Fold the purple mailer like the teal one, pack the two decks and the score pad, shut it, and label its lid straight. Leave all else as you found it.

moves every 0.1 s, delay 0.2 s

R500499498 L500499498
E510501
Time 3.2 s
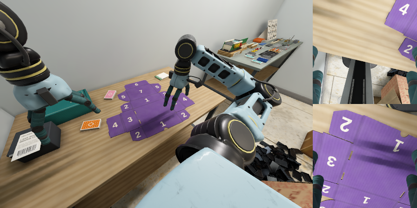C544 R525583343500600500435500424112t519434631i519566631m481566631r481434631e589561319 L440561295500600500564500576112t519566631i519434631m481434631r481566631e414519223 E450544

E535502
E569503
E600505
E617506
E613506
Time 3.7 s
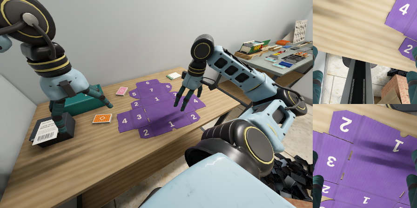C545 R549583335500600500420500439112t519434631i519566631m481566631r481434631e606561298 L455561307500600500580500561112t519566631i519434631m481434631r481566631e415518242 E463544

E590504
E555503
hold
hold
hold
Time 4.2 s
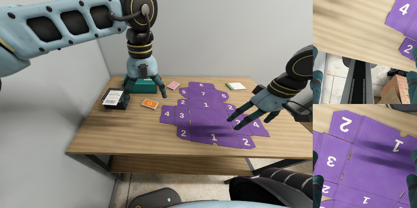C546 R589582306500600500402500479112t519434631i519566631m481566631r481434631e625560247 L492560319500600500598500521112t519566631i519434631m481434631r481566631e429518277 E488546

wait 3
Lt500501500i500499500m500499500r500501500
Lt500506497i500494497m500494497r500506497
Lt500516491i500484491m500484491r500516491
Lt500523485i500476485m500476485r500524485
Lt500522484i500477484m500477484r500523484
Li500484488m500484488
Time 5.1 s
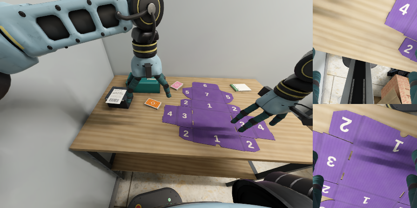C546 R590582305500600500402500480112t519434631i519566631m481566631r481434631e626560246 L493560319500600500598500520112t519576626i519425627m481425627r481575627e429518278 E489546

hold
Lt500505496
hold
Rt500499500i500501500m500501500r500499500
Rt500493497i500507497m500507497r500493497
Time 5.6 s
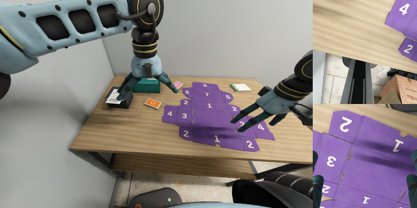C546 R590582305500600500402500480112t519434631i519566631m481566631r481434631e626560246 L493560319500600500598500520112t519592615i519406613m481406613r481593614e429518278 E489546

Rt500484491i500517491m500517491r500483491
Rt500477485i500524485m500524485r500476485
Rt500478485i500523484m500523484r500477484
Rt500486489
hold
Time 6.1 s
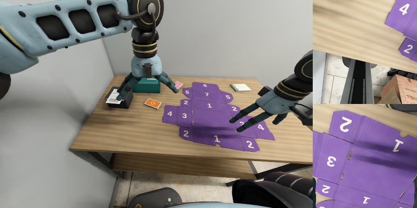C546 R590582305500600500402500480112t519416621i519583622m481583622r481417622e626560246 L493560319500600500598500520112t519594613i519406613m481406613r481593614e429518278 E489546

Rt500498498
hold
hold
R500496499e500497500 L499497499e501497501
R500491499e500492500 L499492499e501492501
R499485499e500485500 L499486499e501486500
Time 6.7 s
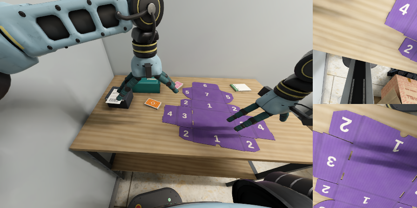C546 R590582305500600500402500480112t519405613i519594613m481594613r481406613e626561246 L493560319500600500598500520112t519594613i519406613m481406613r481593614e429518278 E489546

R499480499e500480500 L499480498e501481500
R499474499e500476501 L499474498e502477500
R499469499e500474503 L499469498e502474500
R499468499e500473503 L499468499e502473500
R499469498e500473502 L499469499e502472500
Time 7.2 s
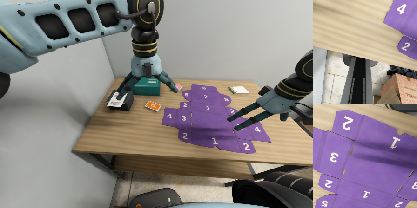C546 R590581305500600500402500480112t519405613i519594613m481594613r481406613e626560247 L493560319500600500598500520112t519594613i519406613m481406613r481593614e429518278 E489546

R499471498e500473501 L499472499e502473500
R499474498e500474500 L500474498e501474500
R499474499e500474500 L500474498e501475501
R499473499e500473500 L499473498e501474501
R499473499e500473500 L499474499e500474501
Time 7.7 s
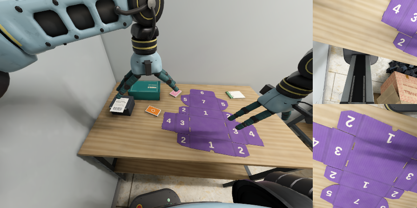C546 R590580305500600500402500480112t519405613i519594613m481594613r481406613e626560247 L493559319500600500598500520112t519594613i519406613m481406613r481593614e430517278 E489546

R499471499e500472500 L499472499e501472500
R499472499e500472500 L499472499e501472500
R499471498e500472500 L499471498e501472500
R499472498e500472500 L499472498e501473500
R499473498e500473500 L499473498e501474501
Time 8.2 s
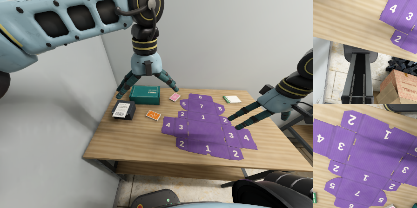C546 R590580305500600500402500480112t519405613i519594613m481594613r481406613e626560247 L493559319500600500598500520112t519594613i519406613m481406613r481593614e430517278 E489546

R499472499e500473501 L499472498e501474500
R499473499e500474500 L499474498e501475501
R499474499e500474500 L499474499e501474500
R499474498e500474500 L499474499e501474501
R499472498e500473500 L499472499e501473500
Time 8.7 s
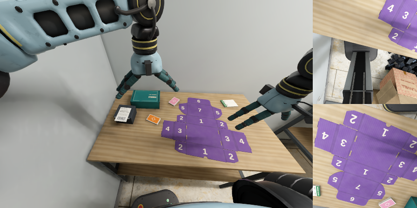C546 R590580305500600500402500480112t519405613i519594613m481594613r481406613e626560247 L493559319500600500598500520112t519594613i519406613m481406613r481593614e430517278 E489546

R499472498e500473500 L499473498e501474501
R499472499e500473501 L499473498e501474500
R499473499e500474500 L499474498e501475500
R499476499e500475499 L499476498e500476501
R499481498e500476497 L499481498e499477502
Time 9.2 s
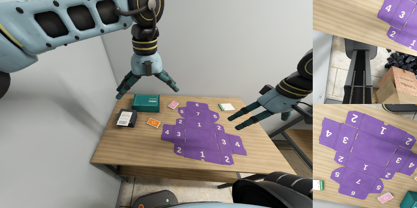C546 R590580305500600500402500480112t519405613i519594613m481594613r481406613e626560247 L493559319500600500598500520112t519594613i519406613m481406613r481593614e430517278 E489546

R499488498e500483497 L499488498e499484501
L498494499
R499497499
hold
R499498499
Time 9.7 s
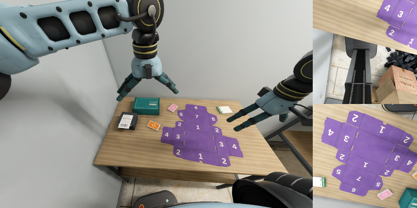C546 R590582305500600500402500480112t519405613i519594613m481594613r481406613e626561246 L493561319500600500598500521112t519594613i519406613m481406613r481593614e429518278 E489546

hold
hold
B499499499
B496492494
B492482486
B486470476
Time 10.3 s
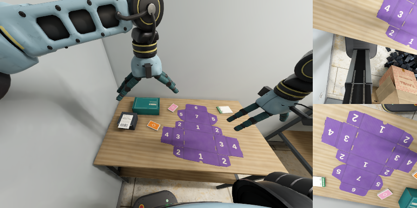C546 R590582305500600500402500480112t519405613i519594613m481594613r481406613e627560245 L493561319500600500598500520112t519594613i519406613m481406613r481593614e431518278 E489546

B481460468
B476453462
B474449459
B474448458
B475450460
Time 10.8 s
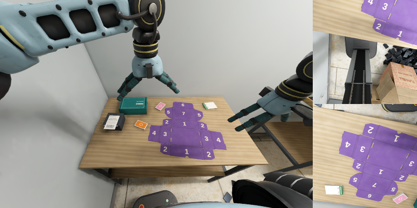C547 R591582304500600500402500480112t519405613i519594613m481594613r481406613e629561242 L494561318500600500598500520112t519594613i519406613m481406613r481593614e434517277 E489546

L494500499 B477454463
B481461469
B486471477
B491483486
hold
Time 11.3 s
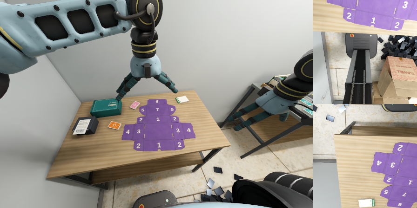C546 R589582305500600500402500480112t519405613i519594613m481594613r481406613e625560246 L492560319500600500598500520112t519594613i519406613m481406613r481593614e429518278 E488546

hold
hold
hold
hold
hold
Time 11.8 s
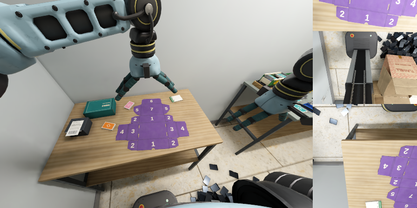C546 R590582305500600500402500479112t519405613i519594613m481594613r481406613e627560246 L493561319500600500598500521112t519594613i519406613m481406613r481593614e430518278 E489546

hold
hold
hold
hold
hold
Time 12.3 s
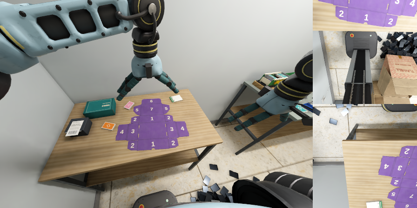C546 R590582305500600500402500480112t519405613i519594613m481594613r481406613e625560246 L493560319500600500598500520112t519594613i519406613m481406613r481593614e428518278 E489546

hold
hold
L501500497500500499500
L504502495498501496500
L512505492494501490500e498506503
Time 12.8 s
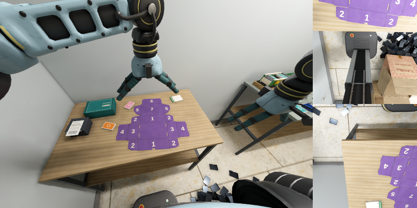C546 R590582305500600500402500480112t519405613i519594613m481594613r481406613e625560246 L493561319500600500598500520112t519594613i519406613m481406613r481593614e429518278 E489546

L524508487490502483500e498509505
L536508481485501475500e496512506
L547504476481500468500e493517508
L555495473476496461500e491522510
L560483475472492455500e490526511
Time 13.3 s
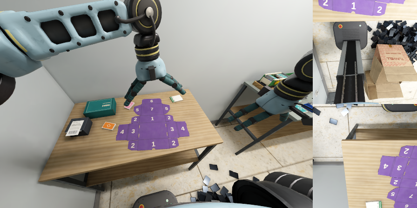C546 R590582305500600500402500480112t519405613i519594613m481594613r481406613e626560246 L503563314520597487596482520112t519594613i519406613m481406613r481593614e428521280 E489546

L561469482467486450500e487530510
L557456496462479447500e486535510
L547446516457471446500e484539509
L533445541451462449500e484542508
L514455568445455455500e483546506
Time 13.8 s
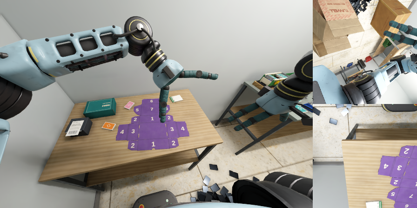C546 R590582305500600500402500480112t519405613i519594613m481594613r481406613e626560246 L530552307578551463563442552112t519594613i519406613m481406613r481593614e423533284 E489546

L495480591438450463500e484548504
Re500499501 L477515604431448472500e484551501
L463558603424449482500e484550498
L455602587419453493500
L451638559416460504500e487551492
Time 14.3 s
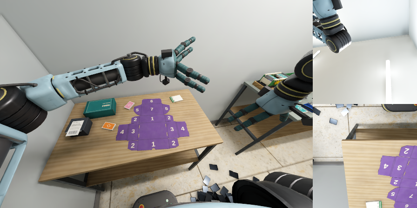C546 R590582305500600500402500480112t519405613i519594613m481594613r481406613e626560246 L533540340597484516483497599112t519594613i519406613m481406613r481593614e416552285 E489546

L449653528422467515500e491548491
L444645507435474526500e495540491
L435624498451480535500e499530493
L426600496464486541500e503522496
L421581492470490542500e503514497
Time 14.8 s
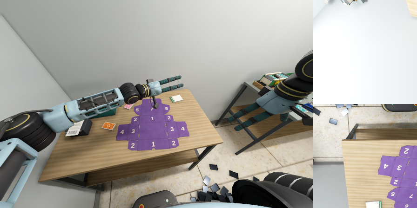C546 R590582305500600500402500480112t519405613i519594613m481594613r481406613e626560246 L511596361572542556435569532112t519594613i519406613m481406613r481593614e412570281 E489546

L420566485472493539500e504513498
L424553478472495535500e505510499
L430542472473497530500e505511499
L439531470474498526500e506509499
L448523470477498521500e506510499
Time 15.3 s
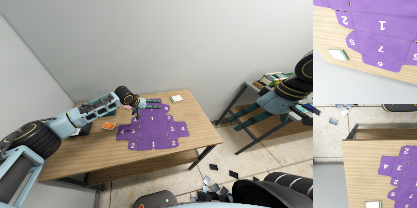C546 R590582305500600500402500480112t519405613i519594613m481594613r481406613e626560246 L479629356528590532405530500112t519594613i519406613m481406613r481593614e413576280 E489546

L459516473480499517500e505506499
L469511477484499513500e505505500
L478505484489500509500
L487502490
hold
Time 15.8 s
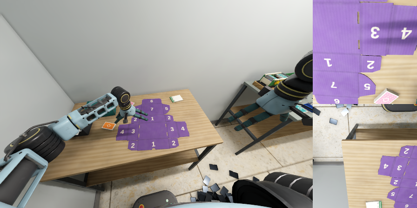C546 R590582305500600500402500480112t519405613i519594613m481594613r481406613e626560246 L460638344503600504400503493112t519594613i519406613m481406613r481593614e414579279 E489546

L497500498499500501500
hold
hold
hold
hold
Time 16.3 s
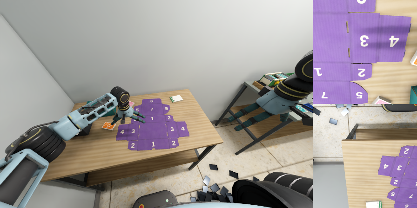C546 R590582305500600500402500480112t519405613i519594613m481594613r481406613e626560246 L457638343500600500400500493112t519594613i519406613m481406613r481593614e414579279 E489546

hold
L499499497
hold
hold
hold
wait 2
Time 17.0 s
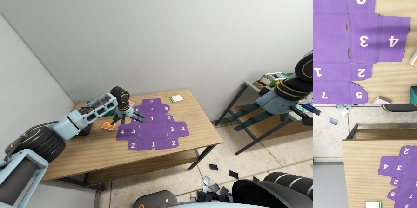C546 R590582305500600500402500480112t519405613i519594613m481594613r481406613e626560246 L457638342500600500400500493112t519594613i519406613m481406613r481593614e414579279 E489546

R499501499500501501500
R500503501500502502500e500504500
R501506503500504503500e499506502 L499499498
R502509505500506505500e499512501
R502513507499508507500e499514500
R502517509499509508500e498517501
R500521511499510510500e497518501
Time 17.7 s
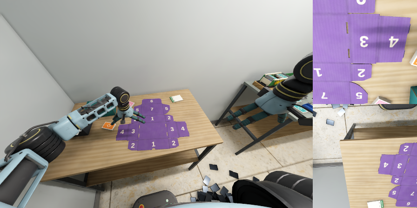C546 R591585307494600499401494486112t519405613i519594613m481594613r481406613e625563246 L457638342500600500400500493112t519594613i519406613m481406613r481593614e414579279 E489546

R498525513498511511500e496522503
R495529515498512512500e494526505
R491533518497512513500e492530510
R485537521496511513500e490532514
R478540524496509514500e487533518
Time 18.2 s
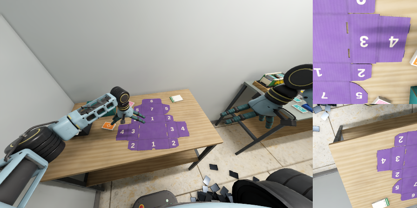C546 R590596313478597498403478502112t519405613i519594613m481594613r481406613e623573247 L457638342500600500400500493112t519594613i519406613m481406613r481593614e413579279 E489546

R470542526495507513500e485533522
R461543527495506512500e482532527
R453542528495504510500e480530532
R446540528495501508500e477527536
R440537528496499506500e475522540
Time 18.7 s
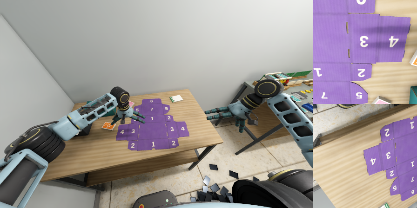C546 R577614324460591493409461515112t519405613i519594613m481594613r481406613e617586257 L457638342500600500400500493112t519594613i519406613m481406613r481593614e413579279 E489546

R436533527496497503500e473517543
R435529525498495500500e472511545
R437526522499494497500e472504546
R441523520501493494500e472498545
R447519519503493491500e473492543
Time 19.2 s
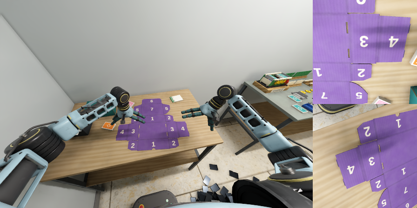C546 R551629335457589484410459513112t519405613i519594613m481594613r481406613e606593275 L457638342500600500400500493112t519594613i519406613m481406613r481593614e413579279 E489546

R455516518505492488500e473487542
R463513518506493486500e475482539
R472511519507494486500e477480535
R480508519508495485500e479478531
R488506519509495486500e482478526
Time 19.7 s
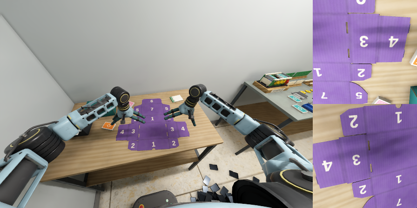C546 R533636343475596485403475501112t519405613i519594613m481594613r481406613e595588292 L457638342500600500400500493112t519594613i519406613m481406613r481593614e414579279 E489546

R494503518509496486500e484479522
R498501517509497488500e486481518
R501500515508498490500e489484514
R502499513506499492500e491486511
R502499509504499494500e493490508
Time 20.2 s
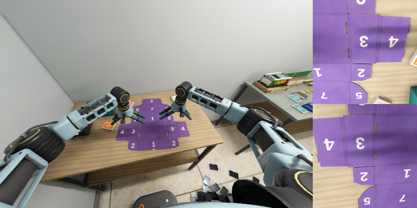C547 R530638352494600496400494494112t519405613i519594613m481594613r481406613e589579301 L457638342500600500400500493112t519594613i519406613m481406613r481593614e414579278 E489546

Re494495505
R501499501
R500499499501500499500
R500499499
hold
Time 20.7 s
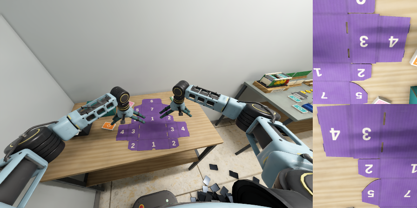C547 R531638355500600499400500493112t519405613i519594613m481594613r481406613e588577303 L457638342500600500400500493112t519594613i519406613m481406613r481593614e414579278 E489546

hold
hold
hold
R500499497
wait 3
R499499499
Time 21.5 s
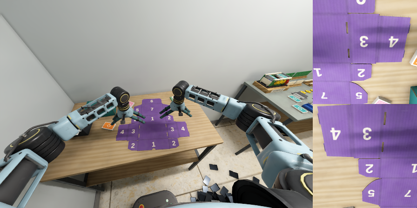C547 R531638354500600500400500493112t519405613i519594613m481594613r481406613e588577303 L457638342500600500400500493112t519594613i519406613m481406613r481593614e414579279 E489546

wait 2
R499514498t500511507i500490507m500490507r500510507 L499515499t500489507i500511507m500511507r500489507
R499530498t500514508i500487508m500487508r500513508 L498530499t500487509i500513509m500513509r500487509
R499543498t500513508 L498543498t500487508i500513508m500513508r500487508
R499547498t500512508i500489507m500489507r500511507 L498546499t500488508i500513508m500513508r500488508
R499547498t500510507i500488507m500488507r500512507 L499547498t500489507i500511507m500511507r500490506
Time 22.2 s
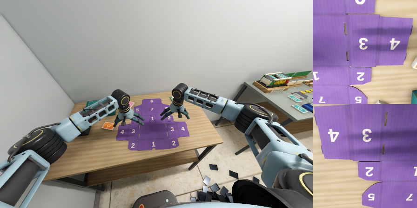C546 R531646355500600500400500493112t519419621i519584620m481584620r481416620e586580302 L457646342500600500400500493112t519582621i519416620m481416620r481582621e415582278 E489546

R499546498t500502501i500496502m500496502r500504502 L499547498t500496502i500503502m500503502r500494503
R499546497t500512505i500480508m500480508r500520508 L499546498t500487505i500517507m500517507r500479508
R499544498t500503502i500496503m500496503r500504503 L499545498t500497501i500505502m500505502r500495502
R499536498t500502502i500499502m500499502r500501502 L499537498t500486505i500521507m500521507r500480506
R500526498t500498500i500503500m500503500r500497500e489507500 L499526497t500503500i500498500m500498500r500506499
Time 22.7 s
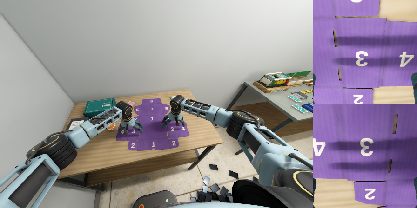C546 R530666354500600499400500493112t519431629i519568629m481568629r481432629e580587301 L457666342500600499400500493112t519568629i519431628m481431628r481565630e422589277 E489546

R500514493 L500514492501499500500
R502506487501499501500 L503506485r500511497
R503502481500498500500 L503504476500498500500t500504499i500493498m500493498r500508497
R504502476500497500500 L504503469499497500500t500502499i500495498m500495498r500506497
R505502472499497500500 L505503464499497500500i500496498e476505486
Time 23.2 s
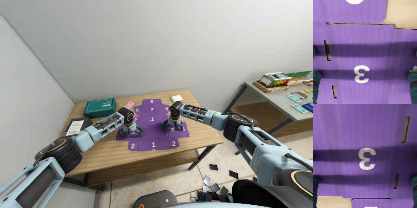C546 R531673352500600501400500492112t518429628i519572628m481572628r481428628e580589300 L457672339500600501400500492112t518571629i519431629m481430629r481570629e422592275 E489546

R505502469499497500500 L506502460499497500500i500497499m500498499
R506502466499497500500 L507502457499497500500
R506502464500496500500 L508501454499496500500t500499500i500499500r500500499
R506502463500496500500i500498500m500498500r500502500 L508501453499496500500i500501500m500501500r500499500
R506502463499496500500 L508501453499496500500t501498501i500502501m500502501r500498501
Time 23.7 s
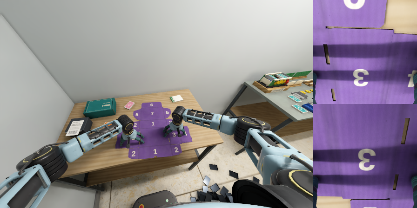C546 R533672340500600501401500488112t518429628i519572628m481572628r481428628e589589296 L460673323500600501401500488112t518573627i519426627m481426627r481574627e412594268 E489546

R506502463499496500500i500498501r500502501 L508501455499496500500i500505502m500503502r500498501
R506502465499496500500i500498501r500502501 L508501457499496500500t500494502i500511504m500509504r500492503
R506502468t500502501i500499500m500501500r500501500 L507501460t500490504i500518507m500517506r500485506
R505502471499497500500t500506502i500494502m500495502r500506502 L506502463500497500500t500489504i500519506m500519506r500483506
R505502475499497500500t500509503i500489504m500490504r500511504 L505502468i500516505
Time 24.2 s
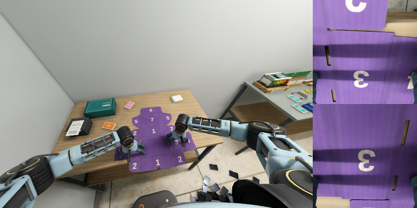C546 R535672326500600501402500483112t518428628i519572628m481571628r481428628e597588291 L464672306500600501402500482112t518570628i519430629m481430629r481570629e405597261 E489546

R504500479i500488505m500488505r500511505 L503504473499498500500i500510503m500509503
R502491485t501499500i500499501m500499501r500501501 L502504481t500498501i500504502m500503501r500496502
R501480493500499500500t501483491i500516492m500516492r500483492 Lt500501500i500500501m500499500r500500501
R502465507502500501500t500473484i500528484m500528484r500473484 Lt500502500i500498500m500497500r500502500
R502453521504500503500t500477485i500526484m500526484r500475484 Lt500503499i500497499m500496499r500502499
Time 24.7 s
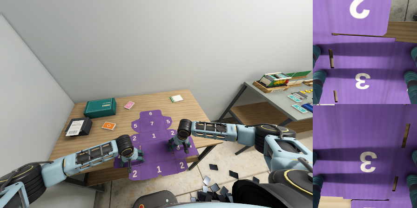C546 R537670319500600500402500480112t519429628i519569629m481569629r481431629e601586289 L465672297500600501402500480112t518565630i519437632m481438632r481564631e402598257 E489546

R504449533506500504500t500487490e510476504 Li500496498m500495498r500503498
R504452540507499504500r500493494 Lt500503499i500496498m500495498r500504498
R505458547507499504500 Li500496498m500495498
R505465552507500504500 Lr500504499
R505469556507500504500 Li500497499
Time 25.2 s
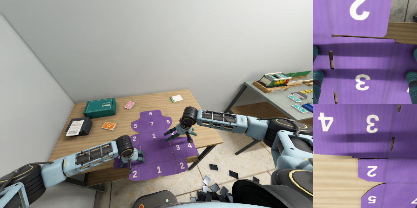C546 R538651332495600508402497479112t519405613i519594613m481594613r481406614e604578290 L465672297500600501402500480112t518568630i519434630m481434630r481566630e402598257 E489546

R505472557507500504500 Lt501501499m500497499
R506473557507500503500 Li500497499
R506473557508500504500 Lm500497499
R506474557508500504500 Lt500501500
R505474557508499504500 Lr500502499
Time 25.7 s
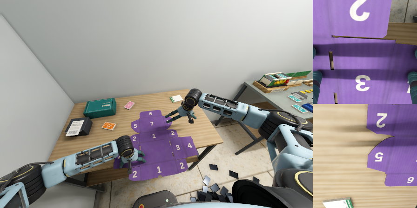C546 R540639357489598517403493478112t519405613i519594613m481594613r481406613e601575294 L465672297500600500402500480112t518569629i519432629m481433630r481568630e402598257 E489546

R506473558508499503500
R505475554508500503500
R503482538
R501491520
R500497505502500500500
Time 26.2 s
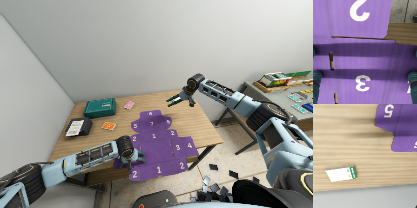C546 R542629380483595526403490477112t519405613i519594613m481594613r481406613e593573301 L465672296500600500402500480112t518570629i519431629m481432630r481568629e402598257 E489546

hold
hold
hold
L499495498
L498488499
L497486506500502500500
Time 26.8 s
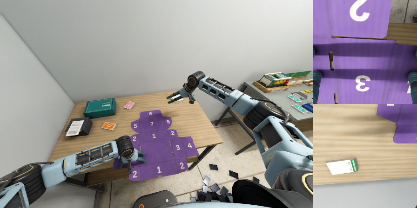C546 R543628382483595528403490476112t519405613i519594613m481594613r481406613e592573301 L465672297500600500402500480112t518570629i519431629m481432630r481568629e402598257 E489546

L495489512500503500500t500501499i500498499m500498499r500502499
L495500514500503500500
R500499499 L496509512500502500500
L497514508
L498514503
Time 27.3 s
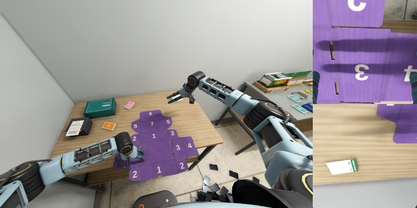C546 R543628382483595528403490476112t519405613i519594613m481594613r481406613e593573301 L464669300500600500402500482112t518571628i519429628m481430629r481570628e402597258 E489546

L499510500
L500505498
L501505494500499500500
L502504490500498500500
L503504485499497500500t501499501r500499501
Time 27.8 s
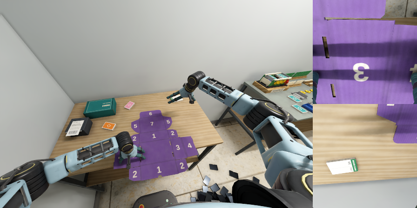C546 R543628382483595528403490476112t519405613i519594613m481594613r481406613e592573302 L464673302500600500401500483112t518571628i519429628m481429628r481571628e403598259 E489546

L504504483499496500500i500501501
L503504485
hold
Lt501498501
hold
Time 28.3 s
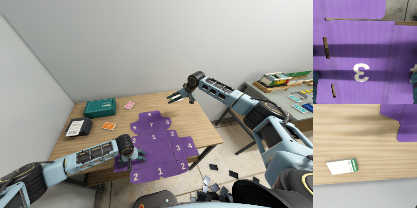C546 R543628382483595528403490476112t519405613i519594613m481594613r481406613e592573301 L465673298500600500402500479112t518572628i519429628m481429628r481572628e403598257 E489546

hold
R498514504e493502503 L499506498500500501500r500498501
R497529508 L499507499501500502500e504500504
R496542512 L499507498506500503500
R496545514 L499507497512500504500i500502501
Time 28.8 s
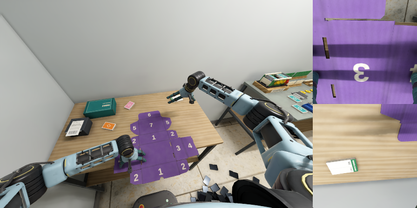C546 R542630383483595528403490476112t519405613i519594613m481594613r481406613e591574302 L465673298500600500402500479112t519571628i519428628m481429628r481571628e403598257 E489546

R496547515 L499507496518500505500i500503501
R496544514 L499507496521499506500t500498501
R497531509 L500507496523499506500
L500507497523499506500i500504502
R499505502 L499507497524500506500m500502501
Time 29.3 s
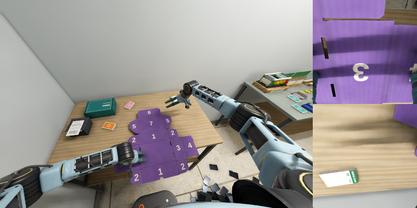C546 R541649389483595527403489476112t519405613i519594613m481594613r481406613e579581306 L465673298495598521402499479112t519571628i519427627m481428628r481571629e401599255 E489546

L499507498523499506500i500505503
R500501501 L499507499522499506500
R498501500 L499507500519499505500
R488501497 L499507501513499504500i500506503
R477501493 Lm500503501
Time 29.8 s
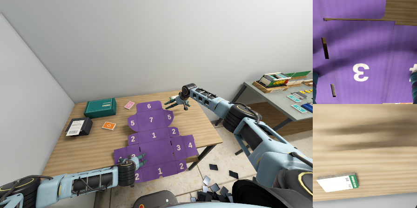C546 R540651390483595528403490476112t519405613i519594613m481594613r481406613e577581307 L465673297488585551402500479112t519571628i519428628m481428628r481571629e401603250 E489546

R472496491
R474491491500499501500 L498506503499499501500t501497501i500506503
R483487493 L497506504493499500500
R492485494499499502500 L497506505485499499500
R498485493498499502500 L497506506479499498500m500502502e499491515
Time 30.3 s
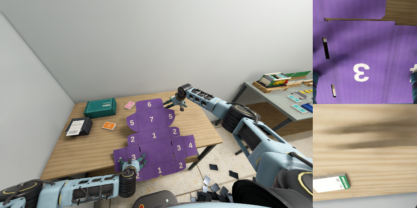C546 R532650387483594528403490476112t519405613i519594613m481594613r481406613e578581307 L466673297488581558402500479112t519571628i519428628m481429628r481571628e402604249 E489546

R501486491497499503500 L497506506477499497500i500507503
R502488488497499503500 L497507506476499497500t500497501m500503502
R502490486497499503500 L498507505476499497500
R503492482 L498508505476499497500i500507503
R503492479497499502500i500501498e521494492 L498508504476499497500i500507503m500504502
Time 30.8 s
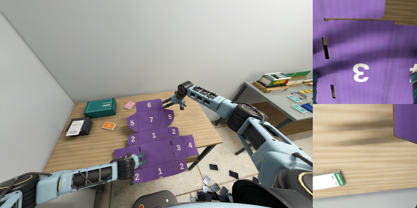C546 R531644383480595526404486475112t519405613i519594614m481594613r481406613e583580305 L465673298493594533402500479112t519571628i519428628m481428628r481571628e400599254 E489546

R504487473495496501500i500502497 L498508504478499497500t500498501r500497501
R504481469492493500500 L498508503481500498500i500507503m500504502
R503478469490491498500i500503496 L498508505488500499500t500499501
R503478471490490498500i500503495 L497508508m500504502
R503480473490490497500i500504495 L496507512r500496502
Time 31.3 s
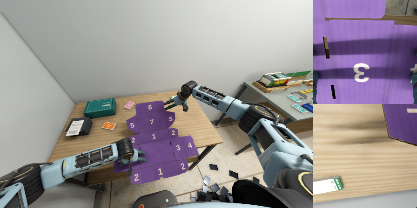C546 R533638372477596519406483472112t519405613i519592614m481594613r481406613e592576301 L465673298499600504402500479112t519571628i519429629m481429628r481572628e402598258 E489546

R503484473490490497500i500507493 L495507514
R503488470490491497500i500510490 L494507514505499503500i500506502
R504492465490492496500i500512489 L495506511511499505500r500495502
R506499456490495496500i500512488 L496505506521499506500t499497502
R508508449490497496500i500512488 L497503500529499508500
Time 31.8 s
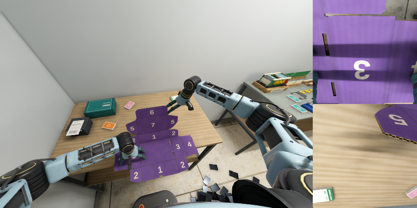C546 R535631360480598503409483462112t519405613i519588618m481594613r481406613e595574300 L464673303499600503402500480112t519571628i519429628m481429628r481572628e403597260 E489546

R510521447491499496500i500507492 L498503496535499509500m500504501r500499500
R510533451491500496500 L498503495537499509500t498497501m500499499r500502499
R509545456491503496500i500505494 L499504495538499509500i500509504m500497499r500503499e504515482
R507543467492505497500i500501498 L499505495532500507500e506514486
R504528481i500500499 L499506497520500505500i500510505m500498499
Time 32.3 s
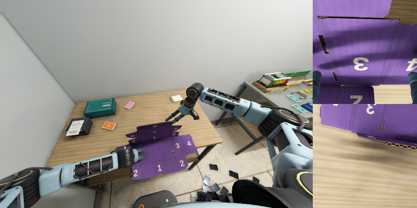C546 R539638339486598490409483461112t519405613i519600607m481594613r481406613e603575294 L464671304490589544402499479112t518571629i519427627m481432630r481569629e401601253 E489546

Ri500499500 Li500511505
R500503499i500500499 Lt502497501
Ri500499499 Li500511505
R499500500500500500500i500498500 L499500500500500500500
Lt503496502
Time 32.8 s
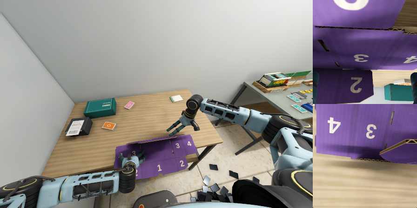C546 R541647332487598485407482466112t519405613i519597611m481594613r481406613e604577292 L464670303486576563402501478112t516572628i519427627m481429628r481571628e402603251 E489546

Li500512505
Ri500509491 Lt503496502
Ri500511489 Li500508503
Ri500513488 Lt502496502
R501505497500500499500i500514487 L499506499503500502500i500506502
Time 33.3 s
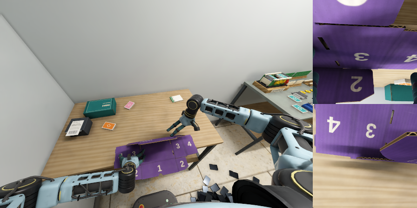C546 R541647332487598484407482467112t519405613i519587618m481594613r481406613e604577291 L464669302487577563402501478112t519571628i519432630m481429628r481571628e401602250 E489546

R502512494499501498500i500512487 L499510498507500504500
R503526490497504496500 L499512497516499506500i500505502
R504541488495506494500i500502497 L499512495524499507500i500505502
R504549491494508493500i500501498 L499511495527500508500i500505502
R503548496494508494500i500500499 L499511496524500507500i500504502
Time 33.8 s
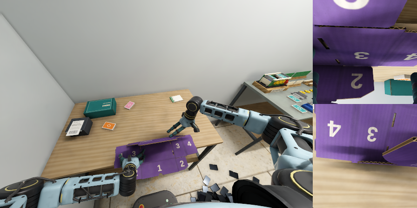C546 R542652331489598483406484470112t519405613i519600607m481594613r481406613e603580292 L464670303484568571402501478112t518571628i519431629m481429628r481571628e404605249 E489546

R501537501495507495500i500499499 L499511498518500506500
R501525501496505496500i500500498 L499511499511500505500
R500513501i500499499 Lt504496502i500503501
R500504501i500497501 L498510502t505496502
R500491500503497500500i500499498 L498510503497500502500i500502501
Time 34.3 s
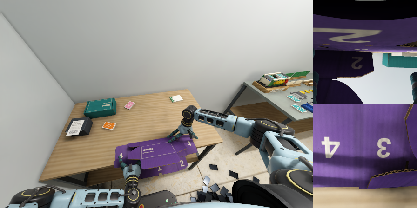C546 R543668329493597475403488481112t519405613i519597610m481594613r481406613e597586294 L465669301480542588403501478112t517571628i519431629m481429628r481571628e409610247 E489546

R501476499506494501500 L498510504494500501500
R498457504508490504500 L497510505486501500500t506496501e494493507
R495440513509488506500i500508492 L497510507479501498500i500502501e490489510
R490429531511487507500i500513488 L496511508471501496500i500501501e487485512
R486425549512488507500i500515486 L496512508465500495500e488484513
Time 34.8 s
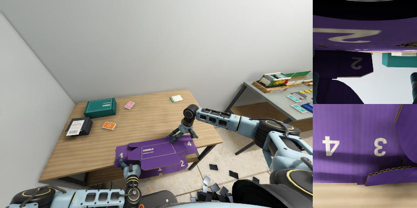C546 R542659329491598480404486474112t519405613i519584620m481594613r481406613e602581292 L464669302481549585403501478112t518571628i519431629m481429628r481571628e406608248 E489546

R482436568513492506500i500515486 L497513508462500494500t505496502i500501501e491484516
R481453582514497506500i500509491 L497514507462500494500i500501501
R482478585515504506500i500503497 L498515506463500494500
R485499583516510506500i500500499e466502522 L498516505464500494500
R489518574517514505500i500498501e468506517 L498516503467500495500t503497501
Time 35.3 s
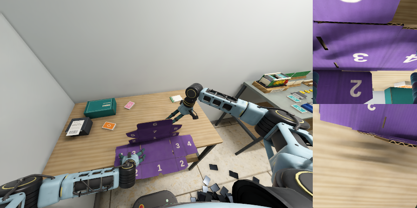C546 R536633353483598496410483461112t519405613i519595612m481594613r481406613e595576300 L464670304488586550402499479112t520570629i519428628m481429628r481571628e401600254 E489546

R491529564517515504500 L499515501472499495500i500505502
R494526544514512503500 L500513499481499497500i500506503
R497515523i500503498
Lt501497502i500507504
hold
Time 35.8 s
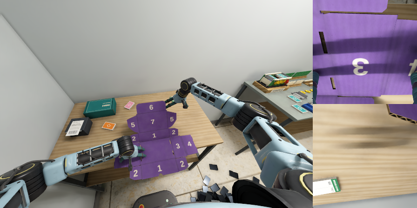C546 R532641379478596519405483473112t519405613i519591616m481594613r481406613e584579304 L464672304497600509402499480112t521571628i519426627m481429628r481571628e404597259 E489546

Lt500496502i500508504
hold
L499510496t499496501i500508503
hold
R499500501 Lt499496502i500509504
L499509496500500502500
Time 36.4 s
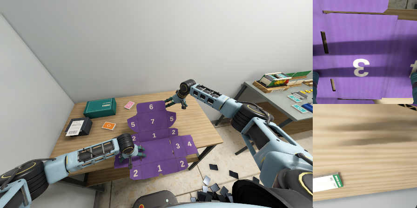C546 R532641381478595522405484474112t519405613i519595613m481594613r481406613e584579304 L464673304498600509402499479112t519572628i519427627m481429628r481571628e403597259 E489546

Li500510504
Lt500495502i500510504
hold
L499509497
Li500511505
R511498498t500511507i500489507m500489507r500511507 L499509496499501502500
R540495497t500514509i500486509m500487509r500513509 L500509495497502501500t500494503i500512505
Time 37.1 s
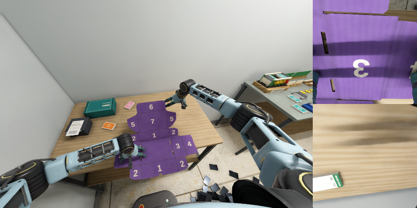C546 R532641381478595522405484474112t519405613i519595613m481594613r481406613e584579304 L464673304498600508402499479112t519572628i519427627m481429628r481571628e403597260 E489546

R568492492500499499500m500488507r500512507 L500505495495503501500
R585491482500497499500t500512508i500489506m500490506r500511507 L500496495495503501500
R579495466499491497500t500512508i500489507m500490506r500511507 L503489501496502501500i500513505
R556503443499481494500t500512508i500489507m500490507r500511507 L510487516497502501500i500512505
R529512424498472491500t500513506i500488507m500486508r500513507 L516490531498501500500t500501499i500505502
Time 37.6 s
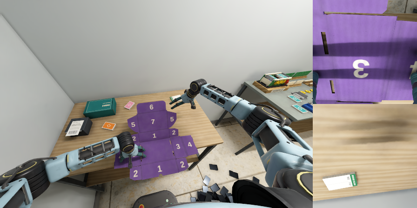C547 R553639377478595522405484472112t519422624i519580623m481580623r481420623e600576294 L464672303498600503402499481112t519569630i519431629m481429628r481571628e404596260 E489546

R508520412497467490500t500513503i500488505m500487505r500513505 L515497537t500504498i500494498
R495524408496465489500t500511501i500489503m500486503r500512503 L511504531i500491496
R483526408496465489500t500506500i500490501m500490501r500510501 L505510518500500500500t500503499i500491497
R469527414496465490500i500493501e508496488 L501513507i500495498
R451528424495465490500t500504501i500493502m500494502r500507502 L499514501i500497499
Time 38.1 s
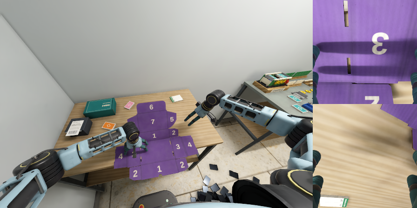C546 R563645346484598512422495437106t519441631i519563631m481562631r481438631e615570278 L469670315498600500402498482112t519570629i519433630m481429628r481571628e413596268 E489546

R435528436496465490500t500501500i500499500m500499500r500501500 L499512499
R424529446496465489500 L499511499
R425527451499468491500i500501499
R438523449503476493500t500499500
R452519445510484496500t500499500 Lm500502501
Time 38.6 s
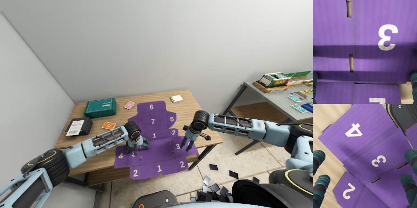C546 R541658318497600502463501407099t519443631i519558631m481557631r481443631e606581287 L470673318499600500402499482112t519571628i519428628m481428628r481571628e415597269 E489546

R462517441516487498500 Li500501500
R465516441521486500500
R465515441524484500500 Lm500502502r500499501
R467516441525484500500 Li500501501m500503502
R474518440525484500500
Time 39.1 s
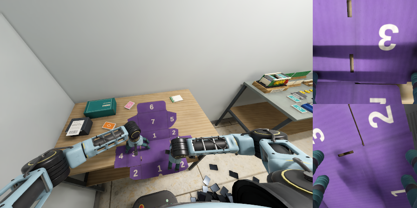C546 R522666295501598521488521403100t519442631i519558631m481558631r481442631e594596287 L470673318499600500402499482112t519572628i519429628m481428628r481572628e415597269 E489546

R483522438525484500500
R492524437525484500500 Lt500498501
R496527445524486501500e470530470 Lr500498501
R498531467520491501500 Lm500504502
R498536489517495502500
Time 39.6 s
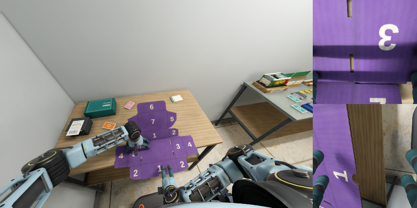C546 R514674269493584554510555417100t519442631i519558631m481558631r481442631e581613276 L470673318500600500402500482112t519572628i519429628m481428628r481572628e415597269 E489546

R498539504514498502500
R498537512513499503500
R497528521512500503500 Li500502502r500498501
R496513526511500502500 Lm500505502
R497492521 Lt500498501
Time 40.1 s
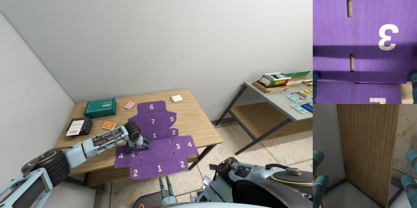C546 R513689266487567573513574434100t519442631i519558631m481558631r481442631e572618269 L470673318499600501402500482112t519571628i519429628m481428628r481571628e415597269 E489546

R499474513500500500500e514493508 Li500502501
R500461507491500498500e525488512
R499456510483500497500 Lr500497501
R497456515479500496500 Lt500497501i500503501m500505502
R496458521477500496500t500495499
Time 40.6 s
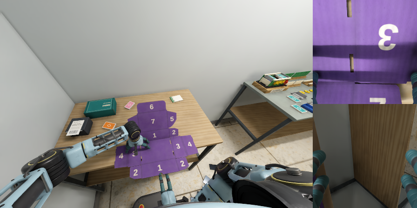C546 R512683272487566574512575435096t519446632i519558631m481558631r481442631e578615273 L470673318500600500402500482112t519571628i519429628m481428628r481571628e415597270 E489546

R494463526477500496500t500494499
R494469530476500496500r500498500
R493476534476500496500t500495499r500497500
R493482536476499496500t500495498 Lt499498501m500506503
R492490538477499496500r500497499
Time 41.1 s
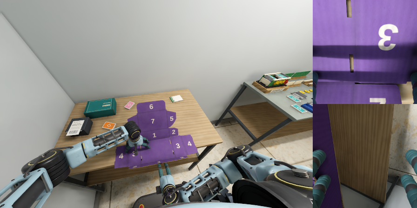C546 R510668280492587548516549414098t519444632i519558631m481558631r481444631e585606283 L470673318499600500402500481112t519571628i519428628m481428628r481571628e415597270 E489546

R492497538477500497500t499494498
R493505535479500497500r500496499 Li500504502
R494510530482500498500 Lm500507503
R495512522488500499500
R496515517492500499500t500495499r500495499
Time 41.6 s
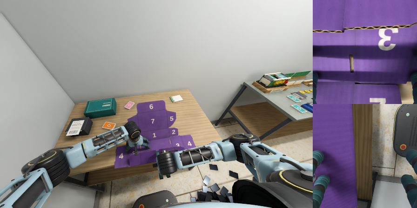C546 R508666293497598518518518403100t518441631i519558631m481558631r481443631e584600291 L470673318499600501402500481112t518571628i519428628m481428628r481571628e415597270 E489546

R498513512r500493499 Lt500497501r500497502
R498510508495502499500
R498503501495508500500t500493499r500491498
R499496493495514500500r500489498 Lt501497501
R500490485496518501500t500493499 Lt501497502i500505502
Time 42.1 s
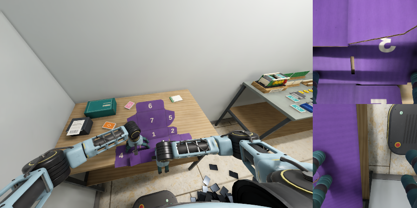C546 R507666297497599515516515402098t518444631i519558631m481558631r481447632e583600293 L469673319499600501402500481112t518571628i519428628m481429629r481571628e415598271 E489546

R501487478498520502500r500489497 Lt501497502
R501488473500521503500t500503501r500491498e500505494
R501492471501521503500t500505501e499506493 Lr500496502
R501497472501521503500r500497499e499509490
R501501474501520503500r500499500
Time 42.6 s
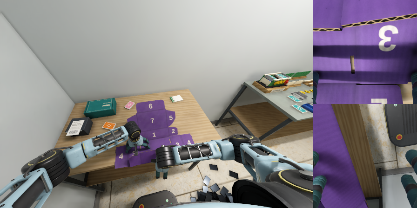C546 R507662287497599515489514402104t518438630i519558631m481558631r481437630e584603288 L470673318499600501402500481112t519571628i519428628m481429628r481572628e415597269 E489546

R501505477501520504500t500501500r500502500 Li500506503
R501507479501520504500r500503500 Lt500496502r500495501
R501511482501520504500r500505501 Lm500505502
R500511485502518503500r500505501
R500508491501512502500
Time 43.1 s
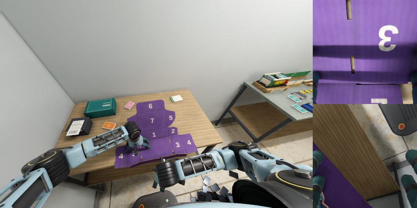C546 R508663277497598518460515410100t518442631i519558631m481558631r481438630e584608281 L470673318499600501402500481112t519571628i519428628m481429628r481571628e415597269 E489546

hold
Li500507503
Lr500496502
hold
Lm500505503
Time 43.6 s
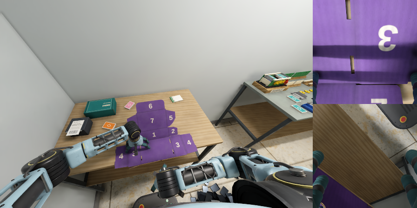C546 R508665274497598519447515416100t518442631i519558631m481558631r481442631e584609279 L470673318500600500402500482112t519571628i519428628m481429628r481571628e415597269 E489546

Lr500496503
Lt500495502i500507504
R501501502
Li500508503
Li500508503
Lt500496501
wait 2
R518500507499506501500 Lm500505502
R536500514498513501500 Li500508503r500495501
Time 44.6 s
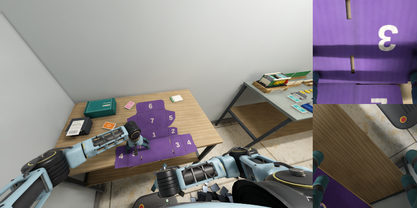C546 R508665274497598519447515416100t518442631i519558631m481558631r481442631e584609279 L470673318500600501402500482112t519571628i519428628m481429629r481571629e415597269 E489546

R551499519497518502500
R555499521496520502500 Li500509504
R555499521496520502500
R555499521496520501500
R555500520497519501500
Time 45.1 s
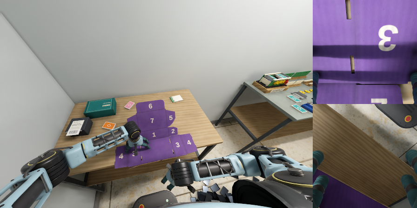C546 R526665281498599515429509430100t518442631i519558631m481558631r481442631e602598276 L470673318500600501402500482112t519571628i519428628m481429629r481571628e415597269 E489546

R555502520497519501500 Lt499496503m500505502
R555503519497519501500
R556503518496520502500 Li500510504
R556503518496520502500
R551504517497520502500 Lr500495503
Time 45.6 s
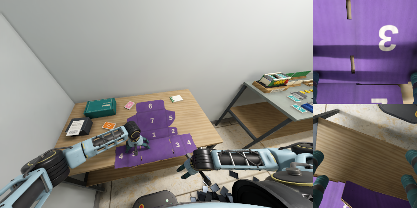C546 R550666289500599510412505452100t518442631i519558631m481558631r481442631e617578270 L470673318500600501402500481112t518571629i519429628m481430629r481571628e415597269 E489546

R526509512497520501500
R499513509497519501500
R483513519497513501500 Li500509503m500504501
R481509534 Lt500495502
R484503543
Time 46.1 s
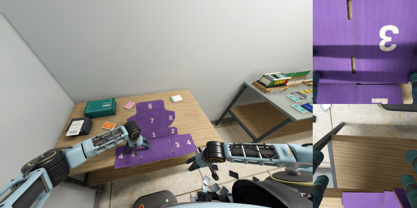C546 R559670294499600506402500478100t518442631i519558631m481558631r481442631e619573269 L470673318500600501402500481112t518572629i519429629m481430629r481571629e414597269 E489546

R485500542 Lm500503502r500496502
R481498535
R476497529
R471498526e480518520
R468498524 Lt500495501i500508504
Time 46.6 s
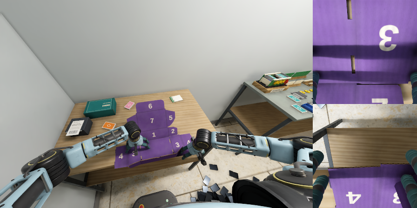C546 R552670310499600505402500480100t518442631i519558631m481557631r481442631e613582275 L470673318499600501402499482112t519571629i519429628m481430628r481571629e415597269 E489546

R471499519
R475498511m500502500
R477498504
R476497500m500501500 Li500509504r500496501
R475498496i500504499
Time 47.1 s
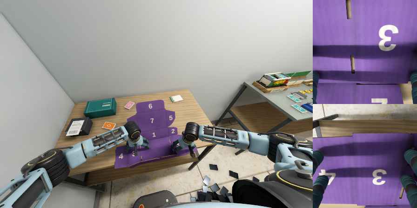C546 R541669316499600505402500479097t518442631i519555632m481558631r481442631e605589282 L470673318499600501402500482112t519570628i519429628m481429628r481571629e415597269 E489546

R476499493i500505499 Lm500503501
R480501489
R486501489i500505499
R499500498i500505499
R512498507 Lt499497502m500503502
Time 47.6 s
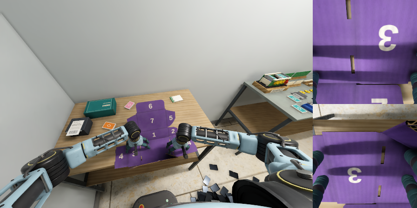C546 R532669313499600505402500480100t518442631i519557631m481559631r481442631e601593284 L470673318500600500402500482112t519570628i519429628m481429628r481571628e415597269 E489546

R524498511
R530499510i500501500 Li500510504
R528500507 Lt500497502
R524500507i500499500 Lr500496502
R521500505i500498500
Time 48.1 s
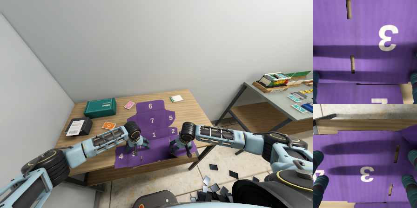C546 R540668316499600505402500480103t518442631i519561631m481559631r481442631e605589282 L470673318500600500402500482112t518571628i519429628m481429629r481571628e415597269 E489546

R522500506 Lm500502501
R527501516i500498500
R531501530
R533501542
R530500547 Lr500497502
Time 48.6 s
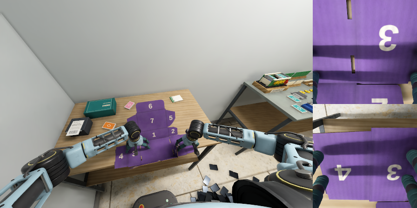C546 R551669322499600505402500480101t518442631i519558631m481559631r481442631e610584280 L470673318500600500402500482112t518571629i519429629m481429629r481571628e415597269 E489546

R518499551
R504497554
R492496556
R488495557 Lt500497501i500509503m500501501r500496502
R486495557
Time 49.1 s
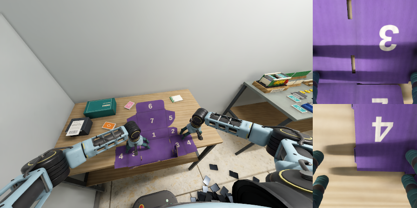C546 R558668343499600504402500479100t518442631i519558631m481559631r481442631e604586286 L470673318500600501402500482112t518571629i519429629m481430629r481571629e414597269 E489546

R485497554
R475502540
R466508524 Lm500501500
R470508510 Li500508504
R482505503 Lr500496501
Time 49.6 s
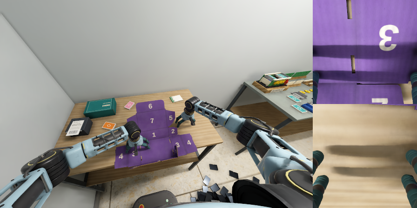C546 R550668362499600504402499480100t518442631i519558631m481559631r481442631e587590297 L470673318500600501402500482112t519571628i519430628m481429629r481571629e415597269 E489546

hold
hold
hold
hold
R502501487504500500500
R505501474507500501500
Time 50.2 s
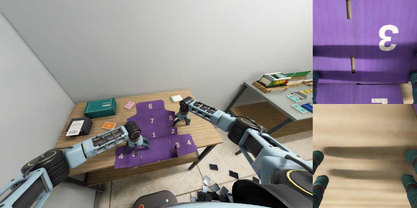C546 R546669363499600505402500480100t518442631i519558631m481559631r481442631e584591298 L470673317500600500402500482112t519571628i519429628m481429628r481571628e415597269 E489546

R508501462509500501500e544495474 Li500509504
R508501459510500502500 Lt500498501
R506500456512500503500
R502498454513500503500
R494496456510500503500i500500501 Lm500501501
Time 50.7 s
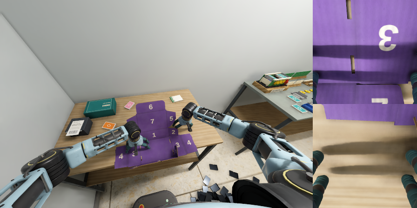C546 R548669352498599516402501480100t518442631i519558631m481559631r481442631e599589288 L470673317500600500402500482112t519571628i519429628m481429628r481571628e414597269 E489546

R486497461
R479502467499499500500 Lr500497502
R475506472495499499500
R476506479492500498500 Li500509503
R479502486491500498500
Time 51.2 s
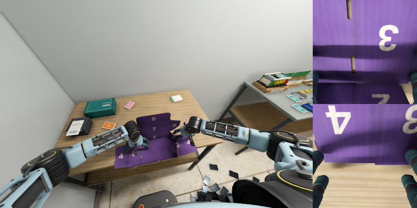C546 R544669335495596526402501480100t518442631i519558632m481559631r481442631e605588282 L470673318500600500402500482112t519571628i519429629m481429628r481571628e414597269 E489546

R479498492491500498500
R477495495491499499500i500501499
R474495499492500499500 Lr500496502
R473496503493500499500m500506498
R476500506493500498500m500507498
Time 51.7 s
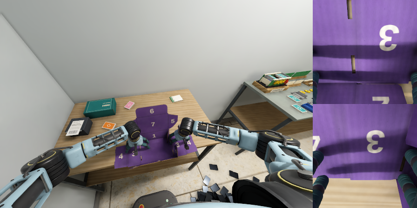C546 R535669330498599514402501480100t518442631i519558631m481554632r481442631e599592286 L470673318500600501402500482112t519571628i519430628m481429629r481571628e414597269 E489546

R483501507494500499500
R501499504496500499500m500505499
R516495500
R513496490498500499500
R499499481497500499500 Li500508504
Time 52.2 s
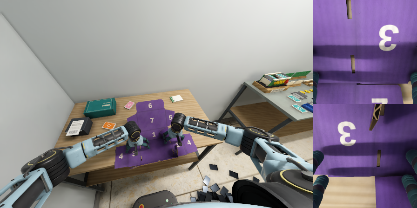C546 R530668331499600506402501480101t518442631i519558631m481560630r481442631e594594289 L470673318500600501402500482112t519571628i519429628m481429628r481571629e415597269 E489546

R484502475496500499500m500499500 Lr500496501
R479503474496500499500t500506500i500493500m500493500r500507500
R484504481t500512500i500487500m500486501r500513500
R491504489498500500500t500512500m500486501r500513500
R497503495t500512500i500488500m500487500r500513500 Li500509504
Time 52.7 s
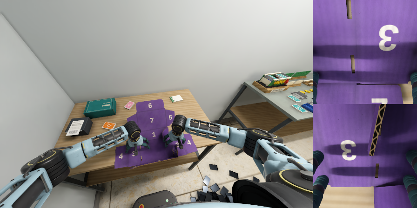C546 R528668323500600502402501480095t518445631i519556631m481558630r481444631e593595289 L470673318500600501402500482112t519571628i519429628m481429628r481571628e415597269 E489546

R499502498t500510500i500489500m500488500r500511500
Rt500505500i500495500m500495500r500506500
Rt500504500i500495500m500495500r500504500
Rt500503500i500496500m500496500r500504500
Rt500509499i500487499m500487499r500513499
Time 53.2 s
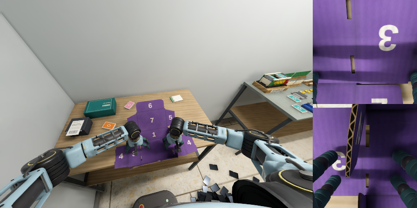C546 R526669320500600500402500480065t518460631i519541631m481542631r481460631e593596288 L470673318500600500402500482112t519571628i519429628m481429628r481571628e415597269 E489546

Rt500503500i500495500m500495500r500505500 Lr500497502
R500501501t500499500i500501500m500501500r500498500
R500506501m500504500
R500511500 L499508498
R499513500 L499499498500499502500i500509504
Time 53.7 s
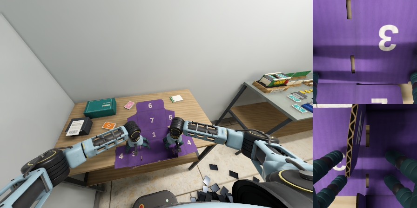C546 R526669321500600500402500480055t518464631i519535631m481536631r481465631e593596288 L470673318500600500402500482112t519571628i519429628m481429628r481571628e415597269 E489546

R500512500 L497489497500498502500t500493503i500512504m500507503r500492503
R500509500 L485485486t500488503i500514503m500513503r500487503
Ri500502501 L470485475t500493501i500506501m500507501r500494501e464490483
Rm500502501 L457492467501499501500t500487503i500519503m500521505r500479504e454488473
Rt500500501i500503501r500500501 L451498465501500500500t500497500i500501499m500504500r500497500
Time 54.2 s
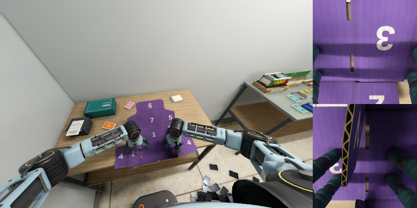C546 R526671321500600500402500480059t518462631i519537630m481537630r481462631e592597288 L467669315498600501402499480106t519562631i519440632m481437631r481563631e409596267 E489546

L448502465t500490502i500515502m500516503r500485503
L450503465500500500500t500502499i500494498m500496498r500505498
Ri500504501m500503501 L459502461500500500500t500494501i500510501m500509501r500490501
Ri500505501 L471501456501500500500t500505499i500492498m500493498r500507498
Rm500504501 L489499449t500504499m500494498r500506498
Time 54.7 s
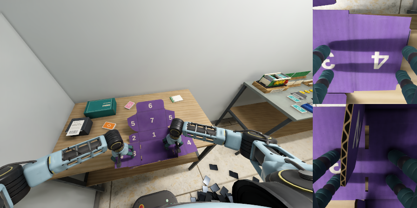C546 R526672321500600500402500480058t518461631i519536631m481536631r481461631e592597288 L447669301498600503402499480090t519554632i519448633m481448633r481552633e391590251 E489546

Ri500506501 L502498445
Rm500505501 L511497442500500500500t500502499
Ri500506501 L517498444501500500500
Ri500507501m500505501 L528503460
L538508479
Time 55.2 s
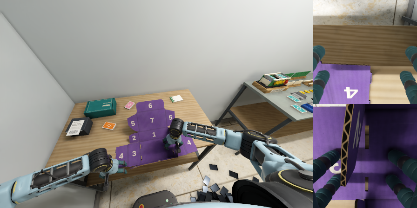C546 R526672321500600500402500480058t518462631i519536631m481537631r481462631e592597289 L445668278499600505402500480099t519558631i519443631m481443631r481558631e384588238 E489546

Rt501500500m500506501 L533509494500500500500
Ri500508501
hold
Rm500506500
hold
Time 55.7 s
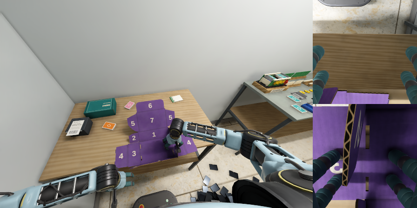C546 R526671321500600500402500480059t519462631i519537631m481537631r481462631e592597288 L456670270498600506402500480100t519558631i519442631m481442631r481558631e388594240 E489546

hold
Ri500508500
L500500502
Ri500509500m500501500 L500501503
Rt500500501 L500501504
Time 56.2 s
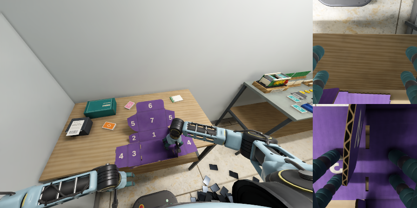C546 R526672321500600500402500480059t519462631i519537631m481541631r481462631e592597288 L456670270499600506402500480100t519558631i519442631m481442631r481558631e388594240 E489546

Ri500509501m500499500
Ri500509501
Rt499500500m500499500
Rm500498500
Ri500509501
Rm500497500 L500501505
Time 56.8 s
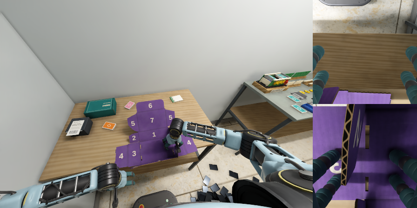C546 R526672321500600500402500480060t518462631i519538631m481541631r481462631e592597289 L456670271499600506402500480100t519558631i519442631m481442631r481558631e389594240 E489546

L496502521e502497511
Rm500497500 L493503538
Rm500497500 L493502546
L496500545
L503498540
L510497536
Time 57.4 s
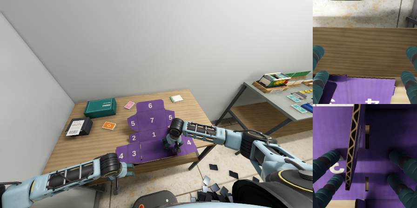C546 R526671321500600500402500480060t518462631i519538631m481539631r481462631e592597288 L454671284499600505402500480100t519558631i519442631m481442631r481558631e391594246 E489546

Rr500500499 L517498535
L520499534
L520499527m500499500
Rr500500501 L518498518
Rt500500501r500500501 L519496511
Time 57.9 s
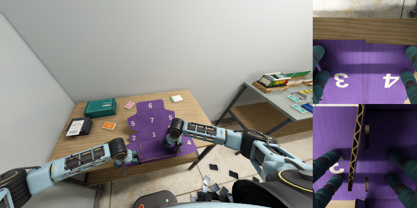C546 R526672321500600500402500480060t518462631i519538631m481538631r481462630e592597288 L460670298499600505402500480100t519558631i519442631m481443631r481558631e398596256 E489546

L522496508
Ri500510500 L525498505i500496499
L525500502i500495499
L522501497i500494498
L515501495
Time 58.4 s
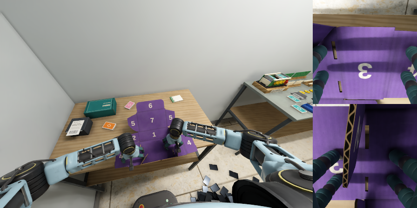C546 R526671321500600500402500480061t518462631i519538631m481538631r481462631e592597288 L469669302498600506402500480097t519558631i519445632m481442631r481558631e405598261 E489546

Rm500498501 L500499498i500495498
L484498502
Ri500506501 L472498501
Rt500501500 L469499498i500499500
Rt500503500i500496500m500495500r500505500 L472500496i500500501
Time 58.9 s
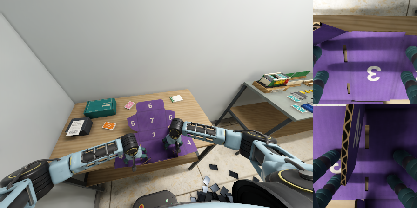C546 R526671321500600500402500480067t519461631i519544631m481538631r481462631e592597288 L468669301499600506402500480103t519558631i519439630m481442631r481558631e404598260 E489546

Rt500508499i500488499m500489499r500512499 L476500497i500501501
Rt500513498i500480498m500482497r500519497 L479500496i500502501
Ri500479498m500481497r500520497 L477501498i500503501
Rt500507500i500483499m500489499r500512499 L468502507e483487492
Rt500500501i500487500m500501501r500500501 L458502518
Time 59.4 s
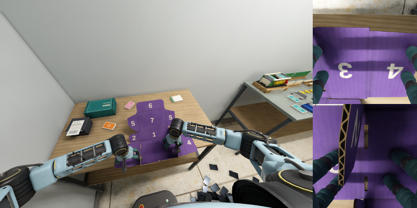C546 R526672321500600500402500480053t519469630i519539630m481525629r481473630e592597288 L457669299499600506402500480102t519558631i519440631m481442631r481558631e397595254 E489546

Rt500498501i500492500m500508501r500493501 L453501527i500501500
Rt500496501i500496500m500509501r500491501 L455500534
Rt500496501i500498500m500509501r500490501 L466499543
Rt500495501i500499501m500508501r500491501 L478497551
Ri500500501m500507501r500492501 L487496557
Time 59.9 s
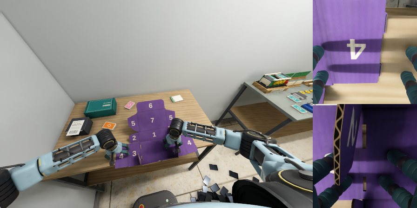C546 R526672321500600500402500480050t519469630i519535630m481528630r481473630e593597288 L439669310499600505402500480100t519558631i519442631m481442631r481558631e392590254 E489546

Rt500495501i500501501m500507501 L490495559
Rt500494501r500494501 L491495559
Rm500506501 L495496556
Ri500501501r500494501 L510502547
L524508531
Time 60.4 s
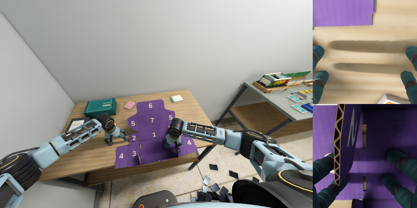C546 R526672321500600500402500480050t519469630i519535630m481531630r481469630e593597288 L433668334499600505402500480100t519558631i519442631m481442631r481558631e403589266 E489546

Ri500502501 L527508504505500502500
L521506479508500503500e485504486
Rm500505501 L514503461510500503500
L512501454511500502500
L514500452512500502500
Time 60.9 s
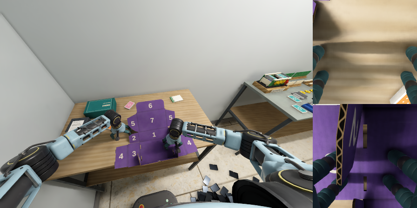C546 R526671321500600500402500480051t519468630i519536631m481532630r481468630e592597288 L441670336496599512402499480100t519558631i519442631m481442631r481558631e405591267 E489546

L518497455513500502500
L524496462510500502500
L529497470
L533502477498500500500
L534506483494501499500
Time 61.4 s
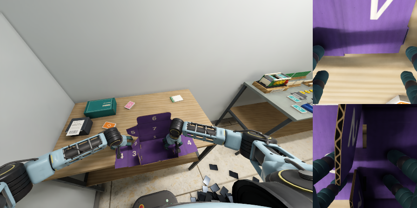C546 R526671321500600500402500480051t519468630i519535631m481532631r481468630e593597288 L448669319494596527402500479100t519558631i519442631m481442631r481558631e397593257 E489546

L530505490492501498500
L525502496491500498500
L523496502491500498500i500499500
L524494507491500498500
L525494511492501499500
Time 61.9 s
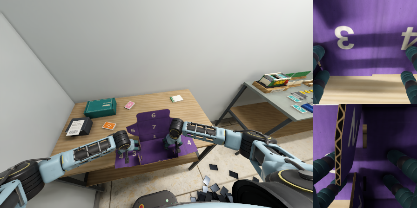C546 R526671321500600500402500480051t519468630i519535631m481532631r481468630e593597288 L460670314496598517402500479100t519558631i519442631m481446632r481558631e403596261 E489546

L524496514493500499500m500494499
L520500514494500499500m500493498
L513501511495500499500i500501500m500493498
L496498503m500494498
L486494494498500499500
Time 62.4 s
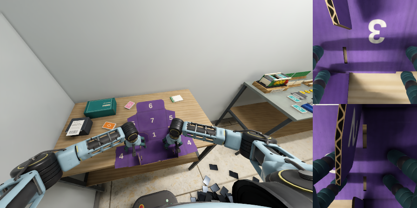C546 R526671321500600500402500480052t519468630i519536631m481533631r481467630e592597288 L468669319498600507402499480101t519558631i519441631m481442631r481558631e412597268 E489546

L493496486498500499500
L511500482497500499500m500500501
L526504481496500500500m500501501e512504504
L530504482495500500500m500502501
L522503487
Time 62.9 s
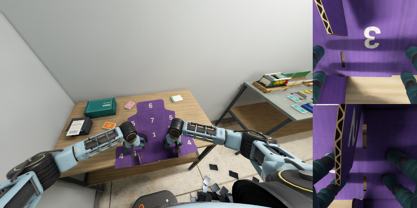C546 R526671321500600500402500480052t519467630i519535631m481532631r481467630e593597288 L469668314499600503402500480100t519558631i519442631m481439631r481558631e411597267 E489546

Lm500502500
Lm500502500
hold
L501500500
hold
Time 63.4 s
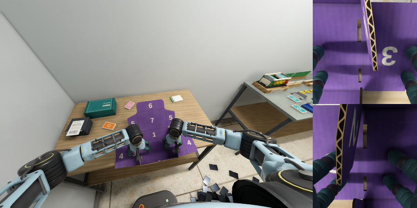C546 R526672321500600500402500480052t519467630i519536631m481533631r481467630e592597288 L474669310499600500402499480100t519558631i519442631m481442631r481558631e414598268 E489546

hold
hold
L502500499
hold
hold
hold
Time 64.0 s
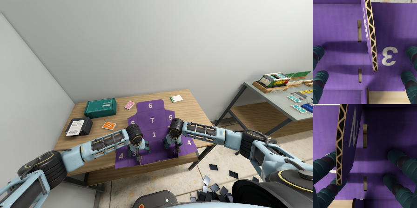C546 R526672321500600500402500480052t519467630i519536631m481533631r481467630e592597288 L474669310499600500402500480100t519558631i519442631m481442631r481558631e414598268 E489546

L501500501499500500500t500499500i500501500m500502500r500499500
L500498506495500499500t500488500i500512500m500512500r500488500
L499497512490500498500m500512500
L498496516486500497500t500489500i500511500m500512500r500488500
L498495517485500497500t500489500i500511500m500512500r500488500
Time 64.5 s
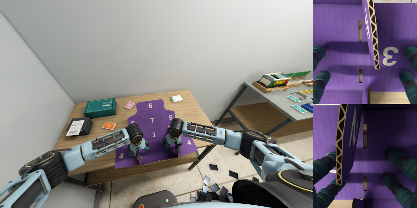C546 R526672321500600500402500480052t519467630i519536631m481533631r481467630e592597288 L474669312500600496402500480083t519549631i519450631m481450631r481551631e415597269 E489546

L498495517485500497500t500488500i500511500m500512500r500488500
L498495517485500497500t500489500i500511500m500512500r500488500
L498495517485500497500t500488500i500511500m500512500r500488500
L498495517485500497500t500495500i500505500m500505500r500495500
L498496517485500497500t500495500i500505500m500505500r500495500
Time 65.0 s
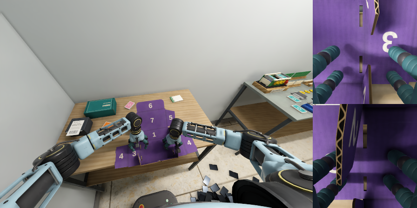C546 R526672321500600500402500480052t519467630i519536631m481533631r481467630e592597288 L473667318505596473402500480053t519534631i519464631m481466631r481535631e424595275 E489546

L498496516486500497500t500495500i500505500m500505500r500495500
L499497511490500498500t500494500i500505500m500505500r500495500
Lt500494500i500506500m500505500r500495500
Lt500494500i500506500m500505500r500495500
L500500500500500501500t500494500i500506500m500505500r500494500
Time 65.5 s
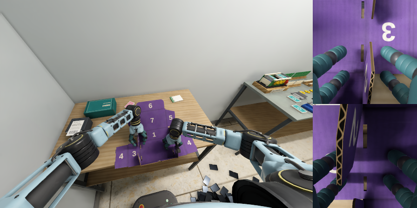C546 R526672321500600500402500480052t519468630i519536631m481533631r481467630e592597288 L472665323509590456402500480038t519525631i519471631m481472631r481528631e439590281 E489546

Lt500494500i500506500m500505500r500494500
Lt500494500i500506500m500505500r500494500
Lt500494500i500506500m500505500r500494500
Lt500494500i500506500m500505500r500494500
Lt500494500i500506500m500505500r500494500
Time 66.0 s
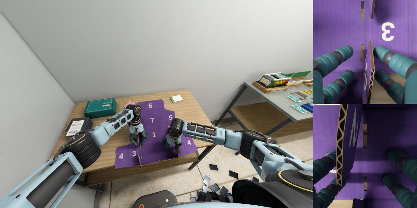C546 R526672321500600500402500480052t519468630i519536631m481533631r481467630e592597288 L472665323509590456402500480020t519516631i519480631m481479631r481520631e439590281 E489546

R503508499 Lt500494500i500506500m500505500r500494500
R504504499 Lt500494500i500506500m500505500r500494500
R505499498 Lt500494500i500506500m500505500r500494500
R505494498 Lt500495500i500506500m500505500r500494500
R505489498t500508500i500492500m500490500r500510500 Li500506500m500505500r500494500
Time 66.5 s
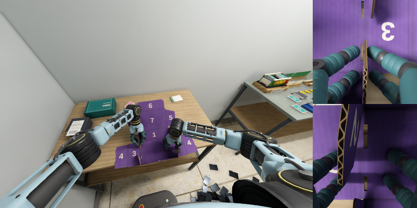C546 R526671320500600500402500480056t519465631i519538631m481535631r481465631e593597287 L472665323508590456402500480004t519508632i519488632m481486631r481512631e439590281 E489546

R502484498t500519497i500478496m500475495r500525495 L500499498i500501500m500505500r500494500
R500482498t500528493i500464489m500461487r500538487 L499500497502500500500t500499499i500501499m500505500
R499487498t500501500i500496500m500499500r500501500 L500501494509500502500t500497499i500504499m500501500r500498499
Rm500511503 L500503491518500504500t500487494i500520491m500516492r500484491
R499497499r500480506 L501504486526500505500t500478487i500533480m500530481r500470480
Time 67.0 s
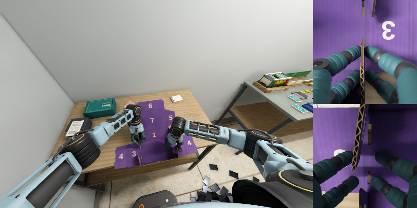C546 R527666319500600500402500480011t519485627i519512626m481508625r481491625e594595287 L472665323508591459402499480000t519506632i519489632m481490632r481507632e436591279 E489546

Rr500490502 L501506483531500506500t500472481i500541469m500538470r500462469
Rr500496501 L502508482535500506500i500540469m500537471r500463470
L503510483536500506500r500464471
R500500499 L503510485532500505500t500474482e474507481
L503507490521500503500
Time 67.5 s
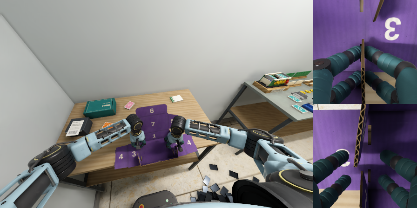C546 R527665319500600500402500480037t519473631i519526631m481526631r481473631e595594287 L473668318498600502402498480000t519504631i519492632m481492631r481505631e416596269 E489546

hold
hold
hold
hold
hold
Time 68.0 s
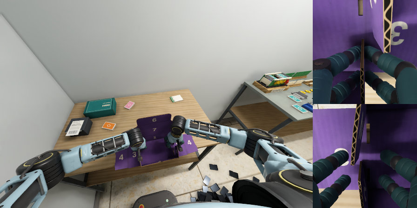C546 R527665320500600500402500480038t519473631i519526631m481527631r481473631e595594287 L473669316495598521402500479000t519504631i519492632m481492631r481505631e412597267 E489546

hold
hold
R500499498
hold
hold
R500500498
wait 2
R500502499500499500500t500503500i500497500m500497500r500503500
R501503500t500504500i500495500m500495500r500505500 Lt500478486i500535475m500532477r500468477
R501503500500498500500 Lt500480488i500532479m500528481r500472481
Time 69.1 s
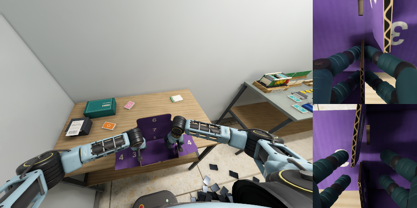C546 R527665319500600500402500480037t519473631i519526631m481526631r481473631e595594287 L473669316495598521402500479000t519504631i519492632m481492631r481505631e412597267 E489546

R501502499500499500500t500504500i500496500m500495500r500505500 Lt500482490i500529482m500526484r500475484
Rt500504500i500496500m500495500r500505500 Lt500484492i500527484m500524486r500477486
R500500499t500504500i500496500m500495500r500505500 Lt500485492i500526485m500522487r500478487
Rt500504500i500496500m500495500r500505500 Lt500485492i500525486m500521488r500479488
Rt500504500i500496500m500495500r500505500 Lt500486493i500524487
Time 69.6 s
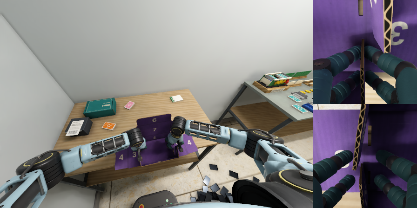C546 R528666319500600500402500478024t519480631i519520631m481519631r481480631e595595287 L473669316495598521402500479000t519504631i519491632m481492631r481505631e412597267 E489546

Rt500504500i500496500m500495500r500505500 Li500523487m500520489r500480489
Rt500504500i500496500m500495500r500505500 Lr500481489
Rt500504500i500496500m500495500r500505500 Li500522488m500519489
Rt500504500i500496500m500495500r500505500 Lt500487493
Rt500504500i500496500m500495500r500505500 Lm500519490
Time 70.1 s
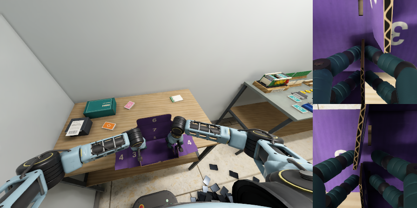C546 R528666319500600500402500478013t519485631i519514631m481512631r481487631e595595287 L473669316495598521402500480000t519504631i519491632m481492631r481505631e412597267 E489546

Rt500504500i500501500m500495500r500505500 Lr500481490
Rt500504500m500495500r500505500
Rt500504500m500498500r500501500
Rt500504501m500501500
Rt500504500r500500499
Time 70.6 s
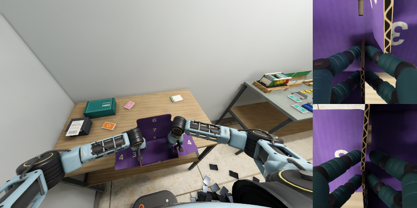C546 R528666319500600500402500478007t519491631i519514631m481508632r481491632e595595287 L473669316495598521402500480000t519505631i519491632m481492631r481505631e412597267 E489546

Rt500501499i500497499m500495498r500505498
R499500499t500505497i500490497m500487495r500512495
R494503499t500508495i500483493m500481491r500519491
R489506499t500510495i500483492m500480489r500520490
R486509498i500486493
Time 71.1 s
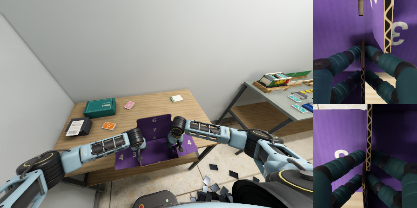C546 R527666319500600500402500478000t519495630i519510630m481506631r481492631e595595287 L473669316495598521402500480000t519505631i519491632m481492631r481505631e412597267 E489546

R486512499
R489514499
R492517499i500486493 Lt500490495i500517492m500514493r500486493
R494518499 Lt500497499i500506498m500505498r500495498
R496518499 Lt500501500i500499500m500499500r500501500
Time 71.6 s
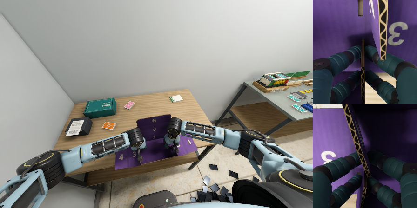C546 R522669320500600501402501478000t518495629i519509629m481504629r481490631e590597289 L473669317495598521402499479000t519505631i519491632m481492631r481506631e412597268 E489546

R498515499 Lt500503500i500497500m500497500r500503500
L500500499t500505500i500495500m500495500r500505500
L501496494496500499500t500518499i500484499m500482500r500517500
L502490489492499498500t500526500i500474499m500472500r500527500
L503477488489499498500t500526499m500476500r500526500
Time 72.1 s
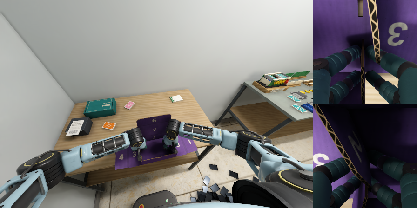C546 R522671320500600502402501478000t518495629i519509629m481503629r481490631e589598289 L473669317495598520402500480011t519512632i519485632m481486631r481512631e412597268 E489546

L503465489487499497500i500485499m500486499r500517499
L503454491488499497500t500507499
L498452490489499497500t500502500m500498500
L483468484495498492500
L464489476500497486500
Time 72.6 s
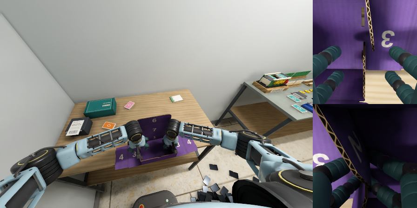C546 R522671320500600502402501479000t518495629i519509629m481503629r481490631e589598289 L475655311499600504402500478058t519537631i519463631m481463631r481536631e410593270 E489546

L450505470504496481500
L444512468506495479500
L446517466506494478500
L451522464506494478500
L454526461506494478500
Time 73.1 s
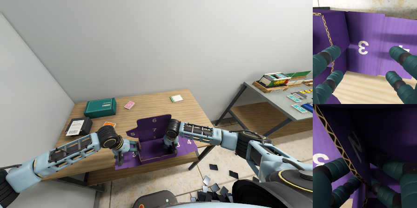C546 R522671320501600502402501479000t518495629i519509629m481504629r481490631e589598289 L457655300524597509407526473059t519537631i519462631m481462631r481537631e387588246 E489546

L456527460506495478500
L456524460506495478500
L458518464507494480500
L468511477505495487500
L482506489
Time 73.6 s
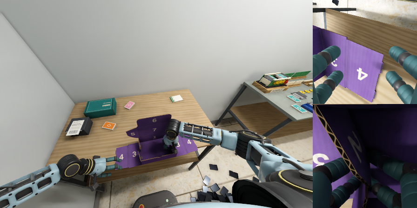C546 R522671320501600502402501479000t518495629i519509629m481504629r481490631e589598289 L440664283553583520423556470059t519537631i519462631m481462631r481537631e376574221 E489546

L494502498501499498500
hold
hold
hold
R500509499501500501500t500515491i500476486m500475485r500531482e500499500 L496510499501499496500
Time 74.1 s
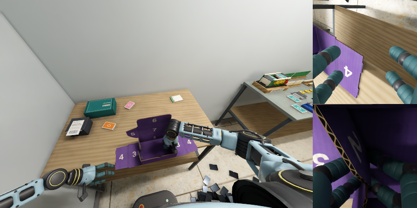C546 R522671320500600502402501479000t518495629i519509629m481504629r481490631e589598289 L435666280556579524427561470059t519537631i519462631m481462631r481537631e375571218 E489546

R500509498504500501500t501521486i500467477m500467476r500539472 L491520497503498493500
R500508498507499502500t501522485i500467476m500466474r500540470 L486528495504497490500
R500507497508499502500 L485532495505496489500
R500507498508499502500 L489539497506495487500
R500507497508499502500 L496545499508495485500
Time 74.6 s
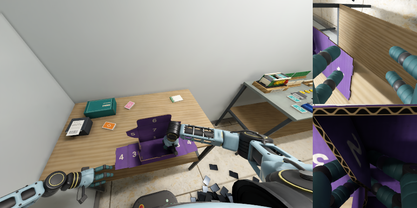C546 R522671320499600509402501478000t518496629i519508629m481503629r481490631e591598288 L431673278563572528434569470059t519537631i519462631m481462631r481537631e377576217 E489546

L507543503508496485500e530557493
R501507498 L517535507508497486500e534554494
R501507499503500501500 L523521509505498491500e528540495
L525508509e518523496
L522489508501502499500e503503496
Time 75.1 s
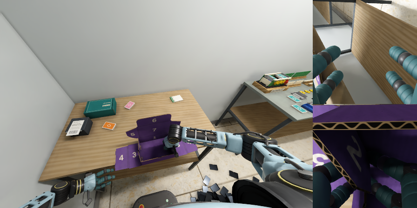C546 R522671319497599514403500478000t518496628i519508628m481503629r481490631e593597287 L435689280575554538452584475059t519537631i519462631m481462631r481537631e389597215 E489546

L517473506500506500500e491488499
L511459507500513501500
L509451507500519500500
L512449509500522500500
L516450510500522500500
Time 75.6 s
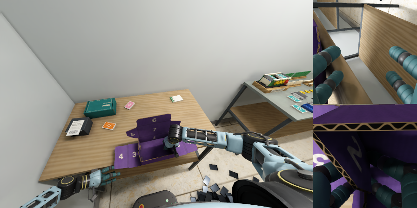C546 R522671320497599514402500478000t518496628i519509628m481503629r481490631e593598287 L441678283579553530450585482059t519537631i519462631m481463631r481537631e386593216 E489546

L521455515500521500500
L524460520500520500500
L525466531500517499500
R500507498 L525472541500512499500
L526478545500502499500m500497500e512513534
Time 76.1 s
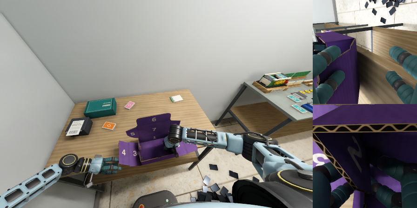C546 R522671320497599515402500478000t518496628i519508628m481503629r481490631e593597287 L450660289584554505447584497059t519537631i519462631m481465631r481537631e383590225 E489546

L530482542500492498500e510509524
L536486533500484498500
L542489523500480498500m500497500
L543492515500484502500
L540496510500491506500
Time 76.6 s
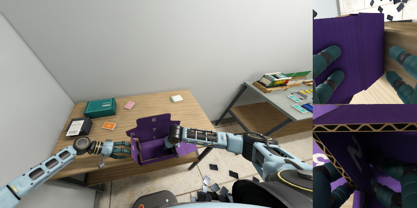C546 R522671319497599515402500478000t518496628i519508628m481503629r481490631e593597286 L463652305585552512449586492059t519537631i519462631m481463631r481537631e387594234 E489546

L531499507499496510500
L523502505498499511500
L516504503497500512500
L514505503497500513500
L511506502496500517500m500501500
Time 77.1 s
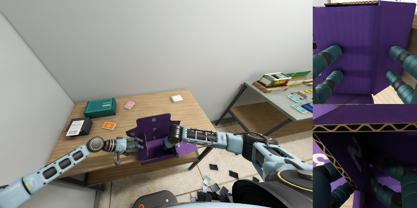C546 R522671319497599515402500478000t518496628i519508628m481503629r481490631e593597286 L475652309577562518440579486058t519537631i519464631m481462631r481537631e390595241 E489546

L510506502496500520500
L508506501495500522500
L507506502495500523500
L506507501496500521500e515498527
L505508501497500517500i500499501
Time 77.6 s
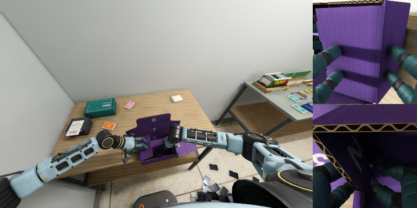C546 R522671319497599515402500478000t518496628i519508628m481503629r481490631e593597286 L479655309557581513421558482058t519537631i519463631m481462631r481537631e394594250 E489546

L504509501497500514500
L503510501497500513500t500499500i500501500m500502500r500498500
L502514500497500511500t500495500i500508500m500507500r500493500
L501518500498500508500t500491499i500515498m500514499r500486499
L499521499t500489498i500517497m500516497r500484497
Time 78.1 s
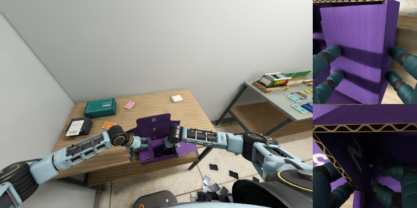C546 R522671319497599515402500478000t518496628i519508628m481503629r481490631e593597286 L480659310538592509410539480056t519536631i519464631m481464631r481536631e400594259 E489546

L497522498500500500500t500496499i500506499m500505499r500493499
L497521498501500497500t500499500i500501500
L496519498501500495500m500498501
L494516498501500496500
L493512498i500503499m500502500r500497500
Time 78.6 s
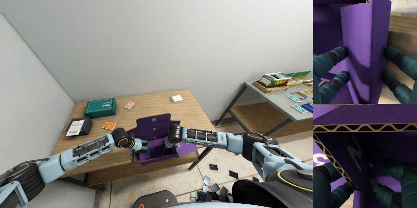C546 R522671319497599515402500478000t518496628i519508628m481503629r481490631e593597286 L479667310537592509410538479043t519530630i519472630m481472630r481529630e401597258 E489546

L493507498500500502500t500493499i500510498m500510498r500490499
L494503498499500507500t500492499i500512498m500512498r500490499
L496501499497500513500t500492499i500513498m500513498r500489498
L498499499496500517500t500492499i500513497m500513497r500490498
L499498499496500519500t500492499i500514497m500514497r500489498
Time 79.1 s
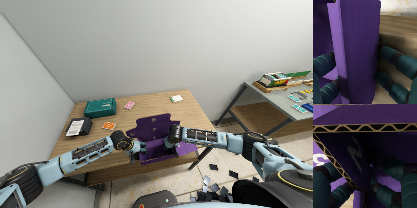C546 R522671319497599515402500478000t518496628i519508628m481503629r481490631e593597286 L476670309533594508408534479030t519523629i519477630m481478630r481519629e401597258 E489546

L499499499496500520500t500493499i500515496m500514496r500489497
L498499499496500520500t500495499i500515496m500514496r500488496
L497499499496500519500t500495498i500516495m500515495r500486495
L497499499497500514500t500494498i500517494m500516494r500485494
L496499499t500493498i500518494m500517494
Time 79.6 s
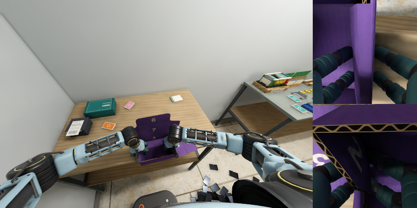C546 R521671319496599515402500478000t518496628i519509628m481503629r481490631e592598286 L476669309507600502403507478021t519517629i519480630m481480629r481517630e410597266 E489546

L496499499i500519493m500519493r500484493
Lt500492497i500520493m500519493r500482492
Lt500492496i500521491m500520492r500481491
Lt500491496i500520492m500519492r500481491
Lr500481490
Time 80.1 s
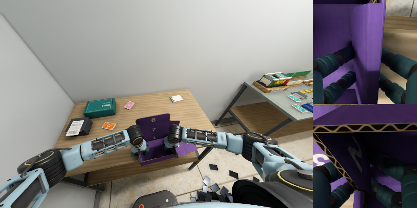C546 R521671319496599515402500478000t518496628i519509628m481503629r481490631e593598286 L476669309500600501403500478014t519515628i519485628m481485628r481515629e413596268 E489546

Lt500492497r500481490
hold
Lt500493497i500512495m500512495r500481490
L500499500500500500500t500492497i500513494m500513494r500480489
Lt500492496i500515493m500514493r500479488
Lt500491496i500516492m500515492r500478487
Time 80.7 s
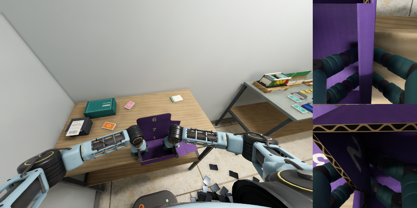C546 R522671319497599515402500478000t518496628i519508628m481503629r481490631e593597286 L475669309500600501403500478005t519511627i519491627m481491627r481511628e413596268 E489546

Lt500490495i500517491m500516491
Li500518490m500517491r500477486
Lt500489495m500518490r500476485
Lt500488494i500519489m500519489r500475484
Li500520488m500520489r500474483
Lt500487493i500521487m500521488r500473482
hold
Li500521488
Lt500493497i500511495m500511495r500485493
Lt500500501i500499500m500499500r500501500
L501500499t500502500i500498500m500498500r500502500
Lt500504500i500496500m500496500r500504500
Lt500512501i500487502m500487502r500512501
Lt500526503i500475503m500475503r500525502
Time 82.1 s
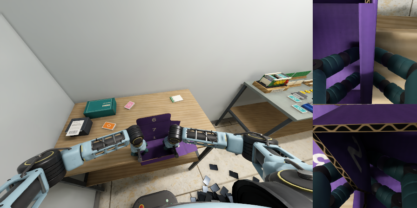C546 R522671319497599515402500478000t518496628i519508628m481503629r481490631e593597286 L475669309500600501403500478009t519514627i519489627m481489627r481514628e413596268 E489546

Lt500522503i500477503m500477503
Lt500514502m500483502r500515502
L500501500i500492501
L500503500i500496501
L501506500r500501500
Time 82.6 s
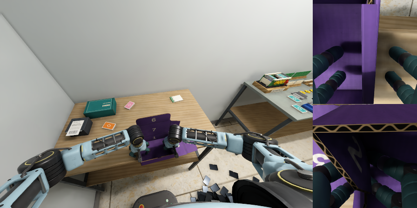C546 R521671319497599515402500478000t518496628i519508628m481503629r481490631e593598286 L476669309500600501403500478057t519538631i519464630m481464631r481537631e413596268 E489546

L502509500m500499500
R501506499499500499500t500511494i500482491m500481489r500523488 L503511500
R501505499495500498500t500501500i500501500m500501500r500501500 L502512500
R501504499491499498500t500498500i500502500m500502500r500498500 L500511499i500499500
R501502500489499497500t500496500i500504500m500504500r500496500 L499511499
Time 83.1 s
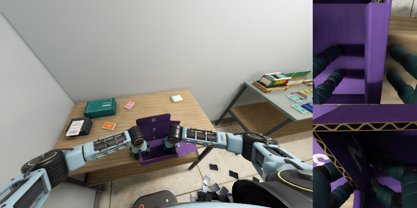C546 R522671319498599512402500478000t518495628i519509628m481503629r481489632e592598287 L477672309500600501403501478058t519538631i519464630m481463631r481538631e415597268 E489546

R502500501490499498500t501488501i500511501m500515500r500489499 Li500496501m500498501
R505497501493500498500t501473502i500528502m500531500r500474499 L498510499
R510489502t501471502m500531500r500467498 Li500495502m500497501
R512477503t500480502i500517502m500521501r500477499 Lm500497501
R512463503r500492500 Li500494502m500497502
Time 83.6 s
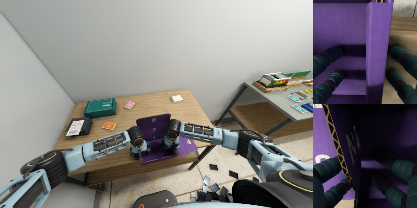C546 R523670320501600500403501477043t519472631i519531631m481528630r481469631e591597289 L477672310502600501403503478057t519538631i519464630m481463630r481538631e414598268 E489546

R510449503t500498500i500501500r500502500 Lm500496502
R518453501499501504500r500504501 Lt500501500
R535473499498503511500 Lt500501501i500493502
R551495497497504517500 Li500493502m500496502
R561508496497505521500 Li500493502
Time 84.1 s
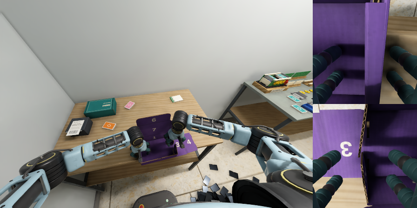C546 R530654320496600500402496479057t519463631i519537631m481537631r481462631e601589288 L477672310503600501403503478058t519537631i519463631m481463631r481538631e414598268 E489546

R563513494497505522500 Lt500502500
R561516491497506523500 Li500492502
R558519487497506522500 Lt500502500m500495501
R557521485497506522500 Lt499500500
R557521484497506522500 Lt500499499i500491501
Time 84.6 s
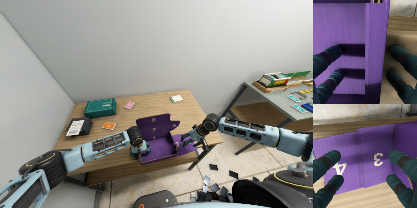C546 R554659317465593496407464487057t519463631i519537631m481537631r481463631e620571271 L476672310503600501403503478059t519539631i519464631m481463632r481538631e413598268 E489546

R558517484497506522500 Lt500499500i500491501m500495500
R554522489498507522500 Li500491501m500495500
R546535497499507523500 Li500490501
R532549502500506523500 Lm500495500
R517555504501506523500
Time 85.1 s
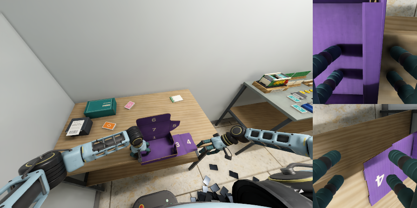C546 R577668311437577497423437497057t519463631i519537631m481537631r481463631e622567266 L476672310503600501403503478059t518538631i519463631m481462631r481538631e413598268 E489546

R500552501501505520500e464577502
R485543500501503518500e458570501 Li500490501m500495500
R474530498500502513500e465551499
R469516497e481528494 Li500489500
R472499497499499503500e499506489 Lt500500499
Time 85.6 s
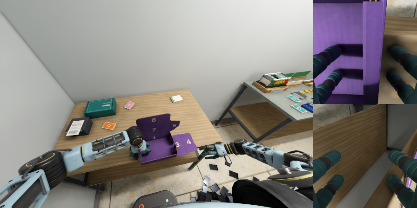C546 R578687312417556502444417500057t519463631i519537631m481537631r481463631e608596267 L476672310503600501403503478059t519538631i519463631m481461631r481538631e413598268 E489546

R479481499500495501500e513490487 Lm500497500
R485466501500490500500e520479494 Li500489501m500498500
R489455504500484500500e520472503
R487450504500480500500
R484450503500478500500 Lt500500501m500499501
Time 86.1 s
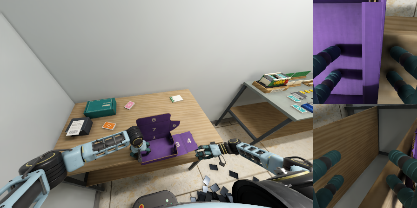C546 R569679311416554494446416496057t519463631i519537631m481537631r481463631e612593264 L476672310503600501403503478059t519538630i519463630m481460631r481538631e413597268 E489546

R478453503500478501500 Li500488502
R472457506500479501500
R466463514500481501500 Lm500500501
R462470524499485501500 Li500487501
R459476530499493501500
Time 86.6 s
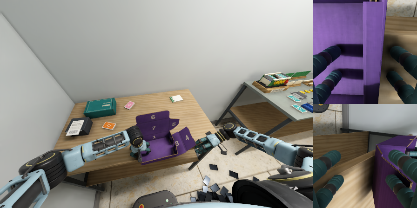C546 R560660312422554469450416480057t519463631i519537631m481536631r481463631e615585269 L476672310503600501403503478059t519538631i519463631m481460631r481538631e413597268 E489546

R457481530499503502500m500502500
R454484522499513502500 Li500486501m500501500
R452488512499520503500e504498494
R460491504500519503500
R475495500500513502500m500502500 Lt500499499
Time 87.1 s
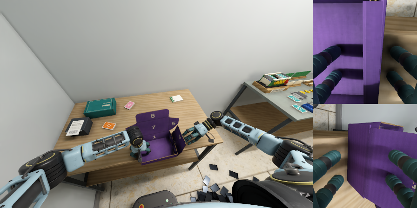C546 R541651322419552472451415483057t519463631i519537631m481536631r481463631e610589274 L476672309503600501402503478059t519538631i519463631m481460631r481538631e413597268 E489546

Lm500502500
Rm500502500 Li500485500
Rm500502500
Ri500501500 Lm500503500
Lt500501501i500485501
hold
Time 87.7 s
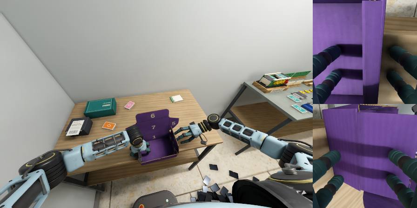C546 R535650322416551481451414488058t519463631i519537631m481538631r481463631e612588272 L476672310503600501402503478059t519538631i519463631m481460631r481538631e413598268 E489546

R500501501 Li500484501
R500501502 Lm500504501
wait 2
Lm500505501
Li500483501
Lm500505500
R498501500
R487500498501500496500m500500501 Li500482500
R476500495501500493500 Lm500506500
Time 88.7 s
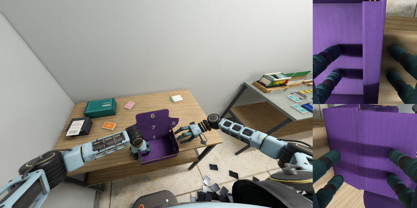C546 R535650323416551481451414488058t519463631i519537631m481538631r481463631e612588273 L476672310503600501402503478059t519538631i519463631m481461631r481538631e413597268 E489546

R474501495502500489500
R479504495503500488500 Lt500500499
R484505497503500487500m500501500 Li500481500
R486506497503500487500
R488506497503499484500
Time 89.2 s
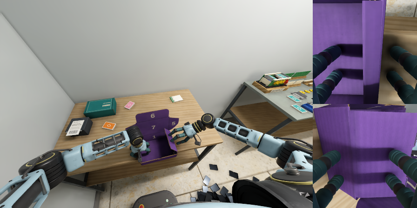C546 R527652321424562483439422486058t519463631i519537631m481536632r481463631e611587275 L476672310503600501402503478059t519538631i519463631m481461631r481538631e413597268 E489546

R490506498504499481500m500502500 Lt500500501
R492506498505500478500 Lm500506499
R493506499505500477500 Li500480499
R494507500505500480500
R496508500504500483500m500501499
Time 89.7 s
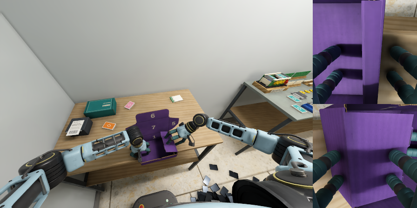C546 R523654320444582487421442481058t519463631i519537631m481537631r481463631e609587279 L476672310503600501402503478059t519538631i519462631m481464631r481538631e414597268 E489546

R497510500503500486500
R497511500503500488500t500501500i500499500m500499500r500501500 Lm500502501
R498514501502500490500t500504500i500493500m500493500r500507499 Lt500502500
R499518500502500492500t500509499i500486499m500486499r500514498 Lm500501501
R502521501t500517497i500475495m500475495r500525494 Lm500500501
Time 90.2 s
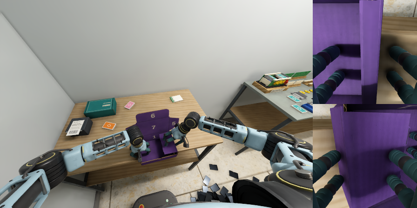C546 R522658320462592491411461479056t519464631i519536631m481537631r481464631e604589283 L476672310503600501402503478066t519538631i519456631m481465630r481538631e414597268 E489546

R503522501500500499500t500510498i500484497m500484497r500515497 Li500508501m500498502
R503522500499500503500t500502500i500496499m500497500r500505500 Lt500499500i500515501m500496502
R502521500498500505500i500503501m500504501 Lt500498499i500517500m500494502
R503517501499500505500t500498501i500503501m500504501r500500501 Lt500497500i500518500m500492503
R505512502t500509499i500489498m500489498r500512498 Lt500496500i500518500m500491503
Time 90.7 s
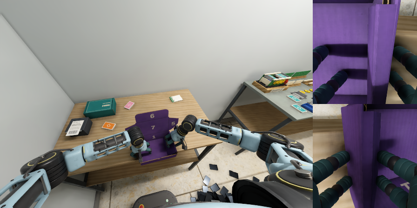C546 R523667320463593492410462479035t519473630i519524629m481524630r481475629e602592283 L476672310502600502403502478075t519541631i519450631m481469630r481538631e414598268 E489546

R506507501501500497500t500510498i500486497m500486497r500513497 Li500517500m500490503
R505503501502500492500t500510498i500486497m500486497r500513497 Li500515499m500489502
R502500500503500487500t500509499i500487497m500487497r500513497 Lt500498500i500514499m500488502
R501499500503500483500t500508498i500487496m500488496r500513496 Lm500487502
R501498500504500481500t500507498i500486495m500486495r500514495 Li500509500m500486502
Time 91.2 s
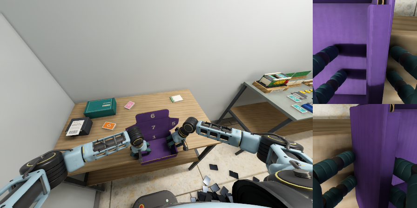C546 R525669320467594493408467478018t519483628i519517629m481517629r481483628e602593283 L477672310502600502403503478058t519538631i519463630m481467630r481538631e414598268 E489546

R501498501504500481500t500507498i500485495m500486495r500514495 Lm500486502
R501498501504500481500t500508497i500485494m500485494r500515494e482503515 Lt500500501i500505501m500485502
R501498501504500482500i500485494m500486494r500515494 Li500504501
R500497501503500487500t500507497m500487494r500515493 Lt500501500i500503501m500484501
R500496501502500493500t500510497i500485494m500486495r500519492 L499509499t500501500i500502501m500483501
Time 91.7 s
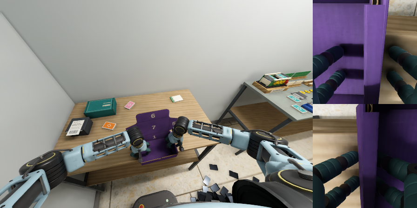C546 R526669321494600498403494477005t519488628i519509627m481510627r481488628e595594288 L477672310503600502403503478054t519536631i519467630m481466631r481538631e414598268 E489546

Rt500511497m500485494r500519491 L498504498t500502500i500501501
Rt500511496i500483492m500484493r500520490 L497498498t500495500i500507500m500498501r500495500
Rt500511495i500482491m500482491r500521488 L498493498t500495500i500506500m500503500e500494505
Rt500512494i500481490m500481490r500522487 L499490498499500503500m500503499r500495500
Rt500513494i500480489m500480489r500523487 L499490498t500495500i500505500m500503499r500495500
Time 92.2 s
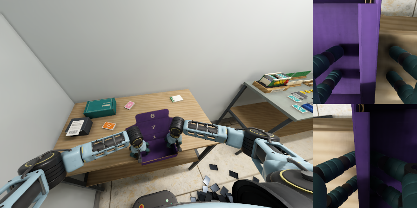C546 R526668320500600500403500477004t519489628i519509628m481509628r481490629e593594288 L476671308501600501403501477048t519534631i519470631m481461632r481535631e413597267 E489546

Rt500514493i500479488m500479488r500524485 Lt500495500i500505500m500505499r500495500
Ri500478487m500478487r500525484 Lt500495500i500505500r500495500
Rt500515492i500477486r500526483 Lt500495500i500505500m500505500r500495500
Rt500516492i500476486m500476486r500527483 Lt500495500i500505500m500505500r500495500
Ri500475484m500475485r500528481 Lt500495500i500505500m500505500r500495500
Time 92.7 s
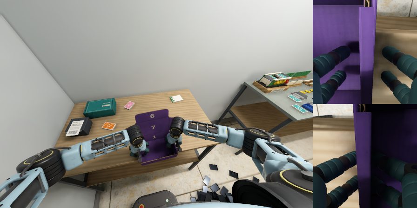C546 R526668320500600500403500477003t519489628i519509628m481509628r481490628e594594288 L475669308500600500403500477036t519527631i519476631m481468631r481529631e413596268 E489546

Rt500517491i500474484m500474484r500529481 Lt500495500i500505500m500505500r500495500
Ri500473483r500530480 Lt500495500i500505500m500505500r500495500
Rt500518490i500473482m500473483r500531479 Lt500495500i500505500m500505500r500495500
Lt500495500i500505500m500505500r500495500
Lt500495500i500505500m500505500r500495500
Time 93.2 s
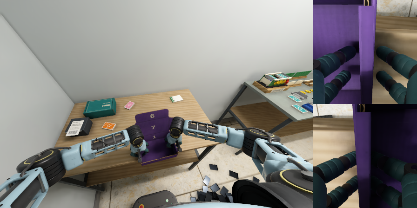C546 R526668320500600500403500477003t519489628i519509628m481509628r481490628e593594288 L475669308499600500403500477021t519520631i519483631m481475631r481522631e413596268 E489546

Lt500494500i500505500m500505500r500495500
Ri500472482m500472482r500531478 Lt500494500i500505500m500505500r500496500
Lt500494500i500505500m500505500r500495500
Lt500494500i500499500m500505500r500496500
Lt500499500i500499500m500505500r500496500
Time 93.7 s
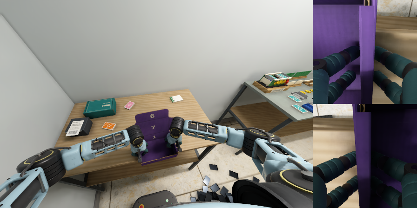C546 R526668320500600500403500477003t519490628i519509628m481509628r481490628e593594288 L475669308499600500403500477008t519512631i519488631m481481631r481516631e413596268 E489546

Lt500500499m500505500r500495500
Lm500505500
Lm500505500r500495500
Lm500505500r500501500
R499499497 L499500498t500490496i500516493m500514494r500485493
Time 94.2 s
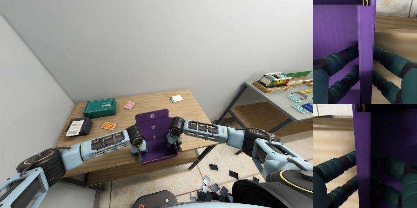C546 R526668320500600500403500477003t519489628i519508628m481509628r481490628e593594288 L475669308499600500403499477009t519512631i519487632m481487631r481511631e413596268 E489546

R499498497 Lt500480489i500530482m500528483r500471482
Lt500473483i500538472m500537472r500461471
Lt500475485i500536474
hold
Rm500473483r500532477 Lm500535474r500463473
hold
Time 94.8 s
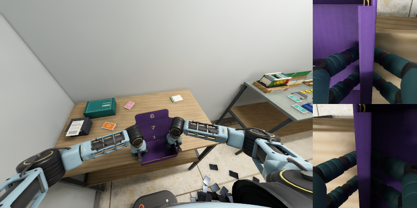C546 R526668320500600500403500478003t519490628i519509628m481509628r481490628e594594288 L475669308499600500403500477003t519509630i519490630m481491630r481509630e412596268 E489546

R500498499 L500498499
R500496499 L500496499
R494495497 L494495497
R483496494 L483496495
R473498491 L473498492500501500500
R467499489500501499500 L467499491
R466499488 L466500491
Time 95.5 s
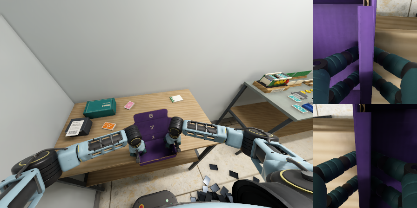C546 R522667318500600500403500478003t519490628i519509628m481509628r481490628e590596289 L471667307499600501403500478003t519509630i519490630m481491631r481509630e408595266 E489546

R466499488501501500500 L466499491500501500500
R473499490 L473499492
L484499495
R494500497500500500500
hold
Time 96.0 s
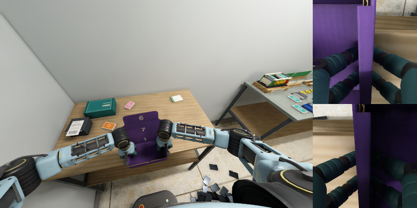C546 R510667315501600500402501479003t519490628i519509628m481509628r481490628e582600291 L459667304500600501402500479003t519509630i519490630m481491631r481509630e400592260 E489546

hold
R500499499
hold
Rr500532476 B506500500
B515500500
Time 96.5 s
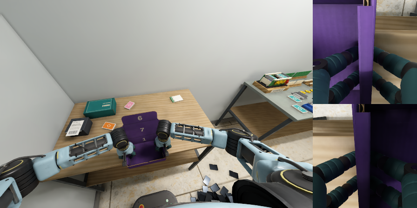C546 R510667314501600500402501479003t519490628i519509628m481509628r481490628e581600291 L458667304500600501402500479003t519509630i519490630m481491631r481509630e399592260 E489546

L500500500 B527500500
L500501503499500500500 B537500500
B545500500
B550499500
L500500500 B553499500
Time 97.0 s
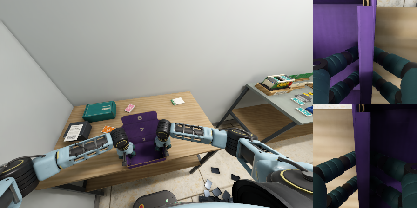C546 R510667315501600500402501479003t519490628i519508628m481509628r481490628e581600292 L458667304499600500402500479003t519509630i519490630m481491630r481509630e399592261 E489546

B553499500
Lt500476486m500535473r500463472 B550500500
B545500500
B538500500
B529500500
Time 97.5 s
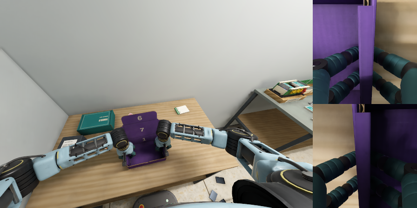C547 R510667314501600500402501479003t519490628i519508628m481509628r481490628e582600290 L458667303500600500402500479003t519509630i519490630m481491630r481509630e399592259 E489546

B519500500
hold
Ri500473482m500474484r500533475
hold
hold
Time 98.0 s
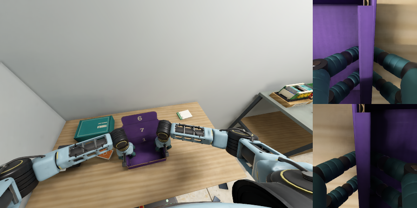C547 R510667313501600500402501479003t519490628i519509628m481509628r481490628e582600290 L459667302500600500402500479003t519509630i519490630m481491630r481509630e399592258 E489546

hold
hold
hold
hold
hold
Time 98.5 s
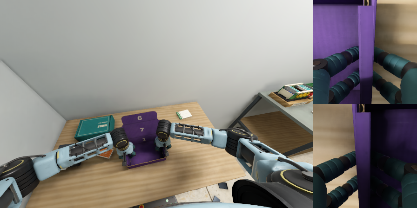C547 R510667314501600500402501479003t519490628i519509628m481509628r481490628e581600291 L458668303500600500402500479003t519509630i519490630m481491630r481509630e399592259 E489546

R500502498 L500500498
R500504499t500514493i500479488m500480489r500526482 L500502499t500482491i500528483m500529481r500470481
R500504500t500505498i500492497m500493497r500510495 Lt500494497i500510495m500511495r500489495
Rt500499500i500501500m500501500r500499500 Lt500501500i500499500m500499500r500501500
Rt500497500i500503500m500503500r500497500 Lt500503500i500497500m500497500r500503500
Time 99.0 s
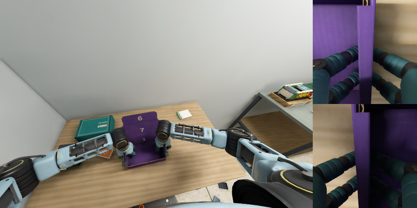C546 R510668315501600500402501479004t519489628i519509628m481509628r481490628e581600291 L458668304500600500402500479003t519509630i519490630m481490631r481510630e399592260 E489546

Rt500495500i500505500m500505500r500496500 Lt500505500i500495500m500495500r500505500
Rt500480502i500521502m500521502r500480501 Lt500518500i500483500m500482500r500518500
Rt500471502i500534502m500532502r500470502 Lt500530500i500468499m500469499r500529499
Rt500476502i500527502m500526502r500475502 Lt500526501i500473500m500473500r500526500
Ri500516501m500516501 Li500483500m500483500
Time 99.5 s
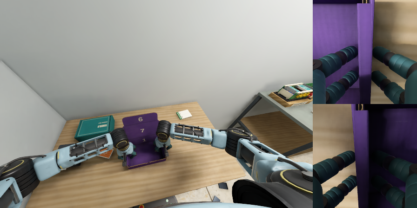C546 R510668315501600500402501479039t519471630i519526630m481526630r481474630e581600291 L458668304500600500402500479036t519527631i519475631m481475631r481525631e399592260 E489546

Lt500505500
Lm500498500
hold
Rr500499500
hold
R501498498500500501500 L500497499500500499500
R504487495499501505500 L499487495501500495500
R508475490498501511500 L497475490502501490500
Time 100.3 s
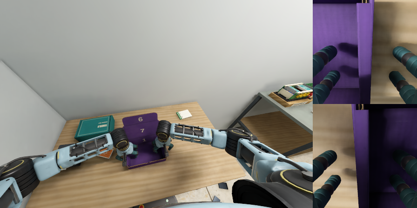C546 R510668315501600500402501479067t519458631i519542631m481542631r481458631e581600291 L458668304500600500402500479068t519542631i519458631m481458631r481542631e399592260 E489546

R519462483496501518500 L493470484503501487500
R528458477495500524500 L489471480503501486500
R532471482494500527500 L487473478503500485500
R529490491495500526500 L486476478503500485500
R519501500496500518500 L482487483503500481500
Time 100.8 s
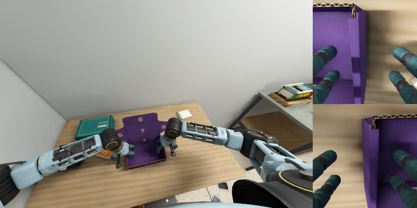C546 R516656309479598496404479480067t519458631i519542631m481542631r481458631e602592283 L456658299515599503403515480068t519542631i519458631m481458631r481542631e388586249 E489546

L479500489503500479500
L483505495503500484500
L489504498502500491500
hold
L500500499
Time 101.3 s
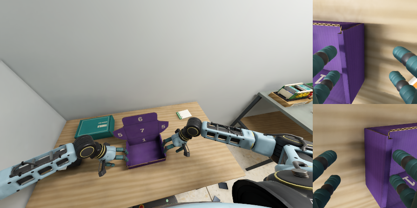C546 R521655309460591492410459482067t519458631i519542631m481542631r481458631e609587278 L450655294539592508410539481068t519542631i519458631m481458631r481542631e380580235 E489546

R502500498
hold
hold
L501500496500499500500
R500500499 L502501494500498500500
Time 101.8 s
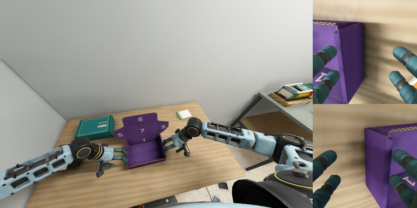C546 R521655308460591492410460482067t519458631i519542631m481542631r481458631e609587278 L449655294540591508410541482068t519542631i519458631m481458631r481542631e379580235 E489546

R501504499501499500500 L502505494
R501509498 L502509496
R501513498 L501512498
R501513499500499500500 L501513499
R501513500 L500512499
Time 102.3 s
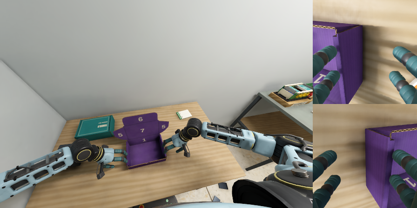C546 R521657308461592492411460481068t519458631i519542631m481542631r481458631e608588278 L450657292540591509411541480068t519542631i519458631m481458631r481542631e380580235 E489546

R501514500 L500513499
R500515499500500498500 L500514500499500502500
R499514499500500496500i500495501m500496501 L501514500499500504500i500504501m500504501
R499513499501500493500m500494501 L501512500498500507500i500506501m500506501
R499511500501500489500i500492502m500493502 L502510500497500510500i500508502m500507501
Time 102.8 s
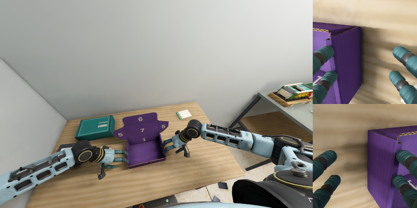C546 R521660310458590492412457480073t519458631i519547630m481546630r481458631e608589279 L449660294542590510412543480072t519542631i519453630m481453630r481542631e380581236 E489546

R498509500502500487500i500491502m500492502 L502509500496500512500i500509502m500509502
R498509500502500486500i500490502m500491502 L502509501496500513500i500510503m500510502
R498509500i500489502m500490502 L501509501496500511500i500510503m500510502
R499508500i500488502m500490502 L501507501i500511503m500510502
R500500500m500490502 L500500501m500510502
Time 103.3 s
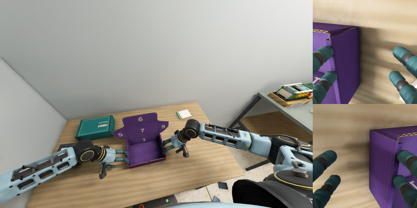C546 R521659310465593494409464480072t519458631i519546630m481545630r481458631e606590281 L450659294535593509409536480072t519542631i519454630m481454630r481542631e380582239 E489546

R500490501i500488502m500490502 L500490501i500511502m500511502
R500478501501499492500i500489502 L500478501498500508500i500511501
R503469502502500491500t500494500i500497502m500498502r500494500 L497470502498501510500t500506500i500502501m500502501r500506500
R520469506506499492500t500482500i500518501m500518501r500482500 L484470503499507511500t500518500i500482500m500482500r500518500
R541476513509499494500t500474498i500535496m500534496r500471497 L468478506500512511500t500518500i500476499m500476499r500519500
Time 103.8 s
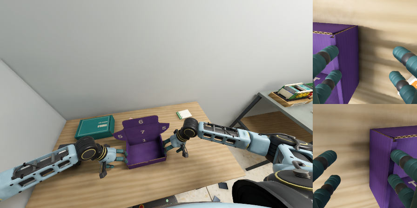C546 R522654308471596494407471479062t519458631i519536632m481537632r481458631e606588281 L450654292529596506407529479062t519542631i519464632m481463632r481542631e381580238 E489546

R556486521512499496500t500477496i500534494m500533494r500473495 L456486509500517511500t500514500i500479499m500479499r500515500
R560492527513499497500t500484495 L451492511500518511500i500488498m500488498
R554497538513499497500t500492497 L451502512500519511500t500502500
R545499548513499497500 L452512512500519511500e498493501
R534500557513499497500i500502499m500502499 L457525510500519511500
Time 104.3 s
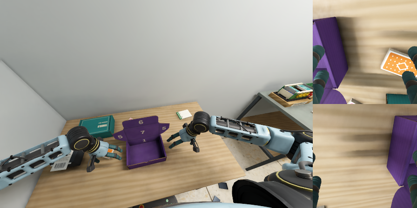C546 R539646317478597507405481475112t519429627i519571628m481571628r481428628e617574275 L435646296514599502401514498106t519562631i519440632m481440632r481561631e378575238 E489546

R528501561513499497500 L463531509500518511500
R524504563514499497500 L476526505500512508500
R523508563514499497500 L488514501
R522514562514499497500
R522518560514499497500
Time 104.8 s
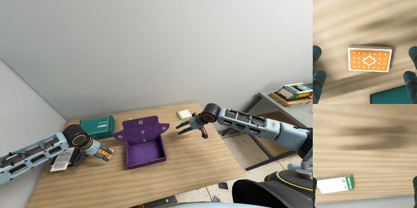C546 R554647342481595525405489470112t519426627i519573627m481573627r481427627e616575276 L419656300501600500402501522107t519562631i519439631m481439631r481562631e379576239 E489546

R521523559514499497500
R519524555513499497500e479519517
R513518539510500498500e484513514
hold
hold
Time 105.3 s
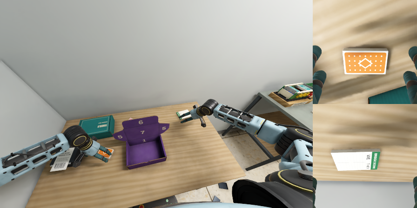C546 R562655367484590541406498467112t519426627i519573627m481573627r481427627e608582282 L418656300500600500402500522107t519562631i519439631m481439631r481562631e379576239 E489546

R500500499
hold
hold
R494506512t500502501i500497502m500496502r500502501 L502513509t500498501i500503501m500503501r500497501
R490511525t500505502i500491504m500490504r500508503 L504525517t500494501i500509502m500509502r500491502
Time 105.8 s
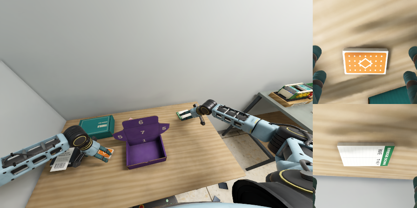C546 R564656371485588545405500468112t519426627i519573627m481573627r481427627e608583283 L418656300500600500402500522107t519562631i519439631m481439631r481562631e379576239 E489546

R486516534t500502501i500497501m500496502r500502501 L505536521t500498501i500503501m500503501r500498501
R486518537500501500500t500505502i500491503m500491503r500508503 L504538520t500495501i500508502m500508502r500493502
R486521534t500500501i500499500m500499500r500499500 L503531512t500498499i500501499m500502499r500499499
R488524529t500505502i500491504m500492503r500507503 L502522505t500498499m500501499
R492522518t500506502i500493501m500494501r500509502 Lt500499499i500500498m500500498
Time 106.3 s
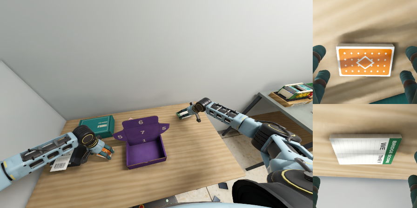C546 R559662382484588544405499468112t519431629i519566630m481566630r481432629e595589291 L420668306500600499402500522096t519557632i519445633m481445633r481556633e385583246 E489546

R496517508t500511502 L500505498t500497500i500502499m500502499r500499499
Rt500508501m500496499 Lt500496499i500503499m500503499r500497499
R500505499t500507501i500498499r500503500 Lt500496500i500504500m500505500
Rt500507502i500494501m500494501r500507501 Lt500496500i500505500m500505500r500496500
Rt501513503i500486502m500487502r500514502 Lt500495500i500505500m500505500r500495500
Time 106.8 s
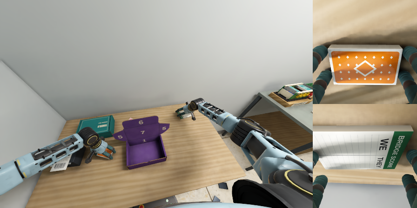C546 R557669389486588545405501468106t518436630i519559631m481559631r481441631e586592296 L420672307500600500402500522089t519553631i519448631m481448631r481554631e386584247 E489546

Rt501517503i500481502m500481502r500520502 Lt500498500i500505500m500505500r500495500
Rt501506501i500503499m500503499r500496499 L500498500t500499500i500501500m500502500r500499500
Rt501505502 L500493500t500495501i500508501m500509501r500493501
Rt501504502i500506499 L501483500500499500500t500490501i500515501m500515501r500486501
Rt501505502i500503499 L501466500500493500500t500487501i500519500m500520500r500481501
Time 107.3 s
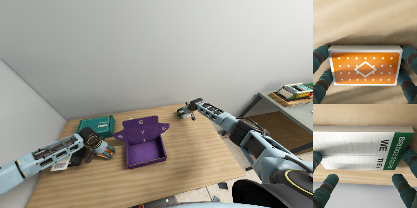C546 R557669389487588545405502468098t518440630i519554632m481548633r481452633e586592296 L420672308500600500402500522085t519551631i519450631m481451631r481551631e386584248 E489546

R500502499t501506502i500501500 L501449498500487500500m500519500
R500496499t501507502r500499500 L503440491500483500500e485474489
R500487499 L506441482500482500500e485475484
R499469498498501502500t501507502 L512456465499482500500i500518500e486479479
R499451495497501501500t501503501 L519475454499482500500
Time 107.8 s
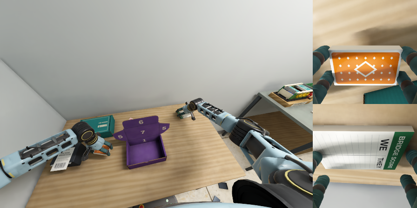C546 R557668389487588545405502468100t518442631i519558631m481557631r481442631e587591296 L420655306500600501400500508082t519550631i519452631m481452631r481550631e381576243 E489546

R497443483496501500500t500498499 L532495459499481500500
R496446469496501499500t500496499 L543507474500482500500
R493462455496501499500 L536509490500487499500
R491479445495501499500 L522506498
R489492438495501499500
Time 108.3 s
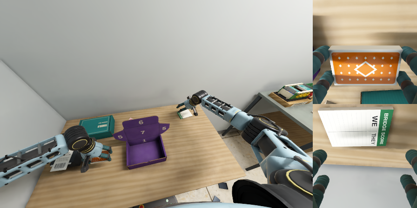C546 R556649383487590542405500470098t519444632i519558631m481557631r481442631e599584292 L432648293499600501402500481082t519550631i519452631m481452631r481550631e380577241 E489546

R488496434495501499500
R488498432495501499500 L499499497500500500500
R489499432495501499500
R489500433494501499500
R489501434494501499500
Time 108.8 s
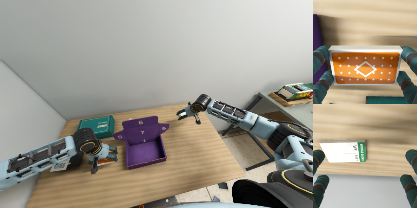C546 R551646357490592537404500472099t519443632i519558631m481557631r481442631e610580282 L435649292500600500402500478082t519550631i519452631m481452631r481550631e380577241 E489546

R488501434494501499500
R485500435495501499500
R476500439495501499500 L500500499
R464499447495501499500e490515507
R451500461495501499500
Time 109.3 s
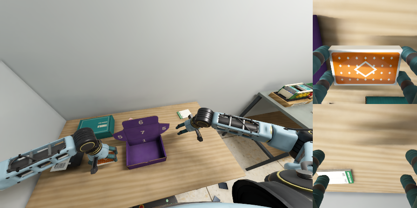C546 R546646330492595531404500474099t519443631i519558631m481557631r481442631e615577276 L435649293500600500402500478082t519550631i519452631m481452631r481550631e380578241 E489546

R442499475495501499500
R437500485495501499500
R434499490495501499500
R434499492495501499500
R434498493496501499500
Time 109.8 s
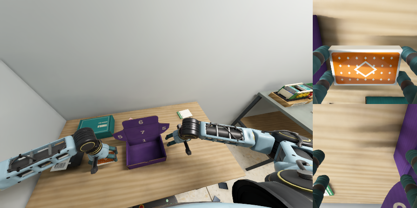C546 R525646317494597524403500475099t519443631i519558631m481557631r481442631e600591286 L435649293500600500402500478082t519550631i519452631m481452631r481550631e380578241 E489546

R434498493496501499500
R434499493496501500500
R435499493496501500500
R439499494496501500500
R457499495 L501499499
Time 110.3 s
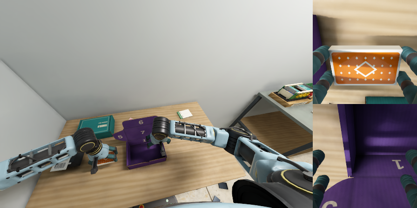C546 R497646314496598517403501477099t519443631i519558631m481557631r481442631e572601294 L435649293500600500402500478082t519550631i519452631m481452631r481550631e381578241 E489546

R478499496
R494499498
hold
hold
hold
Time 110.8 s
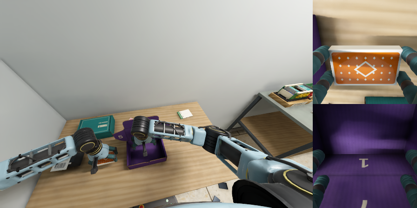C546 R483646313497599514403500478099t519443631i519558631m481557631r481442631e561602296 L435649293500600500402500478082t519550631i519452631m481452631r481550631e381578241 E489546

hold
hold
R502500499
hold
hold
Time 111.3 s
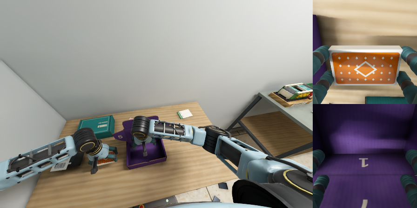C546 R483646313497599514403500478099t519443631i519558631m481557631r481442631e561602295 L435649293500600500402500478082t519550631i519452631m481452631r481550631e381578241 E489546

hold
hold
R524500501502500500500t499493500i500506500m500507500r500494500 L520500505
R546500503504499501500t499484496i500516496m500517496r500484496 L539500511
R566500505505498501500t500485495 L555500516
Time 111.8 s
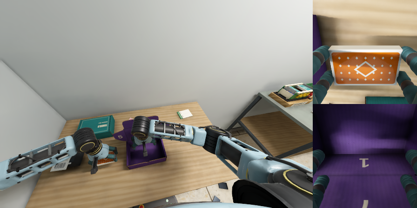C546 R485646313497599515403500478101t519441632i519559631m481558631r481441631e562602295 L436649293500600500402500478082t519550631i519452631m481452631r481550631e382578242 E489546

R572500505505498502500i500510496 L561499518
R572500505505498501500 L561500518
R570500504506498501500 L559500517
R568500504506498501500r500499499 L558500517e544513539
R568500504506498501500 L557500517
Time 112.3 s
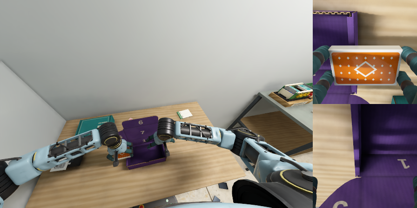C546 R512646315493597522403499475112t519426627i519573627m481573627r481427627e590596289 L459650300500600500402500478082t519550631i519452631m481452631r481550631e395588259 E489546

R568500507505498501500 L558500517
R567500513505498501500 L555503516
R561500525505498501500 L539517511
R552500537506498501500 L520533505
R541499549506498501500 L505546500
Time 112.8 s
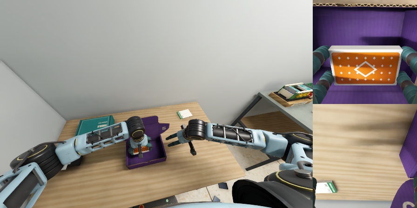C546 R540646321490595530404499472112t519426627i519573627m481574627r481426627e614578275 L482651308499600500402499478082t519550631i519452631m481452631r481550631e414592272 E489546

R531500557506498501500 L498549498
R526503561506499501500 L497541498
R524507562506499501500e492506512 L498529498
R524513561506499501500 L499516499
R523518560506498501500 L499509499t500491500i500514500m500514500r500486500
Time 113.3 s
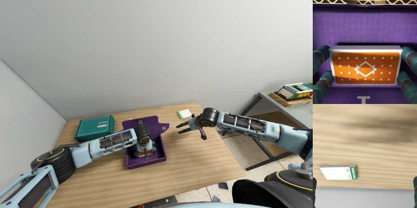C546 R555647344487592537405499469112t519426627i519573627m481574627r481426627e616574275 L484669308500600500402500478082t519550631i519452631m481452631r481550631e420598270 E489546

R522522559507498501500 Lt500497500i500505500m500505500r500495500
R520523554507498501500 Lt500501500i500499500m500499500r500501500
R513516537 Lt500503500i500497500m500497500r500503500
R506508519 L498498499t500505500i500495500m500495500r500505500
R501502505 L499494498t500510500i500489500m500489500r500510500
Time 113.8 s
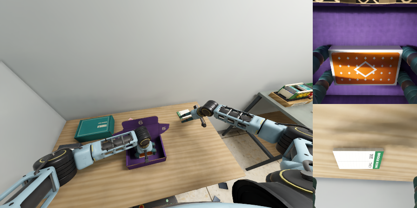C546 R564656368484589543406500466112t519426627i519573627m481574627r481426627e609581282 L484671308500600500402500478086t519551631i519450631m481450631r481552631e420598269 E489546

L499486498t500507500i500491500m500491500r500507500
L499472498i500494500
L499459499
L499450499e491482510
L496448498t500494500i500506500m500506500r500494500
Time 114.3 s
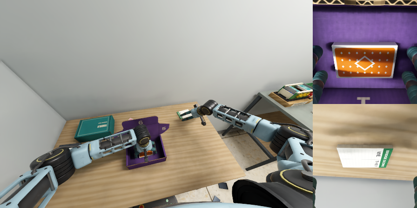C546 R564657370484588544406500466112t519426627i519573627m481574627r481426627e608582283 L484664308500600501402500478103t519560631i519440631m481440631r481560631e418596270 E489546

L482456494501503500500t500488500i500512500m500512500r500488500
L464466488503506500500t500488500i500512500m500512500r500488500
L448480484505508500500t500499500i500502500m500502500r500498500
L439490481506508499500t500495501i500508501m500509501r500492501
L436497480506508499500t500499500i500502500m500502500r500498500
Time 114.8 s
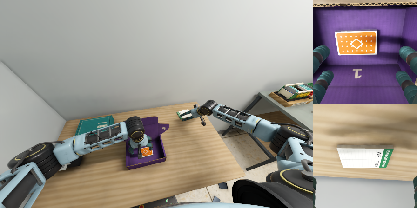C546 R564657370484588544406500466112t519426627i519573627m481574627r481426627e608582282 L474647305501600504401501483082t519549631i519450631m481450631r481550631e405589268 E489546

L435500479506508500500t500493500i500509500m500509500r500491500
L436500480506509500500t500491500i500513500m500513500r500486500
L437500480506509500500t500499500i500502500m500502500r500498500
L437500482506509500500i500497500m500496500r500503500
L437500485506508500500r500507499
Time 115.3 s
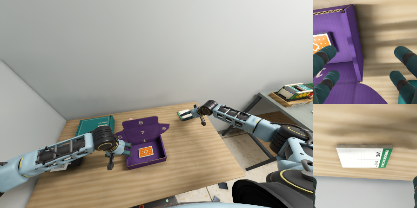C546 R565657370484588544406500466112t519426627i519573627m481574627r481426627e608582283 L448646298503599514400504496065t519542632i519460632m481461632r481539632e384581247 E489546

L439500499506508500500i500496499
L445500516506508500500
L457500536506508500500r500501500
L469499551507508499500
L480499559507509499500
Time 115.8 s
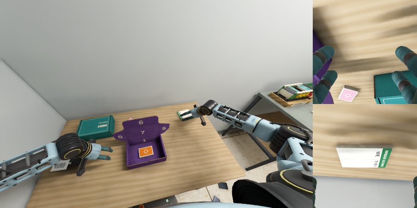C546 R565657371484588544406500466112t519426627i519573627m481574627r481426627e609582283 L424646300506597522400504508075t519545632i519455631m481454632r481546631e376570231 E489546

L484499563507509499500e509508532
L487499563507509500500
R500499498 L489499562507508500500
L497498562508508500500
L508499560508508500500
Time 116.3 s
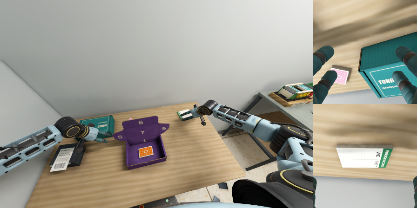C546 R565656370485588544406500466112t519426627i519573627m481574627r481426627e609581283 L416646326511595529402505522075t519545632i519454631m481454632r481546631e379573242 E489546

L526499553508508500500
L542499544507508500500
L554499535507508499500
L559501528507508499500
L560507524507509499500e530510529
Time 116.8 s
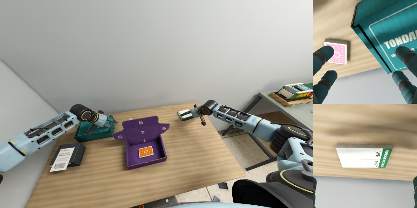C546 R565656370485588544406500466112t519426627i519573627m481574627r481426627e609581282 L426646348515592537406502534075t519545632i519454631m481454632r481546631e389579258 E489546

L555512520507508500500
L539511514505506500500
hold
L508502500
hold
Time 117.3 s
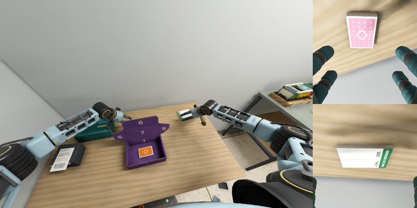C547 R564657370484588544406500466112t519426627i519573627m481574627r481426627e608581282 L445649356520589542410500543075t519545632i519454631m481454632r481546631e399582267 E489546

hold
hold
L500500499
hold
R499499499
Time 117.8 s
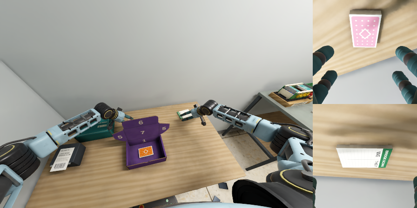C546 R565656370484588544406500466112t519426627i519573627m481574627r481426627e609581282 L446650356520588542410500543075t519545632i519454631m481454632r481546631e399583267 E489546

hold
hold
R494504512t500501500i500498501m500494502r500503501 L503510505t500497499i500504500m500504499r500496500
R490510526500501500500t500505502i500492503m500489504r500509503 L506521511
R487515537t500501500i500498501m500495502r500503501 L508531516t500501500i500501500m500499500r500499500
R487518540500502500500t500504502i500493503m500492503r500507503 L508534518t500496500i500508500m500506500r500493500
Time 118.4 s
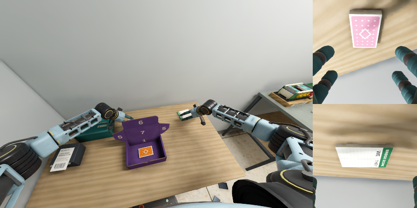C546 R563658374484588544406500467112t519428627i519572628m481570629r481429628e605584286 L447652358520588542410500543071t519543631i519456631m481456631r481544631e402584269 E489546

R487521538t500501501i500500501m500503499r500499500 L508535516501500500500t500499500i500501500m500501500r500499500
R489524532501502500500 L507533512r500499500
R492522520t500500501r500498500 L505527507
R496519509 L502520502
R498511501
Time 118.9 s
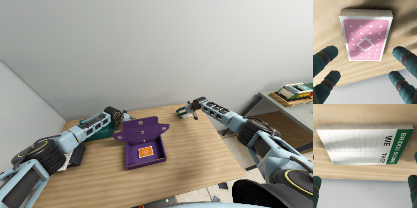C547 R558667388485588544405499469112t519430629i519569630m481568629r481431629e588590295 L450667364521588542410500543067t519542631i519459631m481458631r481541631e415590273 E489546

L500504498
hold
hold
hold
Rt500512502i500488502m500490502r500512502 Lt500489500i500511500m500511500r500489500
Lt500495500i500507500m500506500r500494500
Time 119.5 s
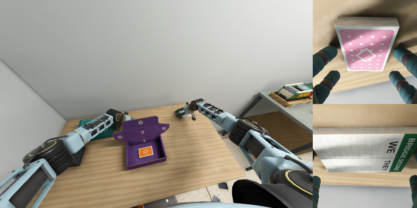C546 R558670389485588545405500469112t519430629i519569629m481569629r481431629e585592296 L450670365520588543410500543067t519542631i519459631m481458631r481542631e417591274 E489546

Ri500490501r500508501 Lt500491500i500514499m500513499r500487499
Rt500502501i500499501m500497501r500502501 Lt500488498i500520497m500519497r500482497
Rt500505502i500492503m500493502r500506502 Lt500487498i500519497m500518497r500482497
Rt500510503i500484504m500486503r500513503 Lt500486498i500518497m500515497r500485497
Rt500513503i500479504m500482503r500518503 Li500519496
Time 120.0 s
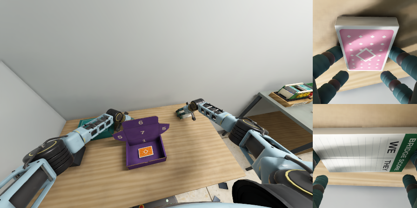C546 R558670389485588545405500469108t519438631i519563631m481559631r481441632e585591296 L450670365520588542410500543050t518534631i519468631m481477629r481523629e417591274 E489546

Lt500489499i500515498m500500501r500499500
Rt500514502i500479503m500490501r500510501 Lt500492500i500512499m500494502r500506502
Lt500494500i500509499m500491502r500509502
Rr500503500 Lt500495500i500508500m500492502r500509502
Lt500496499i500507499m500493501r500507501
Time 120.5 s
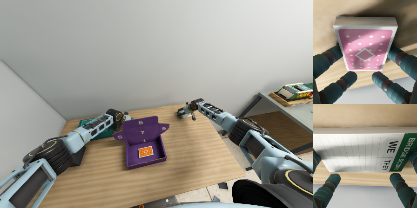C546 R558670389485588545405500469105t519440631i519561631m481541634r481459635e585591296 L450670365520588542410500543050t518533631i519467631m481479629r481520629e417591274 E489546

Rt500511502i500483503m500503500r500497500 Li500506500m500495501r500505501
Rt500509502i500486503m500506499r500494499
R499496499t500507502i500489502m500509499r500491499 L500496499t500493500i500510499m500502500r500498500
R500488499i500490502m500508499r500492499 L500490499t500490499i500515497m500508498r500492498
R500473499499500500500 L499474499500499500500t500488498i500518496m500510497r500490497
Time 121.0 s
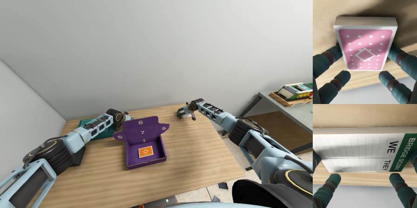C546 R558670389485588545405500469106t519440631i519561631m481545634r481455634e585591296 L450670365520588542410500543051t518534631i519467631m481473631r481527631e417591274 E489546

R500456498497501499500t500509502i500485503m500499500r500501500 L498454498498496500500t500490498i500516497m500507498r500493498
R499454496496501499500t500512503i500479504m500492501r500508501 L498451497498495500500t500493499i500512498m500499500r500501500
R499467497t500513503i500478504m500491501r500509501 L498465496t500495499i500510498m500495501r500505501
Rm500492501 Lt500496500i500508499m500493502r500507502
Rt500513502i500479503m500496500 L499495499i500507499m500493501r500507501
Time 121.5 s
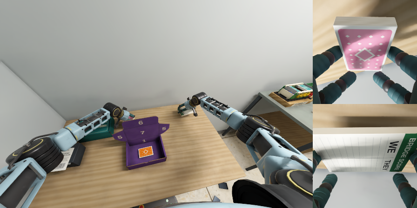C546 R558657389487590542405500470105t519440631i519561631m481544634r481456634e591586296 L450655365518589542408501539050t518533631i519467631m481479629r481521629e410586274 E489546

Rt500512502i500480504m500499500r500501500 Lt500496500i500506499m500495501r500505501
Rt500511502i500481504m500501500r500499500 Lt500494499i500509499m500499500r500501500
Rt500510502i500483503m500504500r500497500 Lt500491499i500513498m500505500r500495500
Rt500508502i500486503m500506499r500494499 Lt500489498i500517497m500509498r500491498
R499498497t500507502i500487503m500507499r500494499
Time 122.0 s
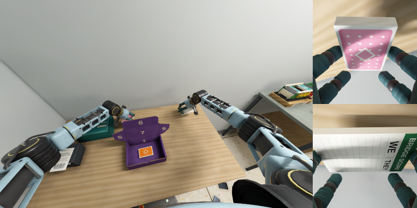C547 R558656389486590541405500470105t519440631i519562631m481541634r481459635e591586296 L450654364518589541408501539051t518533631i519467631m481474630r481526630e410585273 E489546

R499498497t500508502i500486503m500504500 L499498497t500492498i500513497m500502499r500498499
Rt500510502i500483503m500500501r500500499 Lt500494499i500511498m500497501r500504501
Rt500511502i500481503m500496500r500504500 Lt500495500i500509499m500494502r500506502
Rt500513502i500479503m500493500r500506500 L500499498t500496500i500507499m500493502r500507502
Rr500505501 Lt500496500i500506499m500494501r500506501
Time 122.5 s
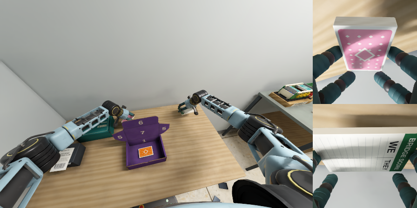C547 R558655389486590541405500470105t519440631i519561631m481546634r481455633e591586296 L450654364518589541408501539051t518533631i519467631m481478630r481522630e409585273 E489546

Rt500511502i500482503m500499500r500501500
R499496496t500507502i500488503m500507500r500493500 L497497497499500500500t500495499i500508499m500500499r500500499
R497482486498501499500t500505501i500491502m500511499r500490499 L486484491498498500500t500492499i500513498m500505499r500495499e486489497
R495469474496501499500t500504501i500493502m500511499r500489499e521485493 L473471482497495501500t500490498i500517497m500509498r500491498
R492468458495501498500t500506501i500490502m500505499r500495499 L458471472497493501500
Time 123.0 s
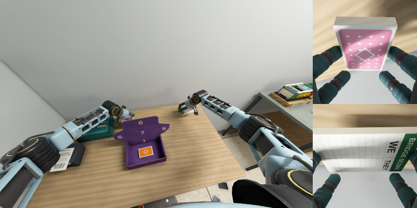C547 R558654387487590541405500470106t519440631i519562631m481546634r481454634e593586295 L449653363518590541408501538051t518533631i519466631m481474630r481526630e408584273 E489546

R490477446494502498500t500510502i500484503m500496500r500504500 L448480465496492500500i500515497m500504499r500496499
R488489438493502498500t500513503i500479504m500489501r500511501 L442491463496492500500t500493499i500512498m500498500r500502500
R487495437493502498500t500513503 L441497461495492500500t500495499i500509498m500495501r500505501
R487499437493501499500t500512503i499481504m500495501r500505501 L445500457495492501500t500496500i500508499m500493502r500507502
R488500437493501499500t500509502i499484503m500502500r500498500 L453500451495492501500t500496500i500507500m500494502r500506502
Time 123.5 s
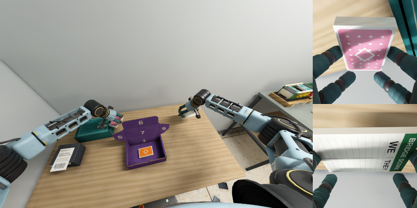C546 R554646367490593534404500473105t519440631i519561631m481544634r481457634e605580288 L429646351513592538404502528050t518533631i519467631m481478629r481522629e392579261 E489546

R489499436493501499500t500507502i499487503m500506500r500494500 L469500442495492501500i500507499m500496501r500504501
R489499435493502498500t500506501i499488502m500507499r500493499 L485499435495492500500t500494500i500510499m500501500r500499500
R488499435492502498500t500508502i499487503m500503500r500497500 L500499431495492500500t500493499i500512498m500504499r500496499
R488500436492502498500t500512502i499481503m500496500r500504500 L509499430495492500500t500492499i500513498m500505499r500495499
R486500437493501499500t500513503i499479504m500492501r500508501 L514500431495492500500i500512498m500503499r500497499
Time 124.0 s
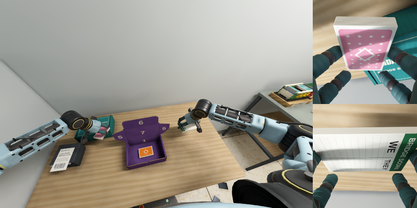C546 R549646341493596526403500475106t519439631i519561631m481548634r481452634e613577280 L416646328508594534401503516051t518533631i519467631m481475631r481526630e380574242 E489546

R481500441493501499500 L517500432495492500500t500494499i500510498m500499500r500501500
R468497457493502499500i499480503m500496500r500504500 L523500434495492500500t500495499i500508498m500497500r500503500
R458495476493502498500t500511502i499482503m500501499r500499499e474523524 L531500441495492500500t500496499i500507499m500495501r500504501
R464496491i499483503 L544500461495492501500i500506500r500504501e504509510
R479498498497500499500t500509502i499484503m500505500r500495500 L556500484495492500500t500495499i500509499m500499500r500501500
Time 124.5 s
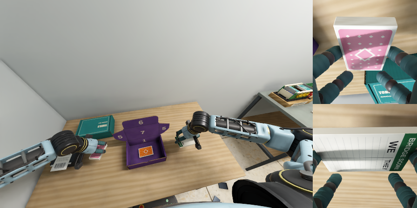C546 R539645320496598517403500478105t519440631i519561631m481541635r481459634e611580281 L424646301504596529400503504051t518533631i519466631m481475630r481525630e375570229 E489546

Rt500507502i499488503m500507500r500493500 L565500505495492500500t500492499i500514498m500505499r500495499
Rt500505501i499490502m500509499r500491499 L568499516495492500500t500491499i500516497m500507498r500493498
Ri499490502m500506499r500494499 L568498520495492501500
Rt500510502i499484503m500498500r500502500 L567498521495492500500t500492499i500513498m500502500r500498500
Rt500513503i499479504m500491501r500509501 L566498522496492500500t500494499i500511498m500498501r500502501
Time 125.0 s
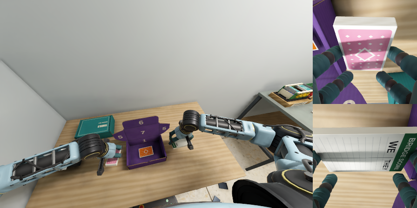C546 R534645319497599514403500478106t519439631i519561631m481549634r481451633e607582284 L449646300500598522400502492050t518533631i519467631m481479629r481521629e385582248 E489546

Ri499479504 L566498523496492500500t500495499i500509498m500495501r500505501e558518553
Ri499480503 L566498523497492500500t500496500i500507499m500494501r500506501
Rt500511502i499482503m500499500r500501500 L563500521498493500500t500496500i500506499m500494501r500506501
Rt500510502i499484503m500503500r500497500 L545509513504495501500t500495500i500508499m500498501r500502501
Rt500509502i499486503m500505499r500495500 L524520504511497502500t500492499i500513498m500504499r500496499
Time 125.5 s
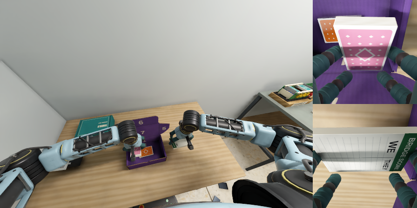C546 R534645319497599514403500478105t519440631i519561631m481541635r481459634e607582284 L477646310497599515402500480051t518534631i519467631m481474630r481526630e409590270 E489546

Rt500507502i499487503m500506499r500494499 L507528497517499503500t500489498i500517497m500509498r500491498
Rt500508502i499487503 L499531495520500503500r500492498
Rt500510502i499483503m500499500r500501500 L498532494520501503500t500491498i500514497m500503499r500497499
Rt500512502i499481503m500495500r500505500 L499532495519501503500t500494499i500511498m500497501r500503501
Ri499481503 L500527496513501503500t500495500i500509499m500494502r500506502
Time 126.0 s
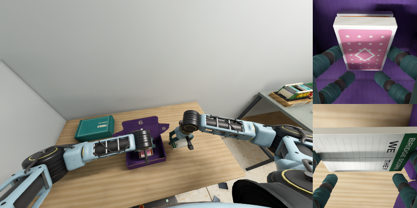C546 R534644319497599514403500478106t519440631i519561631m481547634r481453634e607582284 L483656312492593535403500477050t518533631i519467631m481480629r481520629e415596270 E489546

Rt500511502i499482503m500498500r500502500 L500521497t500496500i500507499m500493502r500507502
Rt500508502i499485503m500503500r500497500 L499514497t500496500i500506499m500494501r500506501
Rt500506502i499489503m500507500r500493500 L499509498t500497499i500504499m500497500r500503500
Rt500505501i499491502m500509499r500491499 L498505498t500499500i500502500m500501500r500499500
Rt500505501i499492502 Lt500501500i500499500
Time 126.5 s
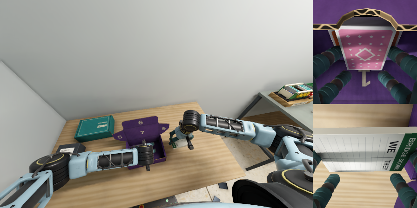C546 R534645319497599514403500478106t519439631i519561631m481545634r481455634e607582284 L483665311489588546402500478051t518534631i519466631m481473631r481527631e417599267 E489546

Rt500509502i499486503m500499500r500501500 Lt500503500i500497500m500500499r500500499
Rt500513503i499479504m500491501r500510501 Lt500505500i500495500m500497500r500503500
Ri499479504m500489501 Lt500513500i500487500m500483501r500517501
Rt500514502i499478503m500491500r500509500 Lt500508500i500491500m500483501r500517501
Rt500513502i499480503m500496500r500503500 Li500495500
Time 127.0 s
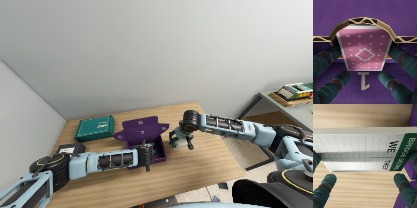C546 R534645319497599514403500478105t519440631i519561631m481544634r481456634e607582284 L483665311489588546402500478063t518540631i519461631m481470631r481529631e417600267 E489546

Rt500510502i499483503m500502500r500498500
Rt500507501i499487502m500507499r500493499 Lr500503500
Rt500506501i499489502m500510499r500490499 Lm500498500r500502500
Rt500505501i499491502m500510499r500490499
Rt500504501i499492502m500509499r500492499
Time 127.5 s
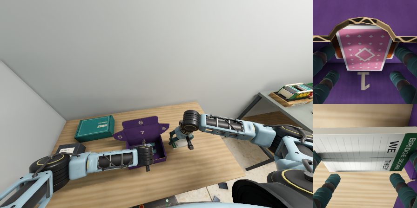C546 R534645319497599514403500478106t519440630i519562631m481546633r481454633e607582284 L483665311489588546402500478073t518544631i519456631m481457631r481543631e417600267 E489546

Ri499493502r500494499
Rt500505501i499491502m500502499r500498499
Rt500508502i499486503m500495500r500504500
Rt500510502i499484503m500492501r500507501
Rt500509502i499485503m500494501
Rt500507502i499488503m500499501r500501501 L500498499
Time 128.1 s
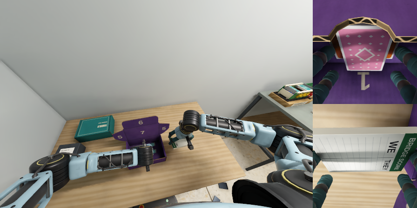C546 R534645319497599514403500478106t519440630i519561631m481551632r481448632e607582284 L483665311489588546402500478073t518544631i519456631m481456631r481544631e417600267 E489546

Rt500506502i499490503m500504500r500497500 L500493499
Rt500505501i499492502m500506499r500494499 L499487499
Ri499491502m500504499r500496499 L498479500494500498500
Rt500509502i499485503m500497500r500503500 L498472501488500497500e494486510
Rt500510502i499483503m500493501r500507501 L499468503483500496500e495483512
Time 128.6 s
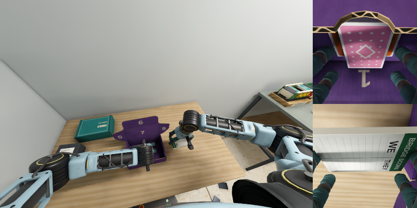C546 R534645319497599514403500478106t519439630i519562631m481551633r481449633e607582284 L483663311490589545402500478073t518544631i519456631m481456631r481544631e416599267 E489546

Ri499485503m500495501r500506501 L499466503482500496500
Rt500508502i499487503m500499500r500501500 L499466503481500496500
Rt500506502i499490502m500504499r500496499 L499467502482500496500
Rt500505502i499492502m500506499r500494499 L500476501487500497500
Ri499493502m500506499r500494499
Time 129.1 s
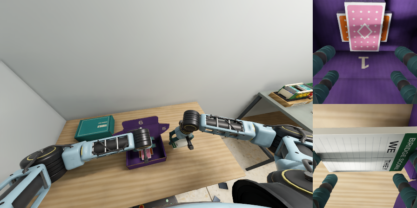C546 R534645319497599514403500478105t519440630i519561631m481547633r481453633e607582284 L483650312495597523402500478073t518544631i519456631m481456631r481544631e414592272 E489546

Ri499492502
Rt500509502i499487503m500497501r500503501
Rt500512502i499480503m500489501r500510501
Rt500514502i499477503m500486501r500514501
Ri499477503
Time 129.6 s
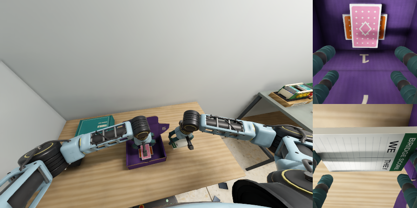C546 R534645319497599514403500478106t519440631i519562631m481552633r481449633e607582284 L483645312497599514402500478073t518544631i519456631m481456631r481544631e415591273 E489546

Rt500511502i499481503m500497500r500503500
R499500500t500509502i499485503m500505500r500495500 L499500499
Rt500507502i499489503m500509500r500491500
Rt500505501i499491502m500510499r500490499
Rt500504501i499492502m500509499r500491499 L499500499
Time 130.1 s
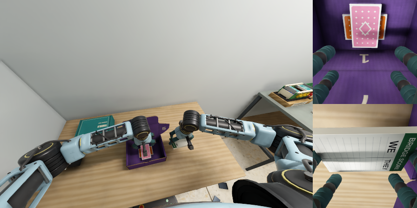C546 R534645319497599514403500478105t519440631i519561631m481543634r481457634e607582284 L483645312497599515402500478073t518544631i519456631m481456631r481544631e415591273 E489546

Rt500505501i499491502r500495499
Rt500507502i498487503m500499500r500501500
Rt500509502i498484503m500495500r500505500
R489499497t500511502i498482503m500492501r500508501 L492492494t500488500i500511500m500511500r500489500
R470500495i498483503r500506501 L479478485
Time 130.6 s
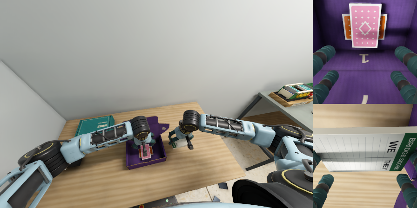C546 R534645320497599514403500478106t519440630i519562631m481552633r481449633e607582284 L483646312497599515402500478073t518544631i519456631m481456631r481544631e415591273 E489546

R451500492t500509502i498486503m500499500r500501500 L469469480501507499500t500488500i500511500m500511500r500489500
R441500491t500507502i498489503m500504500r500496500 L466469480502520498500t500488500i500512500m500512500r500488500
R438500490t500505501i498491502m500507499r500493499 L468474484503532497500t500488500i500512500m500512500r500488500
R438500491t500504501i498492502m500507499r500493499 L471477488504539497500t500498500i500506500m500505500r500495500
R440500491t500505501i498491502m500504499r500496499 L471478493504541497500t500495498i500508498m500508498r500492498
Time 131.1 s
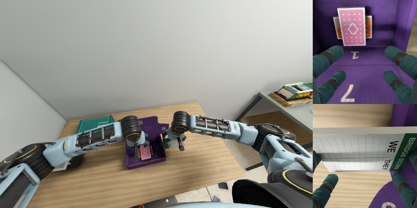C546 R519645318497599514403500478106t519440631i519562631m481548633r481453633e592591292 L474637307500599517400502490043t518528631i519469631m481470632r481530632e401586267 E489546

R440500491t500508502i498487503m500498500r500502500 L470480496505541497500t500497500i500505500m500505500r500495500
R440500490t500509502i498485503m500495501r500505501 L469481499505541497500t500494499i500506498m500507498r500494498
R440500490i498485503 L469483501505541497500t500493498i500510497m500510497r500490497
R451504491504500501500i498486503r500502501 L468483504505542497500t500501500i500500501m500501500r500500501
R471512493510500503500t500508502i498488503m500501500 L469484505505542497500t500502501i500499501m500498501r500502501
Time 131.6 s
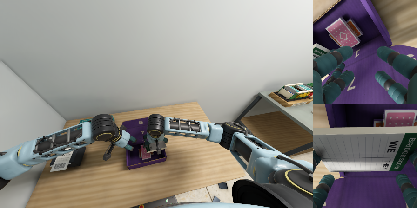C546 R493646314497599514402501478106t519440630i519561631m481549633r481451633e568598298 L462628305516597519412505548026t518521631i519479630m481479630r481521630e386577254 E489546

R489520495515500504500t500507502i498488503r500498500 L470485508505541497500r500504502
R500524495518500505500i498488502 L472487512505541497500
R504525496519500505500t500508502i498486503m500499500r500500499 L475491520504538497500
R503525496519500505500t500510502i498483503m500496500r500504500 L476495530504532497500
R502524496516500504500t500511502i498482503m500494500r500506500 L481499531503522498500
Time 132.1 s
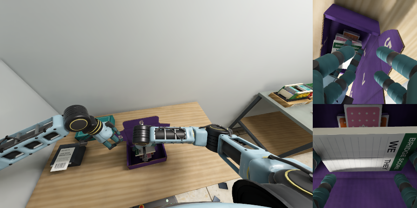C546 R483652312494595531402501478106t519440631i519561631m481549633r481451634e564601296 L449622308530595511455503589026t518522631i519480631m481479631r481521631e381571246 E489546

R501522497i498483503m500496500r500504500 L489500521502512499500
R502518498t500509502i498485503m500501500r500499500
R502512498t500507502i498488503m500505500r500495500
R502506498t500503501i499494502m500503500r500497500
Rt500501500i500499500m500498500r500502500
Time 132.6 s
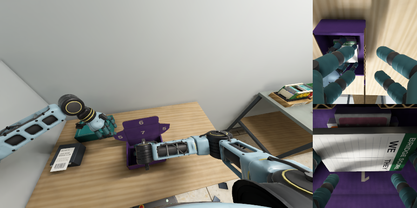C546 R483662312490588546402500478105t519440631i519561631m481545633r481455633e565605292 L443621317535594505479502598026t518522631i519480631m481479631r481521631e382571249 E489546

Rt500498500i500502500m500499500r500501500
Rt500496500i500504500m500502500r500498500
Rt500490498i500509497m500516499r500484499
Rt500489496i500512495m500522496r500478496
Rt500493497i500506497m500520495r500480495 L501499499
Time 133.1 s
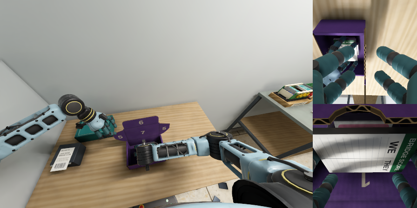C546 R483663312490588546402500478112t519436630i519565630m481548634r481453634e565605292 L443621317534594506479502598026t518522631i519480631m481479631r481521631e382571250 E489546

Rt500498499i500502499m500513495r500487495
Ri500499501m500507497r500493497
hold
Rr500498499
hold
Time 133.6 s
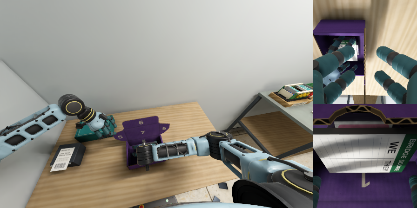C546 R483663312490588546402500478112t519428628i519572628m481570629r481430629e565605292 L443621317534594506479502598026t518522631i519480631m481479631r481521631e382571250 E489546

hold
Rr500499500
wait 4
R501496499
R501489499
R501482500497500500500
R500477501491500498500
R500475502485500497500t500511503i500488503m500488503r500513503e496488513
R500473503482500496500i500487503 Le500497502
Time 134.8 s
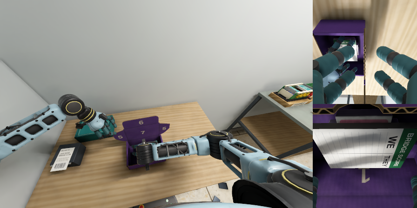C546 R483659312490589544402500478112t519428628i519572628m481571628r481428628e565604293 L443621317534594506479502598026t518522631i519480631m481479631r481521631e382571250 E489546

R500473503481500496500i500489503
R500472503481499496500t500514501i500487501m500486501r500513501
R509469500484499497500t500513500i500487500m500488500r500513500
R525464496t500513500i500488500m500489500r500512500
R536463495497493500500t500512500i500488500m500489500r500512500
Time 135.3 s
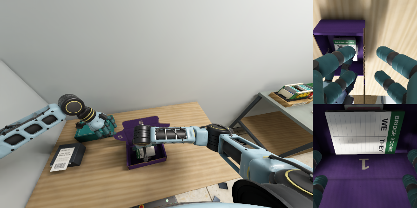C546 R483648312495598520402500478097t519444631i519557631m481556631r481444631e562598298 L443621317534594506479502598026t518522631i519480631m481479631r481521631e382570250 E489546

R538468496501480502500t500513500i500488500m500489500r500512500
R535474498502468503500t500512500i500488500m500489500r500512500
R531478502502461504500t500512500i500488500m500489500r500512500
R530479506503459504500t500512500i500488500m500489500r500512500
R529480510503459505500t500512500i500488500m500488500r500512500
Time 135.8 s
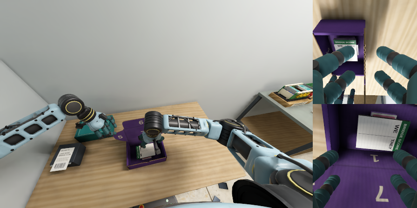C546 R496634311490598515411497455060t519463631i519539631m481540631r481461631e579592299 L443621317534594506479502598026t518522631i519480631m481479631r481521631e382570250 E489546

R529482512503459505500t500510500i500488500m500488500r500512500
R528483515503459505500t500505500i500493500m500489500r500505500
R528484516503458505500t500503500i500495500m500494500r500505500
R527484519503459505500r500502500
R525485521503459505500t500505499i500493498m500494498r500508498
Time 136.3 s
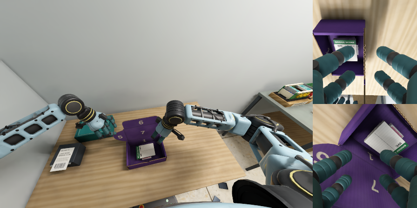C546 R507626316475597508452495412031t519478631i519525631m481524631r481475631e597582295 L443621317534594506479502598026t518522631i519480631m481479631r481521631e382570250 E489546

R522487524503459505500t500501500i500498500m500498500r500503500
R517491530503462505500t500503499i500494498m500493498r500506498
R511496538502468504500t500498501i500501501m500501501r500499501
R505499535502478503500
R501500523501488501500i500502501
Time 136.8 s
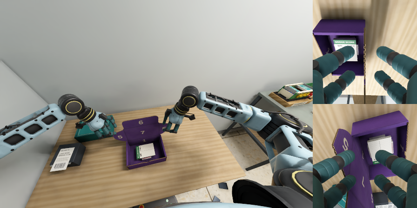C546 R516621327467594494509497400023t519481630i519519630m481519630r481481630e601577294 L443621317534594506479501598026t518522631i519480631m481479631r481521631e382570250 E489546

R500500509t500499500m500501500
R500500500501499500500
hold
hold
hold
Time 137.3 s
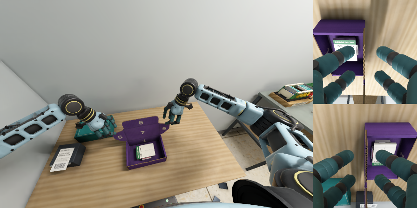C546 R517621334467594490524498403026t519479631i519521631m481521631r481479631e599577296 L443621317534594506479502598026t518522631i519480631m481479631r481521631e382570250 E489546

hold
R500500500
L501500500
R501499499
R501499499
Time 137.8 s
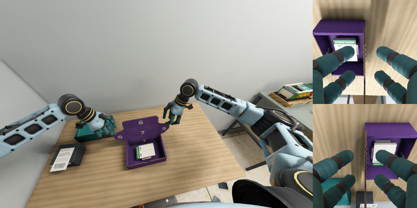C546 R517621334467594490523498403026t519479631i519521631m481521631r481479631e598577296 L443621317534594506479502598026t518522631i519480631m481479631r481521631e382570250 E489546

hold
hold
hold
R496511498500499500500t500503499i500496499m500496499r500505499 L505511499t500497499i500504499m500504499r500495499
R493523496t500510497i500485495m500485495r500516495 L509522499t500490497i500515495m500515495r500484495
R490530495t500505500i500495500m500495500r500505500 L512530500t500495500i500504500m500504500r500495500
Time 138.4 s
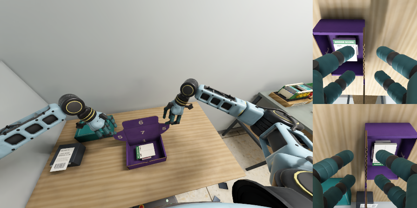C546 R517621334467594491523498403026t519479631i519521631m481521631r481479631e598577296 L443621318534594506479502598026t518522631i519480631m481479631r481521631e382570250 E489546

R491529496501499500500t500503501i500497501m500497501r500503501 L511528501t500497501i500502501m500502501r500497501
R494520496501500500500t500501501i500500502m500500502r500501502 L508520500501499500500t500499502i500499503m500499503r500500502
R497511496501504500500t500503501i500498501m500498501r500503501 L505511498500496501500t500497501i500502502m500502502r500497501
R500503493500517500500t500504500i500496500m500496500r500505500 L504504493500483501500t500495500m500504500r500496500
R501500489500531499500t500504500i500496500m500496500r500505500 L504500489500469501500t500494500i500505500m500505500r500495500
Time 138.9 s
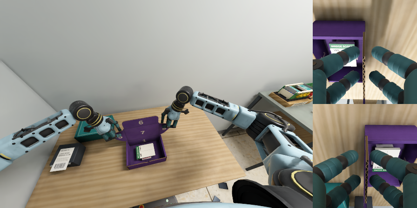C546 R514632333467594490524499403012t519485631i519514631m481513631r481487631e596581295 L447632318534594506479502598013t518515631i519486631m481485631r481513631e384575252 E489546

R500499486499541499500t500505500i500496500m500496500r500505500 L506499487499459500500t500494500i500506500m500506500r500495500
R499499484499545499500t500503500i500496500m500498500r500505500 L508499486499456500500t500499500i500506500m500505500r500495500
R497499485499546499500t500499500i500496500m500501500 L509499488499455500500i500506500m500500499r500495500
R495499486499546499500t500500499i500496500 L511499489499454501500t500488494i500514493m500516492r500487493
R492499486499545499500t500510496i500491496m500488495r500510495e493507502 L512499491499455501500t500476487i500526482m500529482r500474483
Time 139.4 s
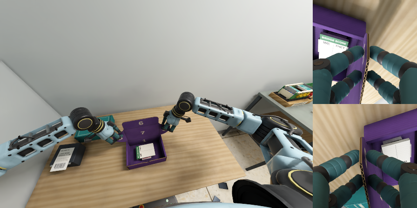C546 R514633329467594506477498403004t519489632i519508631m481511631r481494631e600582292 L449632315527594520436502577003t518512632i519493631m481490632r481507631e382575248 E489546

R491499486499545499500t500522490i500478486m500472485r500523486 L513499492499456501500t500469481i500533472m500540471r500466473
R490499487500544499500t500530483i500468475m500461473r500534474 L514499494499457501500t500472483e514511519
R489499488500543499500t500528483i500467473m500461471r500534472 L515499495500458501500m500537472
R488499490501542499500 L515498496500458501500
R487499492501541499500t500526484 L515499498500459501500r500467473
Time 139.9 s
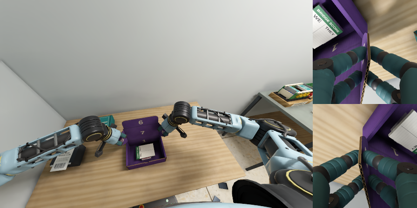C546 R511633324479595523422499437000t519491631i519504629m481509631r481497630e595587293 L453633311508595530403501523000t518509631i519497630m481492631r481504630e386580253 E489546

R486499493500541499500 L515499499500459501500
R486500493501539499500r500534472 L515500500501461501500
R490503490507530501500 L513503495507470502500
R496508484514518503500 L510507487514482503500
R503514476526508506500 L508514477526493505500
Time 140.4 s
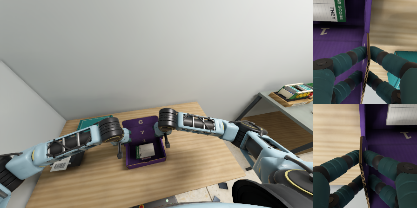C546 R506632322497595531400500491000t519491630i519504629m481509631r481496630e581595296 L459632311489595529406500465000t518509630i519496630m481492631r481504630e397587262 E489546

R507521469535500508500 L507521469535500508500
R509529467542493507500 L506528466541506511500
R510534469545488505500 L504533468543511515500e507523483
R510538474545485501500 L502536473541515518500
R509537479542484498500 L501536478537516520500t500479489i500526482m500529481r500473481e514526483
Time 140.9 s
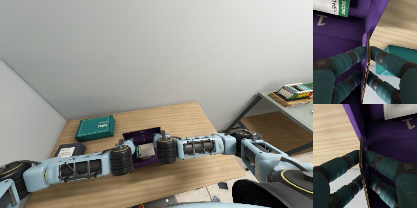C546 R507639314493572569400493497000t519491630i519504629m481509631r481496630e587601288 L461639303477572565409507460000t518509630i519496630m481492631r481504630e399595258 E489546

R506527485529488497500 L502525484525513515500t500493497i500510495m500511495r500490495e510522482
R503515491515492497500 L502512491513508509500t500501500i500499500m500499500r500501500e504514485
Rt499523486m500465473r500536471 Lt500504500i500498500m500496500r500502500e500505491
L501500498t500506500i500496499m500494500r500503499
Lt500512500i500486500m500488500r500512499
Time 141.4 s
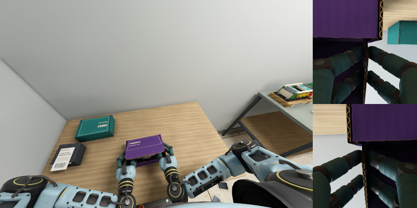C546 R510649307479534592402498479000t519493630i519505630m481507630r481495631e588605282 L462649296479534592402500478000t519510631i519494630m481492630r481508631e403603251 E489546

Lt500509500i500486500r500514499
Lt500505500i500490501r500511500
Lm500497501r500504501
hold
hold
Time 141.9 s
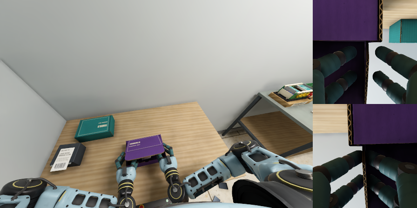C546 R509649307479534592402498478000t519493630i519505630m481507630r481495631e588605282 L462649296480534592402499479023t519520631i519481631m481480631r481521630e402603250 E489546

hold
hold
L500499498
hold
hold
Rr500537469
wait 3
L500499497
L502496488e499504492
L504492477e498508483
L507488467500501501500e498512473
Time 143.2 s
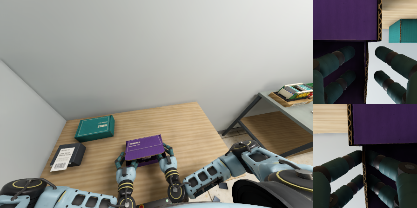C546 R509649307479534592402498478000t519493630i519505630m481507630r481495631e588605282 L462649295480534592402499479024t519520631i519480631m481480631r481520631e402603250 E489546

Rt500522487i500466472 L505487464500501500500e496512467
L493491470497503496500e481498465
L478497481494505491500t500506501i500493501m500494500r500506500
R501503499 L460500497487508491500t500518501i500482501m500482500r500518500
L448500511481511491500t500518500i500482500m500482500r500518500
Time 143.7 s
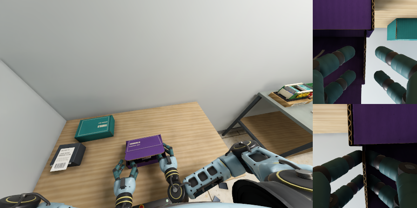C546 R509649307479534592402498478000t519493630i519505630m481507630r481495631e588605282 L462645283482537591402501481024t519520631i519480631m481480631r481520631e397604237 E489546

L445498525479514482500
L450496532478512469500i500493499m500493499
L463494538475496462500
L476492541469479463500
L489491544464468467500
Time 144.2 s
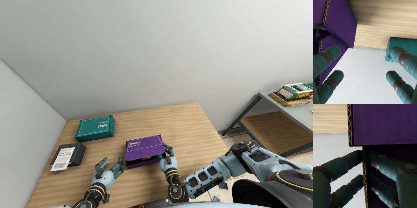C546 R510649307479534592402498478000t519493630i519505630m481507630r481495631e588605282 L443646291510561579403524493061t519539631i519462631m481462631r481538631e376571223 E489546

L497492546460464469500
L503493545459463470500
L508494544458462470500e513499557
L515493541458462470500e518500558
L521493537458462470500
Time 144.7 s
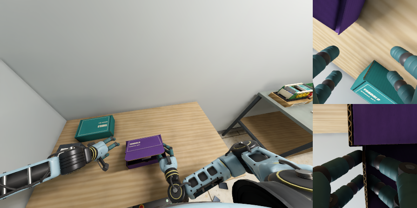C546 R509649307479534592402498478000t519493630i519505630m481507630r481495630e588605282 L438644309517588544439545434062t519539631i519461631m481461631r481539631e377568239 E489546

L529494530459462469500
L536496522459462469500
Rt499521488i500465471 L540497515460462470500
L542499510460462470500
L542499508460462470500
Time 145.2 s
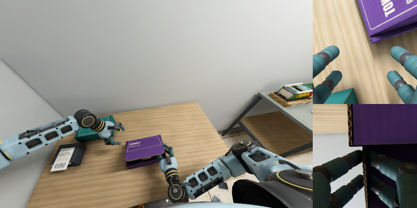C546 R510649306479534592402498478000t519493630i519505630m481507630r481495630e588605282 L449642322544589505501505400062t519539631i519461631m481461631r481539631e387573258 E489546

L542500507460462470500e520526510
L542501507459462470500e519527505
L543504506461464472500e519529502
L548508506472474479500e522526504
L551511506
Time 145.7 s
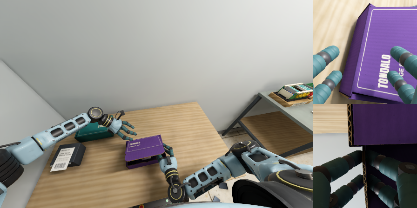C546 R509649306479534592402498478000t519493630i519505630m481507630r481495630e588605282 L468641326580560494539441430062t519539631i519461631m481461631r481539631e396584263 E489546

L540517502497495497500
Rt500516492i500472480m500472482r500531478 L524520497503499501500
R501501500t500506498i500489495m500490495r500511494 L509516494504501502500
R501500500500499497500t500499500i500501500m500501500r500499500 L502509495
Rt500497500i500503500m500503500r500497500 L500503497502501501500
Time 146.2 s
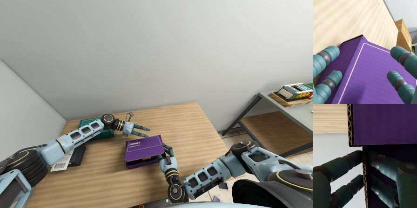C546 R509649306479534592402498478000t519493630i519506630m481507630r481495630e588605282 L484647328588548499541425448062t519539631i519461631m481461631r481539631e403591265 E489546

Rt500495500i500505500m500505500r500495500 L500501498501500501500
Rt500488500i500512500m500512500r500486500
Rt500490500i500513500m500510500r500486500
Rt500493500i500509501r500491500
hold
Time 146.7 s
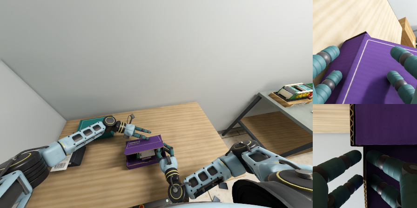C546 R510649306479534592403500477014t519484631i519514630m481515631r481486631e588604282 L484648327587549499541426447062t519539631i519461631m481461631r481539631e403591265 E489546

hold
hold
R501499498
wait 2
R500500498
hold
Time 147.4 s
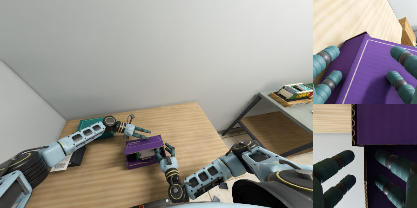C546 R510649306479534592403500477024t519480630i519520631m481520631r481480631e588604282 L484648327587549499541426447062t519539631i519461631m481461631r481539631e403591265 E489546

hold
R502496488
R504491477e499504497
R506487465500500499500e501507490
R509487463500500500500e507507483 Lr500501499
R518492474496498503500e523494484
R528497491491495505500t500504500i500494500m500495500r500506500 L501499499
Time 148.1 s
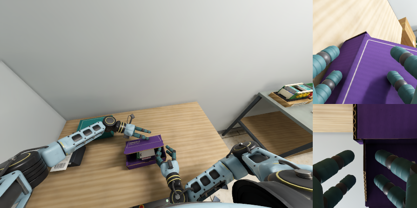C546 R511646298479535591403501477024t519480630i519520631m481520631r481480631e589606279 L484648327587549499541426447062t519539631i519461631m481461631r481539631e403591265 E489546

R538500514484492502500t500503500i500496499m500497499r500504499
R542500533478491497500t500510497i500483494m500484494r500517494
R534499543469494492500t500504500i500495500m500496500r500504500
R521498546462498489500t500503501r500502501 Lr500500501
R509493539456500489500t500500502i500501503m500502503r500499503 Lr500499501
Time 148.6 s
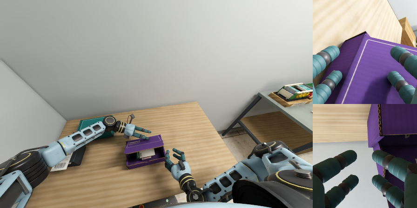C546 R524646301471552581405495469009t519486629i519512629m481512628r481489629e609587278 L484648327587549499541426446062t519539631i519461631m481461631r481540630e403591265 E489546

R504484526452498492500t500502501m500499502
R503476512450497496500t500503501m500497501
R501469499454497501500t500510496i500485493m500486494r500514493
R500466490461498503500t500502500i500499500m500498500r500501500
R499465485466499504500
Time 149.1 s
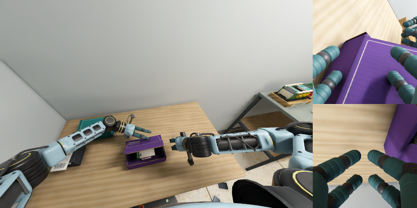C546 R529642313479593531405488471006t519489631i519511631m481511631r481489631e613569283 L484648327587549499541426447062t519539631i519461631m481461631r481539631e403591265 E489546

R499466483468500503500e496487509
R495461478464503503500m500502501
R489456472458505503500
R479454467454507504500 Lr500501500
R469457464452507504500
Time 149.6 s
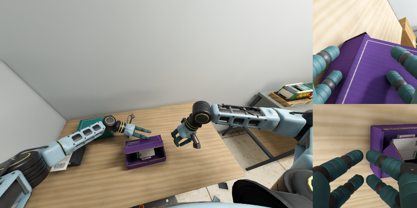C546 R528627306474595483406471483003t519490631i519509631m481509631r481490631e612563286 L484648327587549499541426447062t519539631i519461631m481461631r481539631e403591265 E489546

R459465465451508504500
R451474466452507504500e464520530
R444482468465505503500e461520529
R440488471480503502500e457516528
R437497475e453514527
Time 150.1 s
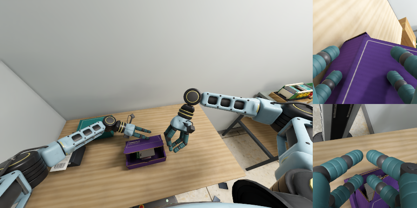C546 R513610291463563432408464516003t519490631i519510631m481510631r481490631e600568297 L484648327587549499541426447062t519539631i519461631m481461631r481539631e403591264 E489546

R437505481e449514525
R453508488
R474507493
R492504496500500499500
hold
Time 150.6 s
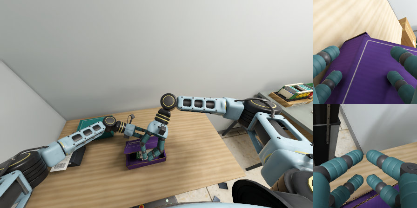C546 R489609284462554425409465522003t519490631i519510631m481510631r481490631e584573306 L484648327587549499541426447062t519539631i519461631m481461631r481539631e403591264 E489546

hold
hold
hold
R499507502499500500500 L499500499498500499500
R498514505 L499499500496500497500
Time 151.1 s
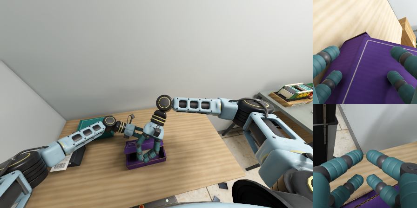C546 R488610283462555425408466522003t519490631i519510631m481510631r481490631e583573306 L484648327587549499541426447062t519539631i519461631m481461631r481539631e403591264 E489546

R498518507499501500500 L499499500495499497500
R499519506 L500499500496499497500
R500520502503500500500 L499499500496498498500
R501523497507500501500 L499499500496498498500
R501529492512499502500
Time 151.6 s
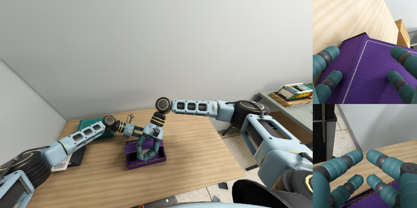C546 R487616286462554425409466523003t519490631i519510631m481510631r481490631e582576306 L484648327589546497539422451062t519539631i519461631m481461631r481539631e404592265 E489546

R501535491517498502500e503500499 L500500499497499499500
R501541495520497501500 L501501498498500500500m500504500
R499543500521496500500 L500502498499500500500m500507501
R498541504521496500500 L500502498501501501500m500507501
R497536506521496500500 L501502496502501501500m500507501r500499500
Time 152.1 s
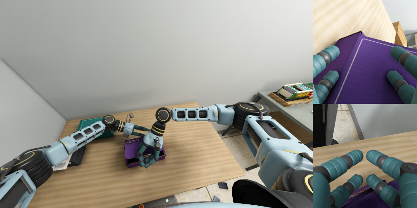C546 R488631283463569438409461512003t519490631i519510631m481510631r481490631e582577306 L483647328589545498539420454062t519539631i519461631m481457631r481540631e405592266 E489546

R497532509521497499500 L501501495503502502500m500506500r500497500
R497528510522497499500m500502501 L502501494504502502500r500496500
R497524510522497498500 L502501494506503503500m500506500r500495500
R497521509523498498500 L502501494508503504500
R497516505524498498500 L503501492513505507500r500494500
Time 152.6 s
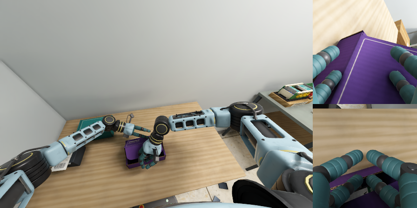C546 R487645287466585460408461495003t519490631i519510631m481509631r481490631e579577306 L484648327588547498540423450062t519539631i519461631m481460631r481542631e404591265 E489546

R499513500526499499500 L504502490517506509500r500493500
R500510495527499501500e492498503 L504504489521506511500r500492500e488490497
R501508492527500503500 L504505488522506511500
R502505490524500504500m500501500 L504505488523505511500r500491500
R502503488520500504500m500500499 L504506489523504511500m500504499r500490500
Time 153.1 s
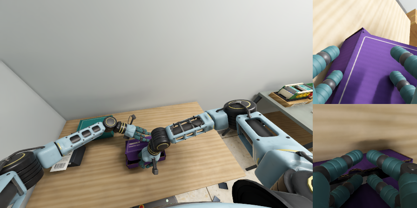C546 R487652288467594493408466481003t519490631i519510631m481511632r481489631e576577308 L485648325582557504544442431062t519539631i519461631m481462631r481542631e400588263 E489546

R503501486514500503500 L503507489523503511500
R503498482509500502500 L503508490523502510500
R504494478 L503508490523502509500r500491499
R504491476 L502507491521501508500m500503500e494489501
R504492482 L502505493515501505500
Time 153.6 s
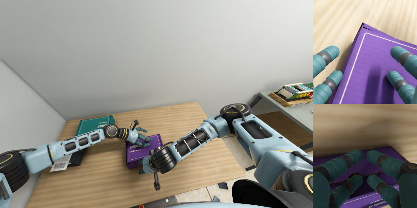C546 R488652282463592512409467474003t519490631i519510631m481511631r481490631e575581306 L486651322573565521547474416062t519539631i519461631m481462631r481538631e395585261 E489546

Lr500494500
L501502497503501501500r500495500
Lr500497500
R500500499
Lr500498501
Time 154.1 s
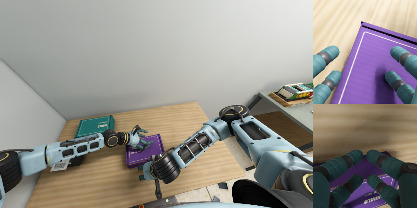C546 R489650278463592512409467474003t519490631i519510631m481511631r481490631e575582306 L486652321571565529547487413062t519539631i519461631m481460631r481536631e394582262 E489546

R504491504 L492494494t500488500i500512500m500501500r500487500
R511474513499500501500 L477482487r500488500
R520465525497499501500 L463471480503499504500t500488500i500512500r500488500
R529468536494499501500 L455465475508498509500t500493500i500511500r500495500
R535479543492499502500 L452469471513497514500t500495500i500505500m500500501r500495500
R538489548492499502500 L450476470517497518500t500495500i500505500m500499500r500497500
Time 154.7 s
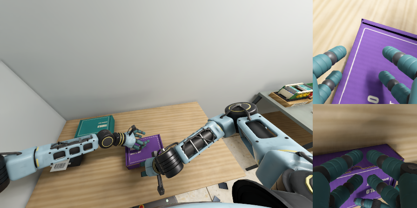C546 R493642283462592510410466474003t519490631i519510631m481511631r481490631e585573305 L478646317569566530548490413039t519527631i519472631m481461631r481525631e386576253 E489546

R539495551492499503500 L449484470519496520500t500497499i500505499m500508500r500494499
R539499552491499503500 L447491470519496521500t500488496i500519493m500523496r500481493
R540500552491499503500e526483480 L445496469519495522500t500499500i500501500m500510500r500500501
R540500551491499502500 L443499468519495522500m500511500r500504501
R533500542493499502500 L442500470520495522500m500504501
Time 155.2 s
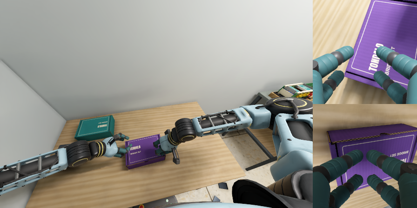C546 R508638304459591498411459477003t519490631i519510631m481511631r481490631e604563296 L456638305548572550551524417016t519517629i519485629m481472630r481513628e375568229 E489546

R520500525 L440500472520496522500
L440500472519496522500
L442500469519496522500
L445501466519496522500
L448501464520496522500e507482471
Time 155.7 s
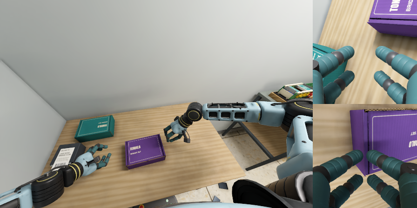C546 R518638317457590490413456480003t519490631i519510631m481511631r481490631e607561293 L430638294522566572543560433025t519520631i519479631m481478631r481521631e375556207 E489546

L449501465520496522500
L449501467520496522500
L447503468520496522500
L446507469520496521500
L446511470517496518500
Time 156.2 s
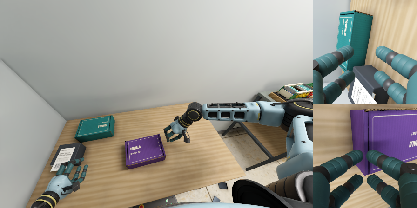C546 R518639318457590490413456480003t519490631i519510631m481511631r481490631e607561294 L406639280498546589522587456026t519521631i519479631m481479631r481521631e377551199 E489546

L446514471512497513500
L450522476507498508500
L456534483
R501499499 L469534491
L483524497
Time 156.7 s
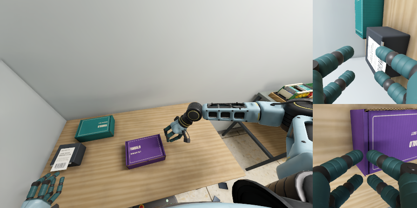C546 R518639318457590490413456480003t519490631i519510631m481511631r481490631e607561293 L384645268487526596505596474026t519521631i519479631m481479631r481521631e376557204 E489546

hold
hold
hold
L501499500
hold
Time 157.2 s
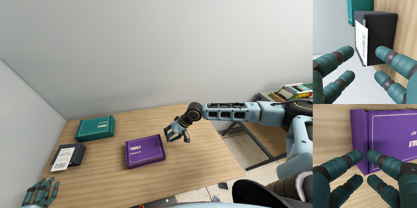C546 R518639317457590490413456480003t519490631i519510631m481511631r481490631e607561293 L377652266486526596504597475026t519521631i519479631m481479631r481521631e375563208 E489546

hold
hold
L501500500
hold
hold
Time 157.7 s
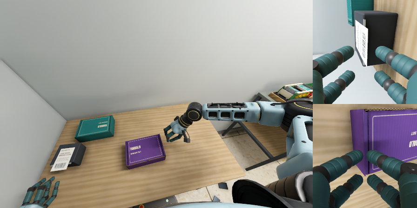C546 R518639318457590490413456480003t519490631i519510631m481511631r481490631e607561293 L377652267486526596504597474026t519521631i519479631m481479631r481521631e375563208 E489546

hold
L498506513t500499500i500502500m500502500r500498500
L495511526t500494498i500510497m500509497r500491497
L494513535t500498500i500503500m500503500r500497500
L495510533t500494498i500509497m500509497r500491497
L497506526t500498501i500502501m500501501r500499501
L499502517m500502501r500498501
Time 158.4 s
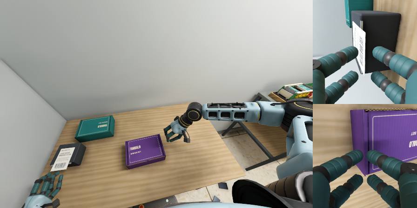C546 R518639318457590490413456480003t519490631i519510631m481511631r481490631e607561293 L375656277486526596504597475017t519517630i519484630m481484630r481516630e375567213 E489546

L500500508t500499502i500501502m500501502r500500502
L500499503t500497501i500502501m500502501r500498501
Lt500496501i500504501m500503501r500497501
Lt500495500i500505500m500504500r500496500
Lt500494500i500505500m500505500r500496500
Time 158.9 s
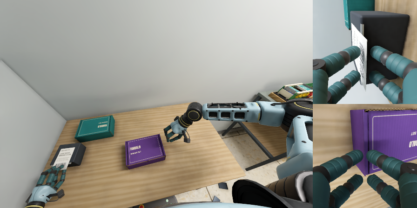C546 R518639317457590490413456480003t519490631i519510631m481511631r481490631e607561293 L375657281486526596504597474009t519513631i519488631m481487631r481513631e375568215 E489546

Lt500494500i500505500m500505500r500495500
Lt500494500i500505500m500505500r500495500
L501499498i500500499m500505500r500495500
L501495498498500500500t500496498i500505497m500504498r500497498
L501489496496500500500t500491495i500514493m500513493r500489494
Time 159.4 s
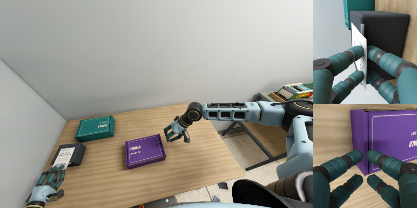C546 R518639317457590490413456480003t519490631i519510631m481511631r481490631e607561293 L375657281486526596504597474000t519507632i519492632m481492632r481507631e375568214 E489546

L502479492493500499500t500486492i500523488m500520488r500482489
L503469488491500499500t500485492i500524487m500521488r500481489
L503456485489500498500
L507448486491500498500i500522488
L527448499502495498500
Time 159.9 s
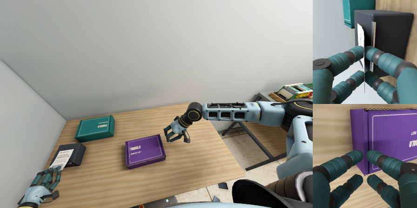C546 R518639317457590490413456480003t519490631i519510631m481511631r481490631e607561293 L375648278486536592505593464000t519505631i519494631m481494630r481505630e376556204 E489546

L550455513514491498500
L567465524521495500500
L573472527521503503500
L576480526517513506500
L578486524513520509500
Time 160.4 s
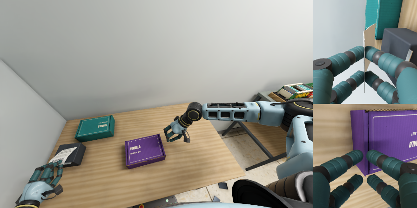C546 R518639318457590490413456480003t519490631i519510631m481511631r481490631e607561294 L394630283481523595508597478000t519505631i519494631m481494630r481505630e377553201 E489546

L578492521506527511500
L578495519500531513500
L576497517494536514500
L575498516489540515500
L571501515485542515500
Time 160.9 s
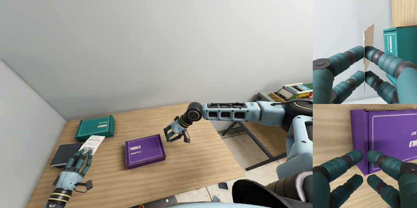C546 R518639317457590490413456480003t519490631i519510631m481511631r481490631e607561293 L427626293515515598487598487000t519505631i519494631m481494630r481505630e375562211 E489546

L566502514482542513500
L556502511483538510500
L548501510485534507500
L543500509487530504500
L543500511488529501500
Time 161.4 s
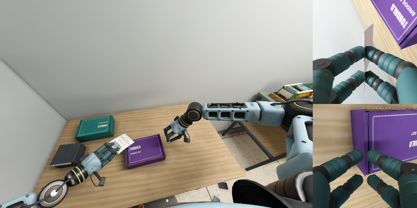C546 R518639317457590490413456480003t519490631i519510631m481511631r481490631e607561293 L454628298558541570460590480000t519505631i519494631m481494630r481505630e374564217 E489546

L542501513488529500500
L539505516490527498500
L537506518493524496500
L535506518496520493500
L532505516499516492500
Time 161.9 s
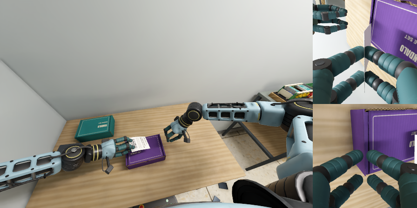C546 R518639317457590490413456480003t519490631i519510631m481511631r481490631e607561293 L472629303580549535454587484000t519505631i519494631m481494630r481505630e377562243 E489546

L522503511500510493500
L511501505501504496500
L503500501
hold
hold
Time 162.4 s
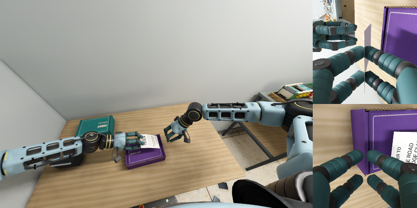C546 R518639317457590490413456480003t519490631i519510631m481511631r481490631e607561293 L481631308588542522459591490000t519505631i519494631m481494630r481505630e382569252 E489546

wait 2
L500500499
L500500498
hold
L499500498
hold
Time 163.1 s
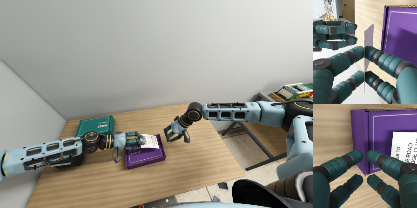C546 R518639317457590490413456480003t519490631i519510631m481511631r481490631e607561293 L481631308588542522459591490000t519505631i519494631m481494630r481505630e382570251 E489546

L500500499
hold
Lr500483491
R492502498500500501500 L500505500501500501500t500480488i500531479m500529480r500473483
R479505495499500503500 L498515502504501501500t500476484i500536472m500535473r500468476
R466509493499499505500 L497525503504501502500t500475483i500537471m500535472r500467475
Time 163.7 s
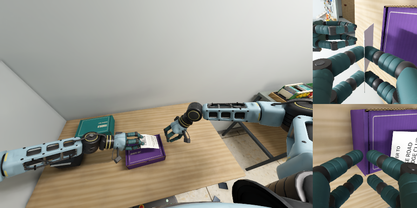C546 R518639317457590490413456480003t519490631i519510631m481511631r481490631e607561293 L480631308588542522459591490000t519504631i519494631m481494630r481505630e382570251 E489546

R460511492499499506500 L496529502503501504500
R458512492499499506500 L498528499499500508500
R459514491499500507500 L499526498497500514500
R460517490499500507500e472516516 L501523497495499521500
R462520489498500507500e472517514 L500522498493499528500
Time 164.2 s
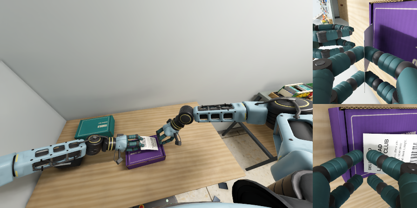C546 R504643315451586488416450479003t519490631i519510631m481511631r481490631e597566300 L480641309586547522454588493000t519504630i519494630m481495630r481505630e385573255 E489546

R469521491499500506500e474517511 L496517499494499527500
R480521494e482515506 L493511501496499519500
R491518497500500502500e489511503
R498513498
R504509499
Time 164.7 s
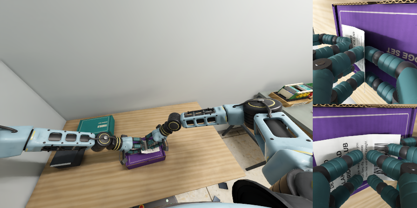C547 R490651311445582486420443480003t519490631i519510631m481511631r481490631e587572304 L478649308567572519429569486000t519504630i519494630m481495630r481505630e396554272 E489546

R509507500t500498501
R514507501r500495502 Lt500487493i500521488m500520489r500482490
R516505502t500493502r500493503 Lt500501500i500501500m500501500r500501500
R514505502t500492503r500491504 Lt500502500i500498500m500498500r500502500
R509504501t500491503r500490504 Lt500504500i500496500m500496500r500504500
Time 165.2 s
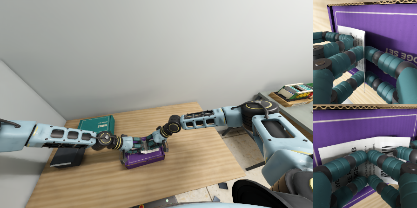C546 R493653312444582486421442480000t519495629i519510631m481511631r481496629e590573303 L478650309566573519428568486000t519504630i519494631m481495630r481505630e397553273 E489546

Rt500491503m500499500r500489504 Lt500511500i500489500m500489500r500511501
Rt500490504r500487505 Lt500523500i500480500m500478500r500524501
Rt500489504r500486505 Lt500525499i500483500m500482500r500527500
Rt500488504r500485505 Lt500521498m500488500r500524499
R503504500t499487504r500484505 Lt500515498r500517498
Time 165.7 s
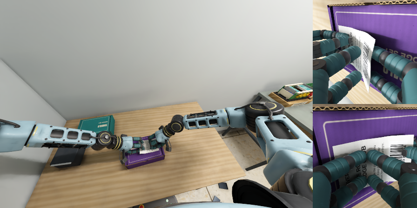C546 R495654313444581486421442480000t519494629i519510631m481511631r481496629e591573303 L478649309566573519428568486023t518520631i519481631m481481631r481519631e397553273 E489546

Rt499486504r500483505 Lr500513499
Rr500482505 Lt500499501i500508499m500507499r500497500
Rt500486505r500482506 Lt500487499i500521494m500520494r500480497
Rt500486505r500481506 Lt500476495i500534485m500533486r500465489
Rt500485505r500481506 Lt500476492i500532483m500532484r500465485
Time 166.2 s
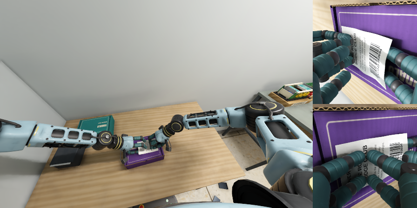C546 R495653313443581486421442480002t518492630i519510631m481510631r481494629e591573303 L478649309566573519429569486038t518530629i519476631m481476630r481530630e396554273 E489546

Rr500481505 Lt500507503i500483505m500484505r500512504
Rr500480505 Lt500516506i500471509m500473509r500523507e498502499
Lt500519506i500466509m500468509r500527507e496504497
Rt500485504r500479505 Lt500507501i500484503m500485503r500521503
Li500497500m500496500r500515501
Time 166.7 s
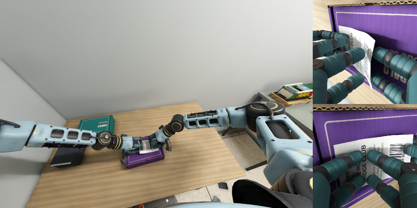C546 R495653313444581486421442480003t518491631i519510631m481510631r481492630e591573303 L478649309566573519428568486028t518524631i519480630m481480630r481522631e396554273 E489546

Rr500478505 L499500500m500503499
Rt501485504 Lt500499500i500504499r500511500
R500500500500500500500r500478505 L500500500500500500500i500502500
Rt501485504r500478505 Lr500510500
Rr500478505
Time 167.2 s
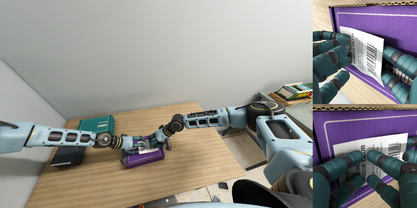C546 R495652313444581486421442480004t518490631i519510631m481510631r481492630e591572303 L478649309566573519428568486039t518527631i519472631m481472631r481529632e396554273 E489546

Lr500509500
Rt500490503r500482504 Lr500508500
Rt500491503r500483504 Lr500507500
R503507500t500492502r500484503
R503511500t500493502r500485503 Lr500506500
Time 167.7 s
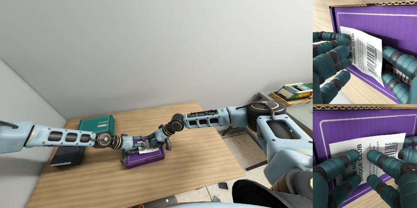C546 R494651313443581486422441480008t519486632i519510631m481510631r481487632e592572303 L478648309566573519428569486038t518527631i519473631m481473631r481530631e396554273 E489546

R502512500t500493502 L497500499499500503500r500505501
Rt500493502r500485504 L492499498498500506500r500504501
L487497498498500510500r500503501e514472509
L484496497497500511500r500502500e507476503
Rt499491503 L481495497498500510500r500499500e498484496
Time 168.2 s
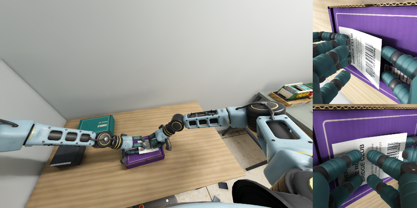C546 R495652314443581486422441479004t519490631i519510631m481510631r481490631e591573303 L477648309563576518426565486038t518527631i519473631m481473631r481532632e398549274 E489546

L478496496498500507500r500495499
R500508499 L482497497r500494499
L489499498
Rr500481505 L496499499500500501500
hold
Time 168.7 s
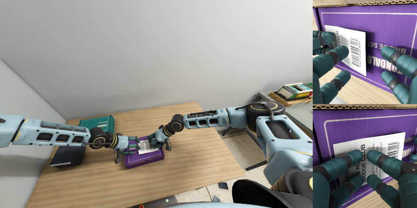C546 R495652314443581487422441480004t519490631i519510631m481510631r481491630e591573303 L469647307554582516419556484038t518527631i519473631m481473631r481529631e394546271 E489546

hold
hold
L517498505499498493500t500492500i500509500m500508500r500492500
Rr500480506 L532496509498497487500t500488500i500512500m500512500r500489500
R502510500499500498500 L537501510499497487500t500488500i500513500m500512500r500489500
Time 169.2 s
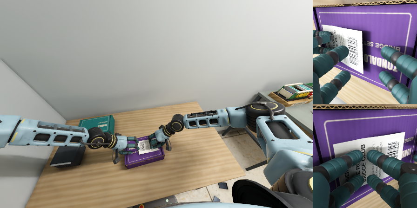C546 R495652314443581487422441480004t519490631i519510631m481510631r481491630e591573303 L468647307554583516419556484038t518527631i519473631m481473631r481527631e395546271 E489546

R504512501499499497500 L531508508t500489500i500512500m500512500r500488500
Rt499490504r500479506 L524514506500499497500t500495500i500506500m500505500r500496500
Rt499488504 L520517505t500496500i500505500m500505500r500495500
Rr500475506 L512517504t500498499i500504498m500503499r500497499
Rt499485504 L504515502t500493497i500511495m500510496r500490496
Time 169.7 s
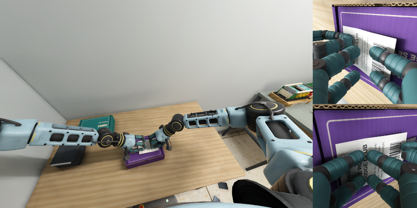C546 R496653314444582486421443479001t518493630i519510631m481510631r481494630e591573304 L482649311563576516427565481008t518512631i519488631m481487631r481514631e400555277 E489546

Rr500473507 L495510500t500498499i500504498m500503499r500497499
R502510500t500484504r500472506 L490508498t500496499i500507498m500506498r500495499
R506509501 L484504497t500498500i500506498m500505498r500498500
R510509502t500483505r500471507 L481504495t500498500i500508497m500508497r500497500
R515508503r500470507 L481502496t500497499i500510496m500510496r500496499
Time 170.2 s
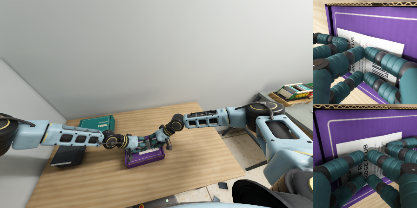C546 R495653314444582486421443479001t518493630i519510631m481510631r481494630e591573304 L482653311563576517427566481000t518505629i519493630m481492630r481504627e398559275 E489546

R518506504t500482505r500469506 L484500496t500498499i500509496m500509496
R519501504t500482505r500468506 L487494497t500499500i500506498m500506498r500499500
R520493504t500482505r500468506 L487486497t500501501i500503499m500504499r500501501
R525480505r500469505 L482473495t500504502i500496502m500497502r500505503e477487475
R530469505t500481502i500506500m500506501r500467502 L476463492t500509501i500491501m500492501r500510502e470491462
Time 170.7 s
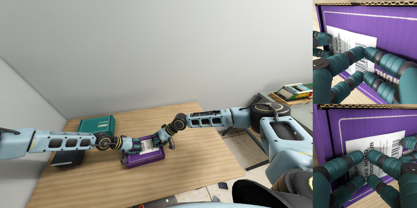C546 R500652315444582486421443479005t518489632i519510631m481510631r481490631e596572301 L475653309563575517427566481000t518506630i519494630m481493630r481505629e392559269 E489546

R531465500t500475497i500518500m500518501r500465496 L476462486t500520501i500479501m500480501r500521502e468495455
R529467493t500480495i500529499m500529500r500474493 L478466481t500528500i500470500m500470500r500531500e471503452
R526471487t500480496i500536499m500536499r500485495 L480472477t500535500i500464500m500464500r500537500e477503456
R525473486t500489498i500527499m500527499r500497498 L480474477e481502457
R525474486t500494500r500502501 L481475478
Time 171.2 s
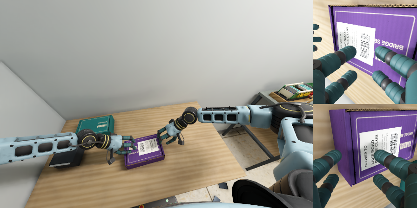C546 R511640315445582486420443479055t518457632i519529632m481529632r481449631e607564292 L465639303563576517427565481042t518530632i519472632m481472632r481528632e380557250 E489546

R524476488 L483476480
R518483491 L489484485
Ri500501500 L495491491i500498500r500501500
Rr500501500 Lm500499500
hold
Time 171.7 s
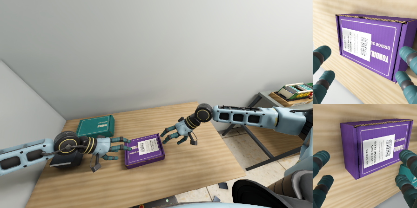C546 R521630311445582486420443479085t518449631i519550631m481550631r481449631e615561283 L458629296563576517427565481083t518550631i519450631m481450631r481550631e375556236 E489546

hold
hold
L500500498
hold
hold
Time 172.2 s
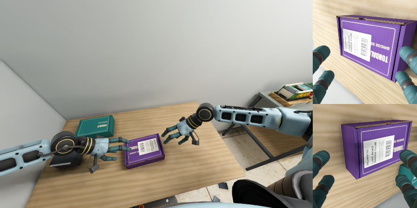C546 R521630310445582485420443479085t518449631i519550631m481550631r481449631e615561283 L458629295563576516427565480084t518550631i519449631m481450631r481551631e375556236 E489546

hold
hold
hold
hold
hold
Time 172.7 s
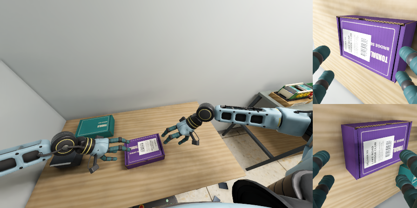C546 R521630310445582485420443479085t518449631i519550631m481550631r481449631e615561283 L458629295563576516427565480084t518550631i519449631m481450631r481551631e375556236 E489546

hold
hold
hold
hold
hold
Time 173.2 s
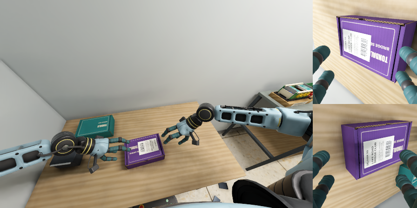C546 R521630310445582485420443479085t518449631i519550631m481550631r481449631e615561283 L458629295563576516427565480084t518550631i519449631m481450631r481551631e375556236 E489546

done
